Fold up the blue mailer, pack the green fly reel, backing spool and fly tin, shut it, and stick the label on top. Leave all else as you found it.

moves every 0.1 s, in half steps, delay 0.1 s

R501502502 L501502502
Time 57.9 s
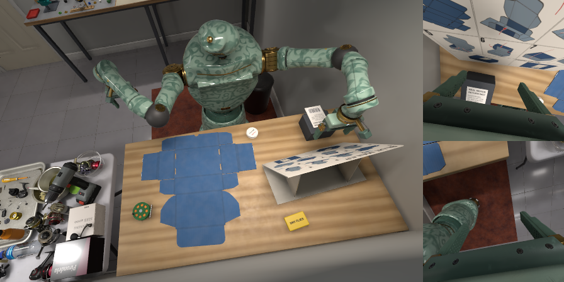C562 R379695408501600500401501486110e432659362 L602688348499600500401500486110e619654415

R501500502 L499498503
R499494503e502484506 L499490503e496486502
R499484503e504474509 L499480503e493474505
R500474504e507468512 L500472504e492464506
R500468504498500501500e509462516 L500466504e490458506
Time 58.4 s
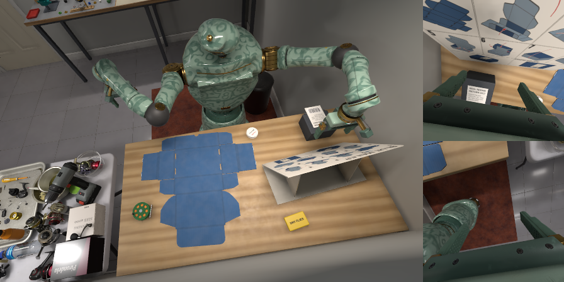C562 R379693409501600500401501486110e433657363 L602686348499600500401500486110e618651416

R499460503e510454520 L499458503498500501500e488450507
R499454503e513448521 L499452503e483444507
R501446502e513444521 L499446503e480444504
R500458500e509452518 L500456500499500498500e484456502
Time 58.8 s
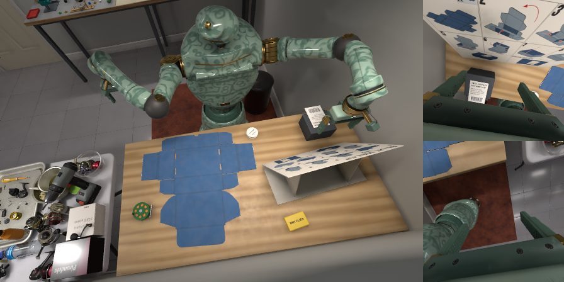C562 R379684409500600499401500486110e435649367 L602676349499600500401499486110e616642417

R500466500e509460516 L500466500e488462503
R500468500499500498500e509462516 L501466502e488460503
R501458502e509452518 L499456503e484452504
R501460502e509454518 L499458503e484454502
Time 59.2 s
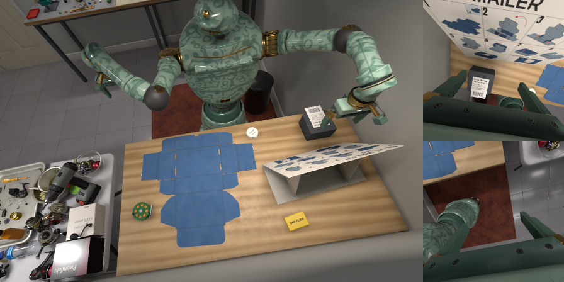C562 R379675409501600499401501486110e437641370 L602667348500600499401500485110e613633417

R501466502e508462514 L500468500e488460503
R500462500e509456516 L500462500e486456502
R501458502e509452518 L499458503e484452502
R499464503e509458516 L499462503e486458502
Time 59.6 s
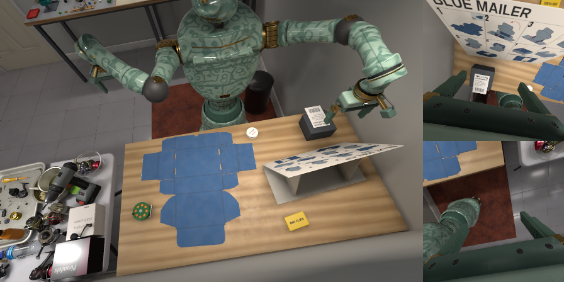C562 R379666409501600499401501486110e438633373 L602659348500600500401500486110e610624418

R500462500e508458514 L501464502e487458499
R500460500e509456516 L500462500e486456502
R501458502e509454516 L500458500e483454501
R501460502e508456514 L501460502e485456500
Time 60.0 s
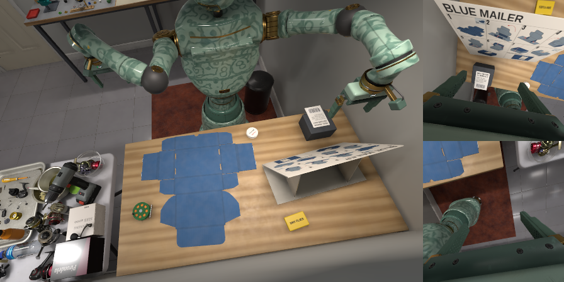C562 R379657409501600499401501486110e440625376 L602650349500600500401500486110e608616418

R500458500e506454515 L498458501e483454501
R500464500e505458513 L500464500e485458500
R500464500e506456515 L500462500e484460498
R500466500e507460512 L500466500500500500500e487462499
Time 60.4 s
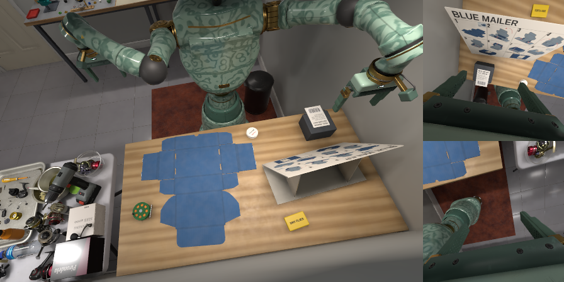C562 R379649409501600499401501486110e441617378 L602641348500600500401500486110e605607418

R501460502e505456513 L499462503e484458498
R501466502e505458511 L501466502e487462499
R498466501500500500500e505458511 L498466501e486464497
R500462500e505456511 L500464500e484460498
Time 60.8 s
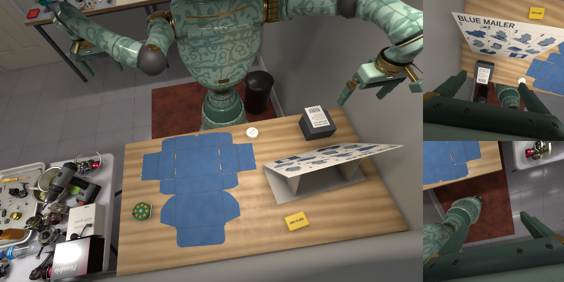C562 R379640409501600499401501486110e442609381 L602633348500600500401500486110e602600418

R500464500e505458511 L500464500e484462498
R501470502e504464509 L501470502500500500500e488468496
R500468500e504460509 L500468500e486464497
R500464500e505456511 L500466500e486462497
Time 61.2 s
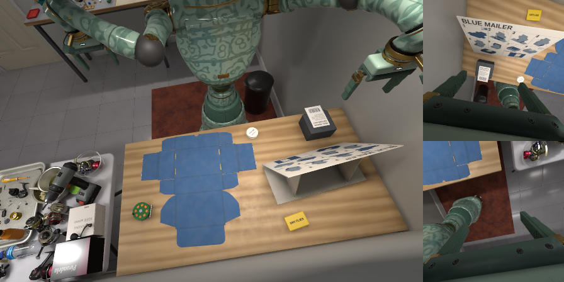C562 R379633409501600500401501486110e443602383 L602626348500600500401500486110e599593417

R500464500e504458509 L498464501e486462497
R500466500e504460509 L499466503500500500500e488464496
R500472500e503464507 L500474500e490468497
R500480500e502472506 L500482500e492476497
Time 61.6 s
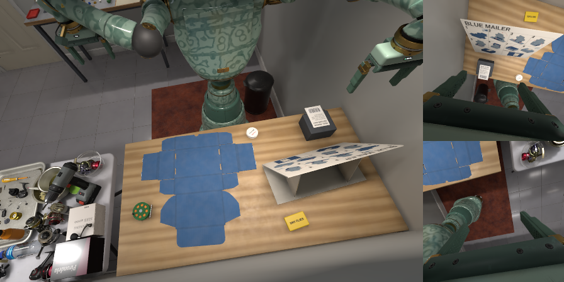C562 R379625409501600500401501486110e444594384 L602618348499600500401499486110e597586417

R500490500e502482504 L500490500e492484497
R500498500502500499500e502488504 Le496494495
hold
L499500503500500500500
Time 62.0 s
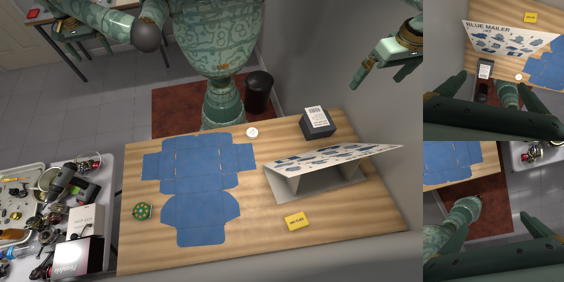C562 R379622408501600500401501486110e444592385 L602616348499600500401499486110e596583417

hold
L501500502
hold
R499500503501500502500
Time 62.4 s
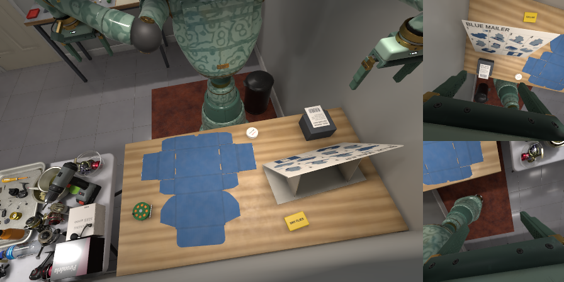C562 R379622408501600500401501486110e444591385 L602615348499600500401499486110e596583417

R496500506502498504500
R491500510505498507500
R486502514508498508500
R483500516509496511500
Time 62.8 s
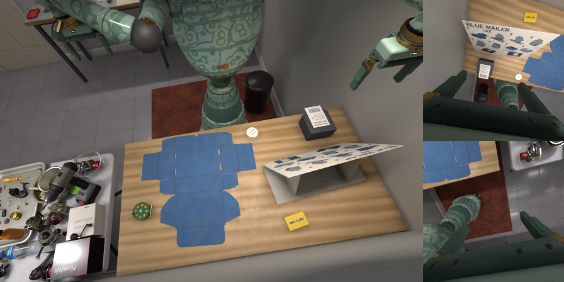C562 R378622409498600502401499485110e444592384 L602615348499600500401499486110e596583416

R480498519511494515500
R479494524516494517500
R476490525519492520500
R472488527521492524500
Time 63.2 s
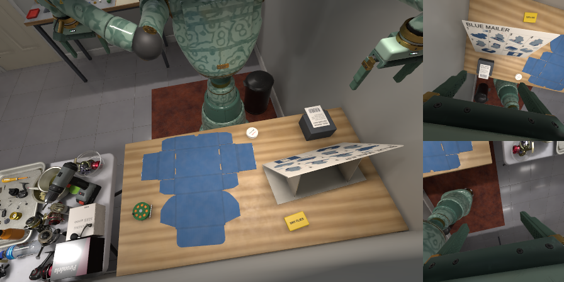C562 R374621413488599510402490481110e443598383 L602615348499600500401499486110e596583416

R469484530524490527500
R468476533529488529500
R470468532533486532500
R470462527535486533500e486568502
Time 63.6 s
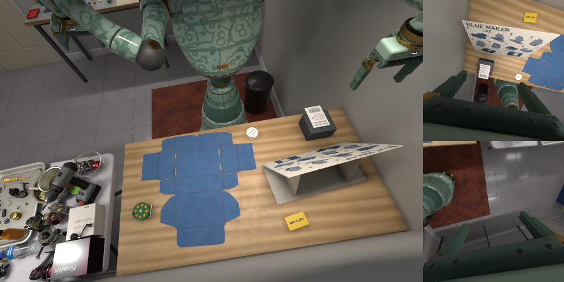C562 R369617418472593523406478473110e441608382 L602615348499600500401499486110e596583416

R471454525540484535500
R475444519546482537500
R480434510549480540500
R489426500552480543500e479584522
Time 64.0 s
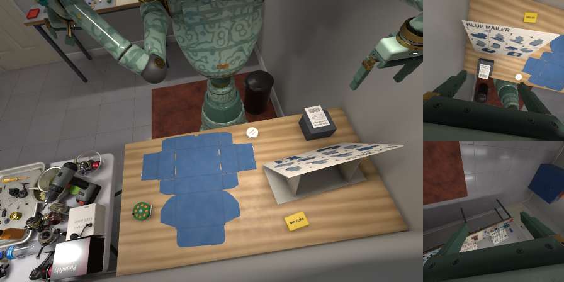C562 R362606424444570544419465452110e439624384 L602615348499600500401499486110e596583416

R497422488557478544500
R508418473562478546500
R522416454567476548500
R540420434571474551500e473592554
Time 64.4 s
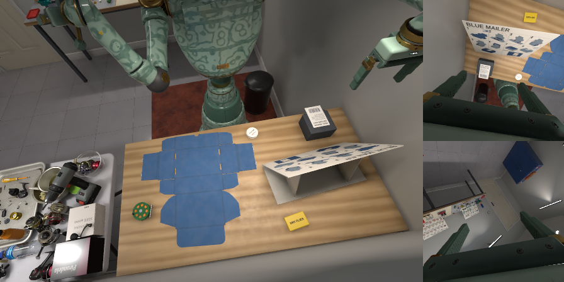C562 R362589421420528553440468427110e435642389 L602615348499600500401499486110e596583416

R558428415574474554500
R577442399577472555500 L499502503
R597464382577470557500
R619490369579468561500
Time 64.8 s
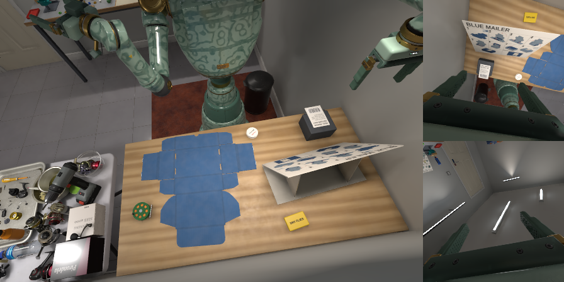C562 R374574404412471536463495407110e430661402 L602615348499600500401499486110e596583417

R645524358582462562500e459572599
R667570345581452555500e456558598
R673616342573444541500e458538578
R665656348569442519500e459518547
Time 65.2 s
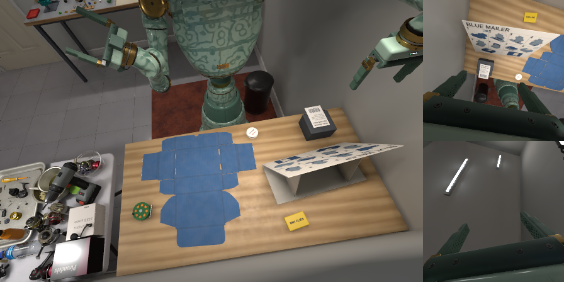C562 R403578374431430484483538409110e423676422 L602615348499600500401499486110e596583417

R651688369569446504500e461502525
R642718394572454501500e461496516
R643736426573458509500e459492510
R643672454547450526500e458486498
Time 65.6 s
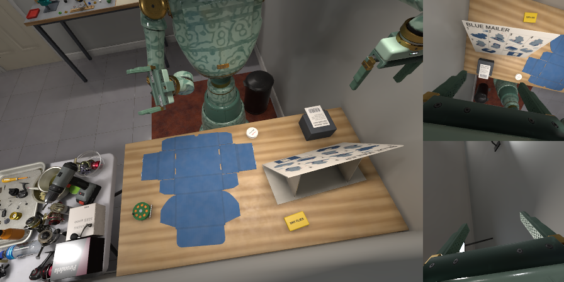C562 R436615347453447430508577436110e416679431 L602615348499600500401499486110e596583417

R630554470509440533500e463482483
R613460481480438530500e472478473
R605430493472438527500e479476470
R606434506475436528500e479476470
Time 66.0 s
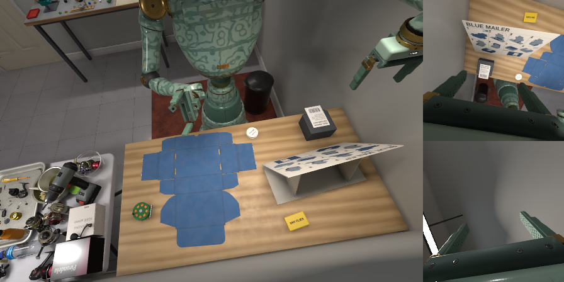C562 R460634340488454412510588453110e409676429 L602615348499600500401499486110e596583417

R606452515482436529500e479476470
R601470524488438533500e480476472
R594488528493438535500e480474472
R587506533498442538500e480474473
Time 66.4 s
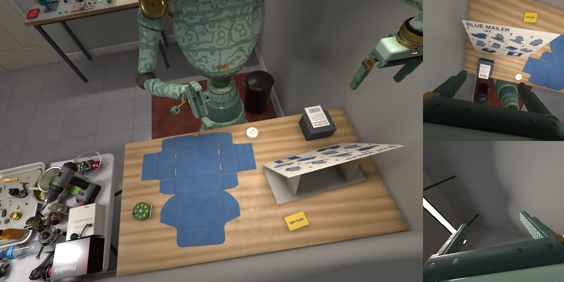C562 R485623342541445427516583446110e406672423 L602615348499600500401499486110e596583417

R583522539504444542500e485474474
R578536548509446544500e489476474
R572552555514450544500e495480476
R564560560516452545500e501482476
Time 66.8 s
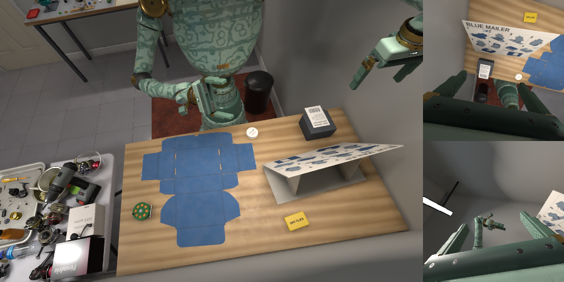C562 R503627350579465450511589455110e404668419 L602615348499600500401499486110e596583417

R553570560518456549500e503484475
R540572559519462551500e505484476
R525576557517468551500e505484476
R510576550515472552500e505484476
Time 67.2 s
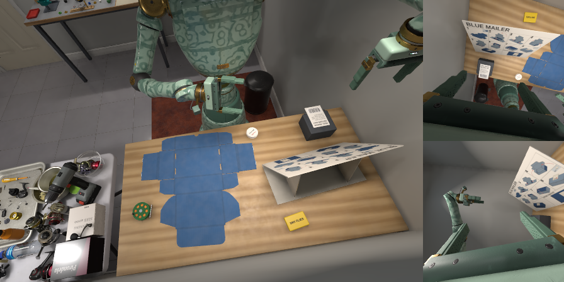C562 R514642363597500474492594468110e404666416 L602615348499600500401499486110e596583417

R494578544515478552500e506484478
R482572535513482553500e506484478
R474570530511486554500e506484478
R466566523509492553500e508484477
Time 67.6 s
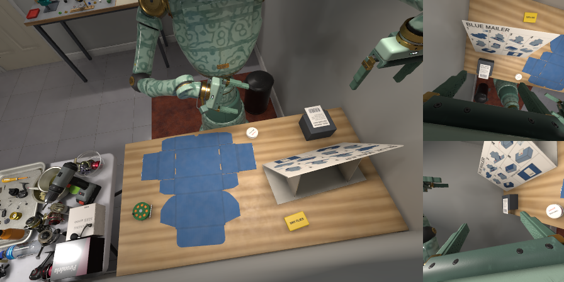C562 R513658372592538492461589475110e406664413 L602615348499600500401499486110e596583417

R458560513506496552500e507484480
R452552505503498549500e507484480
R448544500500500548500e507484480
R446540494497502545500e506486482
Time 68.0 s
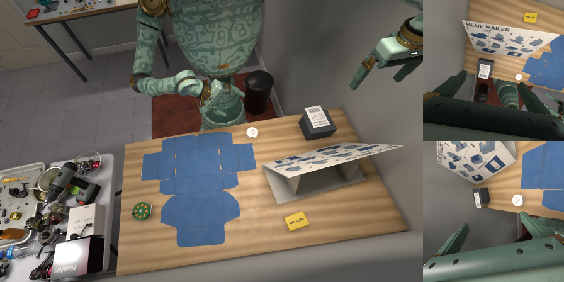C562 R505670375573568497433571477110e407662410 L602615348499600500401499486110e596583417

R445532488495504541500e506486482
R444524484494506539500e506486482
R447518481492508538500e506486482
R449512480490508534500e507486484
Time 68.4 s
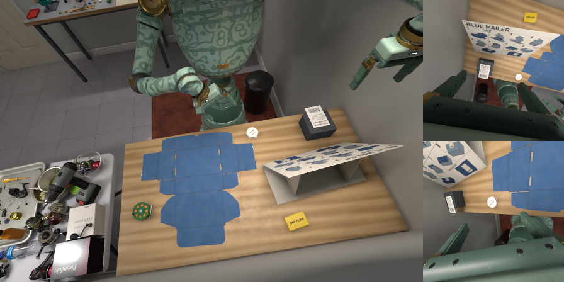C562 R493677373549587493415547478110e408660407 L602615348499600500401499486110e596583417

R452508479489508531500e505486485
R456502477488508529500e505486487
R458500476489508526500e505488487
R463498478488506522500e504488488
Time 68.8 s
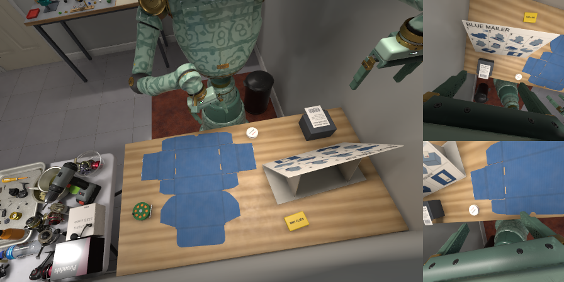C562 R483678369528595484405525480110e409658405 L602615348499600500401499486110e596583417

R467496479489506520500e502490488
R471494482490506517500e503490490
R474494485491504515500e503490490
R479496487492504512500e501490491
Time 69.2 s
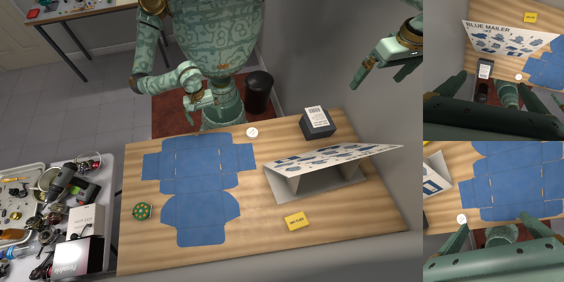C562 R475677364513596475402509483110e409657404 L602615348499600500401499486110e596583417

R482496488493504509500e501492493
R487498490494502507500e501492493
R491500495496502506500e500492494
R495500498
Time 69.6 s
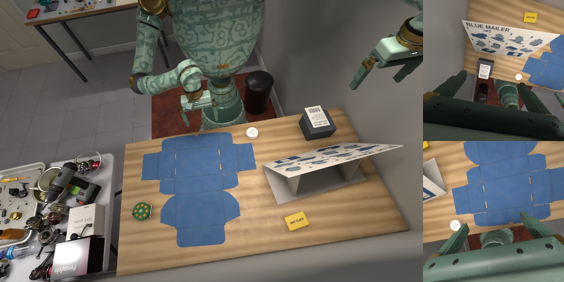C562 R472675362506595470401502485110e410657404 L602615348499600500401499486110e596583417

hold
hold
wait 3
R498504501
hold
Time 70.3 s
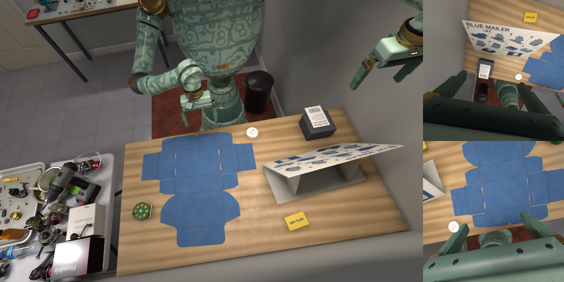C562 R471675361504595469401500486110e410656403 L602615348499600500401499486110e596583417

R500504500
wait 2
L478544505497500499500
L457586507496500500463
L448608511494500500500
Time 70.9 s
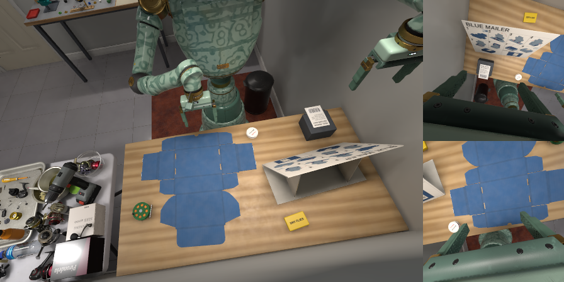C562 R471675361504595469401500486110e410656403 L600618348500600500401500485110e599584418

L447606509494500500460
L445606509494500500460
L447598509494500500460
L466562507494500500467
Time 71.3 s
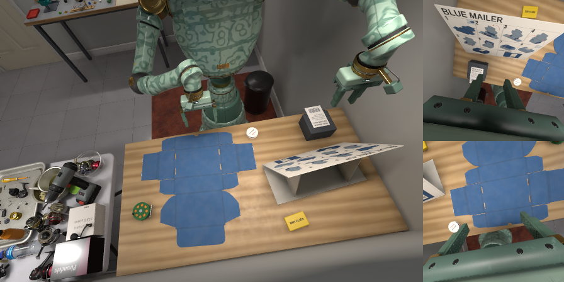C562 R471675361504595470401500486110e410656403 L591637349501600496401500485044e607595421

L489524505
hold
hold
hold
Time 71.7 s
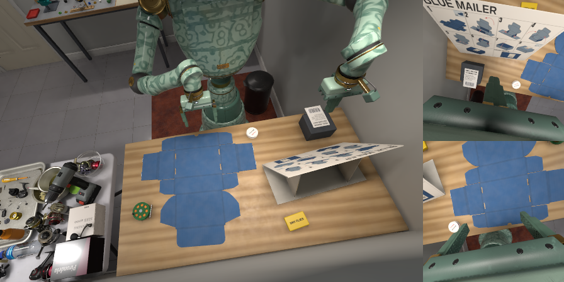C562 R471675361504595469401500486110e410656403 L585648350501600493401500485000e609599422

B502497499
B507491498
B512485497
B516480495
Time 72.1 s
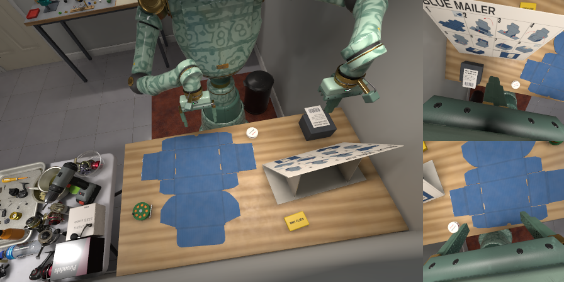C562 R470675361504595469401500486110e408656402 L584648349501600493401499486000e607599420

B519475493
B522471493
B524468493
B525467492
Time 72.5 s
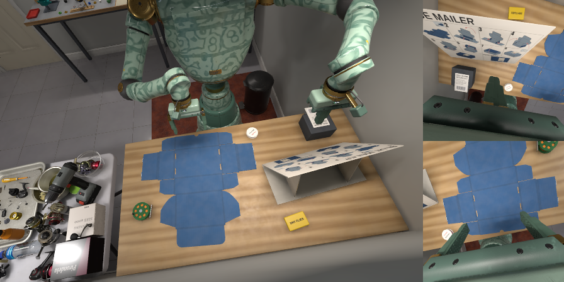C562 R459675352503595469401500488110e398656395 L573648338500600493401500487000e597599409

B525468492
B524470492
B522472493
B518476494
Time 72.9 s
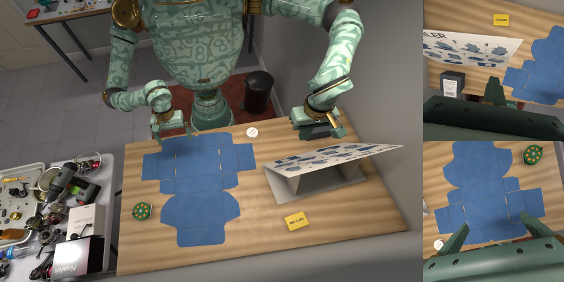C562 R444676340503595469400500490110e384656385 L557648324501600493401500490000e584599395

B514481496
B510487497
hold
hold
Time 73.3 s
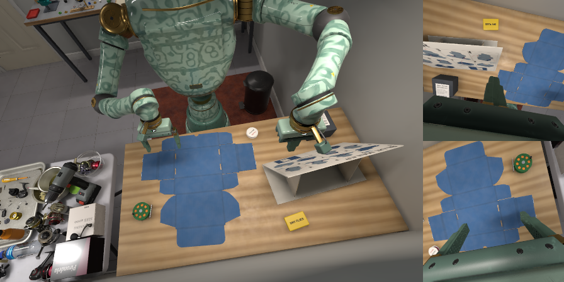C562 R434676333503595469400500492110e376656379 L548648316501600493400500491000e575599387

hold
hold
hold
hold
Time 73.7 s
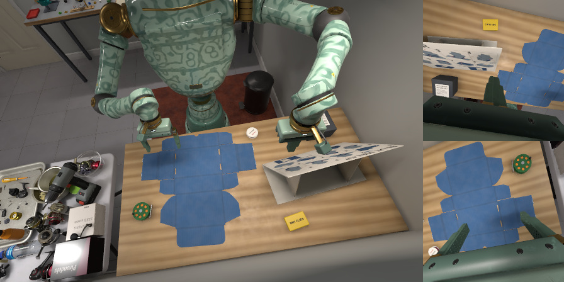C562 R435675334502595469400500492110e375656379 L548648316500600493400500491000e575599386

hold
hold
hold
hold
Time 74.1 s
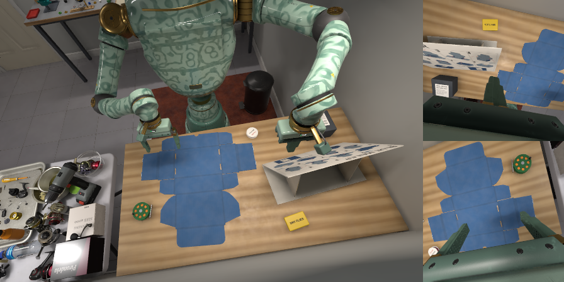C562 R435675334502595469400500492110e376656379 L548648316500600493400500491000e575599386

R508524503502500499500e499498498 L480538504497500499500
R516544508504500500497e503504501 L462574507496500500500
R519554509504500500500 L454592510496500500500
R519554509504500500496 L454590508494500500500
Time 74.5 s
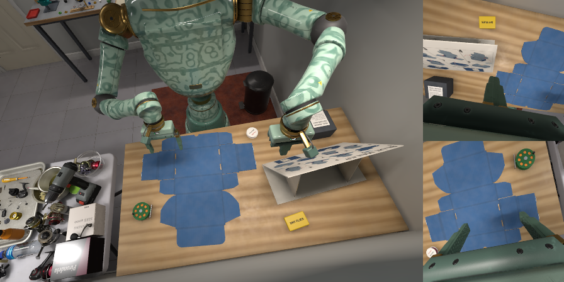C562 R437681334502596471400500492107e376657379 L543658317501600491400500491000e575602386

R520554511504500500500 L452590509494502500500
R520554511506500500497 L452588509494502500500
R519554509 L452588509494500500500
R519552509504500500496 L454590508494500500500
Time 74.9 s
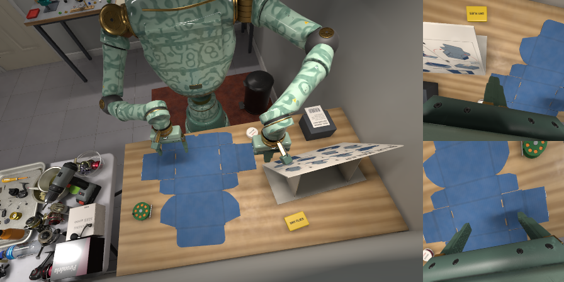C562 R441692336502597475400500492100e380663383 L533676318501599487400500491000e573611384

R519552509504500500500 L452590509494500500500
R521552509504500500497 L454590510494500500500
R519554509504502500500 L454590510494502500500
R519554509506502500493 L454590508494500500500
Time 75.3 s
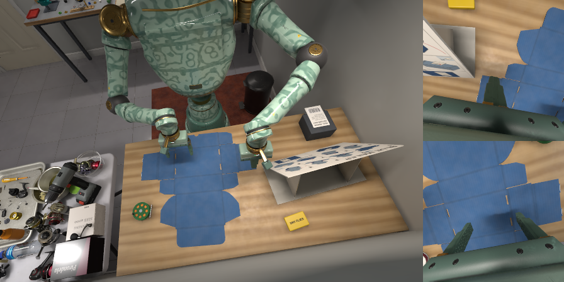C562 R445703338501598479400499492093e384667385 L523695320501599483400500491000e569621382

R519552509 L454588508494500500500
R519550509504500498500 L456584509494500500500
R512532508 L473554507
L490520502497500499500
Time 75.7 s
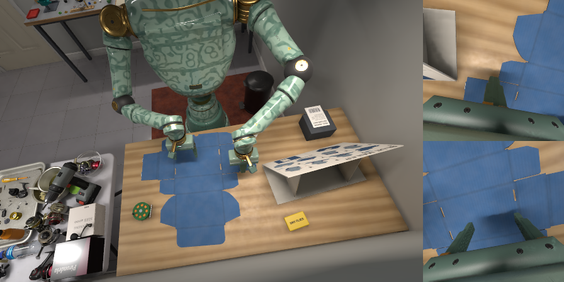C562 R448713340501598482400500493086e388670388 L514713322501598480400500492000e561632380

hold
R500502500
R500510500 L502506499
R501548497 L501526497e493502499
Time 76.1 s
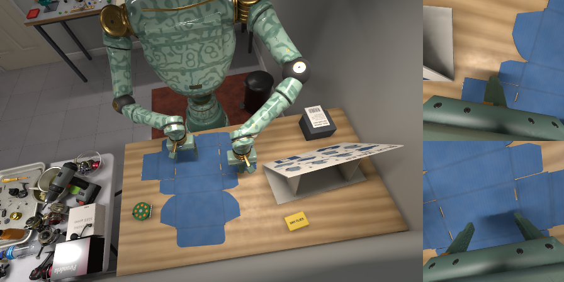C562 R449714340502598482400500493086e388670388 L513713321502598479400500492000e560633380

R501582497 L501548497
R501574497 L503560497
R500542500 L503558497
R500524500 L498544496
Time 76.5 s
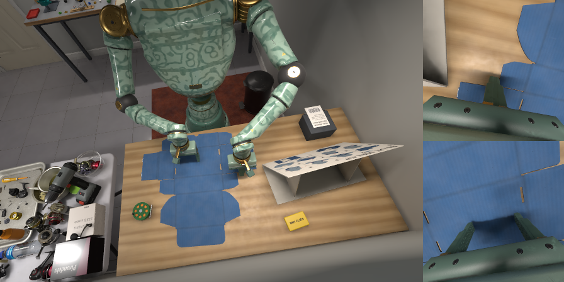C562 R449727339501598483400500493086e390672391 L514723321502598480400500492000e557637379

R499524503 L497530497
L497520497
R499524503 L499518498
hold
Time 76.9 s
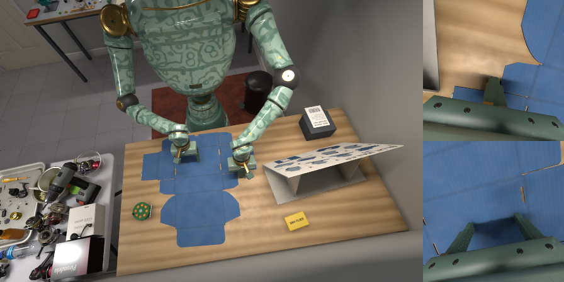C562 R449727339500598481400498493086e390672391 L514728321502598479400500492000e553641380

hold
L497508497
L492504497
L485504495
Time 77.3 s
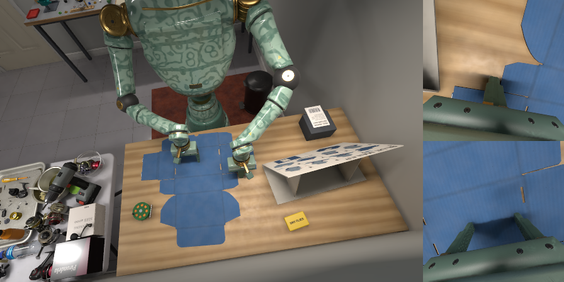C562 R449727339500598481400498493086e391672391 L514728321502598479400500492000e553641380

L479502496
L485496495
L490488496
L488476496499502503500
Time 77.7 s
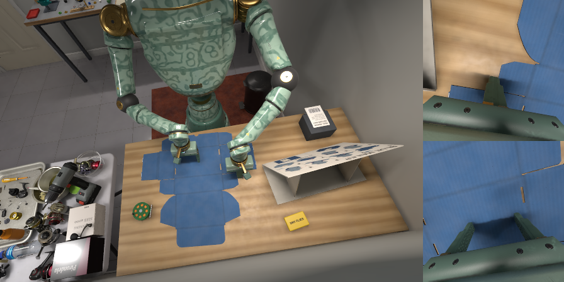C562 R449727339499598482400498493086e390672391 L512727320503598479400501492000e552641379

L483468496
L475460497
L464454496
L446460496
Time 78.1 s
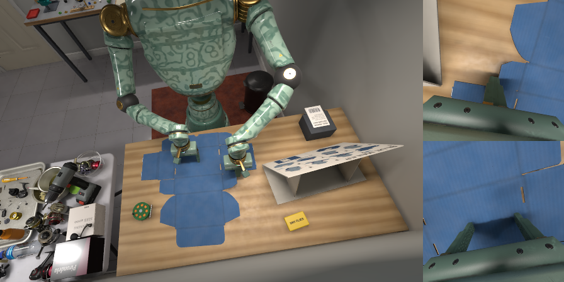C562 R449727339499598482400498493086e390672391 L509720320503598479400501492000e553638378

L433470495e469478478
L422488495
L423504493
L430514494
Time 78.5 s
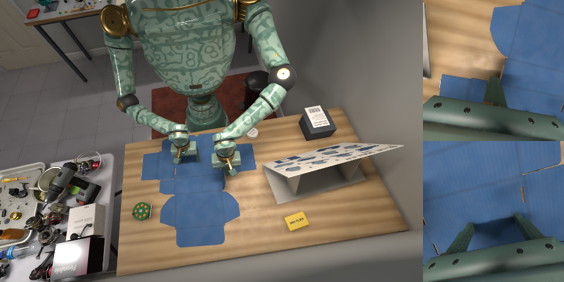C562 R449727339499598482400498493086e390673391 L496714319502598479400501493000e547634374

L436526496
L444544495
L455552495
L473546498
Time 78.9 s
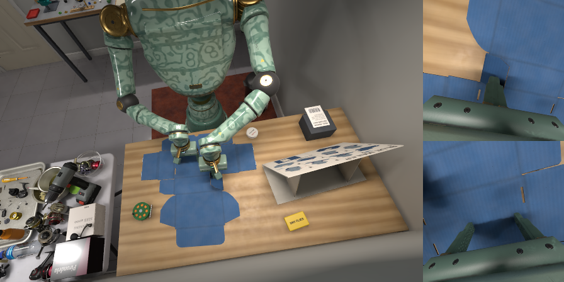C562 R449727339499598482400498493086e390673391 L485719318502598479400500493000e534638373

L488532498
L497518497
L502504499
L514470514
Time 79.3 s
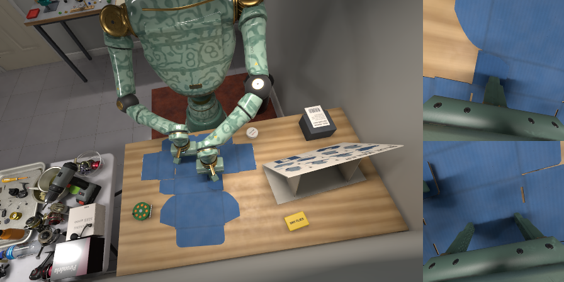C562 R449727339499598482400498493086e391673391 L481725318502598479400500493000e528642374

L532444530e576454490
L550456553
L562488572
L564510582
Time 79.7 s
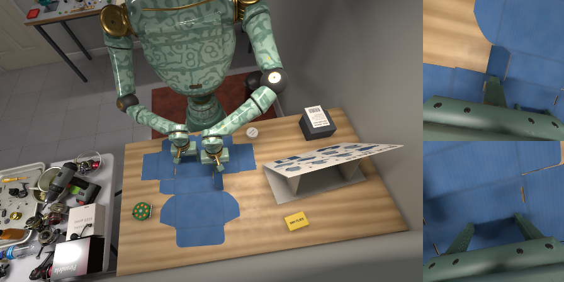C562 R449727339499598482400498493086e391672391 L488716327502598478400500493000e541636373

L561514585
L558516589
L556518589
L551522592
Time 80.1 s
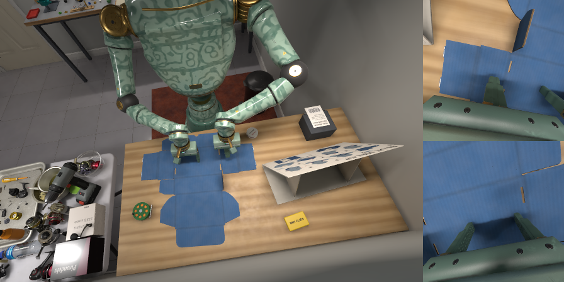C562 R449727339499598482400498493086e390672391 L501718345502598478400500493000e559636380

L545526594
L535532596e545510540
L526534589e534512536
L513532557
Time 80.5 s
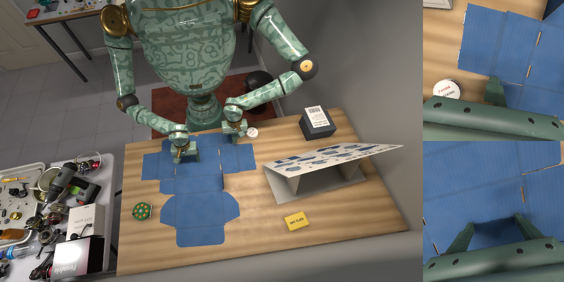C562 R449727339499598482400498493086e390672391 L509724365502598478400500493000e570639389

L503528523
L496522502
L497518499
L499510498
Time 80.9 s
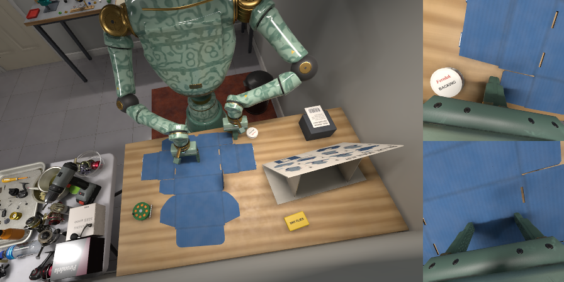C562 R449727339499598482400498493086e391672391 L510728370502598479400500493000e572642393

hold
hold
L497506497
L494504496
L487504495
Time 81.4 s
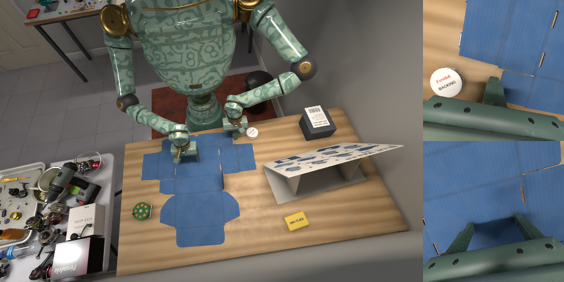C562 R449727339499598481400498493086e391672391 L510728370502598479400501493000e571642392

L482502492501502502500
L487496495
L490486496
L487476495
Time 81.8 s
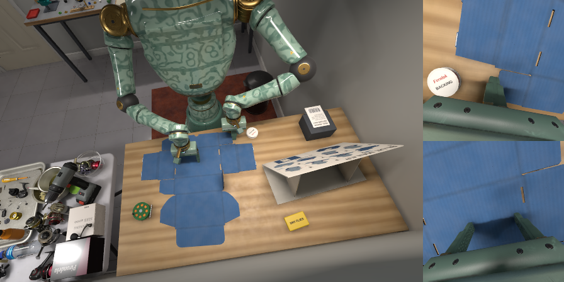C562 R449727339499598481400498493086e390672391 L508727370502598479400501493000e570642391

L482468494
L474460494
L465456493
L448460493
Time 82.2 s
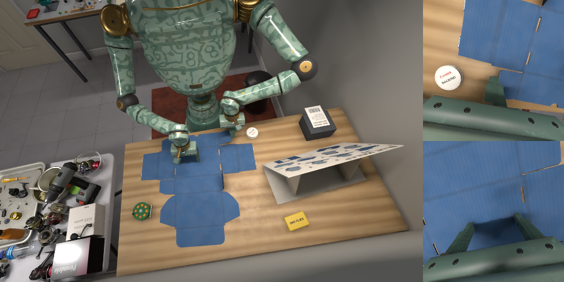C562 R449727339499598481400498493086e390672391 L506719370502598480400501493000e570639390

L434470492e455488460
L425488492
L425506492
L430516494
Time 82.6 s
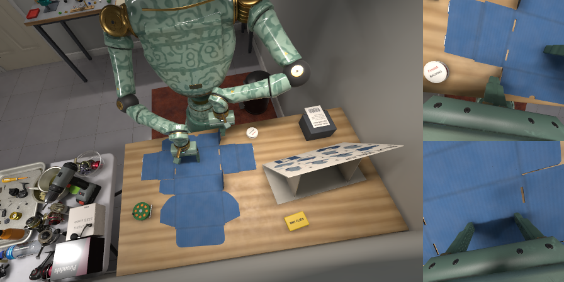C562 R449727339499598482400498493086e390673391 L493714369502598479400500493000e562638382

L436526496
L445542497
L455550497
L473544498
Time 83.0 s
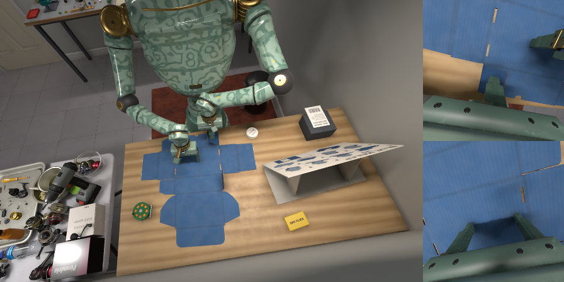C562 R449727339499598482400498493086e391673391 L480720368502598479400500493000e549643379

L488532498
L497518497
R496518502 L500504494
R479490496 L503474475502500499500
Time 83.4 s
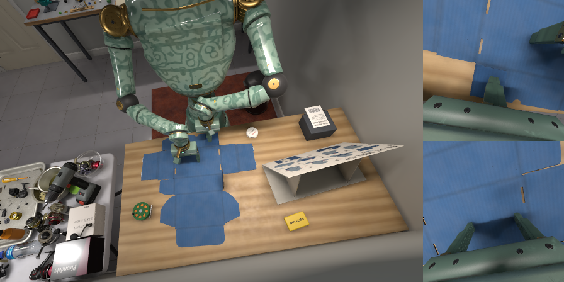C562 R449727339499598482400498493086e391673391 L478725368501598479400500494000e544648380

R456462488500500496461 L505450450502500499510
R433460469 L496466422503500501508
R419480460497500499460 L485500407504500500525
R409496453 L472534406
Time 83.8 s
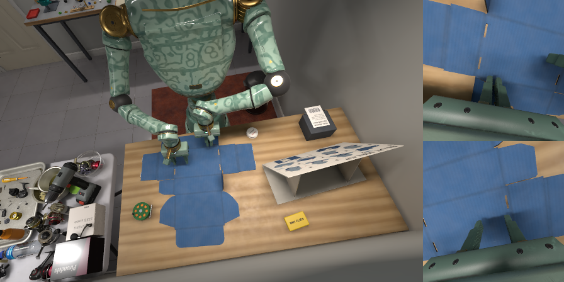C562 R438721335501598481400500493032e383671390 L478719356501598481400500494006e545642377

R408500449497500499482 L465550421503500501540
R415510442 L475544454500500500540
R426518435497502499495 L489530485500500500538
R434526430 L498524501
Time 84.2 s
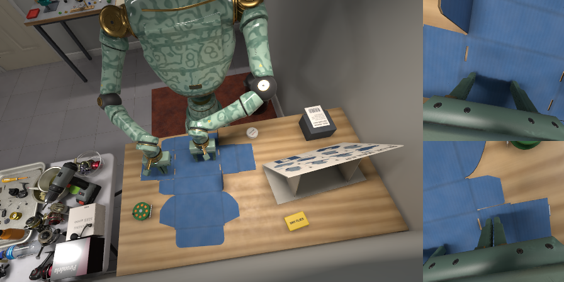C562 R420721324502598480400500493000e373666390 L472726342502599483400501493086e534646376

R441530429 L501524502
R465528452498500501500 L500520500
R490526480
R503522497
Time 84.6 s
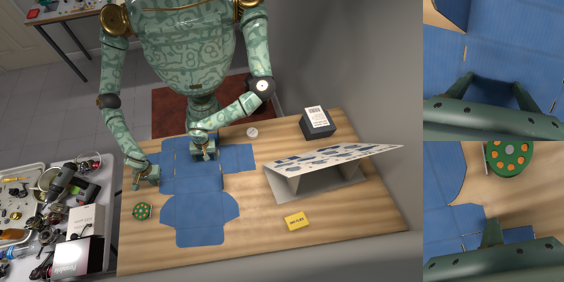C562 R410726313502598480400500494000e375663386 L472727342502599483400500493086e533647377

R504518498
R502516499
hold
R502516499
hold
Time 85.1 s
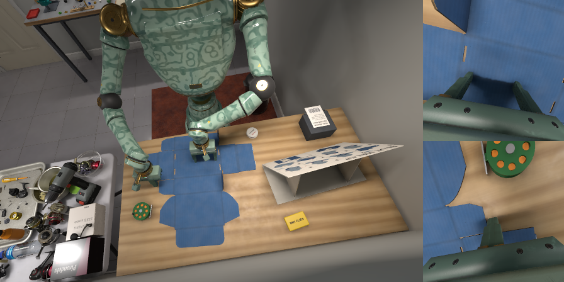C562 R410727312501598479400500494000e376664386 L472727342502598483400500493086e533647377

hold
R504510498
R506506498
R511504495
R515502494
R511496495
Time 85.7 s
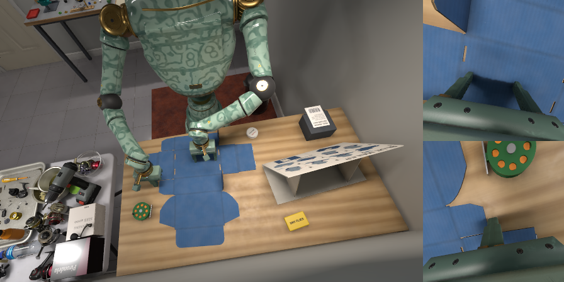C562 R411727312501598479400500494000e376664385 L472727342502599483400501493086e533647376

R506488498
R507478497
R512470497
R521462498
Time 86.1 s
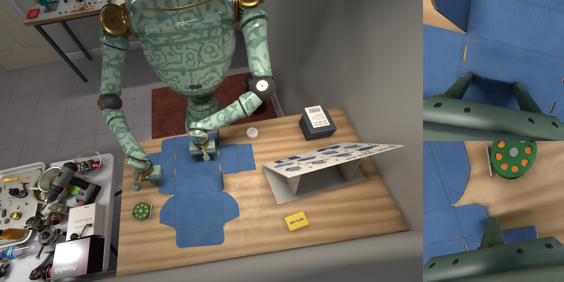C562 R412724312501598479400500494000e376663385 L472727342502599483400501493086e533647376

R532456500
R548460502
R564470502
R574486502
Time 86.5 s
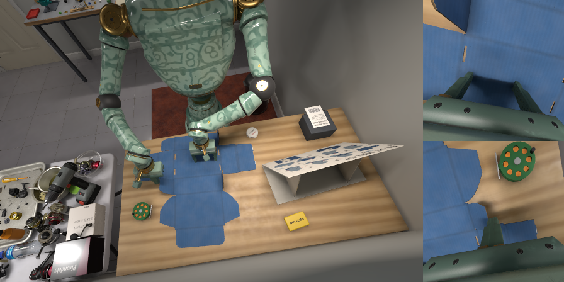C562 R417715312500598479400499494000e377662383 L472727342502599483400500493086e533647376

R577506503
R572522503
R566528503 L501520502
R555542503
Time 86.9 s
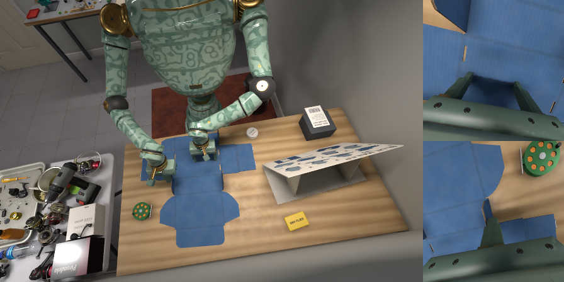C562 R432714313501598479400500494000e386662380 L472728342502599483400500493086e533647376

R544550501
R527546502
R511532500
R502518499
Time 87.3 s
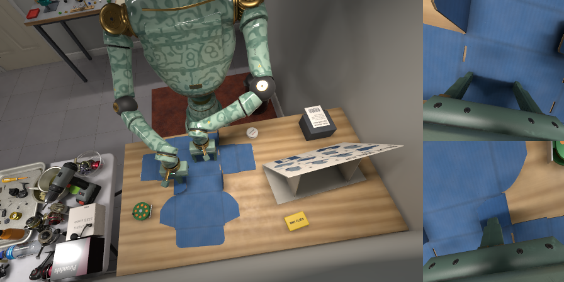C562 R441723314501598479400500494000e395664380 L472727342502599483400500493086e533647376

R498504501
R483470511
R464444528
R442458548
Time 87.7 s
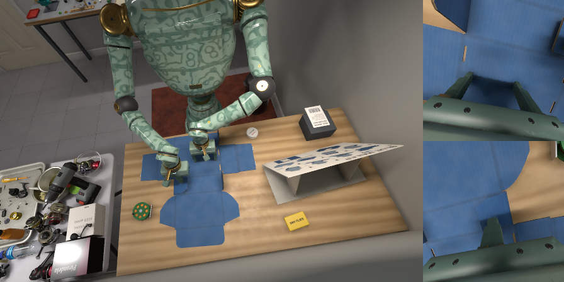C562 R441722315501598479400500494000e393665381 L472728342502599483400500493086e533647376

R428488562
R425510574
R429516579
R430518583e412492560
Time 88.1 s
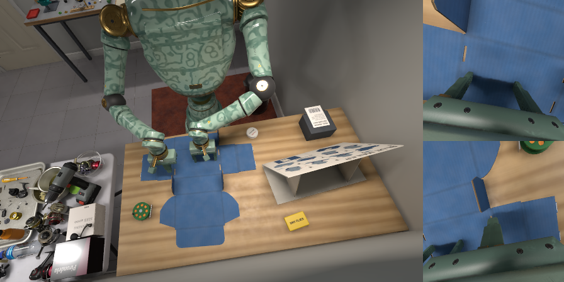C562 R429716325502598478400500494000e376667390 L472727342502598483400500493086e533647377

R432518582
R437522584
R443526586
R450532590
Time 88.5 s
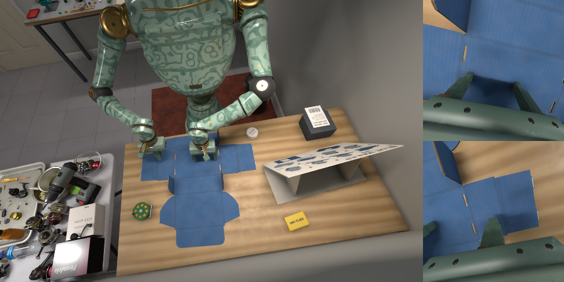C562 R415719342501598478400500494000e359665403 L472727342502598483400500493086e533647377

R460534588
R479532559
R494528522
R503522501
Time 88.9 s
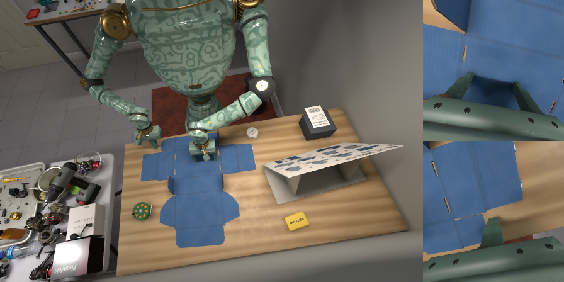C562 R406725361501598479400500493000e349662415 L472727342502598483400500493086e533647377

R504518498
hold
hold
R504506500
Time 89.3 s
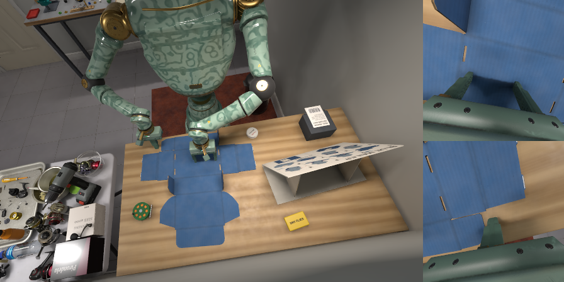C562 R406727362501598479400500493000e349663416 L472727342502598483400500493086e533647377

R509504501
R519504503
R525502503
R520496501
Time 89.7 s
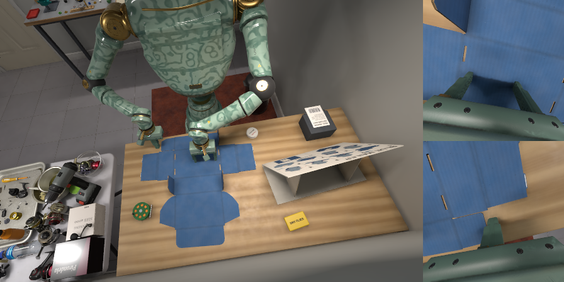C562 R408727362501598479400499493000e350664416 L472727342502598483400500493086e533647377

R507488497
R510478498
R514470498
R523460499
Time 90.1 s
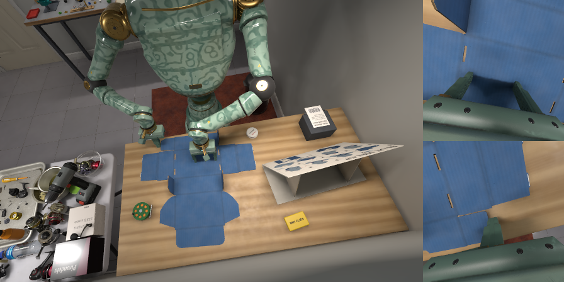C562 R409725362500598479400499493000e351664415 L472727342502598483400501493086e533647377

R534456499
R550460501
R564470502
R574486502500498496500
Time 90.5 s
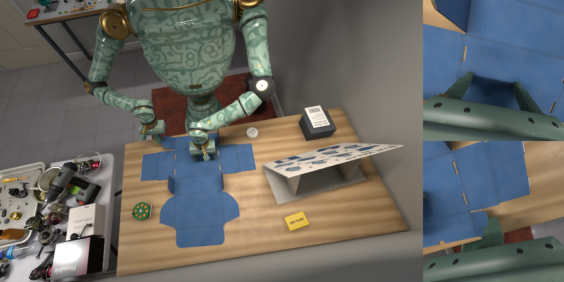C562 R415715363500598479400498493000e354665411 L472727342502598483400501493086e533647377

R576504501
R570516502
R564526504
R555542503
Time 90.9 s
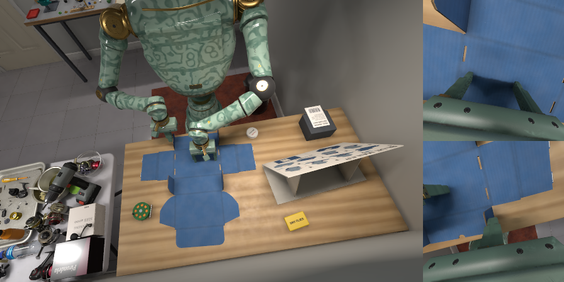C562 R430714364502598479400500493000e365671406 L472727342502598483400500493086e533647376

R542552502500500500500
R527544502
R511530500
R504518498
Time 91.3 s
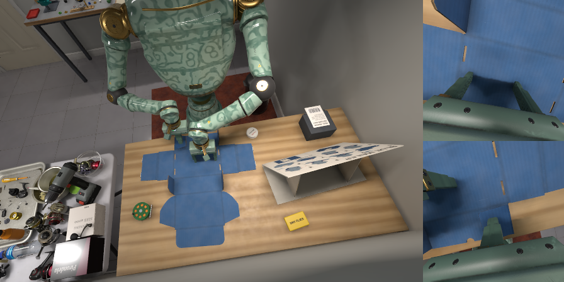C562 R438722364501598479400499493000e374676406 L472727342502598483400500493086e533647376

R499506503
R493474520
R486448540502500499500
R482458566504500500500
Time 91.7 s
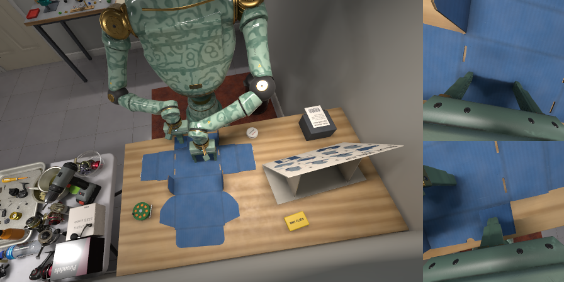C562 R439722366501598479400500493000e374676407 L472728342502599483400500493086e533647377

R474484578
R450508557504500500500
R431520522504500500500
R449516502
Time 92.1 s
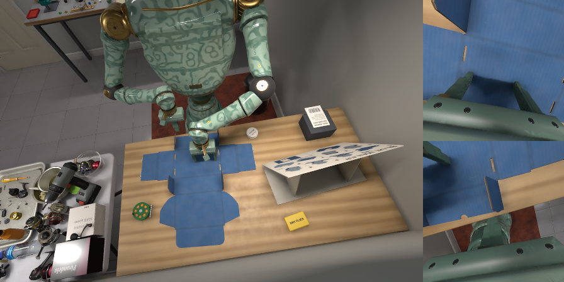C562 R433717380502598481400500493000e366675415 L472727342502598483400500493086e533647377

hold
R497504499
hold
hold
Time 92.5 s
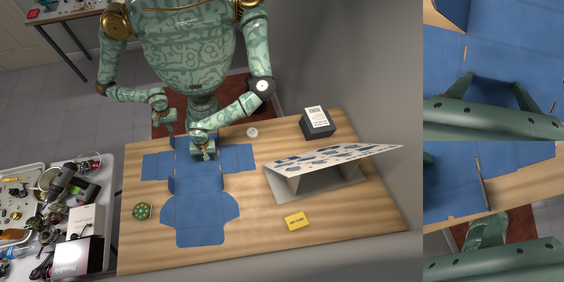C562 R427718380502598482400500492000e359671416 L472727342502598483400500493086e533647377

hold
R500482474
R501462450500498500500
R502454432
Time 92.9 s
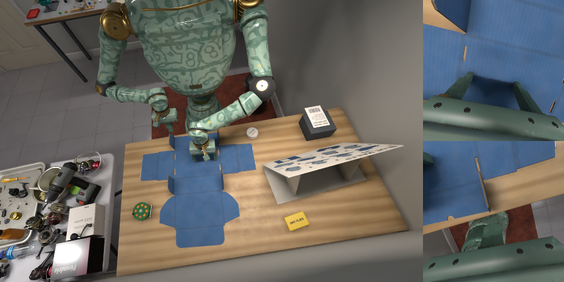C562 R426717378501598482400500493000e360671415 L472727342502598483400500493086e533647377

R504460425
R504474414
R505490407
R507510406
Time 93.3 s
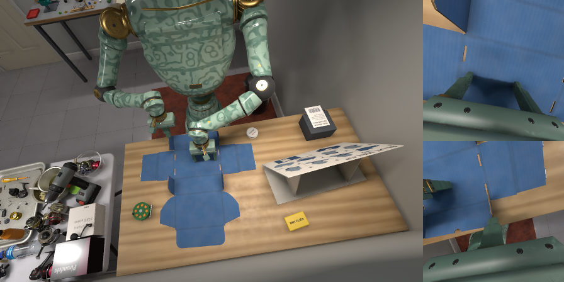C562 R427707364502598482400501492000e363669404 L472727342502598482400500493086e533647377

R507524413
R503528438
R502524462
R503496471503500501500
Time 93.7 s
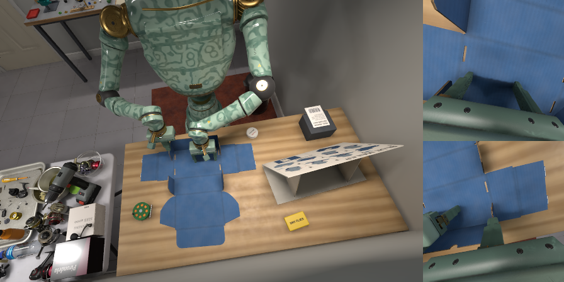C562 R429707347502598483400500492000e369668396 L472727342502598483400500493086e533647377

R503470460503500501510
R506472430503500501508
R510494409504500500523
R512508398504500500500
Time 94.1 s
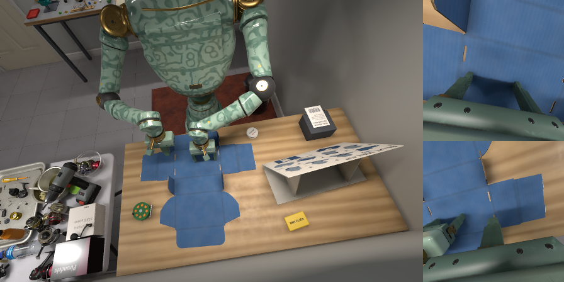C562 R429704341501599484400500492000e373665389 L472727342502598483400500493086e533647376

R511512396503500501540
R510516394502500499500
R510516403502498499500
R505512438
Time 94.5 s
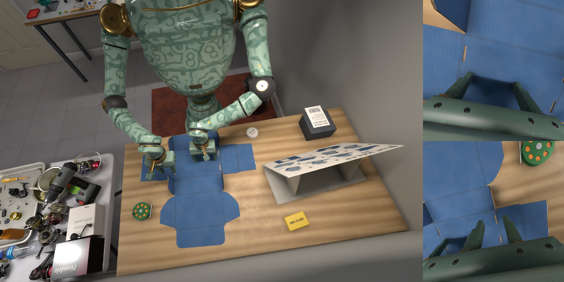C562 R432705317501599489400500492040e386660378 L472727342502598483400500493086e533647376

hold
hold
R499504498
R500508496
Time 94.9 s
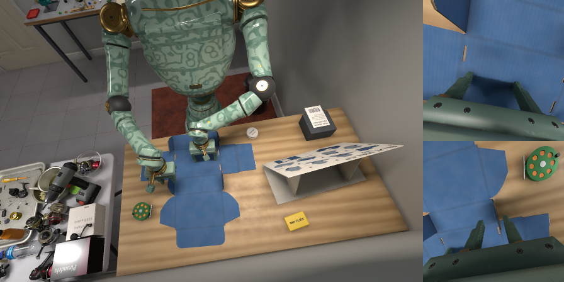C562 R432706310501599489400500492040e391657374 L472727342502598483400500493086e533647377

R500526494 L501524502
R498544490 L501526502
R497554488 L501528502
R497552486
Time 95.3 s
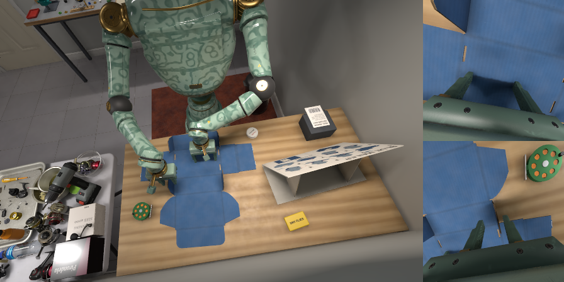C562 R432710309501599489400500492040e392658375 L472728342502598483400500493086e533647377

R497534493
R498514496
hold
R498504496500502500494
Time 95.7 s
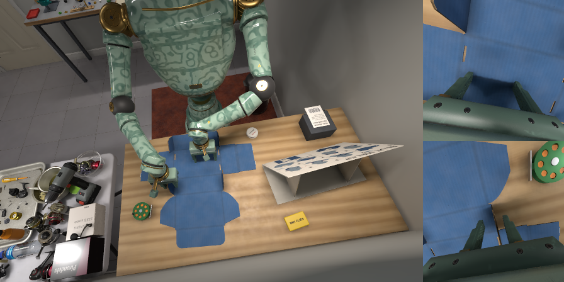C562 R432717307501599489400500492040e394659375 L472728342502598483400500493086e533647377

hold
R499504498500500500494
hold
R499506498500500500494
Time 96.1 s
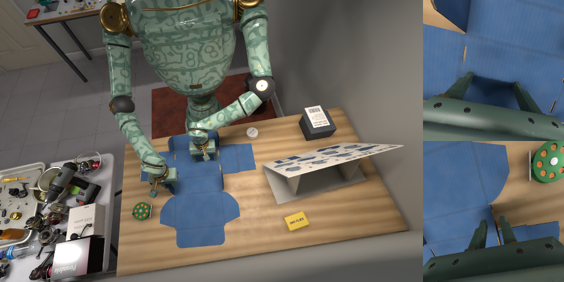C562 R432717307501599488400500492028e394659375 L472728342502598483400500493086e533647377

hold
R500504496500500500494
hold
R501504497500500500494
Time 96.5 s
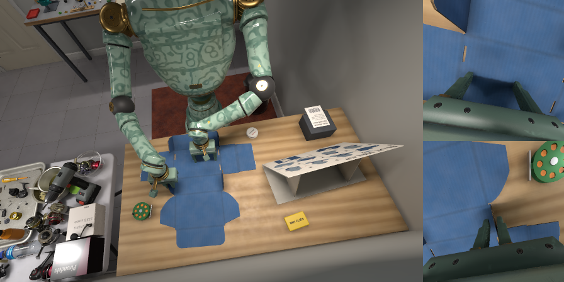C562 R432717307501599488400500492016e394659375 L472728342502598483400500493086e533647377

hold
R499504498500500500497
hold
R498502501500500500497
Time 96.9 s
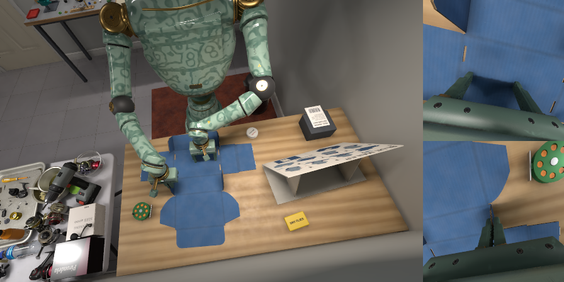C562 R432717307501599488400500492004e394659375 L472728342502598483400500493086e533647377

R499494518496500500500
R496482538491500499500
R496480554488500498500
R496486560490500497500
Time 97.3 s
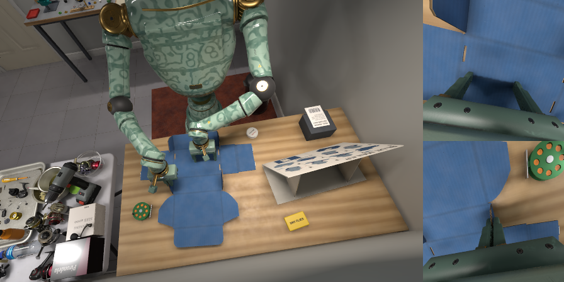C562 R431715311501599483400500493002e389662379 L472728342501599483400500494086e533647376

R500496563492498497500
R502508564493496499500
R502524564493496499500
R502538562495496498504
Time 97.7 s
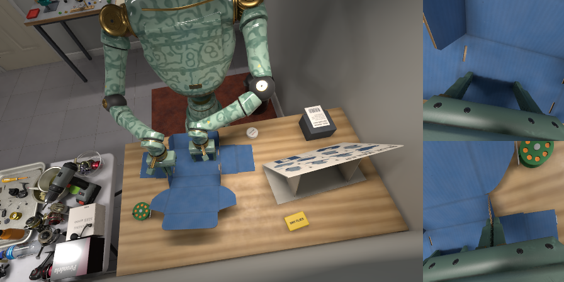C562 R430713322501596471400500494003e379667388 L472728342501599484400500496086e533647376

R501552556496496500500
R503558544495498498500
R502548525
hold
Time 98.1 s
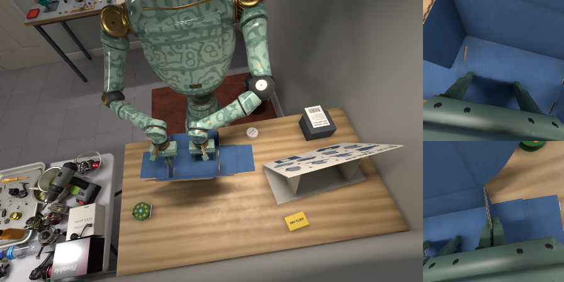C562 R429717331502593464400499493003e373671398 L472728342501599483400500496086e532647377

hold
hold
R503524503 L509482501486496502500e525480492
R503532507 L519438505472498501500
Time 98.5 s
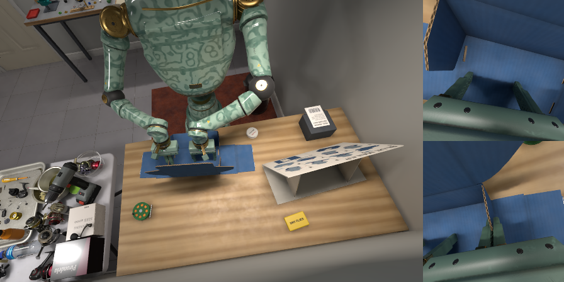C562 R429720334502593463400499492003e373671399 L472728342501598483400500496086e532647377

R501528508 L542414507465500499500
R500520504 L565428516467500498494
L572464529469500498500
L564504545471500499494
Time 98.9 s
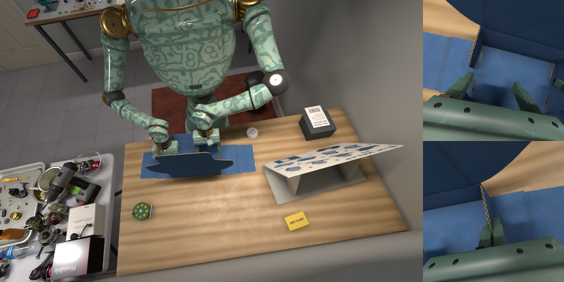C562 R430723335503593462400500492003e372672400 L480713345502592462400500496080e546639376

L536546556482500499500
L512574551494500500494e502544527
L499568498e486524508
L501542445500500500494e484498492
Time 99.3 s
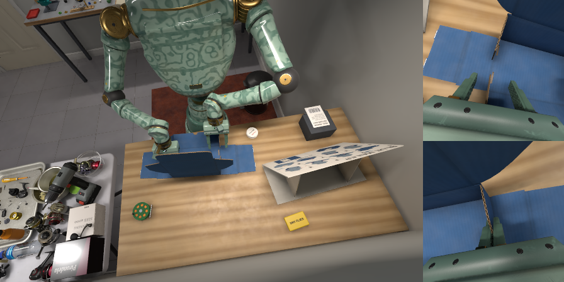C562 R430723335503593463400500492002e372672400 L488720355502587450400500496068e554646382

L502522430e488486486
L504514440502500499494
L504520446
L505524448501500502494
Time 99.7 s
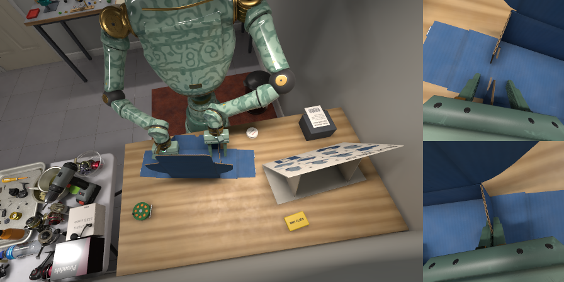C562 R429723334501593463400499493003e373672400 L488724346502587450400500496056e550644380

L506526467501500502500
L507524484498500501494
hold
L504520500494500500494
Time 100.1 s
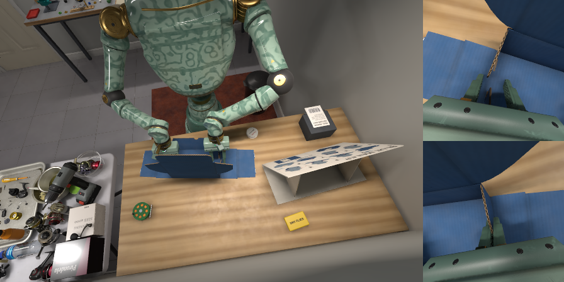C562 R429723334501593463400499493003e373672400 L488724337502589454400500496044e549643378

hold
L504520500494500500494
hold
L506520498
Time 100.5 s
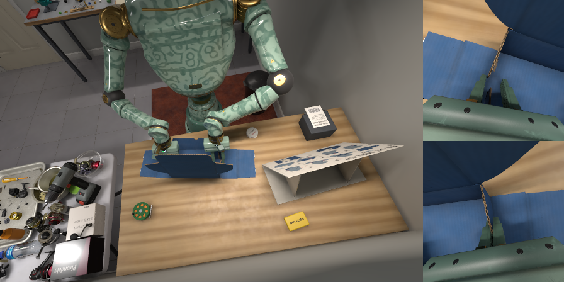C562 R429723334501593463400499493003e373672400 L488724337502589454400500496032e548643379

R504508500 L508522484
R506506500 L511524469
L509524475
hold
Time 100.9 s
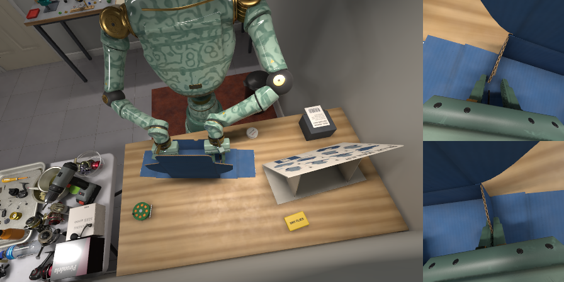C562 R429723334501593463400499493003e373672400 L489725334503589454400501495032e548643378

hold
hold
R504506498501498497490 L504516498
R504504498 L502516495496500502468
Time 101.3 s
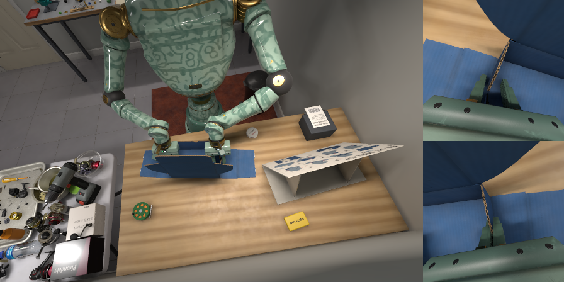C562 R429723334501593464400499493003e373672400 L489726332503588453400501495032e548643378

L503514497
R506504498
hold
hold
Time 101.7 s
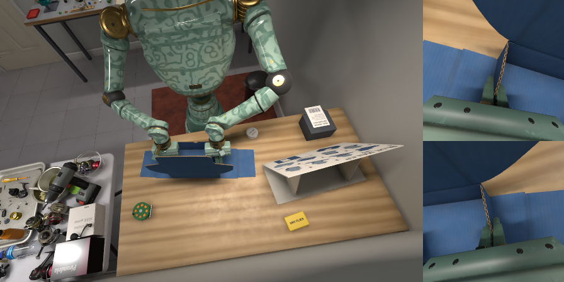C562 R429723334501593464400499492002e373672399 L489726332502589454400500496003e547643378

hold
R504504500500500496538
hold
R502504499499498498500
hold
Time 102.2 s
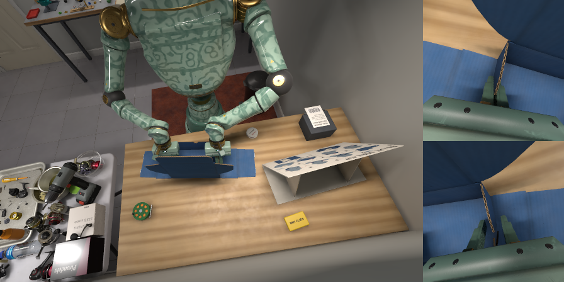C562 R430723334502593464400500493040e373672399 L489726332502589453400500496003e548643378

R500496500500500500500
R497460503502502499500
R490422508506504500500
R476412514509504501500
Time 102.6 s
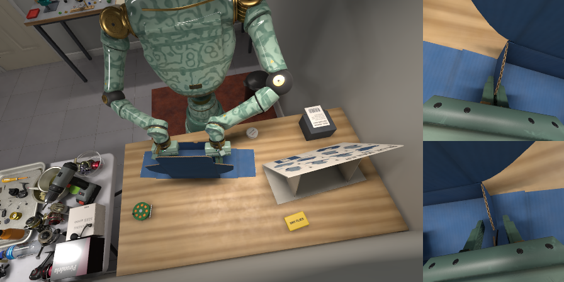C562 R430722335503593464400500492040e372671399 L489726332502588453400500496003e548643378

R456424518509504501496
R427462513507506501500
R405498506507506501479
R395522502509506501500
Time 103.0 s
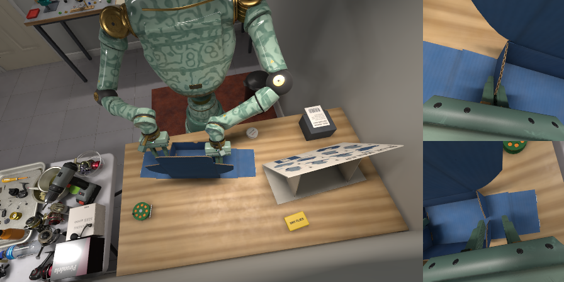C562 R421704338502595469400500496036e364667399 L490726332502588453400500496003e548643378

R397532501509506501484
R406548502509506501500 L502514499496498500500
R413562503506506500500
R415572503506504500500
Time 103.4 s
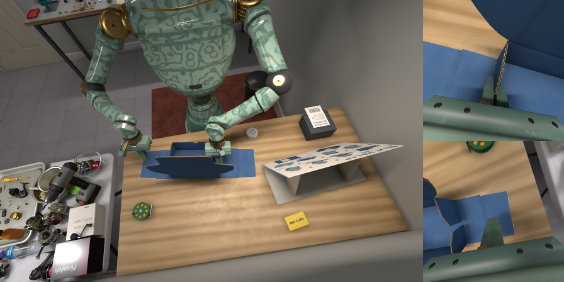C562 R400710339500597475400500500000e352661406 L490726332502588453400500496003e548643378

R421568502507504501500
R451544501
hold
hold
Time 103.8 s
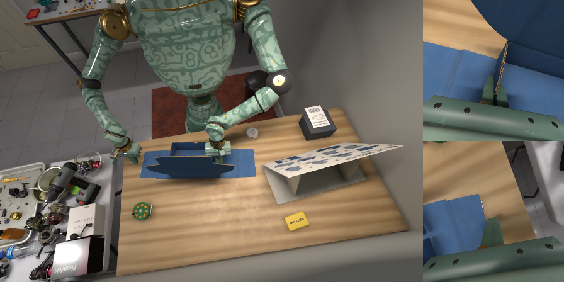C562 R384722339499598479400500503000e348659411 L489726332502588453400500496003e548643378

R500502500
R500506500 L504514498496498502500
R507520495500498500500 L504514500497498508500
R516532491 L504514500497498514500e520500507
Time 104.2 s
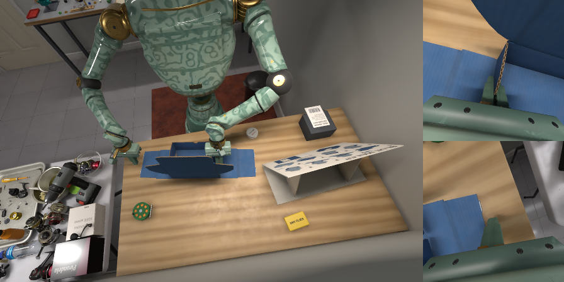C562 R384723339499598479400500503000e348659411 L490726332501588453400499496003e548643378

R523522493500498500500
R524502496499498498500
R521474498499500492500
R517454499499500483500 L502514499496498500500
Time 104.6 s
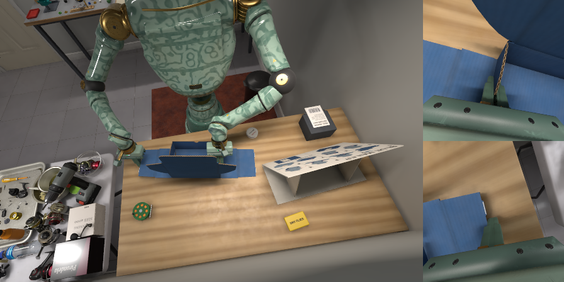C562 R388725338500598479400501501000e351662410 L490726332497588453400494496003e550642379

R526442500498500473500 L500514500496498495500
R534438499496500465500 L500514500496498495500
R546438496493502462500 L500514500496498495500
R554442495491504463500 L502514499495498493500
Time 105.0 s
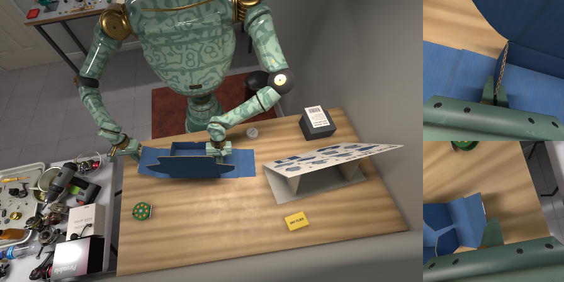C562 R394713338520595477402521501000e346657412 L490726332499588453400497496003e549642378

R559452495490504461500e497502519
R559462495490504461524
R563476496492504464500
R569488493494504470540
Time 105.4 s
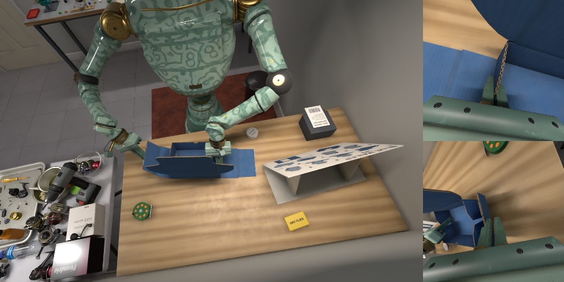C562 R406703337544585470412547501021e345657415 L490726332502588453400500496003e548642378

R576498495496502480528
R578506496497502493528
R578514496496502506500
R574518496497502519512e558538467
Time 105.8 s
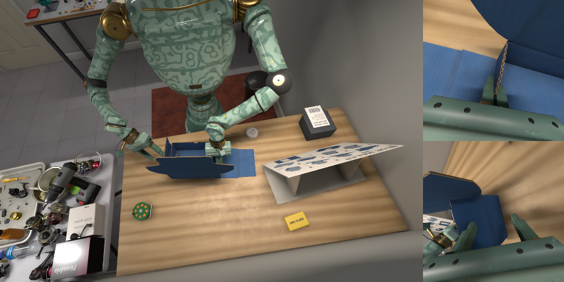C562 R422702337553578467417556501074e351664415 L490726332502588453400500496003e548642378

R559524497499500529500e561532460
R546526496499500535496
R532530498500500537500
R521532498502500536484
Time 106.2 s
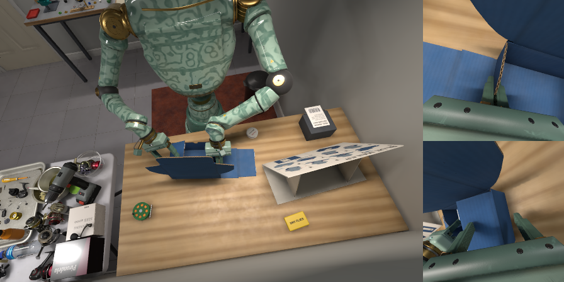C562 R433707336535587465408538501081e363671408 L490726332502588453400500496003e548642378

R511534500501498534500
R502536499500498532488
R497540499497500529500
R494544500494502528490
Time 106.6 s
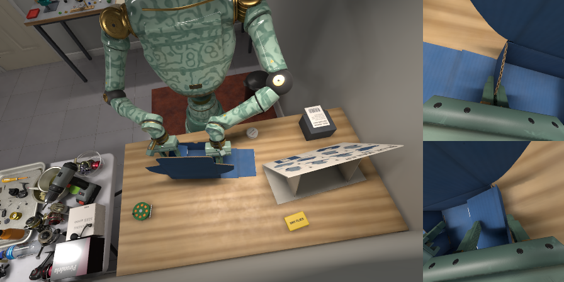C562 R435713336514593465401516501056e372673402 L490726332502588453400500496003e548642378

R494552500493500525500
R494554500492500518494
R485542500
R475526502497500503500
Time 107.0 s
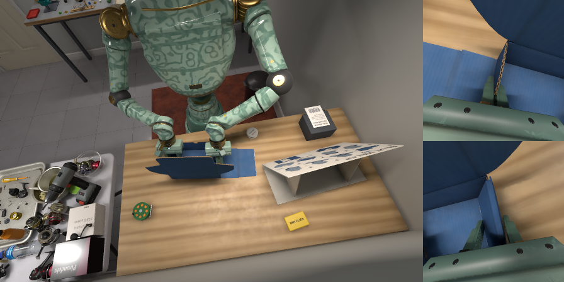C562 R434722336500592460400501501040e377675402 L490726332502588453400500496003e548642378

R478512500
hold
R493506499501500502460
R493506499501500502460
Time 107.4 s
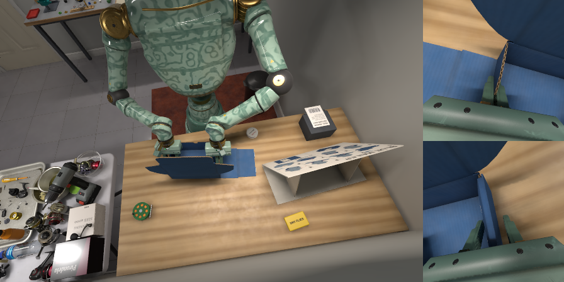C562 R432724336501591459400502501029e375675404 L489726332501588453400500496003e547642378

R488508498502502504490
R495508498501500502491 L506516498497498499500
R499508498502500504484
hold
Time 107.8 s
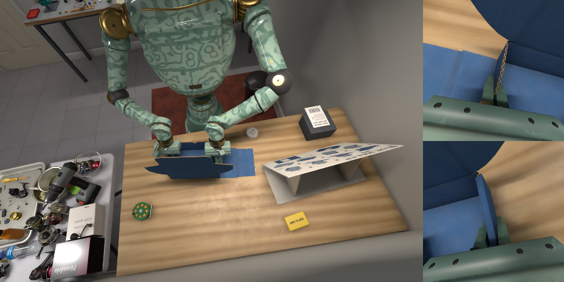C562 R430724336500591459400500501010e375675404 L489726332502588453400500497003e547642378

hold
hold
hold
R504518498501500497507 L504516498497498499507
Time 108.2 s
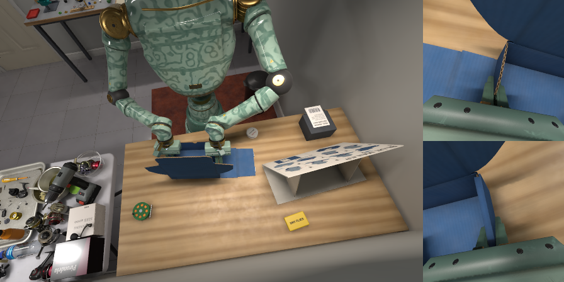C562 R430724336498591459400498501009e375675404 L489726332502588453400500497003e547642378

R504530498
R504534498
R504532498
hold
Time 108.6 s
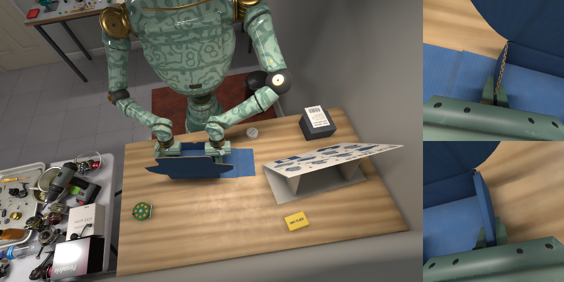C562 R430725336498591459400498501010e376675404 L489726332502588452400500497003e547642378

hold
R504528498
R504528498498502496510
R504528498498502496505
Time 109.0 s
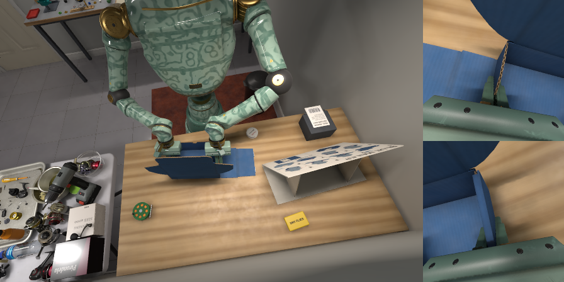C562 R430726336498592460400499501010e376675404 L489726332502588452400500497003e547643378

hold
hold
L504514498498498501537
hold
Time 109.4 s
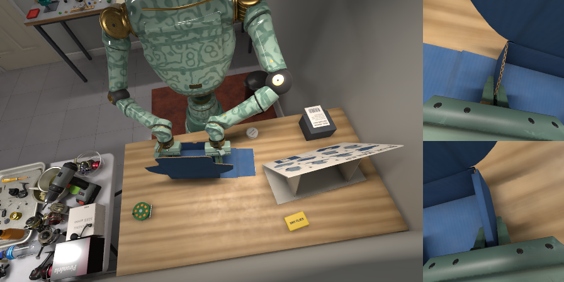C562 R431726336500592461400501501015e376675404 L489726332502588452400500496004e547643378

L504514498
hold
L503506503
L505468513502502499500
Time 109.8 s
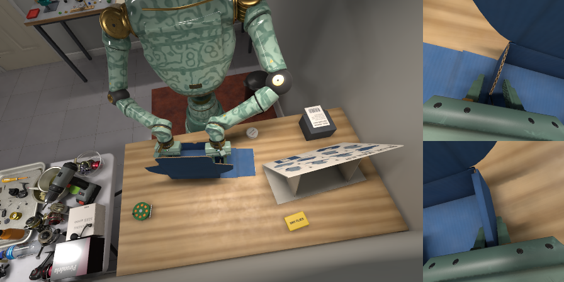C562 R431726336500592461400501501015e376675404 L490726332502588453400500495040e547643378

R498524496 L511424521508502499500e539446490
R498512496 L519398520511502500500e549424488
R498500496494500502497 L533404517513504499500e555422497
R498498496 L563442511514504498500e566440514
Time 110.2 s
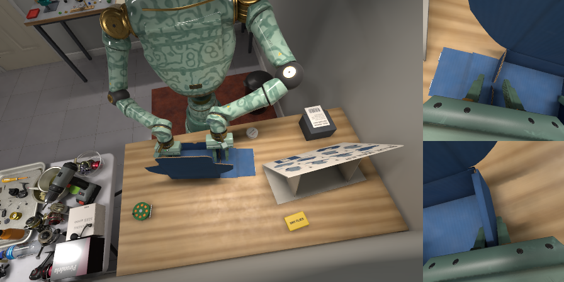C562 R430726336500592461400500501015e376675404 L493710336501591458400500497040e554634377

R500502496496500500497 L592484503514502498497e573460530
L610512500515502500500
R502504499497500499497 L611524497513502501497
L602546497513502501500
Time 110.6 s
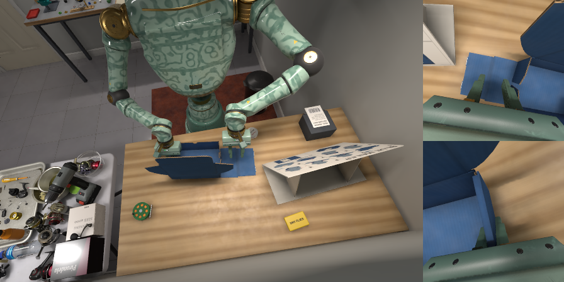C562 R430725336499592460400500501010e375675404 L512707336500594467400500499034e568626382

L594564498514502498497
L589574500514502498500
L582570499513502499497
L554546499
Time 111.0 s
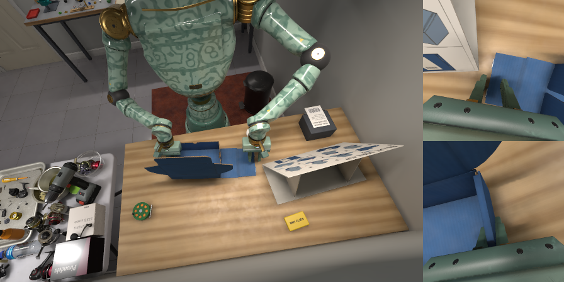C562 R430725336500592460400500501009e375675404 L531719336500597477400500501028e576628390

L520518501503502501497
hold
L500502500500500500497
hold
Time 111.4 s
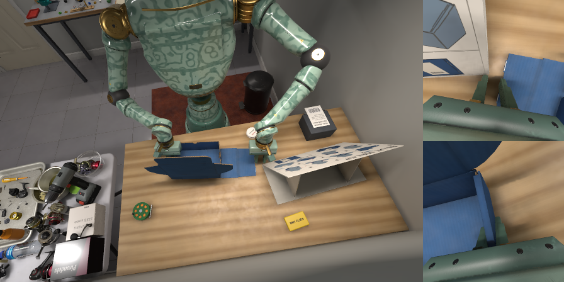C562 R430725336500592460400500501009e375675404 L536723336499598479400499502022e577630392

L500504500499500498497
hold
L498502501500500500497
hold
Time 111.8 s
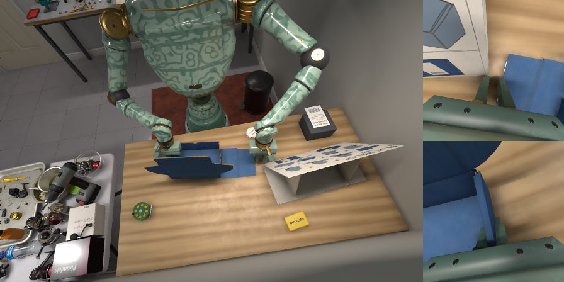C562 R430725336499592460400500501009e375675404 L536723336500598479400500502016e577630392

L500502500500500500497
hold
L500502500500500500497
hold
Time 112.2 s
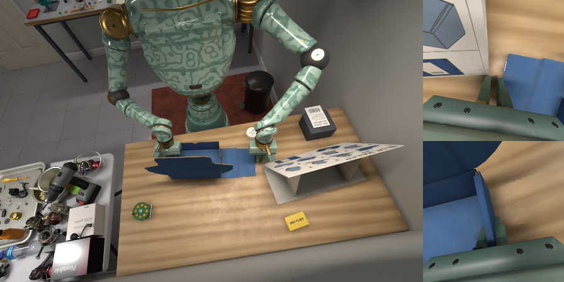C562 R430725336499592460400500501009e375675404 L536723336500598479400500502010e577630392

L500502500500500500497
hold
R500504500498502496495 L496510500500500500495
R500502500497502488495 L488528498
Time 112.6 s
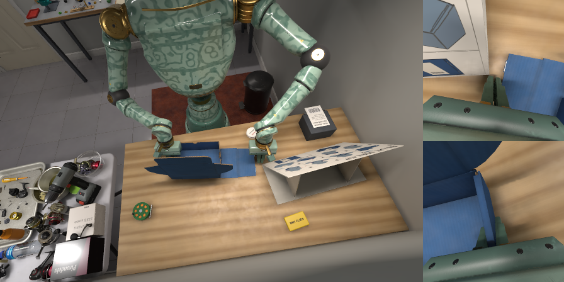C562 R430725336499592460400500501009e375675404 L536723336500598479400500502004e577630392

R500502500498500486495 L481532497
R499502498498500490500 L475514497
L476488499500500504500
R503502501498500501500 L477464503500502511500e513472501
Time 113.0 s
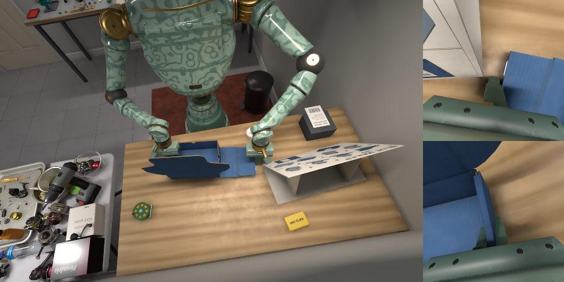C562 R429725336505591460400506501009e373675405 L533727335500598479400500502000e574633390

R507502501498500501500 L476448504500502522500
R509504501499500503500 L470440501500500530500
R509504501499500503500 L461438501496498536500
R506504500498500505500 L448438500494498539500
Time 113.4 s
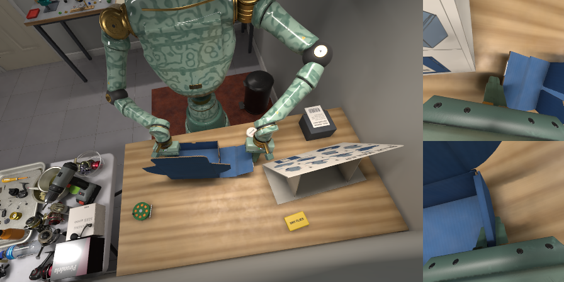C562 R430725336502592460400503501009e374675405 L527715336484596478401484502000e578628392

R504504500498500505500 L442444500493498540500
L439456499493498540500
L438468502494496539524
L433480500495496535500
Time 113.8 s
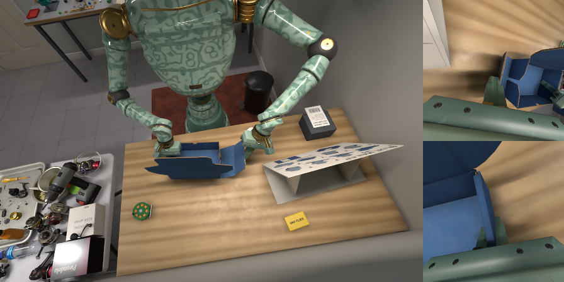C562 R430725336498592460400499501009e376675404 L517705335462588473408461502000e583627397

L428490499496498528540
L420502500496498517528
L420510500495498504525
L421516502495498489500
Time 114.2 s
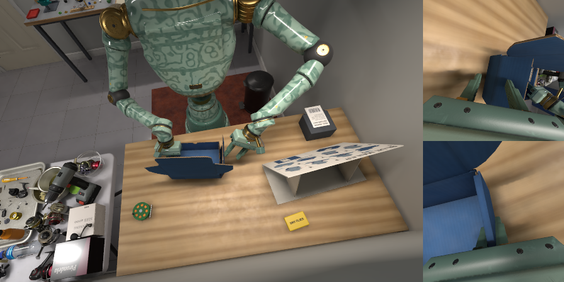C562 R430725336499592460400499501009e376675404 L503702335446579470417444501052e581631396

L434520501495498478512e445510451
L448524500496500469500e440504449
R500504500 L462528498498500464496
L474530500497500462500
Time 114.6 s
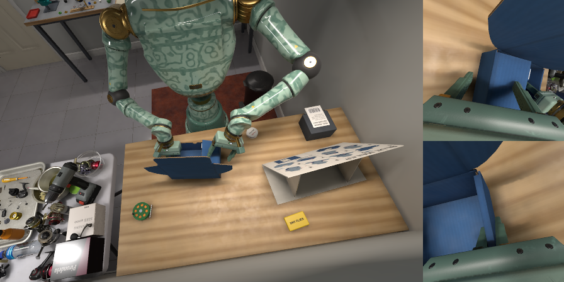C562 R430725336499592460400500501009e375675404 L488707335460585467409458502086e570635387

L485532500498500464486
L491532499499500466500
L500536500498498468488
L506540500494498470500
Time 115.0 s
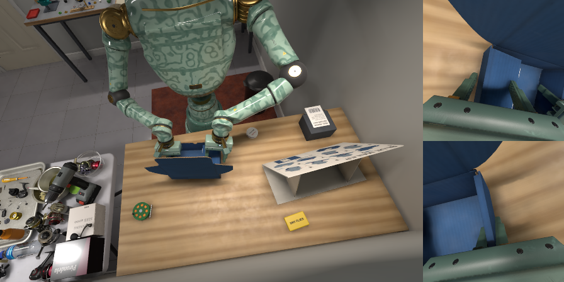C562 R430725336498592460400499501009e376675404 L485713335482592466402481502057e558636380

L507546501491500473490
L504552500489500479500
L511548500492500486494
L522534500495500493500
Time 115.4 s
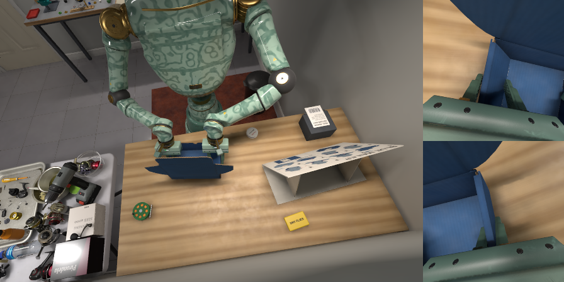C562 R430725336498592460400498501009e376675404 L486722335498592460400498502041e549640378

L523520499
L515510500
L506504500
R499504498498502496500
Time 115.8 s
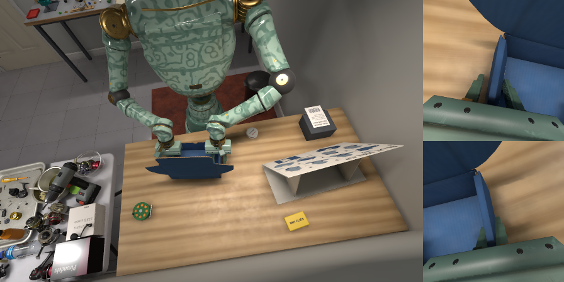C562 R430725336498592460400498501009e376675404 L489725335498591459400499502041e550643379

L504504498499500498460
hold
hold
hold
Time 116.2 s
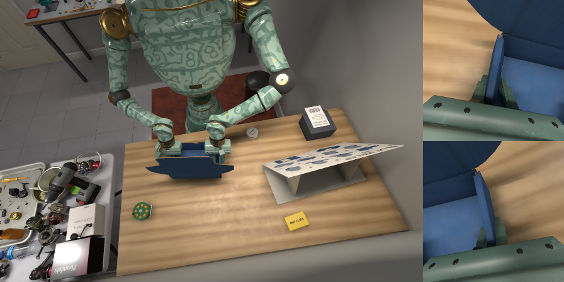C562 R431725336498592460400499501009e376676404 L488724335498591459400499502027e550643379

L503506501501500497500
hold
hold
L496520502503502501497
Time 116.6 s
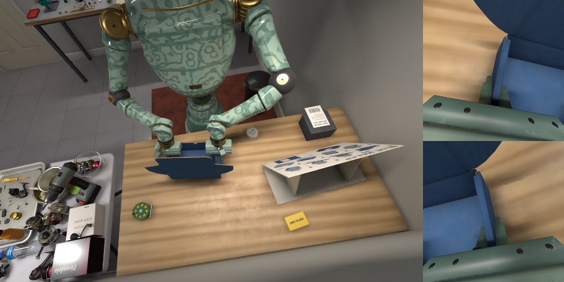C562 R430725336498591460400498501009e376676404 L490724335500591459400500501009e550642379

L496530502e491504499
L496536502
L498540501503500501507
hold
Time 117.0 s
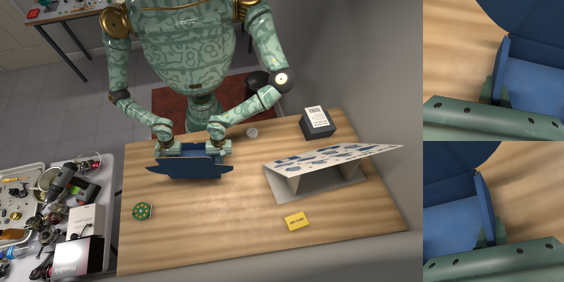C562 R430725336498591460400498502009e376675404 L490726335500591459400501502010e549642379

hold
L497528499
L497528499496502502510
L497528499496502502505
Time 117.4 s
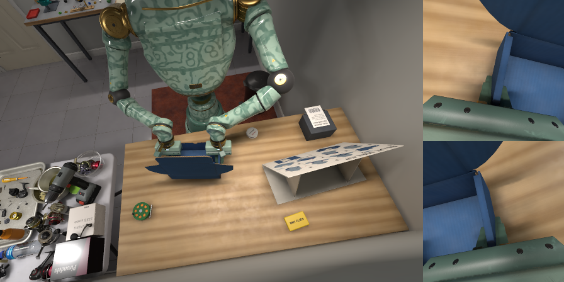C562 R430725336498591460400498502009e376675404 L490726335500592461400501502020e549643379

hold
hold
hold
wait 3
L500522496
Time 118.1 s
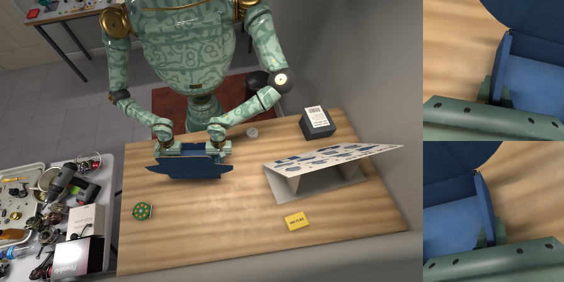C562 R430725336498591460400498502009e376675404 L489727335499593462400499503015e549642379

L500510496
L500498496
L500496496
hold
L500500500
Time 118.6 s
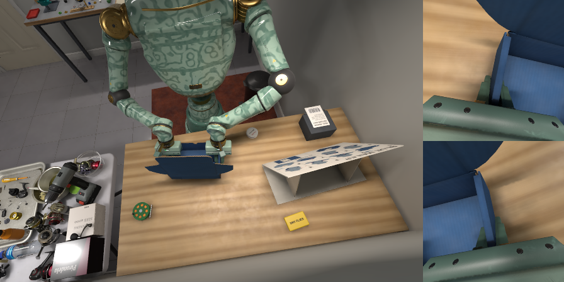C562 R430725336498591460400499501009e376675404 L490726335499592461400500502015e549642379

hold
hold
hold
hold
L499506498
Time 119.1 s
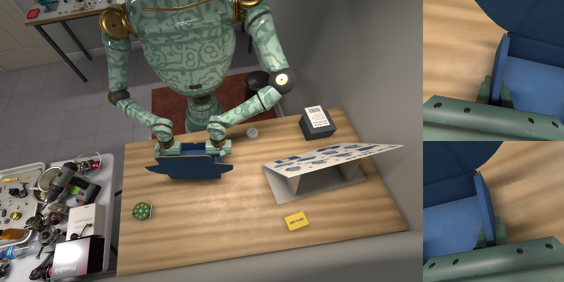C562 R430725336498591460400499501009e376675404 L490725335499591460400500502015e550642379

hold
hold
L500504500
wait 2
R500504500498500496517 L500504500500500500511
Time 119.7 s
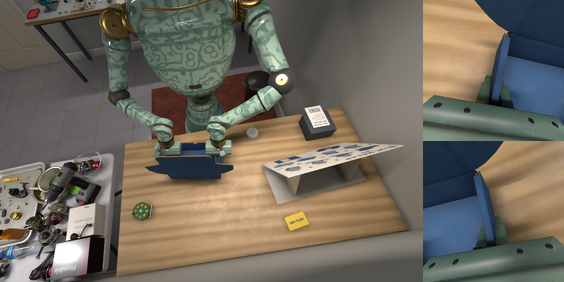C562 R430725336498591460400498501009e376675404 L490726335499592460400500502015e550643379

hold
hold
R500504500
R500480500 L500480500
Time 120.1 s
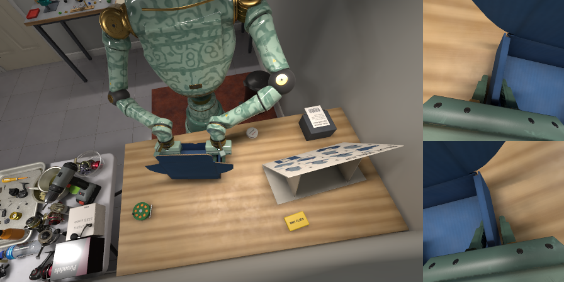C562 R430725336499591459400499501026e376675404 L490726335499592460400500502026e550643379

R498438501e490492487 L500440500
R496406500e490488480 L502408499500500500500e525440483
R493398499e495488478 L504402505504502498500e525430483
R470414500498502501500 L519416520508502499500
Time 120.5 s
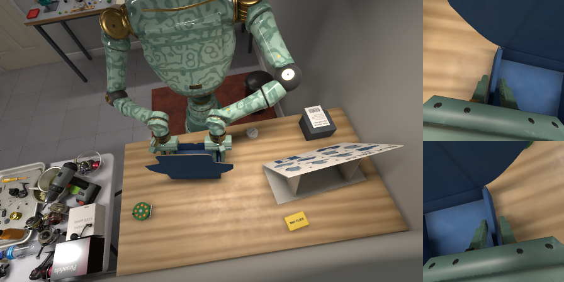C562 R430711336500591459400500501026e374674402 L490712335499592460400500502026e553636377

R434440501 L543440547510504498500
R404468503498502501500 L564466567510504498504
R393488503498502501500 L572488576511504500500
R389500504498504501500 L574500580513504499521
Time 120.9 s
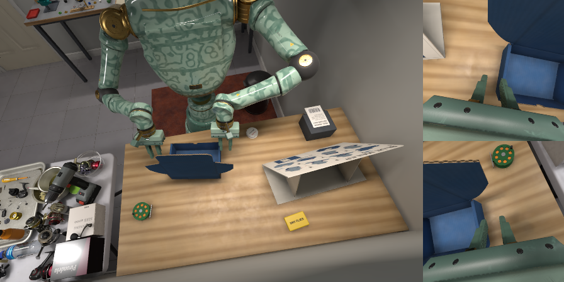C562 R415700336499591458400500503026e365670403 L499700345498594466400500505030e564627380

R389504504 L576504579512504497500
R414504479498502501500 L576504579510502498519
R459502437498502501500 L577504581510502498500
R495504403498502501526 L572522574513504499519
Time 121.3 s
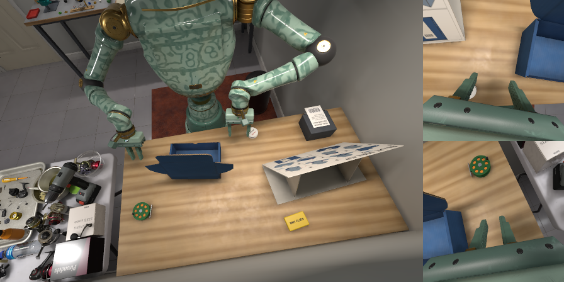C562 R396699334498590456400500504026e349661411 L514700362498596472400500508067e579624392

R508502388496502502500 L563552563513504499500e541502559
R508502388496502502540 L553574556510504498500e528512547
R506500389496502500527 L548580554510502498500
R506516398496502500531 L537566543508502499500
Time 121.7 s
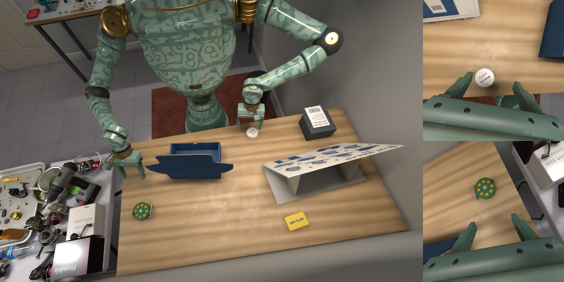C562 R396700311497590456400500506079e359662398 L527711375498598480401500510086e589625405

R508542408 L520534522
R508566419496502502505
R506576426
R506564446496502502500
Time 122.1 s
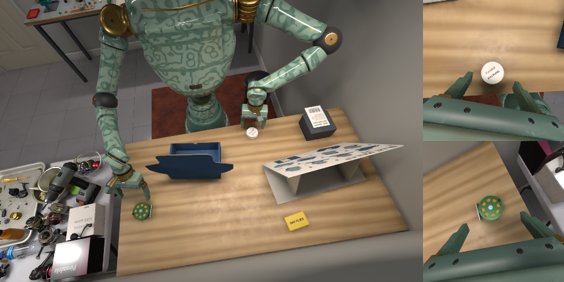C562 R397709292497589454400500508110e372661386 L531717379498598483401500511086e591628409

R504532472
hold
hold
hold
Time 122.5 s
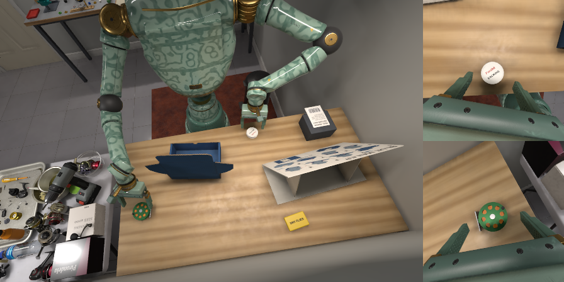C562 R398715287496588453400500508110e379660381 L531717379498598483401500511086e590628409

R502504499
R503508497
R501536482
R500562470
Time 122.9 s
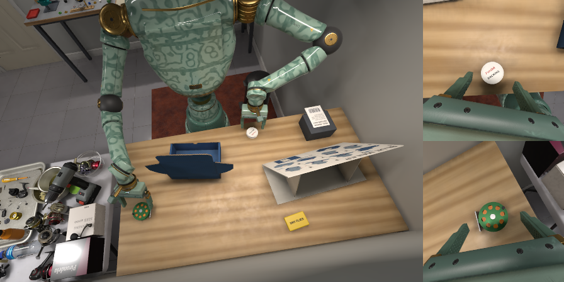C562 R398716286496588453400500508110e379661381 L530717379498598483401500511086e590628409

R501558476
R502536488
R501516497
hold
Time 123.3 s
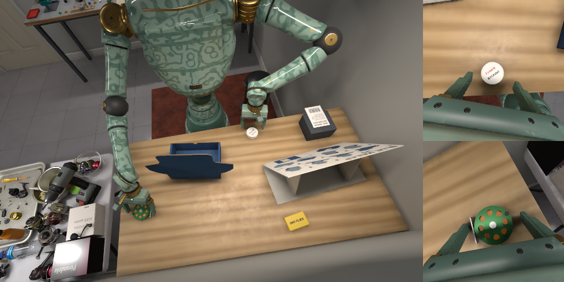C562 R398726282496589454400500508110e387658376 L531717379498598483401500511086e590628409

hold
R499502498500500500460
R499502498500500500460
R500502500500500500460
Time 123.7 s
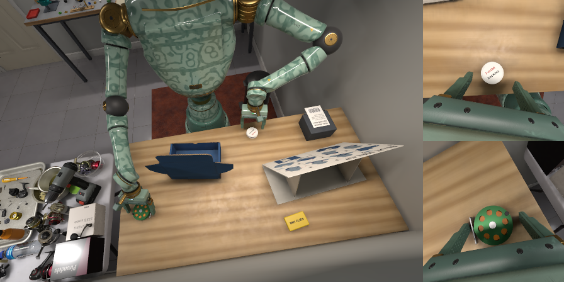C562 R398726282496588453400500508089e388658376 L530717379498598483401500511086e590628409

R500502500500500500490
R500502500500500500490
R500502500500500500490
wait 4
R499460507
R498416516
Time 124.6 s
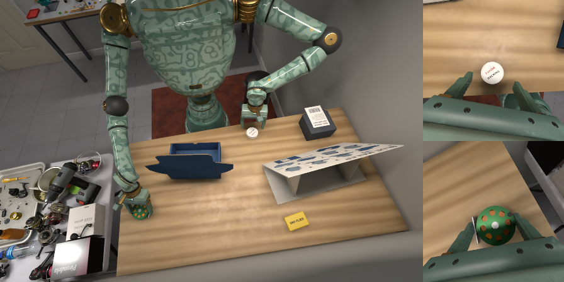C562 R398725282496588454400500508082e388658376 L531717379498598483401500511086e590628409

R495396530e432502528
R497404545
R497424562
R496446575
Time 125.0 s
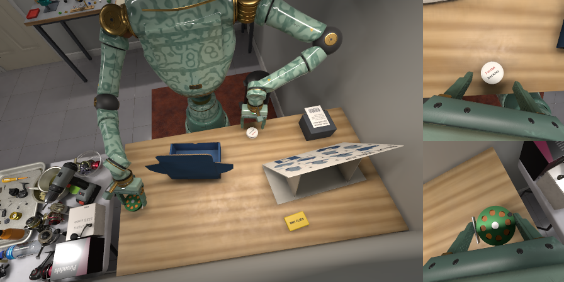C562 R398705290496588453400500508082e375660382 L530717379498598483401500511086e591628409

R493472594
R492492607
R493500613
R494502613502500499500
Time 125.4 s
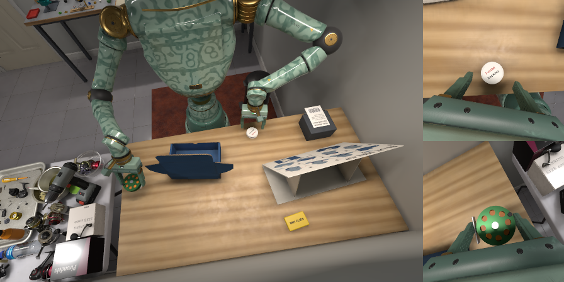C562 R397699309496588452400499508082e363663394 L530717379498598483401500511086e591628409

R496502612
R499504608502500499500
R524502579
R555500544
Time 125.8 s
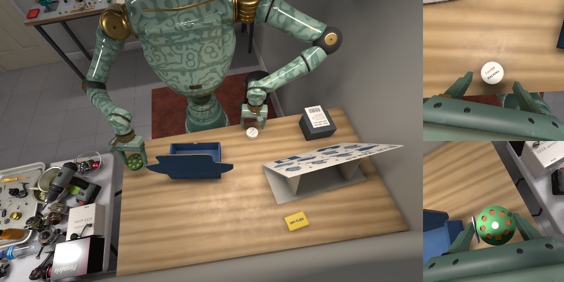C562 R396699332496588453400500508082e352663410 L530717379498598483401500511086e591628409

R584498511
R605496492
R612494482
R611494480
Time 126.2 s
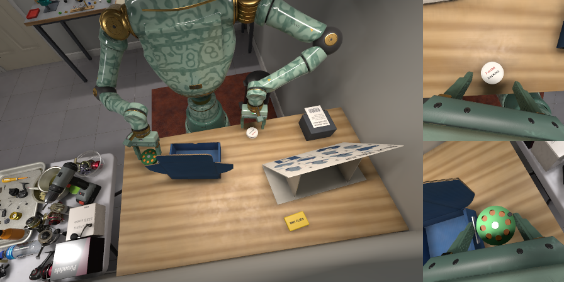C562 R415699333496588453400500508082e362669406 L531717379498598483401500511086e591628409

R609496481
R608500484500498500500
R605520487
R593544490e566500477
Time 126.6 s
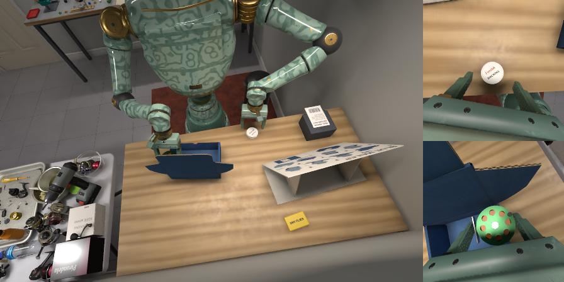C562 R435698330496588453400499508082e383674397 L530717379498598483401500511086e591628409

R559570495e530498490
R523586499e501502502
R505596502e491506510
R502590504e495504509
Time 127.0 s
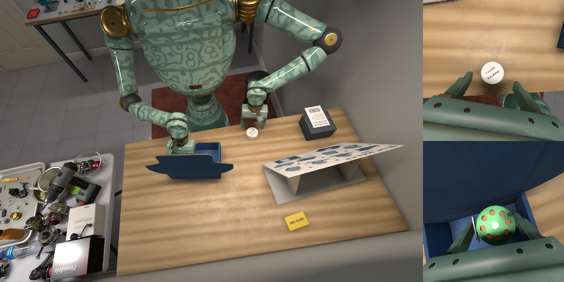C562 R448711328495588453400499508082e392675394 L531717379498598483401500511086e590628409

R502568504499500498500
R499542503499500498510
R496522502
hold
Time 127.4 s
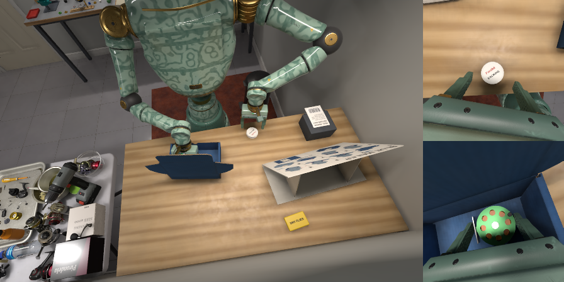C562 R448725328496588453400500508092e392676395 L531717379498598483401500511086e591628409

hold
hold
hold
R500462500 L501536493
R500420500 L503566486
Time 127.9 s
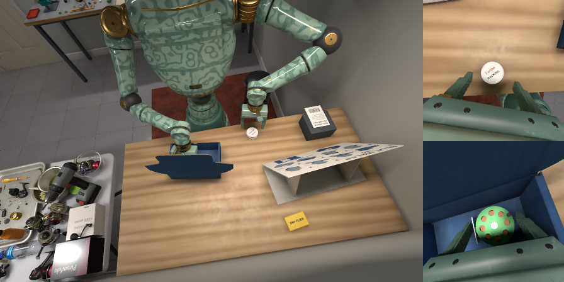C562 R448725328496588453400500508092e392676396 L531717379498598483401500511086e590628409

R500402500504498498500e501494487 L503562486
R494406500507498495500e500492485 L501536493500500500460
R466424512507496495500e478494498 L499514498500500500460
R438446528508496494500 L500506500500500500460
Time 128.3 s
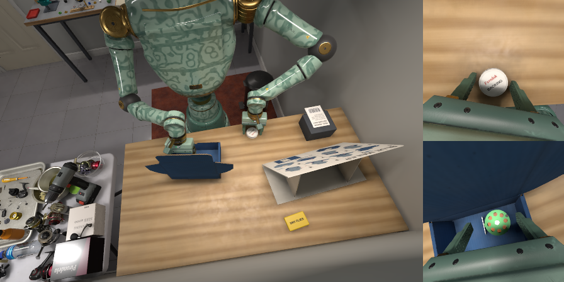C562 R448705329500589455400503507092e391675394 L531728376498599483401500511058e587633406

R418470536508496494500 L498502501500500500490
R410486539508498494500 L498502501500500500490
R408494540508498494500 L500502500500500500490
R408496540508496492500
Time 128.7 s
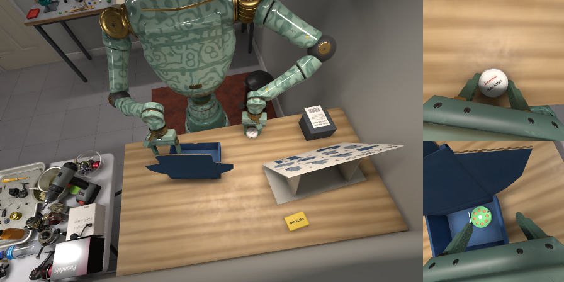C562 R431698336505592460400507504092e378674400 L531728376498599483401500511057e587633406

R406496541508496492500
R405496543510496494500
R407496542510496494500
R414496538508498494500
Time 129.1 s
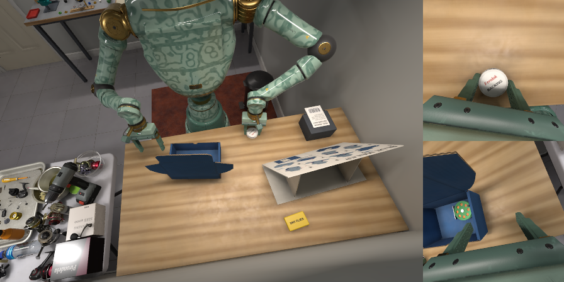C562 R412697345511593466401512501092e359669410 L531728376498599483401500511057e587633406

R445498525
R478500509
hold
hold
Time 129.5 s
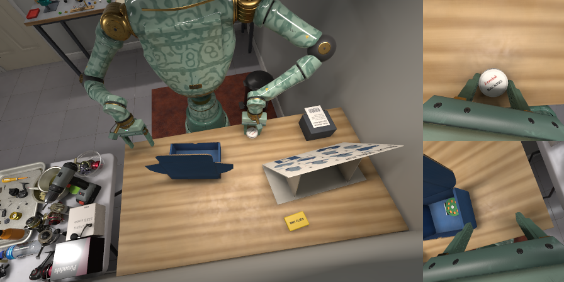C562 R402696349513594469401514501092e348661418 L531728376498599483401500511057e587633406

hold
hold
hold
R498504501
L499502503
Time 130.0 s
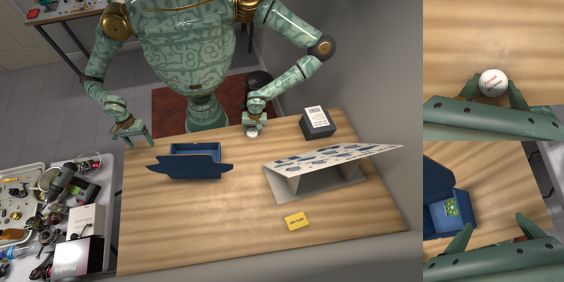C562 R402696349513594469401514501092e348661418 L531728376498599483401500511057e587633406

hold
R501502502
hold
L497478499
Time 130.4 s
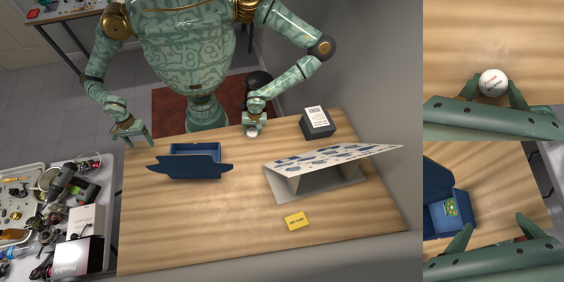C562 R402696349513594469401514501092e348661418 L531728377498599483401500511057e587633406

L491438495500498500500
L481410491
L470406484500496500500e503452481
L459414480e489456463
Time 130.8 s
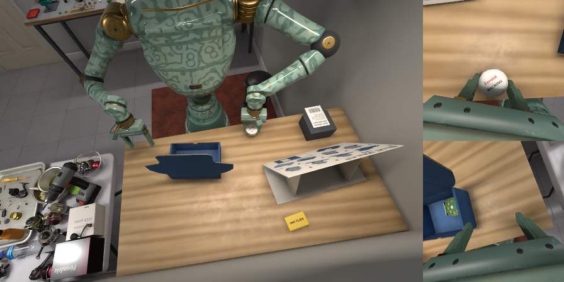C562 R402696349513594469401514501092e348661418 L529717376498598483401500510057e589629407

L446426475500496500500
L433448469
L417474461500496500500
L406492456
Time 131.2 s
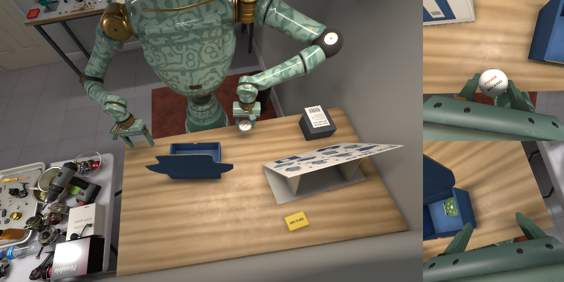C562 R402696349512594469401514501092e347662418 L518701370499598482400500508057e584622397

L403498453500498500500
L404498455500498500500
L404496455499496503500
L404496455499496503500
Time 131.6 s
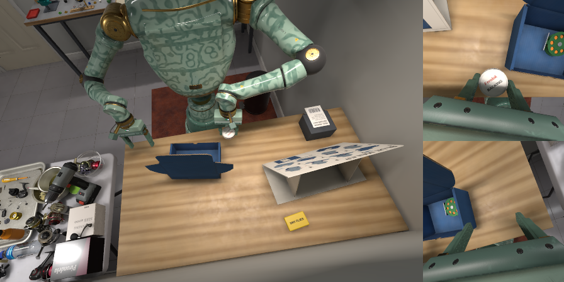C562 R402696349512594469401513501092e347662418 L499700360500599483400501506057e566623380

L405498457
L405498457500496500500
L406498454
L407512463498498501500
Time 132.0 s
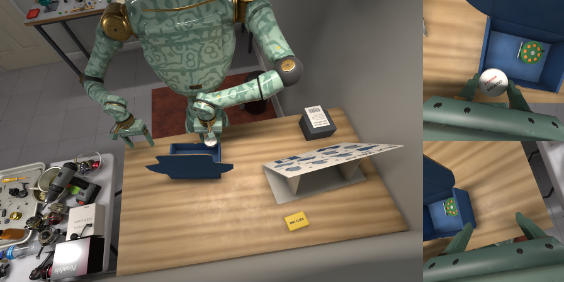C562 R402696349512594469401513501092e348662418 L479699351500599483400501503057e547624371

L409536479
L428560493
L462582498
L488594498499500503500
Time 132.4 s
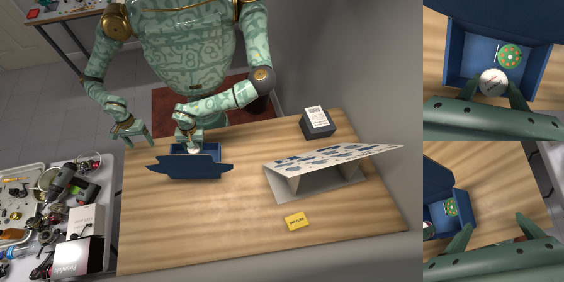C562 R402696349512594469401514501092e348662418 L461705345501599483400501502057e527630369

L500600500
L501586502
L501558502
L502530499498500501510
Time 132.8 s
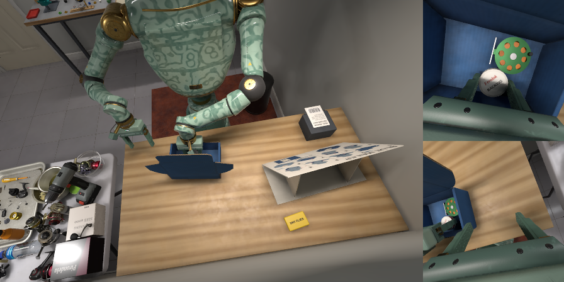C562 R402696349512594469401514501092e347662418 L459723345500599483400500501057e522642373

L504514500
hold
hold
L500502500
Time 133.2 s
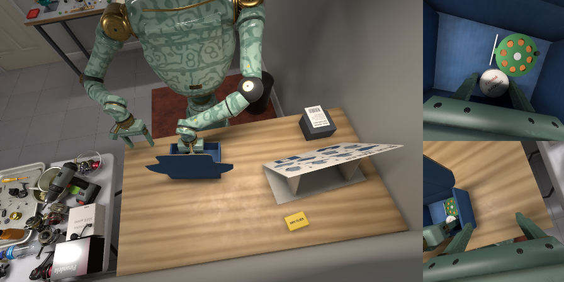C562 R402696349513594469401514501092e347662418 L459727345500598483400500502067e522644374

hold
hold
L500456500e510462483
L500412500
R500502500 L504392500500504500500
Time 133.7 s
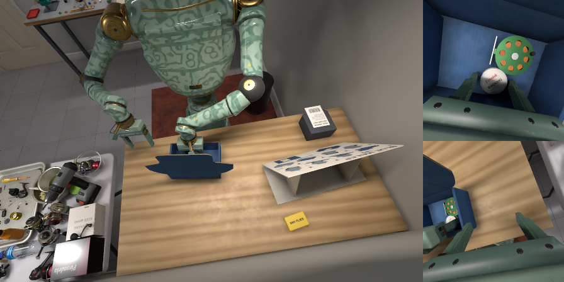C562 R402696349513594469401514501092e347662418 L459724345499598483400500501067e522642373

L514400503502508499500
L547420509501510497500
L581444514499510498500
L602464516500510500500
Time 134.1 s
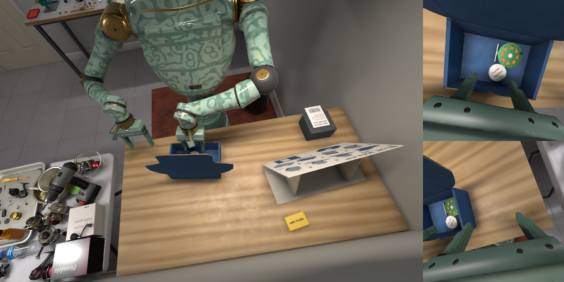C562 R402696349513594469401514501092e348661418 L465702346499598482400500507067e531629369

L609472518502510499503
L609474518502512499500
L607474519502512499503
L607474519501510497500
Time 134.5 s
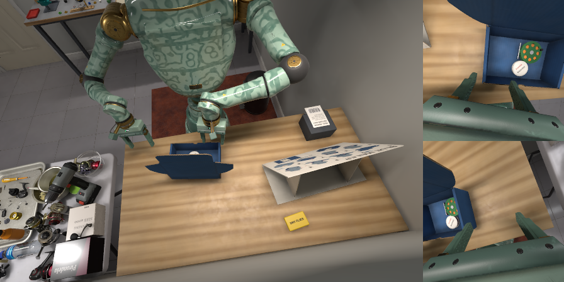C562 R402696349513594469401514501092e348661418 L487695350497598482401499515072e553623373

L609474518499510498500
L609476518499510498500
L609474518502510499505
L609474518502510499500
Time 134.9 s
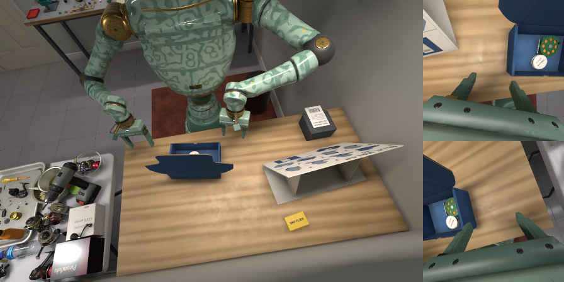C562 R402696349513594469401514501092e348661418 L509690354496598482402500522077e574618386

L609474518501510497503
L609474518499510498500
L610474520501512497505
L610476520502512499500
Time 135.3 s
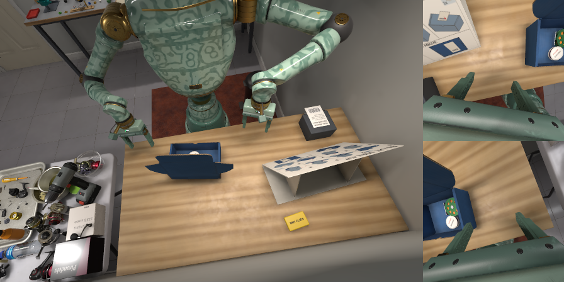C562 R402696349513594469401514501092e348661418 L531683358495598483404500529085e591614404

L600478517500510500500
L565486510
L526496505
L503502501501500497500
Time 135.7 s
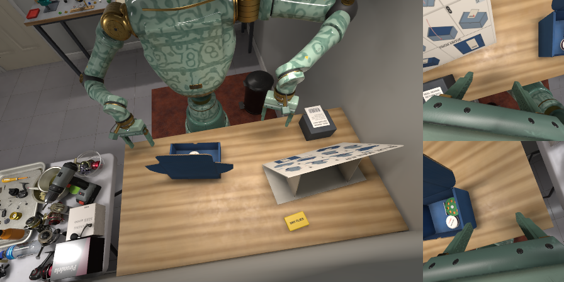C562 R402696349513594469401514501092e348661418 L548679361493598483406499534085e599611423

hold
hold
R501500502
R500492500e479462487 L500492500e499494503
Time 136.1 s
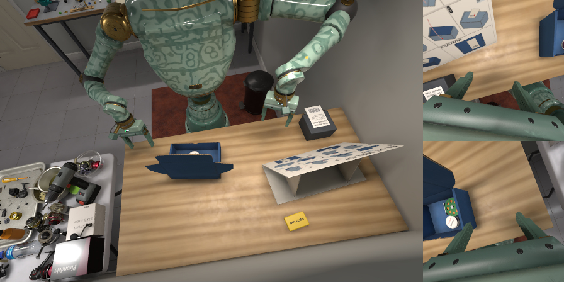C562 R402696349513594469401514501092e348661418 L548679361494598484406500535085e599611423

R500476500e465424478 L500474500e500488506
R498460501500498500500e464404476 L500458500e499480509
R499450503e472406479 L501452502e499476509
R501450502e479412481 L500452500e499474507
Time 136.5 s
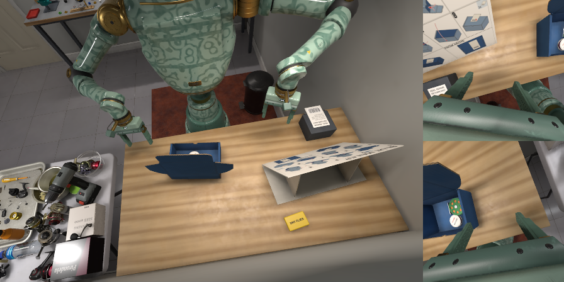C562 R402689349513594469401513501092e343650414 L548672361494598484406500535085e598609424

R500458500e486422486 L500458500e498474505
R500472500e491434493 L500472500e497476503
Re492456492 Le497490503
L498500501
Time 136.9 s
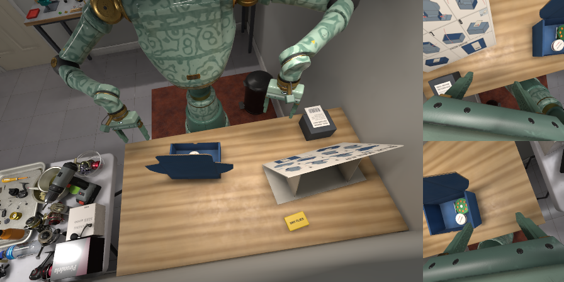C562 R402681349513594469401514501092e340634412 L548664361494598484406500535085e598604425

R500502500
hold
hold
L501502502 B500500499
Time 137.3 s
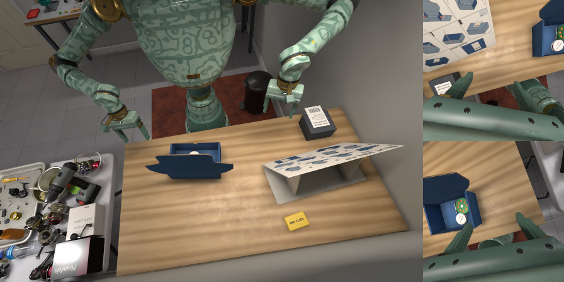C562 R402681349513594469401514501092e339632411 L548664361494598484406500535085e598605425

B502502493
B504506482
B508510469
B511513456
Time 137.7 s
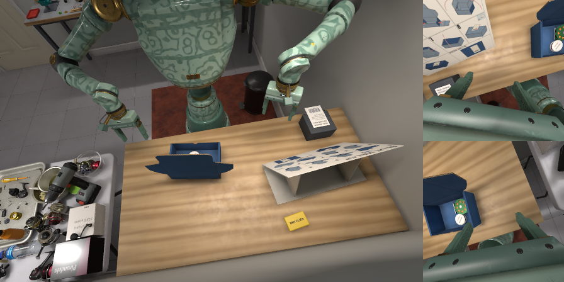C562 R400681350512594468401514504092e339632413 L546664357494598484407500538085e598605421

B514516445
B516518436
B518521428
B519522424
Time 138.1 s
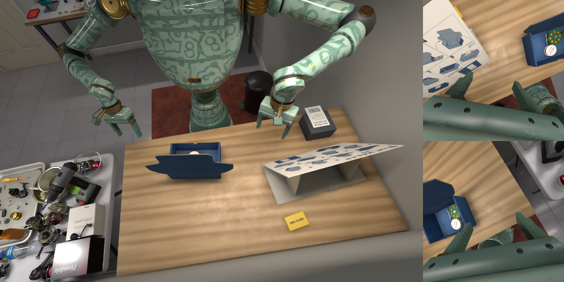C562 R392681356506594467403514520092e342632427 L537664339491598485415500553085e599605396

B520523422
B520522422
B519521424
B517520430
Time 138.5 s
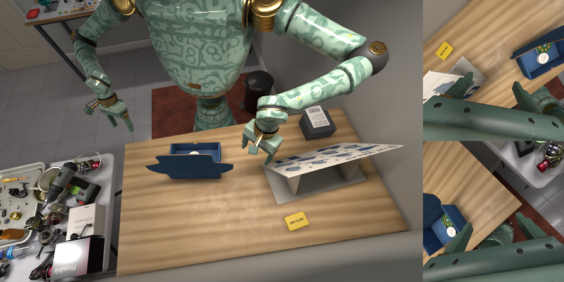C562 R383681366499594466410514542092e350632447 L520665317488598488429500570085e593605359

B515519438
B513516448
B510512460
B507508473
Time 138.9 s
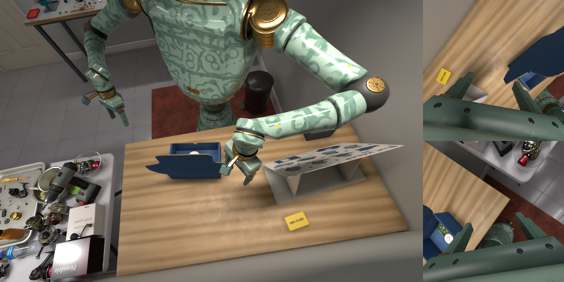C562 R377681375493594467419514556092e359632461 L505665303486598490442500582085e582605330

B504504486
hold
hold
hold
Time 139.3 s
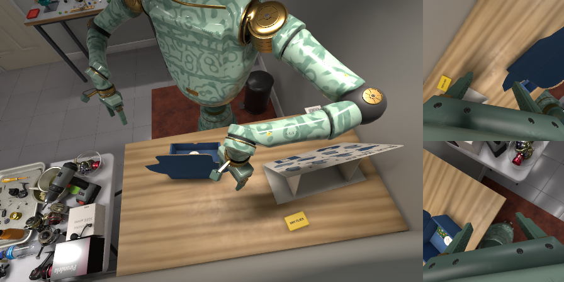C562 R376681377492594467421514559092e362632465 L500665301486598490445500584085e578605322

hold
hold
hold
L533522480
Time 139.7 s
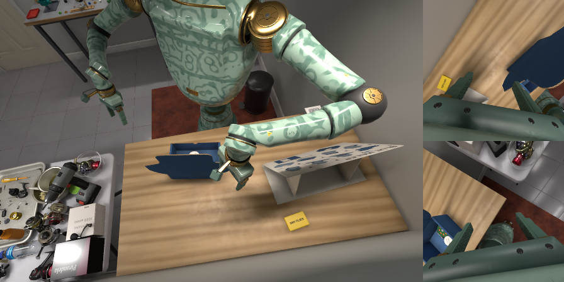C562 R376681377492594467421514559092e362632465 L501665301486598490445500584085e578605322

L568544459
L585554448
L585554448
L583554449
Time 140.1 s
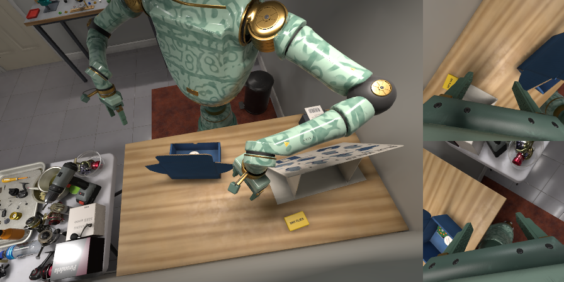C562 R376681377492594467421514559092e362632465 L512671294486599491445500584085e584604327

L582552451500502500500
L585550454500506500500
L588548455498510501500
L590546456497514499500
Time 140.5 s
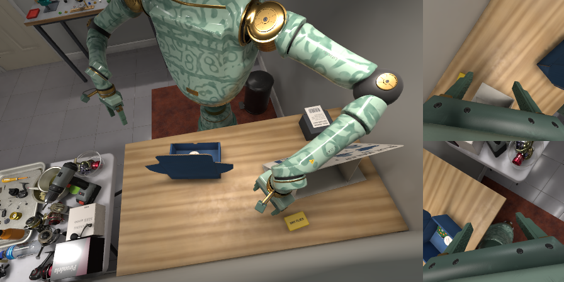C562 R376681377492594467421514559092e362632465 L532683283485599491448499585085e589602331

L592546460499516498500
L589554470500520500500
L583564481500522500500
L576576490499520498500
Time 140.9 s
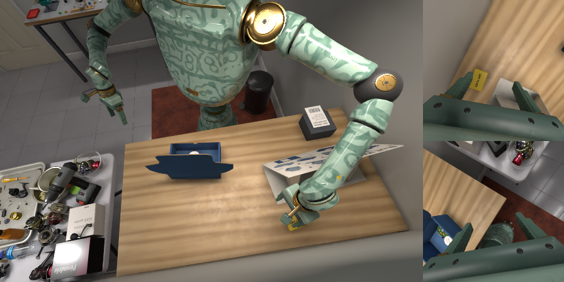C562 R376681377492594467421514559092e362632465 L548692276484598493457499590085e590603333

L564584493497516499500
L552592494498512501500
L542594496
L525564498
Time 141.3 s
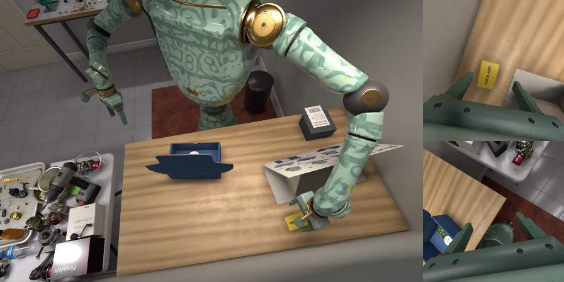C562 R376681377492594467421514559092e362632465 L563711274483598495469500595085e587611331

hold
hold
hold
hold
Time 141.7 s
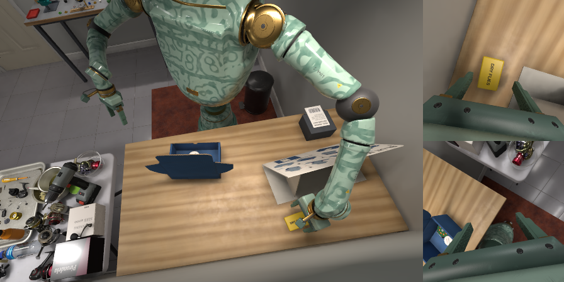C562 R376681377492594467421514559092e362632465 L565716274483598494469500595085e584616330

hold
L499504498
hold
hold
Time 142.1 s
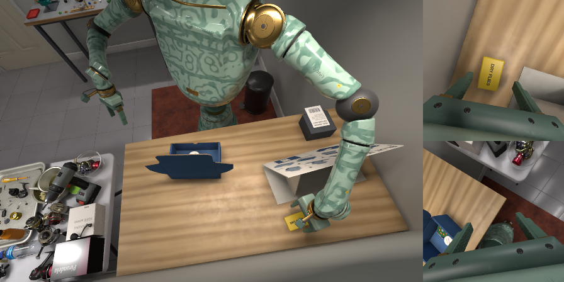C562 R376681377492594467421514559092e362632465 L565717273483598494469500595085e584616330

hold
L499536492e478520488
L497566486
L493562488
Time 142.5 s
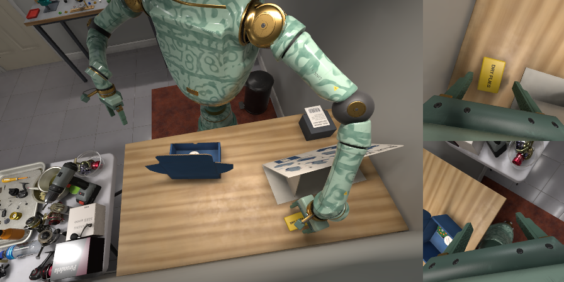C562 R376681377492594467421514559092e362632465 L565721273483598495469500595085e582618329

L496538495
L499516498499500498500
hold
hold
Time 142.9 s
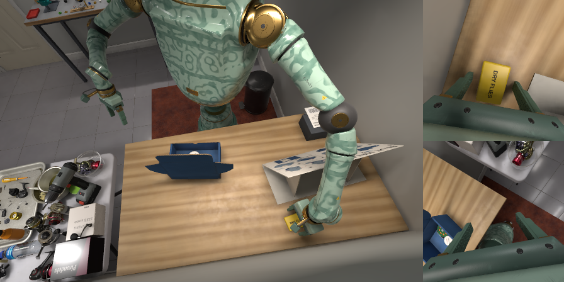C562 R376681377492594467421514559092e362632465 L564727271483598495469500595085e575626328

L502504499500500500460
L500504500500500500460
L500502500500500500460
L500502500500500500490
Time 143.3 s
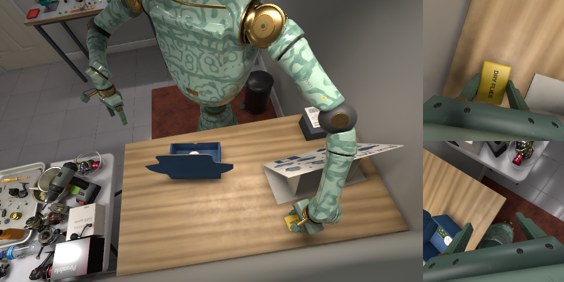C562 R376681377492594467421514559092e362632465 L564728271484598495469500595054e575626328

L502502499500500500490
L500502500500500500490
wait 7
L502502499
hold
hold
hold
L496456500
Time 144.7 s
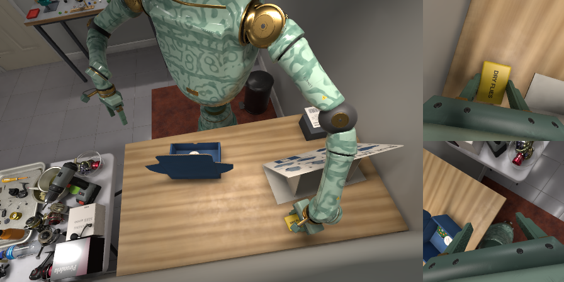C562 R376681377492594467421514559092e362632465 L564727271484598495469500595054e575626328

L487410501500498500500
L482386503500496500500
L469392508502494499500
L447412518506486493500
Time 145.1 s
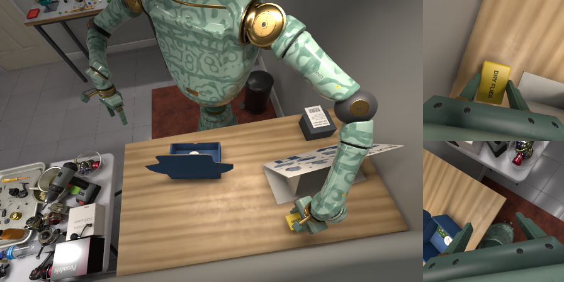C562 R376681377492594467421514559092e362632465 L562713272484599494468501595054e584614329

L426434524511480485500
L410448528512476478500
L405452532512474476500
L411458545512472476500
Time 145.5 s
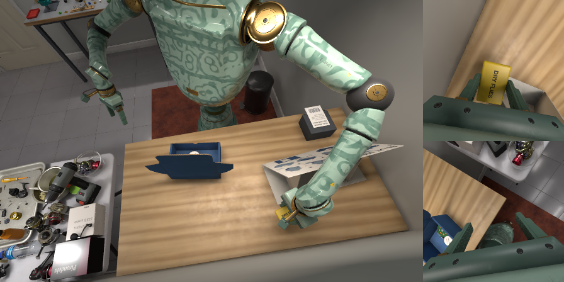C562 R376681377492594467421514559092e362632465 L551698275492600497458499591054e586607329

L419466561511470480500
L431476578509466485500
L440484592507462491500
L456496603504460498500
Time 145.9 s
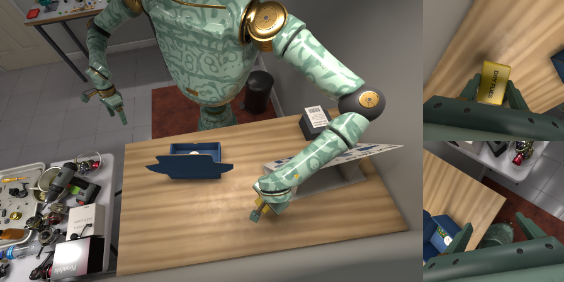C562 R376681377492594467421514559092e362632465 L533690286507600505440500580054e580608325

L469504610501460502500
L477508613497460503500
L479510612495460504500
L477512611498460505500e513496510
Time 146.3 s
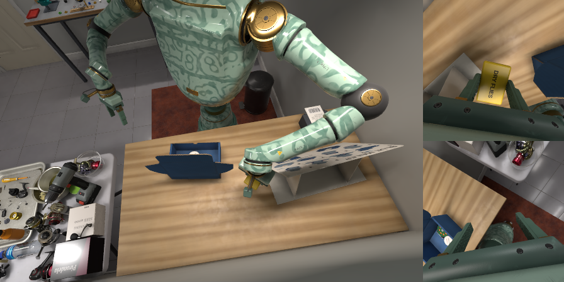C562 R376681377492594467421514559092e362632465 L524689309506600507418501557054e583608327

L471510607496462506500e498504501
L449514592493466505500
L426520574491468504500
L405524543487470505500
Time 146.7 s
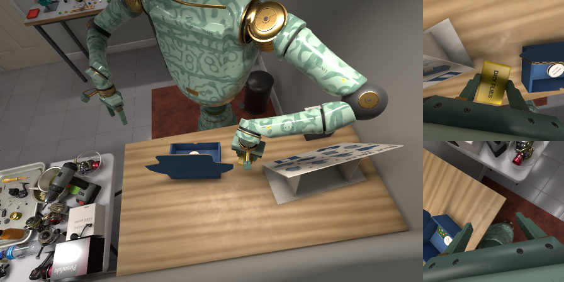C562 R376681377492594467421514559092e362632465 L516691331502600503406501533054e582610327

L394526516481470506500
L389528503476468505500
L389530498476470505500
L393538492484480502500
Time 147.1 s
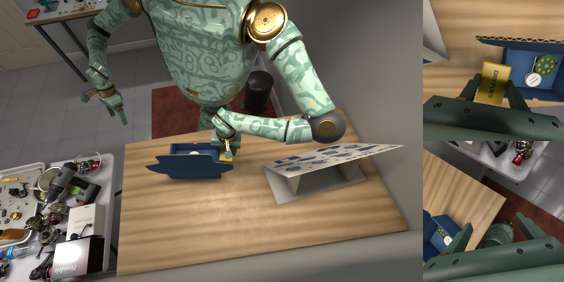C562 R376681377492594467421514559092e362632465 L495696336500600491401501511054e562625319

L404552488492490501500
L439572488
L474588495
L496596500e489534522
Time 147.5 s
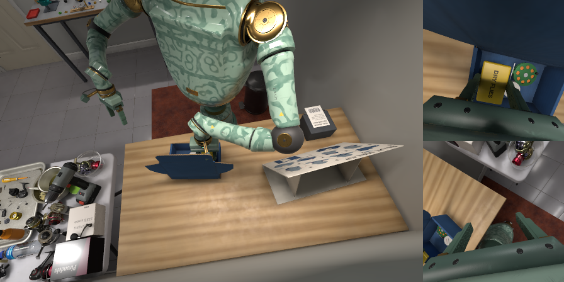C562 R376681377492594467421514559092e362632465 L476707334501599483400501501054e541636319

L500592500e489530522
L499570498e493522516
L501542497501500502510e499512509
L503520497
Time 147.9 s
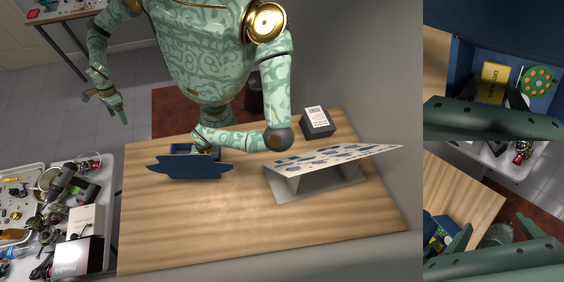C562 R376681377492594467421514559092e362632465 L475725334500598483400501502054e538643324

L504508498
hold
hold
hold
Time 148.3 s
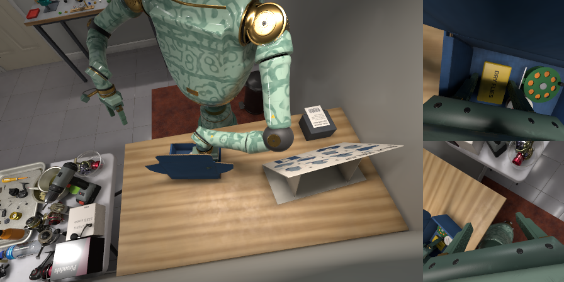C562 R376681377492594467421514559092e362632465 L475727334500599483400500501064e538644324

R512482465500498496500 L500458500
R522460428499496492477 L502414499
R527448409499494492500 L501392497498506501500
R527450409501494491460 L498394496497514499500e505446465
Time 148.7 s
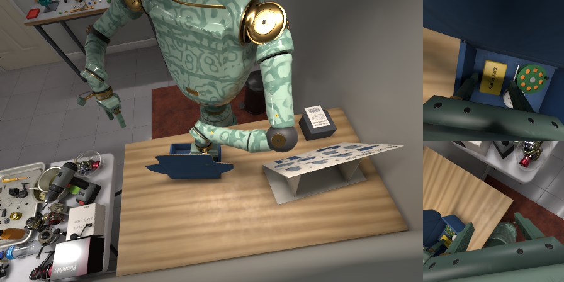C562 R379676368496594467420517558072e362634457 L475715334499599483400499502064e540641322

R528450411500494489477 L484394493497518499500
R527448413498494490476 L474396489497518499494
R525450414499494492500 L469398487497518499500
R525454418499494492477 L468398485497518499494
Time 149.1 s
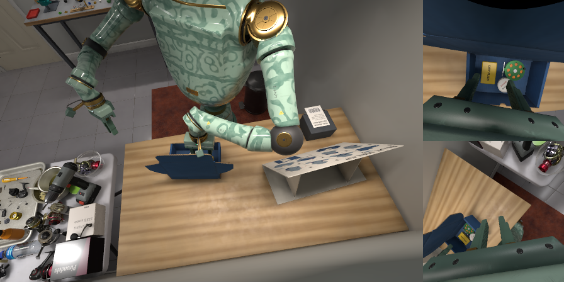C562 R384665349504594467419523555023e363635436 L472693332497598481401499514058e540631315

R517470447 L467398483497518499500
L466396486498518501488
R501500502 L465396488498518501500
L469404489497518499500
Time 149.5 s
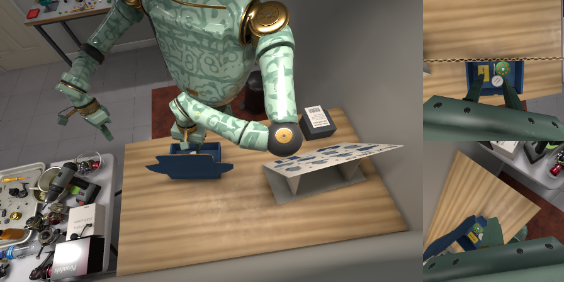C562 R387659340508594467419525553000e365632424 L465671329493598480404499527040e534618310

L482440492499512498500
hold
hold
L500502500
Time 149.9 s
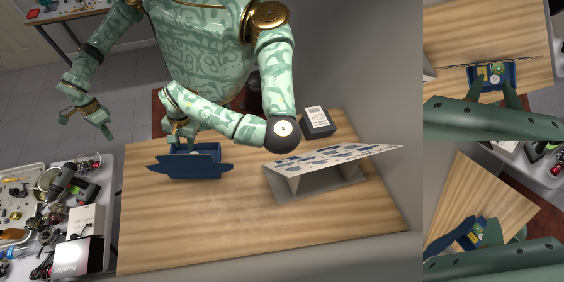C562 R387660340508594467419525553000e365632424 L461660327493598480406500534040e530609307

hold
B498497503
B495492510
B492486518
B488481525
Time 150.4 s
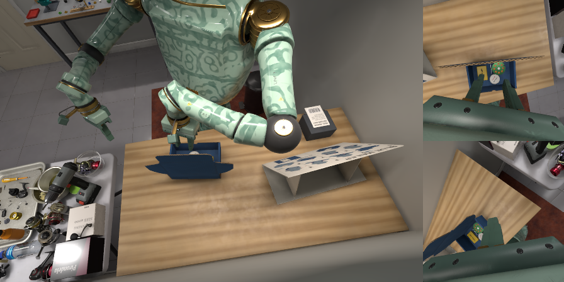C562 R388660340508594467418525552000e364632424 L462660328493598480405500532040e531609309

B485476531
B482471537
B480466543
B478463547
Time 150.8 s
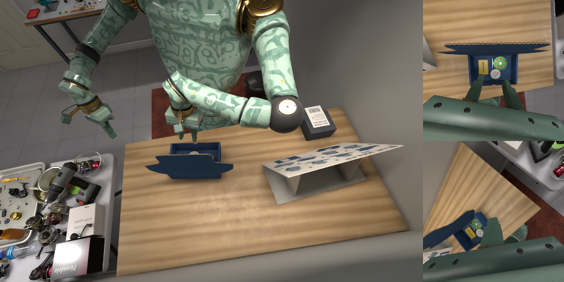C562 R390660342511594467414525545000e359632424 L465660337495598479403500524040e535609324

B477460550
B476458552
B475457554
B475458554
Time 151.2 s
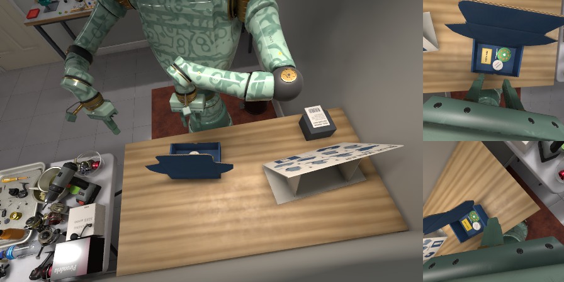C562 R393659346515594469409525532000e351632422 L468660352498598479400500510040e540609349

R500502500 B476459553
B477460550
B478463546
B480466542
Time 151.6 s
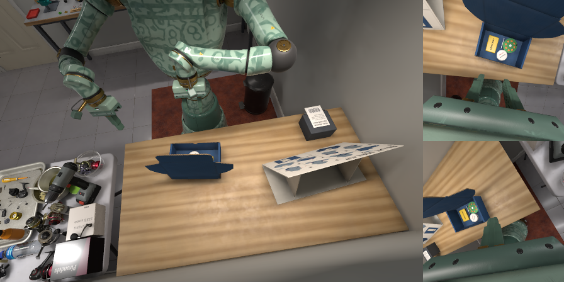C562 R395659350519594472405525519000e343632419 L469660366500598479400500496040e540609376

B483471537
B485475532
B488481525
B492487517
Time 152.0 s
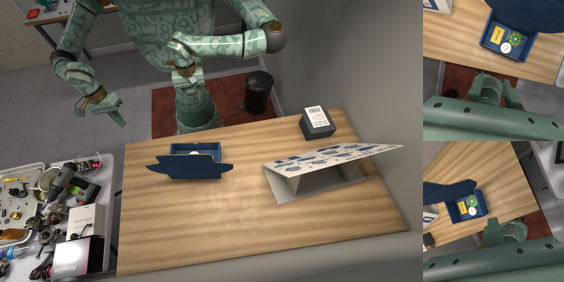C562 R397659354523594474404525507000e337632416 L468660379503598479401500483040e538609395

B495492510
hold
hold
hold
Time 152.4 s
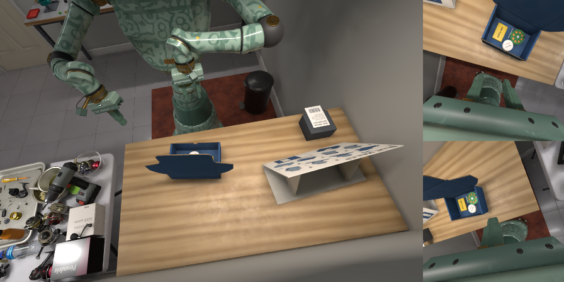C562 R397660355524594475403525504000e335632415 L467660383504598479402500480040e537609401

hold
hold
hold
R500508500e494492496 L500508500e500488496
R500520500e486494493 L500520500e501486491
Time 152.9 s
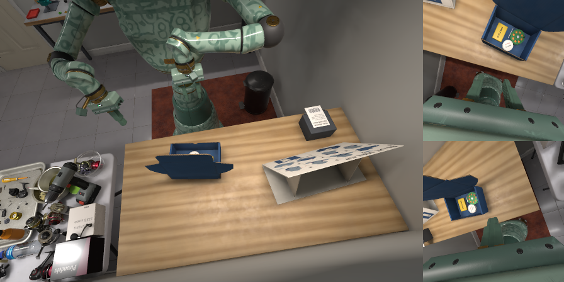C562 R397660355524594475403525504000e335632415 L467660383504598479402500480040e537609401

R500534500e483502490 L500534500e500494489
R500546500e483514490 L500544500e500506489
R500554500e485522491 L500554500e500514489
R499556503e488528492 L501556502e498520490
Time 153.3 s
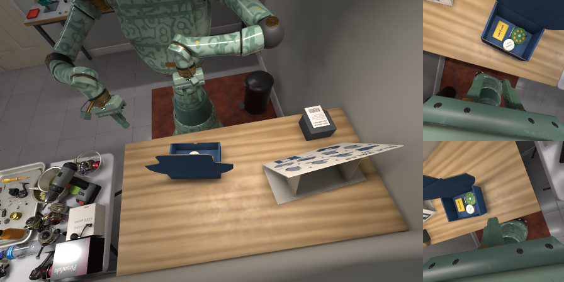C562 R398666355524594475403525504000e332634414 L467666382504598479402500480040e537609399

R501554502e491530493 L501554502e498524490
R500546500e492528492 L500544500e498524490
R500542500e492528490 L500542500e498522490
R500546500e492530490 L501546502e498524490
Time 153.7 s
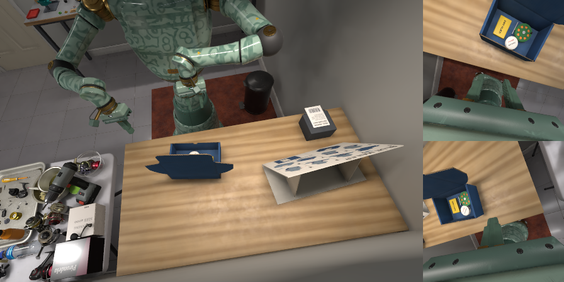C562 R397677355524594475403525504000e330641413 L468677382504598479402500480040e537615397

R499548503e492532490 L501548502e498526490
R500544500e492532490 L500546500e497526488
R501544502e494532490 L500544500e497524488
R501546502e494532490 L500544500e497524488
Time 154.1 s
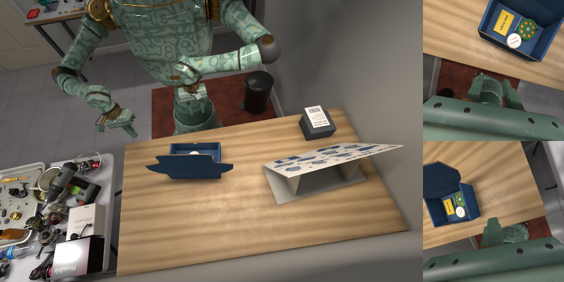C562 R397686355524594475403525504000e328648411 L468687382504598479402500480040e536621395

R498544501e492530490 L500544500e497522488
R498544501e491528489 L501544502e497520486
R500538500e492526486 L499540503e497516486
R501528502e492522486 L499530503e495508489
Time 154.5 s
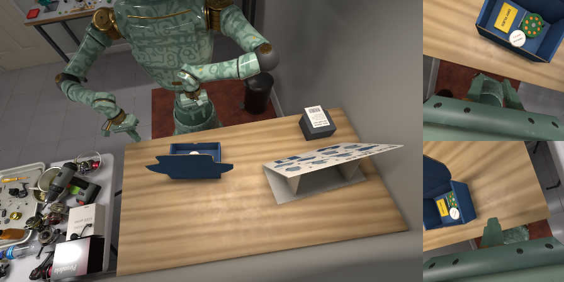C562 R397695355524594475403526504000e327655410 L468696382504598479402500480040e536627392

R501514502e494506490 L500516500e495492493
Re496494495 Le497484497
hold
hold
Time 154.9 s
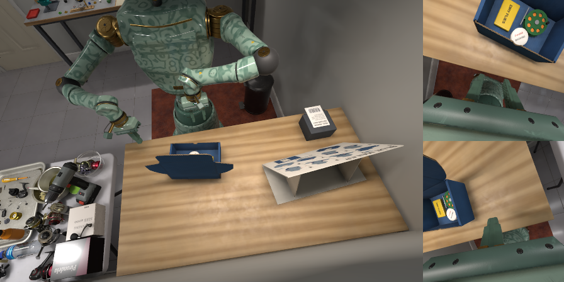C562 R398698355524594475403526504000e325658408 L467699382504598479402500480040e535628390

L501504502
hold
R507500480502498499500 L513504479500504500500
R519492440502498495500 L536504440497510499500
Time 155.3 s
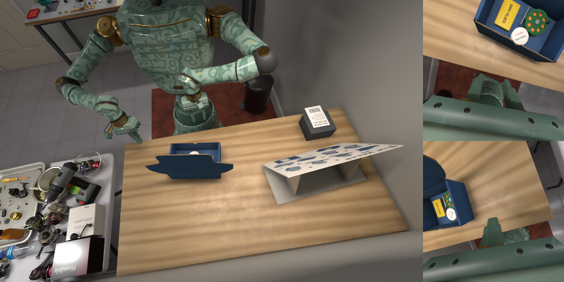C562 R397698355524594475403526504000e325658408 L468699383504598479402500480040e535627390

R529486408505496491500 L554506411497514499500
R532484398504496490500 L560508400497516499500
R530484399504496490500 L558508400498516501500
R529484402503496490500 L557510403497516499500
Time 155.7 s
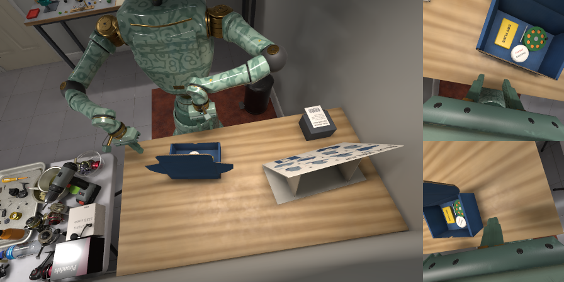C562 R402696339529593479405530502000e335657400 L477700367503597478401500489040e544631396

R529488397503496490500 L554522411497514499500
R528496395503498490500 L544542423497512499500
R544500417503498490500 L530566442496508502495
R573500452503496490500 L511592463
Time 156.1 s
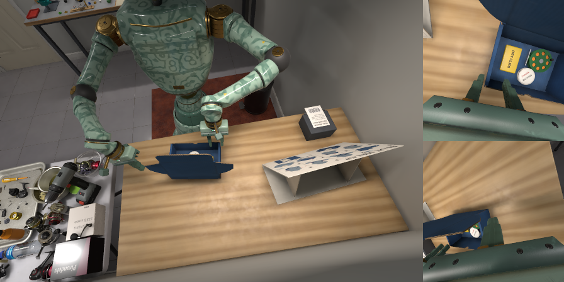C562 R408693318537592484407537501000e354654389 L488704348501597477400500499040e547636399

R571500499500498494500 L501584482497502499465
R533500543495502498500 L498546494
R499500503500500500500 L499500503500500500500
R492502482
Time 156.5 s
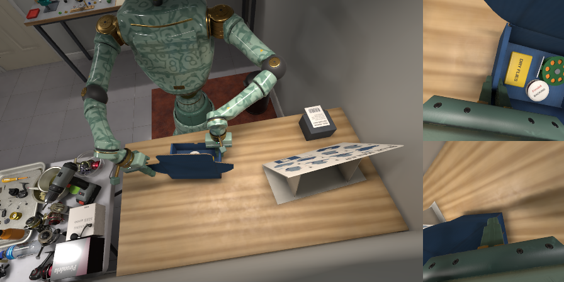C562 R420693315541590485409542500000e363653387 L491717343500597476400500501009e545643398

hold
L500504500498500501510
hold
L498502501500500500491
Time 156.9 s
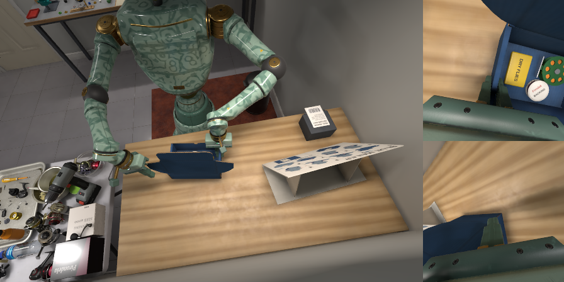C562 R419693313541590487409542500000e367651386 L490717343499597476400500501019e545644398

L500502500
L500502500500500500497
L501502502500500500514
R501500497499502498500 L500504500
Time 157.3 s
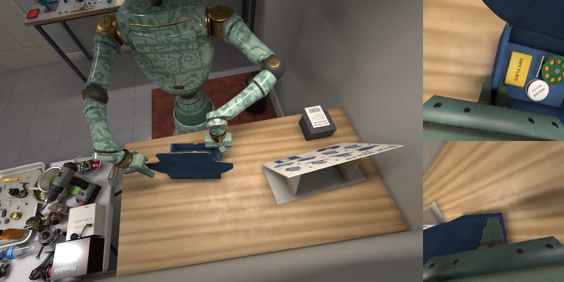C562 R419693313541590487409542500000e367652386 L490717343499597476400500501010e545644398

R504500494499504498500 L497510499499500498489
R500500515497504499500 L497510497
R491500551494504500500
R493502577487506501500
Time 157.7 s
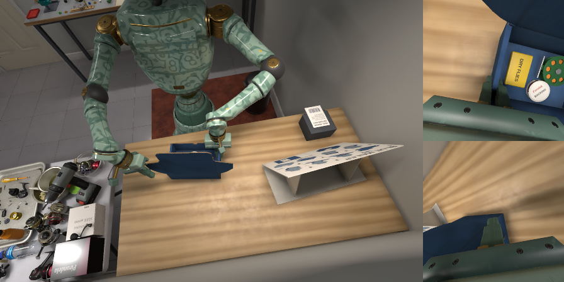C562 R420692313542590485409542501000e365652386 L490718343500597476400500501009e544644397

R512504582480510504500
R538504571474512506500
R561504555471512510500
R579502530476508514500 L502506499500498500500
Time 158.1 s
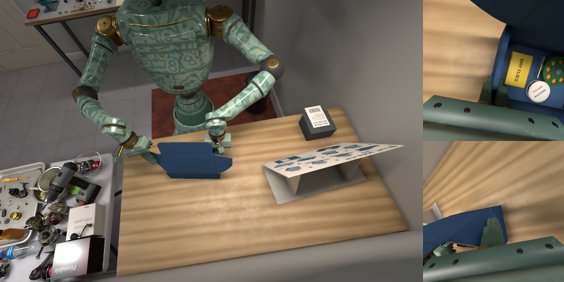C562 R421693328537588469408540502000e349659393 L489718343500597476400500503009e545644397

R588502503482504518500
R583502475487504521500
R574502454489502520500
R554502443490502517500
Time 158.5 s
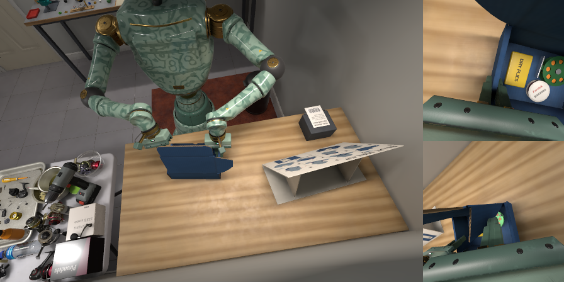C562 R437693329524586455404528502000e362658388 L490718343500597476400500502009e544644397

R530502442492500512500
R512502456496500506500
R503500475 L498506501
R500502489
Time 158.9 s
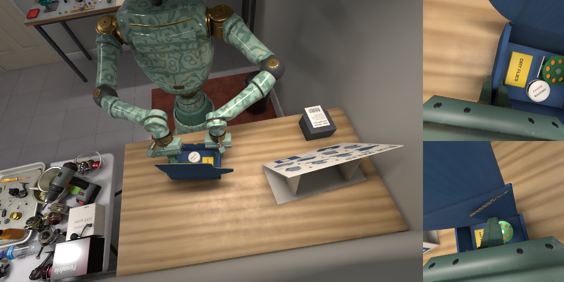C562 R444693318516585451402519502000e377654386 L490718343500597476400500501009e544644397

R499502498
R497504525504500505500
R492504566513498510500
R481508590521498513500
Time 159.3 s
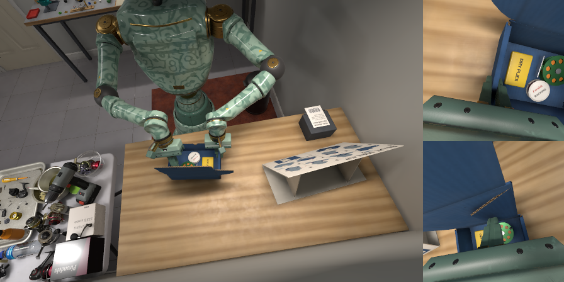C562 R444693319515586451402518502000e377654386 L490718343500597476400500501009e544644397

R468512595524498516500
R453524586524498516500
R446538574524498516525
R449560554521498515500
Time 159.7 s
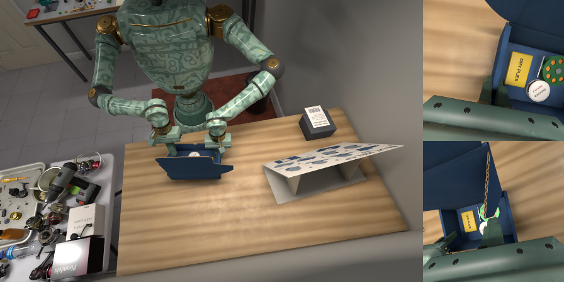C562 R438694337507593464400508502000e370654386 L490718343500597476400500501009e544644397

R462576533517498510514
R479588511
R491592493503500503500
R498572490
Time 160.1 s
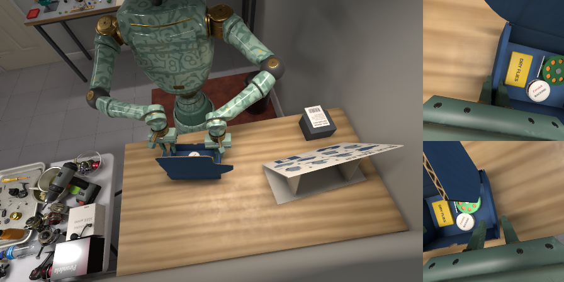C562 R430709344501597475400501502032e365660389 L490718343500597476400501501009e544644397

R500536496
hold
R500502500500500500467
hold
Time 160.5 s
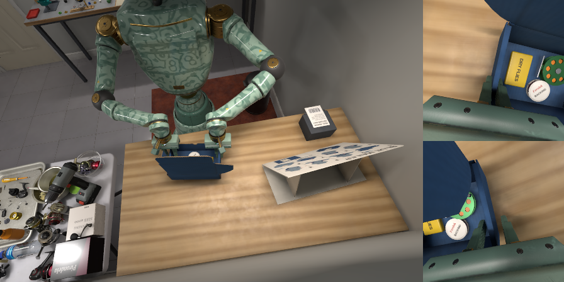C562 R430718343500597475400500502032e367665390 L490718343500597476400501501009e544644397

hold
hold
hold
hold
hold
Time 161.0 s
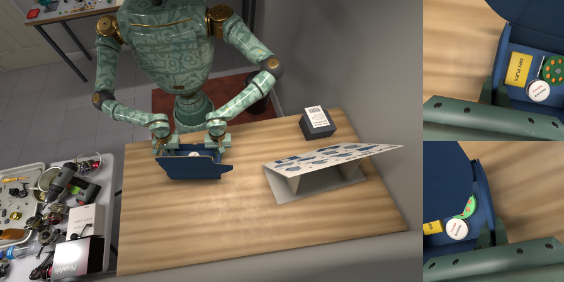C562 R430718343499597476400500502009e367665390 L489718343500597476400500501009e544644397

hold
L500506500500502500515
hold
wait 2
L501492502
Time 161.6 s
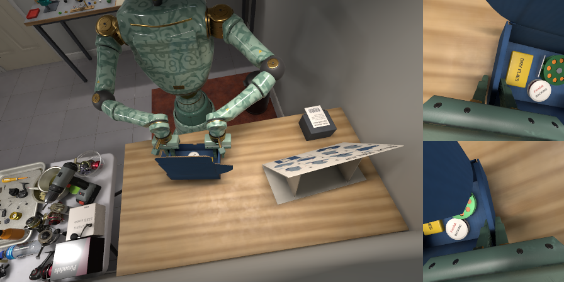C562 R430718343499597476400499501009e367665390 L489719343499597476400500502024e544644397

L501456502502500504500
L506424500501500508500
L526420496503500514500
L548434491505500517491
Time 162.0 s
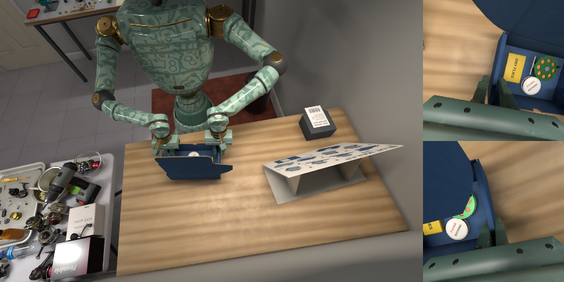C562 R430718343499597476400499501009e367665390 L490708343496597477400496502024e547640399

L568446487505500517500
L575456478505500517485
L565468454505500517500
L550480427505502517500
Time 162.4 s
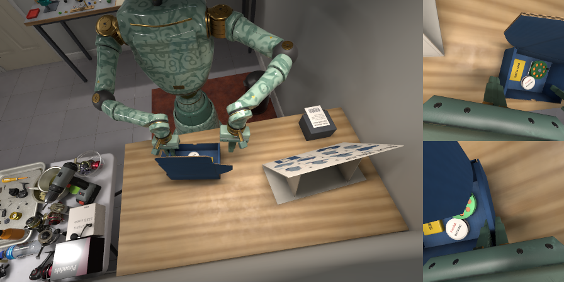C562 R430718343499597476400499502009e367665390 L504697339483596480401483502000e556636407

L536488414505502517500
L524492412505500517500
L502496410505500517500
L476500415504500516500
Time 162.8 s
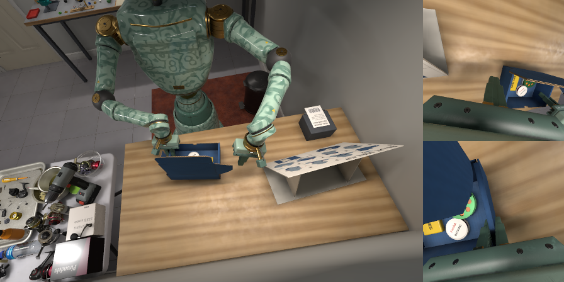C562 R430718343499597476400499502009e367665390 L512694321470594484405470502000e550638401

L436502444504500516500
L418504484502498516500
L452502531497498510500
L492500566490496502500e591494553
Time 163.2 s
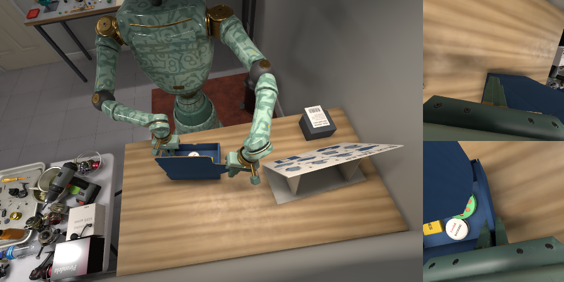C562 R430718343499597476400499501009e367665390 L499694312459590487409458501000e534641390

L499502582482492499500e608486574
L479502580475488497500
L451502565471488492500
L431500543471490488500
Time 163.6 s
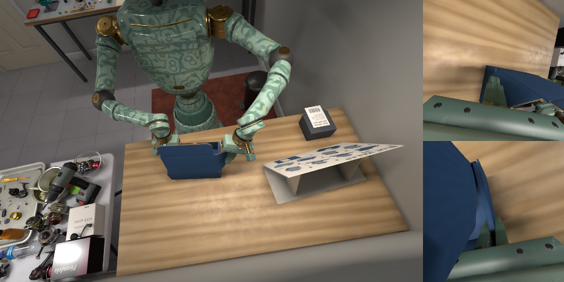C562 R430718343500597475400500500009e367665390 L497694327462588471408461500000e552640403

L416500517477492486500
L414502492482496483500
L419502466488498481500
L433502448490498480500
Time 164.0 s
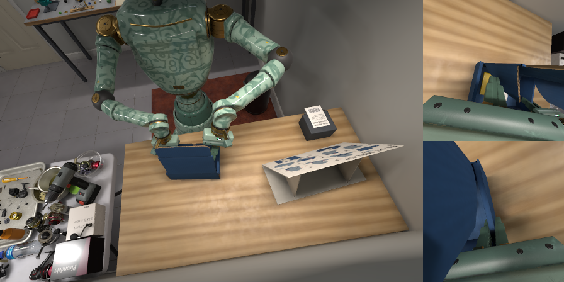C562 R429718343499597475400500502009e367665390 L481693329475586455404472501000e551638402

L457502442492498486500
L477502449494498492500
L493502466
L499502483
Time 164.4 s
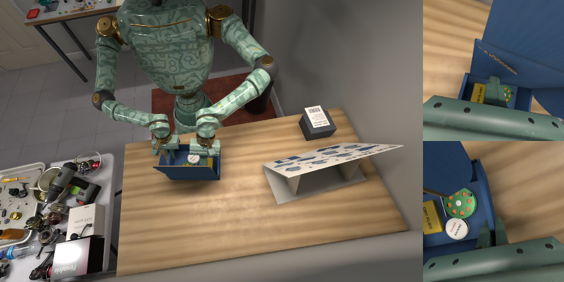C562 R430718343498597476400499503009e367665390 L473693318483586451402481500000e537638392

hold
L499502498
hold
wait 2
L499500507497502499500
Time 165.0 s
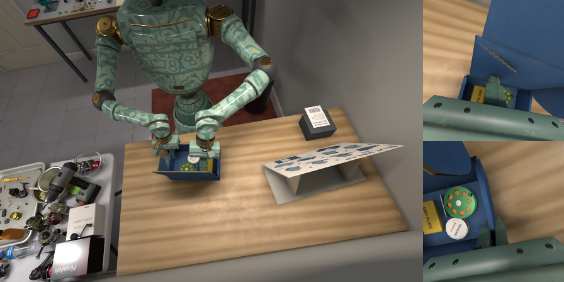C562 R430718343498597476400499503009e368665390 L473693316483586451402481501000e536639391

L500490537492514497500
L501474565485526495500
L497452562481534495500
L489434541481534495510e536468524
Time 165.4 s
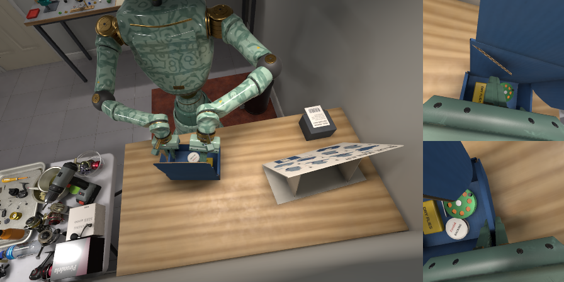C562 R430718343499597476400499502009e367665390 L473691323480583448402483511000e542638395

L482422525481534495507e525462518
L479418517480534493509
L476416505480536493500
L473420492482536494511
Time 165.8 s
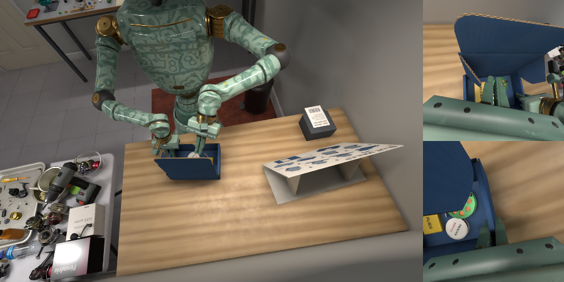C562 R430718343499597475400499502009e367665390 L470675329470576443407491536008e548632399

L471422477482534494500
L470424469481534495515
L468424465481534495500
L468430464481534495515
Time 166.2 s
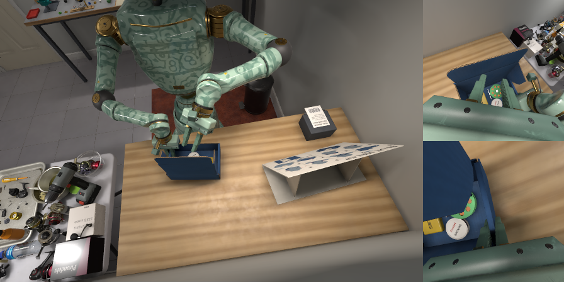C562 R430718343499597475400499502009e367665390 L464658325459570442419501559034e546627398

L461448451481534495500
L456472436479534496506
L453486428479532496500
L453494428480532493505
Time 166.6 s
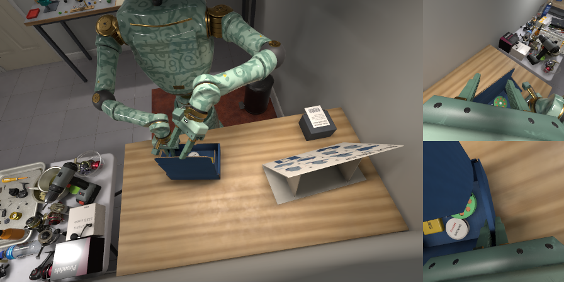C562 R430718343499597475400499502009e367665390 L457647315447564445437513576055e538627393

L460514434480534493500
L467540442479534496500
L474562448479532496500
L479570455481530495500
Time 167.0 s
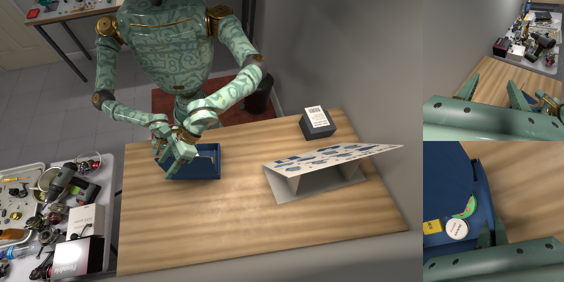C562 R430718343499597475400499502009e367665390 L449648302438560450455525586060e524633386

L487550473488518496500
L496522491495506498503
hold
hold
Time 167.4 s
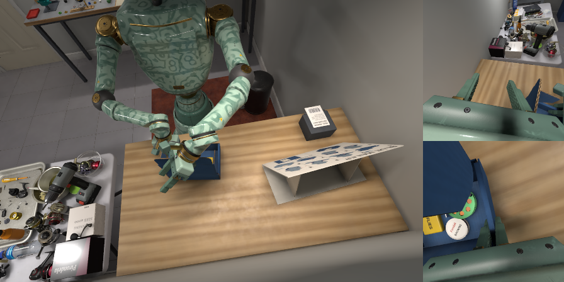C562 R430718343499597475400499502009e368665390 L445657295432558456473535589063e514638383

hold
hold
L501504530496500506500
L502498562e580506521
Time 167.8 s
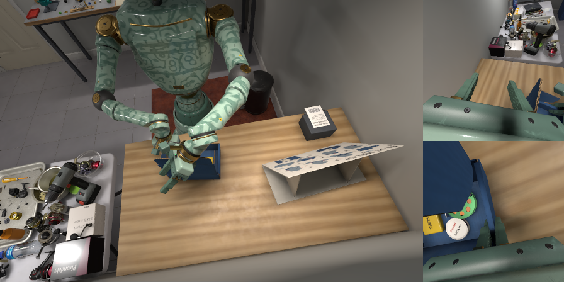C562 R430718343499597475400499502009e367665390 L446657295432559456473535589063e514638383

L501494582
L501494586
L502506588503502503500
L502524588510502503500
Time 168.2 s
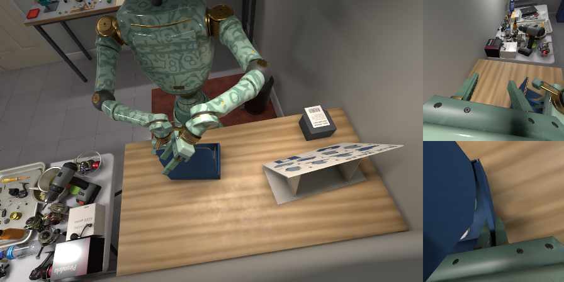C562 R430718343499597475400499501009e367665390 L446655311431557455471537589063e529638388

L501538577513502501500
L502550562515502500500
L500558541514500498500
L498560527514500498500
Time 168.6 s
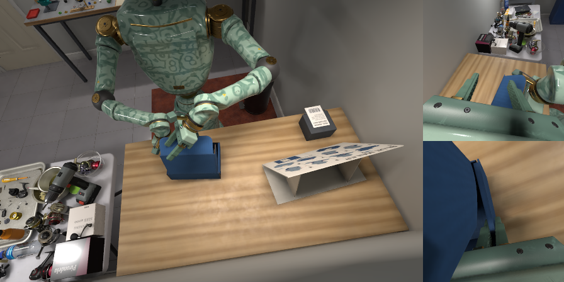C562 R430718343499597474400499501009e367665390 L446663325431560460471528591062e538641393

L498556512516502498500
L498548501517502499500e490506496
L500538496513502499500
R499502498501500497517 L501526497506500498495
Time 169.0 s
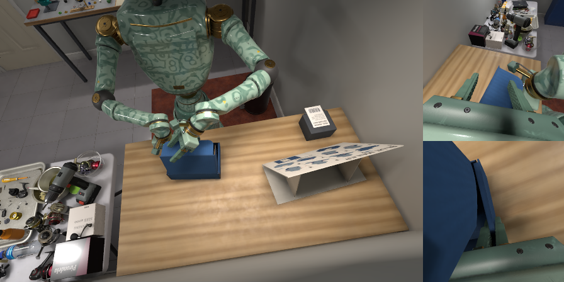C562 R430718343499597475400499501009e367665390 L446672327430563467472518594063e538644393

L502516499503500497500
R500496500 L503510503501500497494
R498468512496502495500
R495436519494502490500
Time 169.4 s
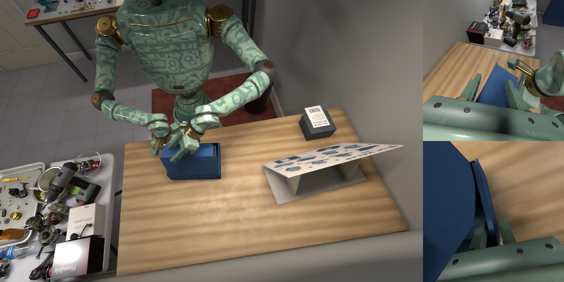C562 R430717343500597475400500501026e367665390 L446674327430564468472516595052e537644393

R489426520494502485500 L502506499
R479436513496504484500
R466456501501508480497
R453474491503514475491
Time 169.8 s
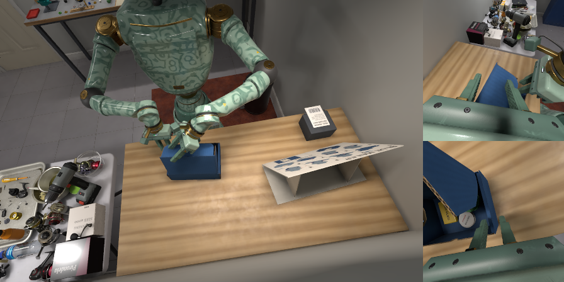C562 R427704347508595471400509503026e358660390 L446674327430564468472516595052e537644393

R447484487504516472500
R450486484506516472493
R465494467508516471500
R479506450509518470500
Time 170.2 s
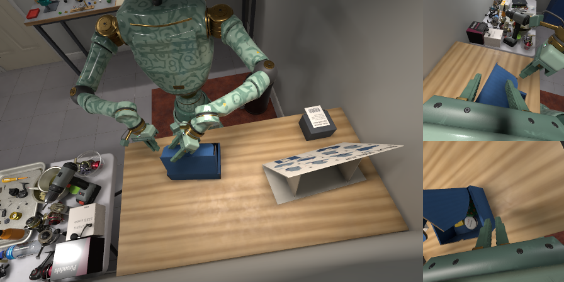C562 R416698343525593472406530515010e344661396 L446674327430564468472516595052e537644393

R491512441511520469500
R492512438509520470496 L502508499
R495514441509520470500 L502512510
R500516442509520470495 L502518521499500498497
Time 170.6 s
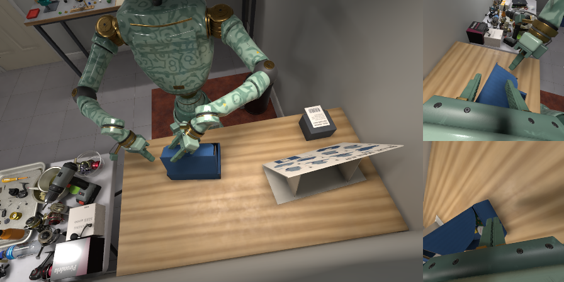C562 R414700331541587474418548530002e343664398 L446674327430564468472516595052e537644393

R509518442509520470500 L502522527499500498497
R514520445509520470500 L502526527
R518522445509520470500 L502528527
R519524447509520470500 L502528527
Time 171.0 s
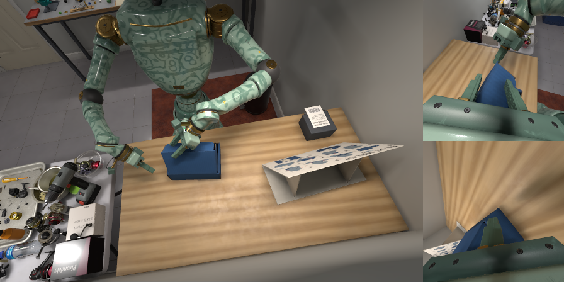C562 R415704319556579474435561545000e349668397 L446677333430565468472516595049e540646395

R529526454508518473500 L504528526496500500500
R541532464506514478500 L504528524491500499503
R566542482504508488500 L503528523488500498500
R579548498 L501526519487498499500
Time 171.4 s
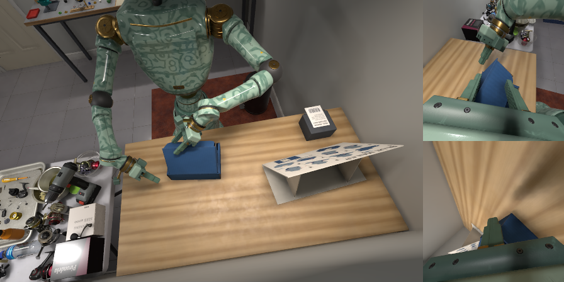C562 R422709311566569472452568556000e360670394 L446682338430563466472520594053e543648397

R559534506 L501520513
hold
L502506499500500500500
hold
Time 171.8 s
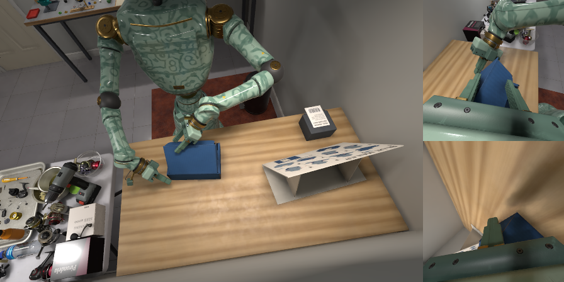C562 R431715311566569471453568556000e368672394 L446684341431561463472525593053e545650399

L502506499500500500497
L502506499499500498497
hold
hold
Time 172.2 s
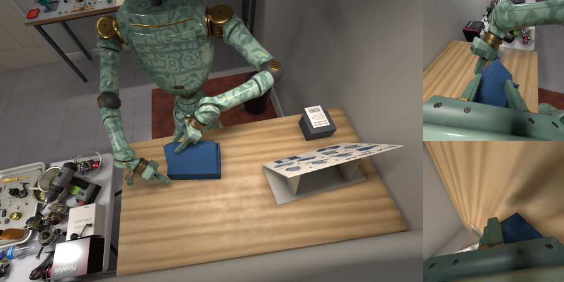C562 R431715311566569471453568556000e368672394 L446684341430561463472525593051e545650400

hold
hold
R502502499
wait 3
R501500508 L499510503493496499500
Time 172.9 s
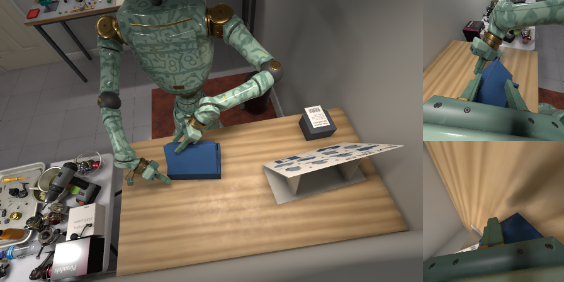C562 R431715311566569471453568556000e369672394 L446684341430561463472525593051e545650399

R501500519500498500500 L499514507485494500500
R501502517 L498522512483496501500
L497528514485498500500
L500540515
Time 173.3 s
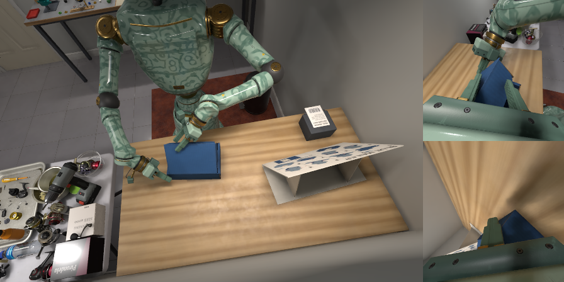C562 R431715314566569472452568555000e366673395 L446687343431558456470533590051e546653401

L501550519
L501558519
L501562519
L501550517
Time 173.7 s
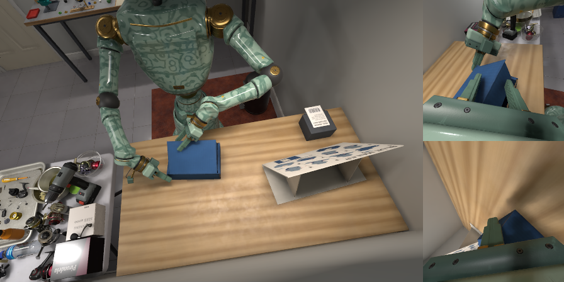C562 R431714314566569472452568555000e366673395 L446696347431557454470536589051e547660405

L501538513500498500531
L501538508
R497498499 L500544504500500500500
R481478491 L501544502
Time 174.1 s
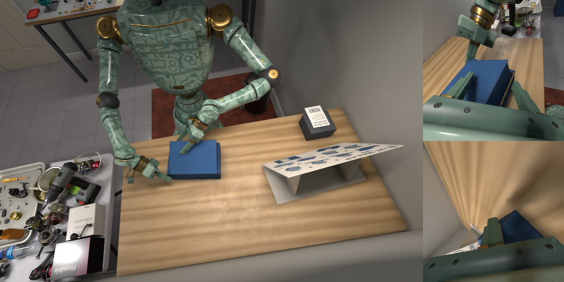C562 R432715314566569472452568555000e366673395 L446703349432556454470536588082e547665407

R465460482 L499544498
R471468486 L499538498
L500530500
R500500500 L501518502
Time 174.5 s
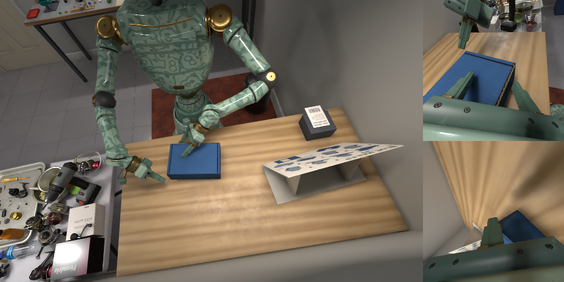C562 R426709311566569472452568555000e363671394 L445711349431556454470536588082e546669409

hold
hold
hold
hold
R499456498 L502468506
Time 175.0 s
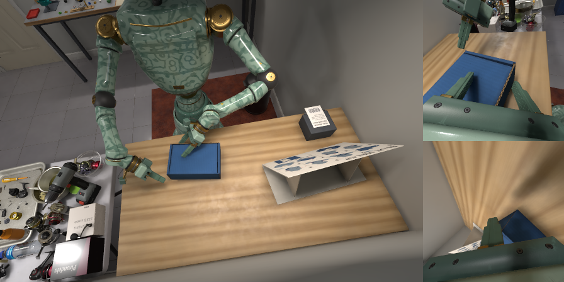C562 R426708311566569472452568555000e363670394 L445712349431555453470537588083e545670409

R499418498 L508426510
R500430500 L538412508498498496500
R502476504500498500500 L575438510494494492500e561438527
L603470509488490487500e568448550
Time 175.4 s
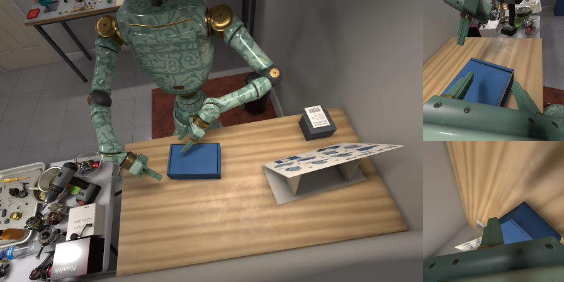C562 R426697311566569472452568555000e361666392 L449700351432557453470537588082e550664409

L614492509483488485500
R498502501 L615500511480486482500
L613500512480486482500
L612502519482486482500
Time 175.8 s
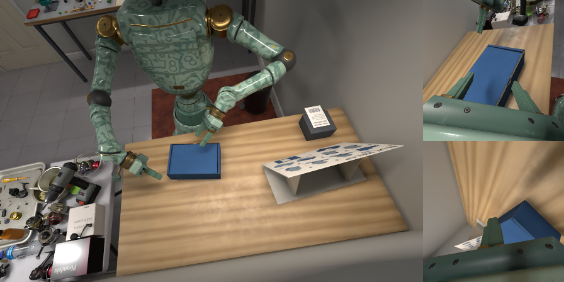C562 R427696311567569472452568555000e361666392 L471696353443557441467550580082e563655422

L610504531482486483500
L608504538482486483500
L608504542482488483500
L606502541482488483500
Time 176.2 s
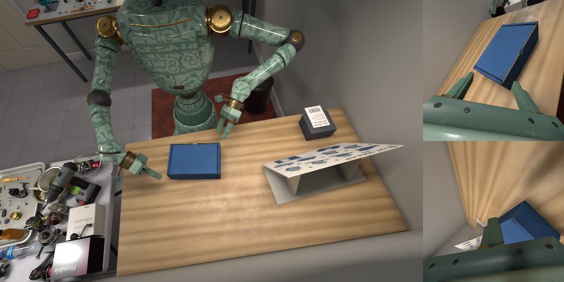C562 R427696311567569472452568555000e361666392 L494696359457555429467564570082e573647441

R500502500 L606504541482486483500
L606504541482486483500
L606502543482488483500e502432568
L606502543483488485500e497446572
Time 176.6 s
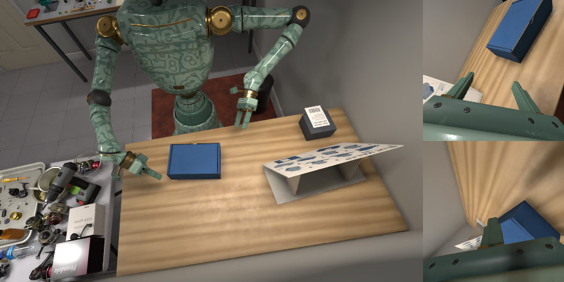C562 R427696311567569472452568555000e361666392 L517696368470550419469576558082e576633456

L606502543483488485500e493456568
L606502543482488483500
L606500543482488483500
L606502543482486483500
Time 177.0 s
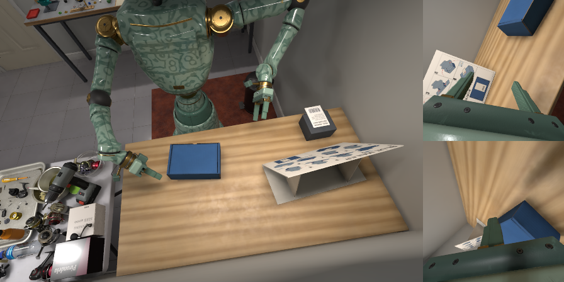C562 R427696311567569472452568555000e361666392 L539696377483543411474585546082e575623470

L604500544482486483500
L603494546482486483500
L601490551482486483486
L598486555482486483500
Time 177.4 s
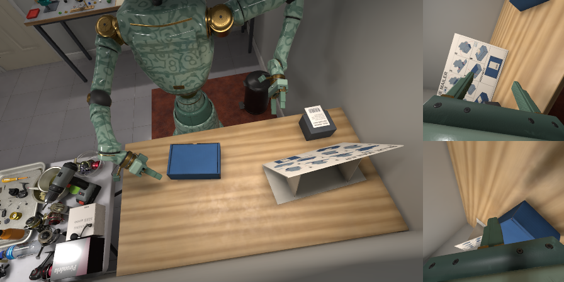C562 R427697311567569472452568555000e361666392 L561695386497532405481593532082e573619478

L599482557482486482468
L599480557482486482500
L597480557482486483480e488502533
L597482557486488486500e489504531
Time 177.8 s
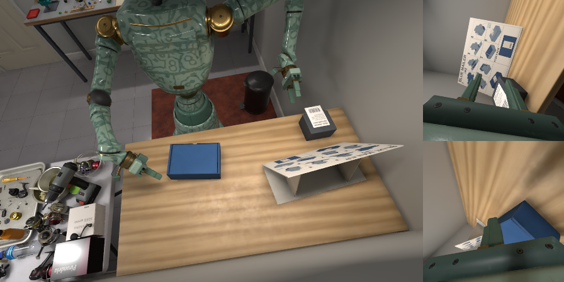C562 R427696311567569472452568555000e361666392 L582691399509519402491598519050e571617484

L591484553489492489500
L558490535493496494500
hold
hold
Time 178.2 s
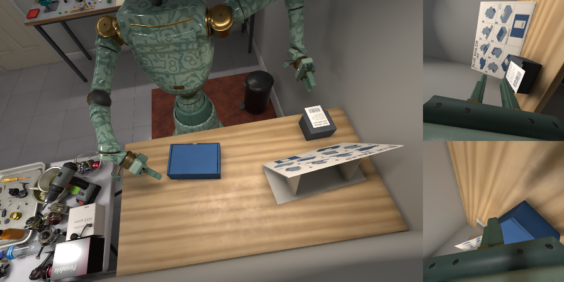C562 R427696311567569472452568555000e361666392 L598687409516511402498599511030e569618488

hold
hold
hold
hold
hold
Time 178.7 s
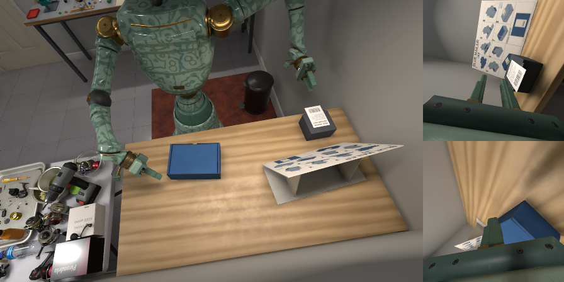C562 R427696311567569472452568555000e361666392 L599687409516510402498599510030e569618489

hold
L506546498
L514590492
L516610481
L514602471500498500500e527568398
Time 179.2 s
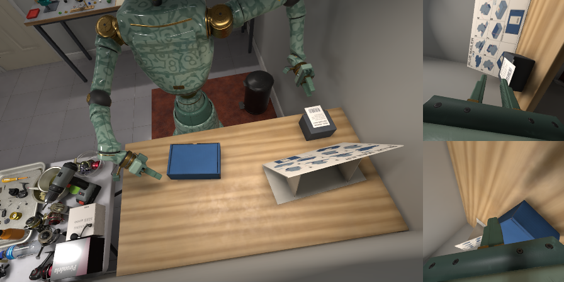C562 R426696311567569472452568555000e361666392 L601699408516510402498600510030e572625484

L507564465e515540411
L504528464e507516449
L506510463e503502477
L507508465e504502483
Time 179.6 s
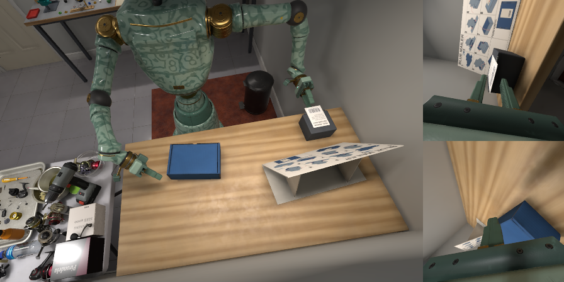C562 R427697311567569472452568555000e361666392 L602709401516510402498600510030e576636466

L503506477e503500492
hold
hold
L501502502500500500470
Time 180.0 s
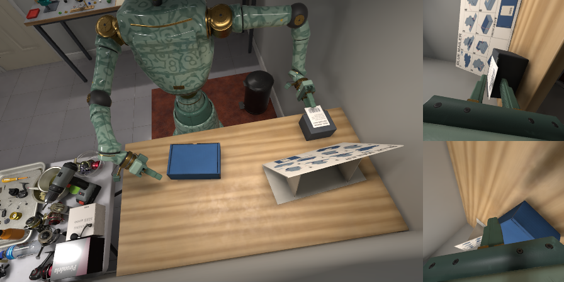C562 R427697311567569472452568555000e361666392 L603710396517510402498599510030e576636463

hold
hold
hold
hold
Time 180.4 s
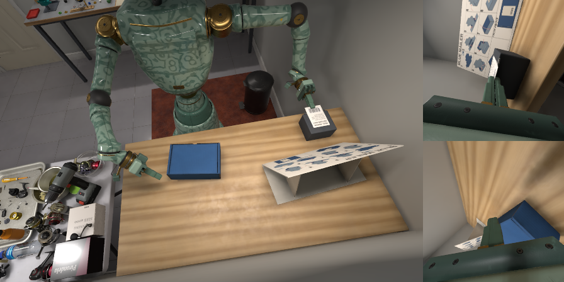C562 R426696311567569472452568555000e361666392 L604709396517509402499600509000e576636463

hold
hold
L500502504
L499492507
L498478512
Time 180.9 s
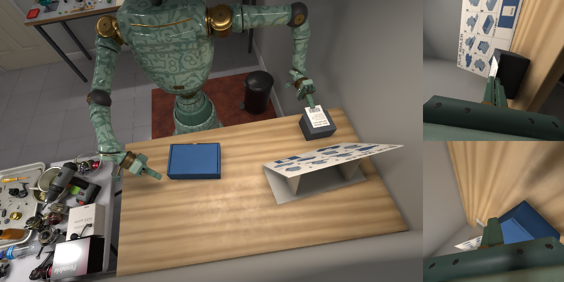C562 R427697311567569472452568555000e361666392 L604708396517510402498600509000e576636463

L497464519e496460538
L498434520e490440560
L498414516e483426570
L497434510
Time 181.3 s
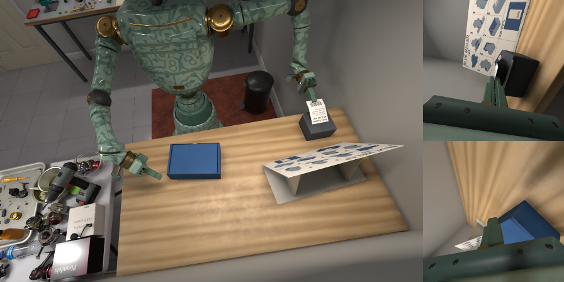C562 R427697311567569472452568555000e361666392 L603698400517510402498599510000e575628472

hold
hold
hold
hold
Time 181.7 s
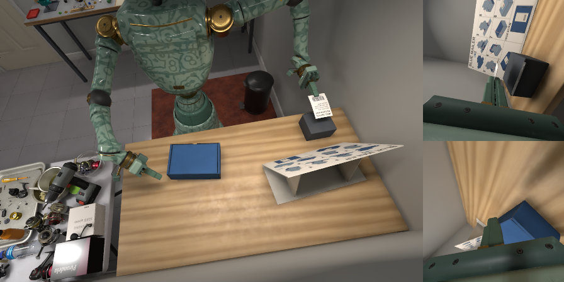C562 R427697311567569472452568555000e361666392 L603692400517511402498599510000e574622478

hold
L499502503
hold
hold
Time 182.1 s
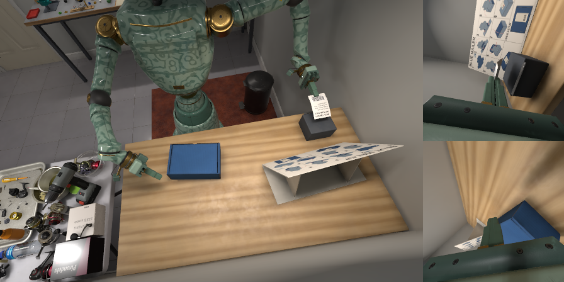C562 R427696311567569472452568555000e361666392 L603692400517510402498599510000e574622478

L501500502
hold
hold
R504500509492490508500 L456502483500502500500
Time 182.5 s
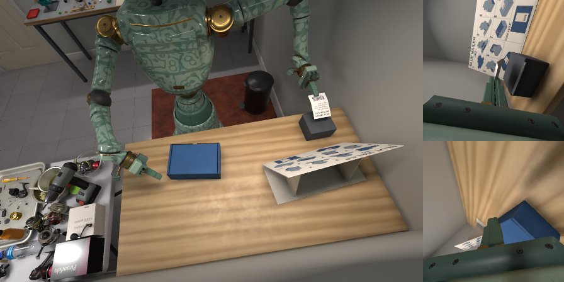C562 R427696311567569472452568555000e361666392 L603692401517510402498599510000e574622478

R509496516483478516500 L414502464
R509494518480472519500 L392500454500502500500
R510496520480472519500 L392500454502504499500
R510496520480472519500 L395502455
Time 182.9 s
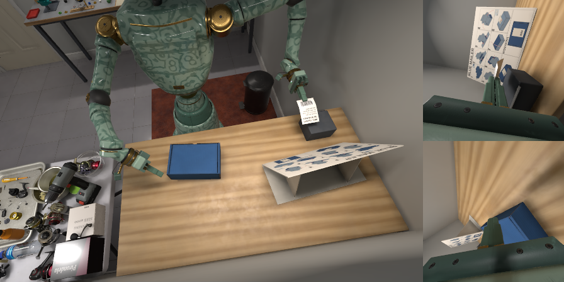C562 R428695314563573474438568539000e360665392 L586691393516511402498599510000e574621477

R510496520481472521500 L395502455501504502500
R510496520482472520500 L392502454501506502500
R508496520482472518500 L393502455
R509494518480472519500 L393500455502506499500
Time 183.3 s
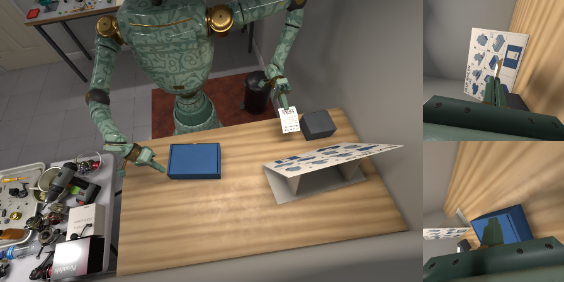C562 R430694318557579476422561516000e360664391 L564692383513512402498599512000e575625473

R509496518480472519500 L393500455502506499500
R509496518480472519500 L395502455503506501500
R508496518480472519500 L395502455
R508494518482472520500 L393502455502506499500
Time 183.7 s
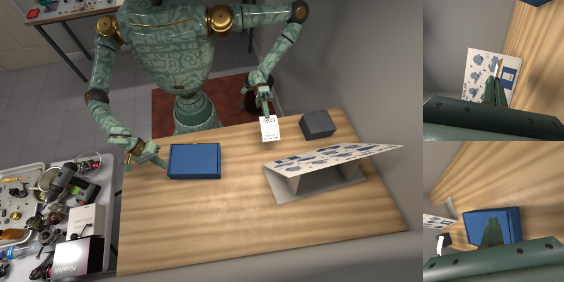C562 R432693322551582475414550490000e360663391 L542692373509514401499599513000e576633462

R509494518482472520500 L393500455502506499500
R509494518480474519500 L394500457501506502500
R509496518481476517500 L393500460501504502500e470554406
R505498511489484511500 L390500469502504499500e460554404
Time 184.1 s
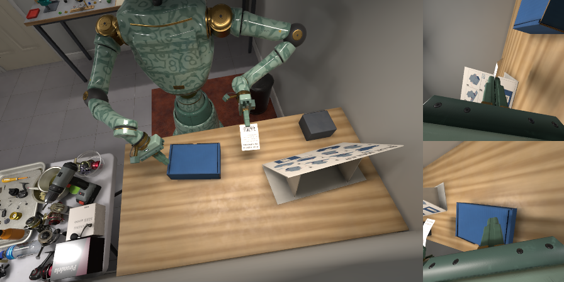C562 R434691325544586472412534467000e360661390 L520692363506515401499599515000e574646445

Re498486494 L387498477502504499500e449558408
L386498480e438564413
R500500500500500500500 L386498480501502502500e432560418
L387498482501504502500e421558424
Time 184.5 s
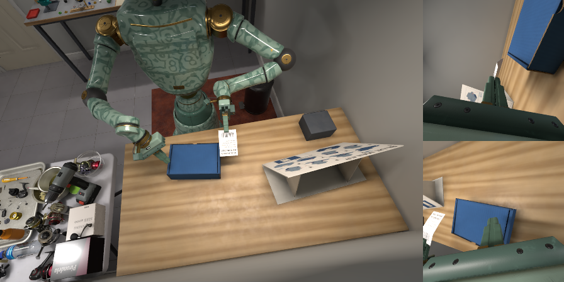C562 R435691326542586472413530462000e360660389 L499691358504516401500599516000e564659425

L388498481e414556434
L386498480502504499500e408552438
L386498480e402546445
L387498482e400538452
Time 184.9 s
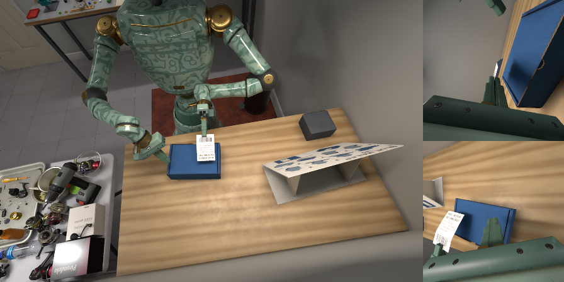C562 R435691326542586472413530462000e360660389 L475690353501516401500599516000e545671410

L395498482501502502500e404530462
L433498491
L475502497500502500500
hold
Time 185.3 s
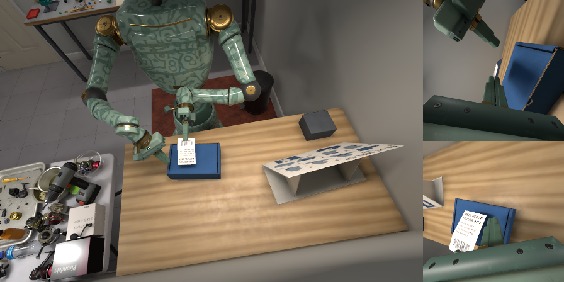C562 R434691326542586472413530462000e360660389 L454690349500517401500599517000e527678402

hold
hold
R498502501
R498502501
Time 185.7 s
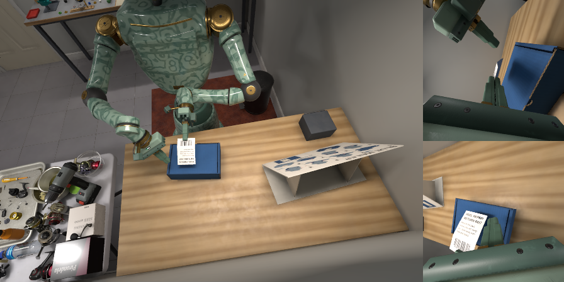C562 R435691326542586472413530462000e360660389 L455690349500517401500599517000e527678402

L502502499
hold
R498502501
hold
hold
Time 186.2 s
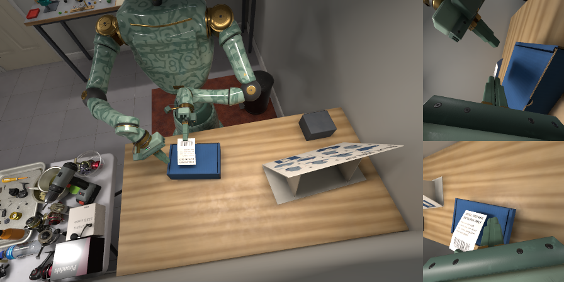C562 R434691326542586472413530462000e360660390 L455690349500517401500599517000e527678402

R532510500 L501534493
R564520498 L504564488500498500500
R581526497 L504570490e493510505
R575528497 L501556497e494506502
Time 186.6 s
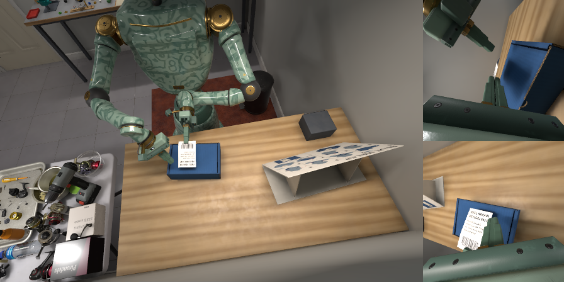C562 R440693326542586472413530462000e365660389 L455696348500517401500599517000e526679403

R551542498 L498532501
R528558499 L499514503
R510558498
R504544498 L501502502500500500512
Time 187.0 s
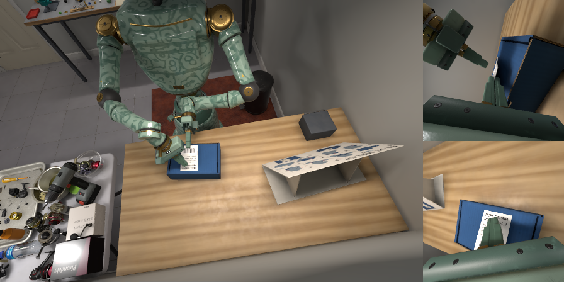C562 R451702325542587472413530462000e376663389 L455703347501517401500599517000e525680404

R500522500
hold
L500502500
L500502504
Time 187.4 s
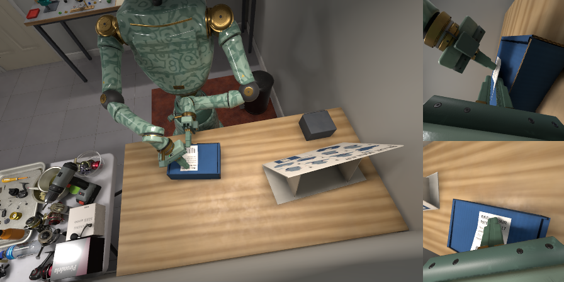C562 R452707325542586472413530462000e377665390 L455703347501517401500599517012e525681404

L500498526
L501498549
L502506558
L501520549500500500488
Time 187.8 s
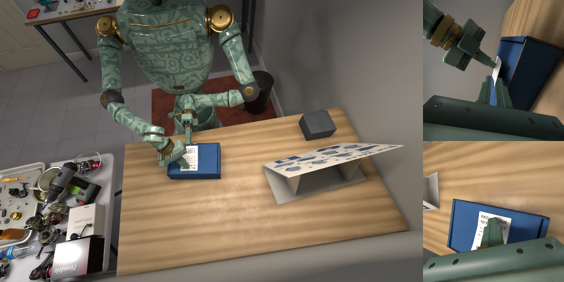C562 R452707325542586472413530462000e377665390 L455703352501517401500599517012e526683406

L499540524e496514510
R500504504 L499552503e492506501
R500506522 L500538494
R500506543
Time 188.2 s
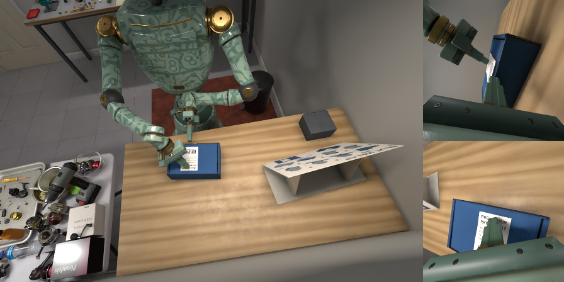C562 R452707325542586472413530462000e377665390 L455710358500517401500599517000e525686409

R501506556
R499508556
R501508556
R501508556
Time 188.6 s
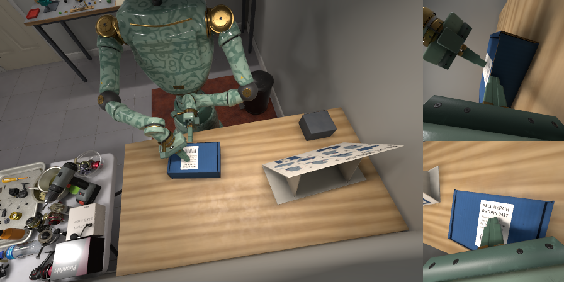C562 R452707334542586471413530462000e371669392 L455711358500517401500599517000e525687409

R502508558
R501506554
R500494537 L499502498
R495478515 L504496498
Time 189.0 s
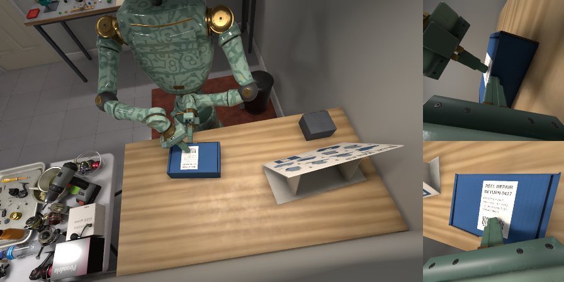C562 R452707345542586471412530462000e366671394 L455711358500517401500599517000e525687409

R464462497 L522468500500504500500
R429452490500500500513 L544436497500508500500
R409448490 L563428489500510500500e582430490
R407450489500500500524 L573438478500510500510e591416495
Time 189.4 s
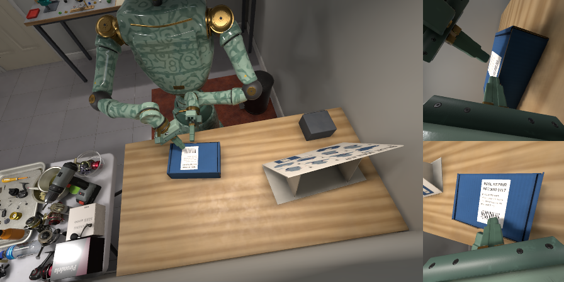C562 R445700346542586471413530462003e359668393 L460705358498517401500599517000e532682409

R409450488 L585452469500510500500e594408509
R414454490502500499513 L590460467500510500530e592404525
R443470493 L594464466500510500500e588404540
R478490498 L587468469500508500500e575414547
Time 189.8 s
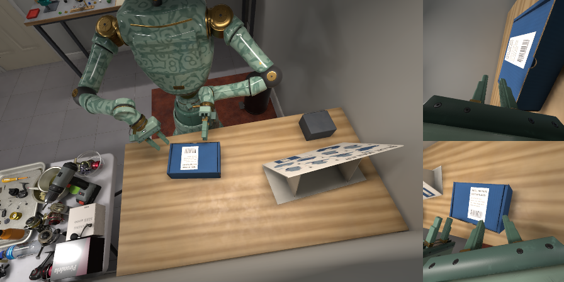C562 R428691344542586471413530462039e344662396 L475694353492518402501598517025e551664411

R497500499501500502500 L557480481
hold
hold
L498502501
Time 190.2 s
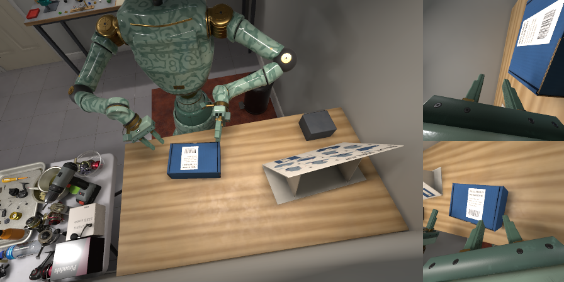C562 R423688344542586472412530462040e342660397 L489688348487518402502598517040e561653417

R501502502
hold
hold
hold
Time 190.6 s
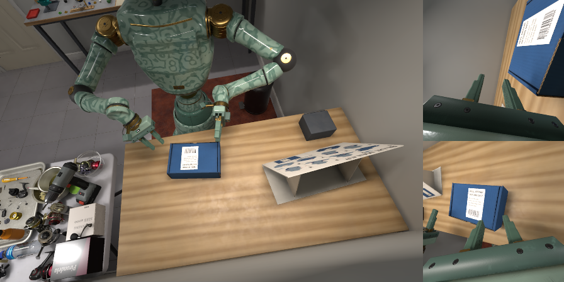C562 R423688344542586472412530462040e342660397 L489688348487517402502598517040e561653417

hold
hold
hold
hold
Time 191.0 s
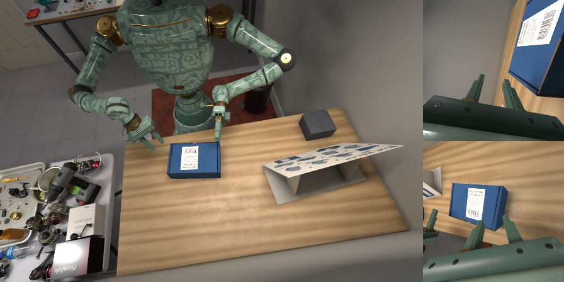C562 R423688344542586472412530462040e342660397 L489688348487517402502598517040e561653417

L500502500
hold
hold
hold
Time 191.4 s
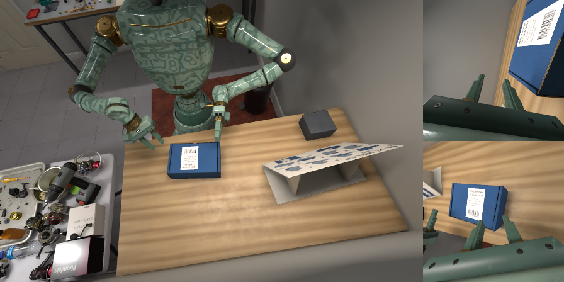C562 R423688344542586472412530462040e342660397 L489688348487518402502598517040e561653417

done
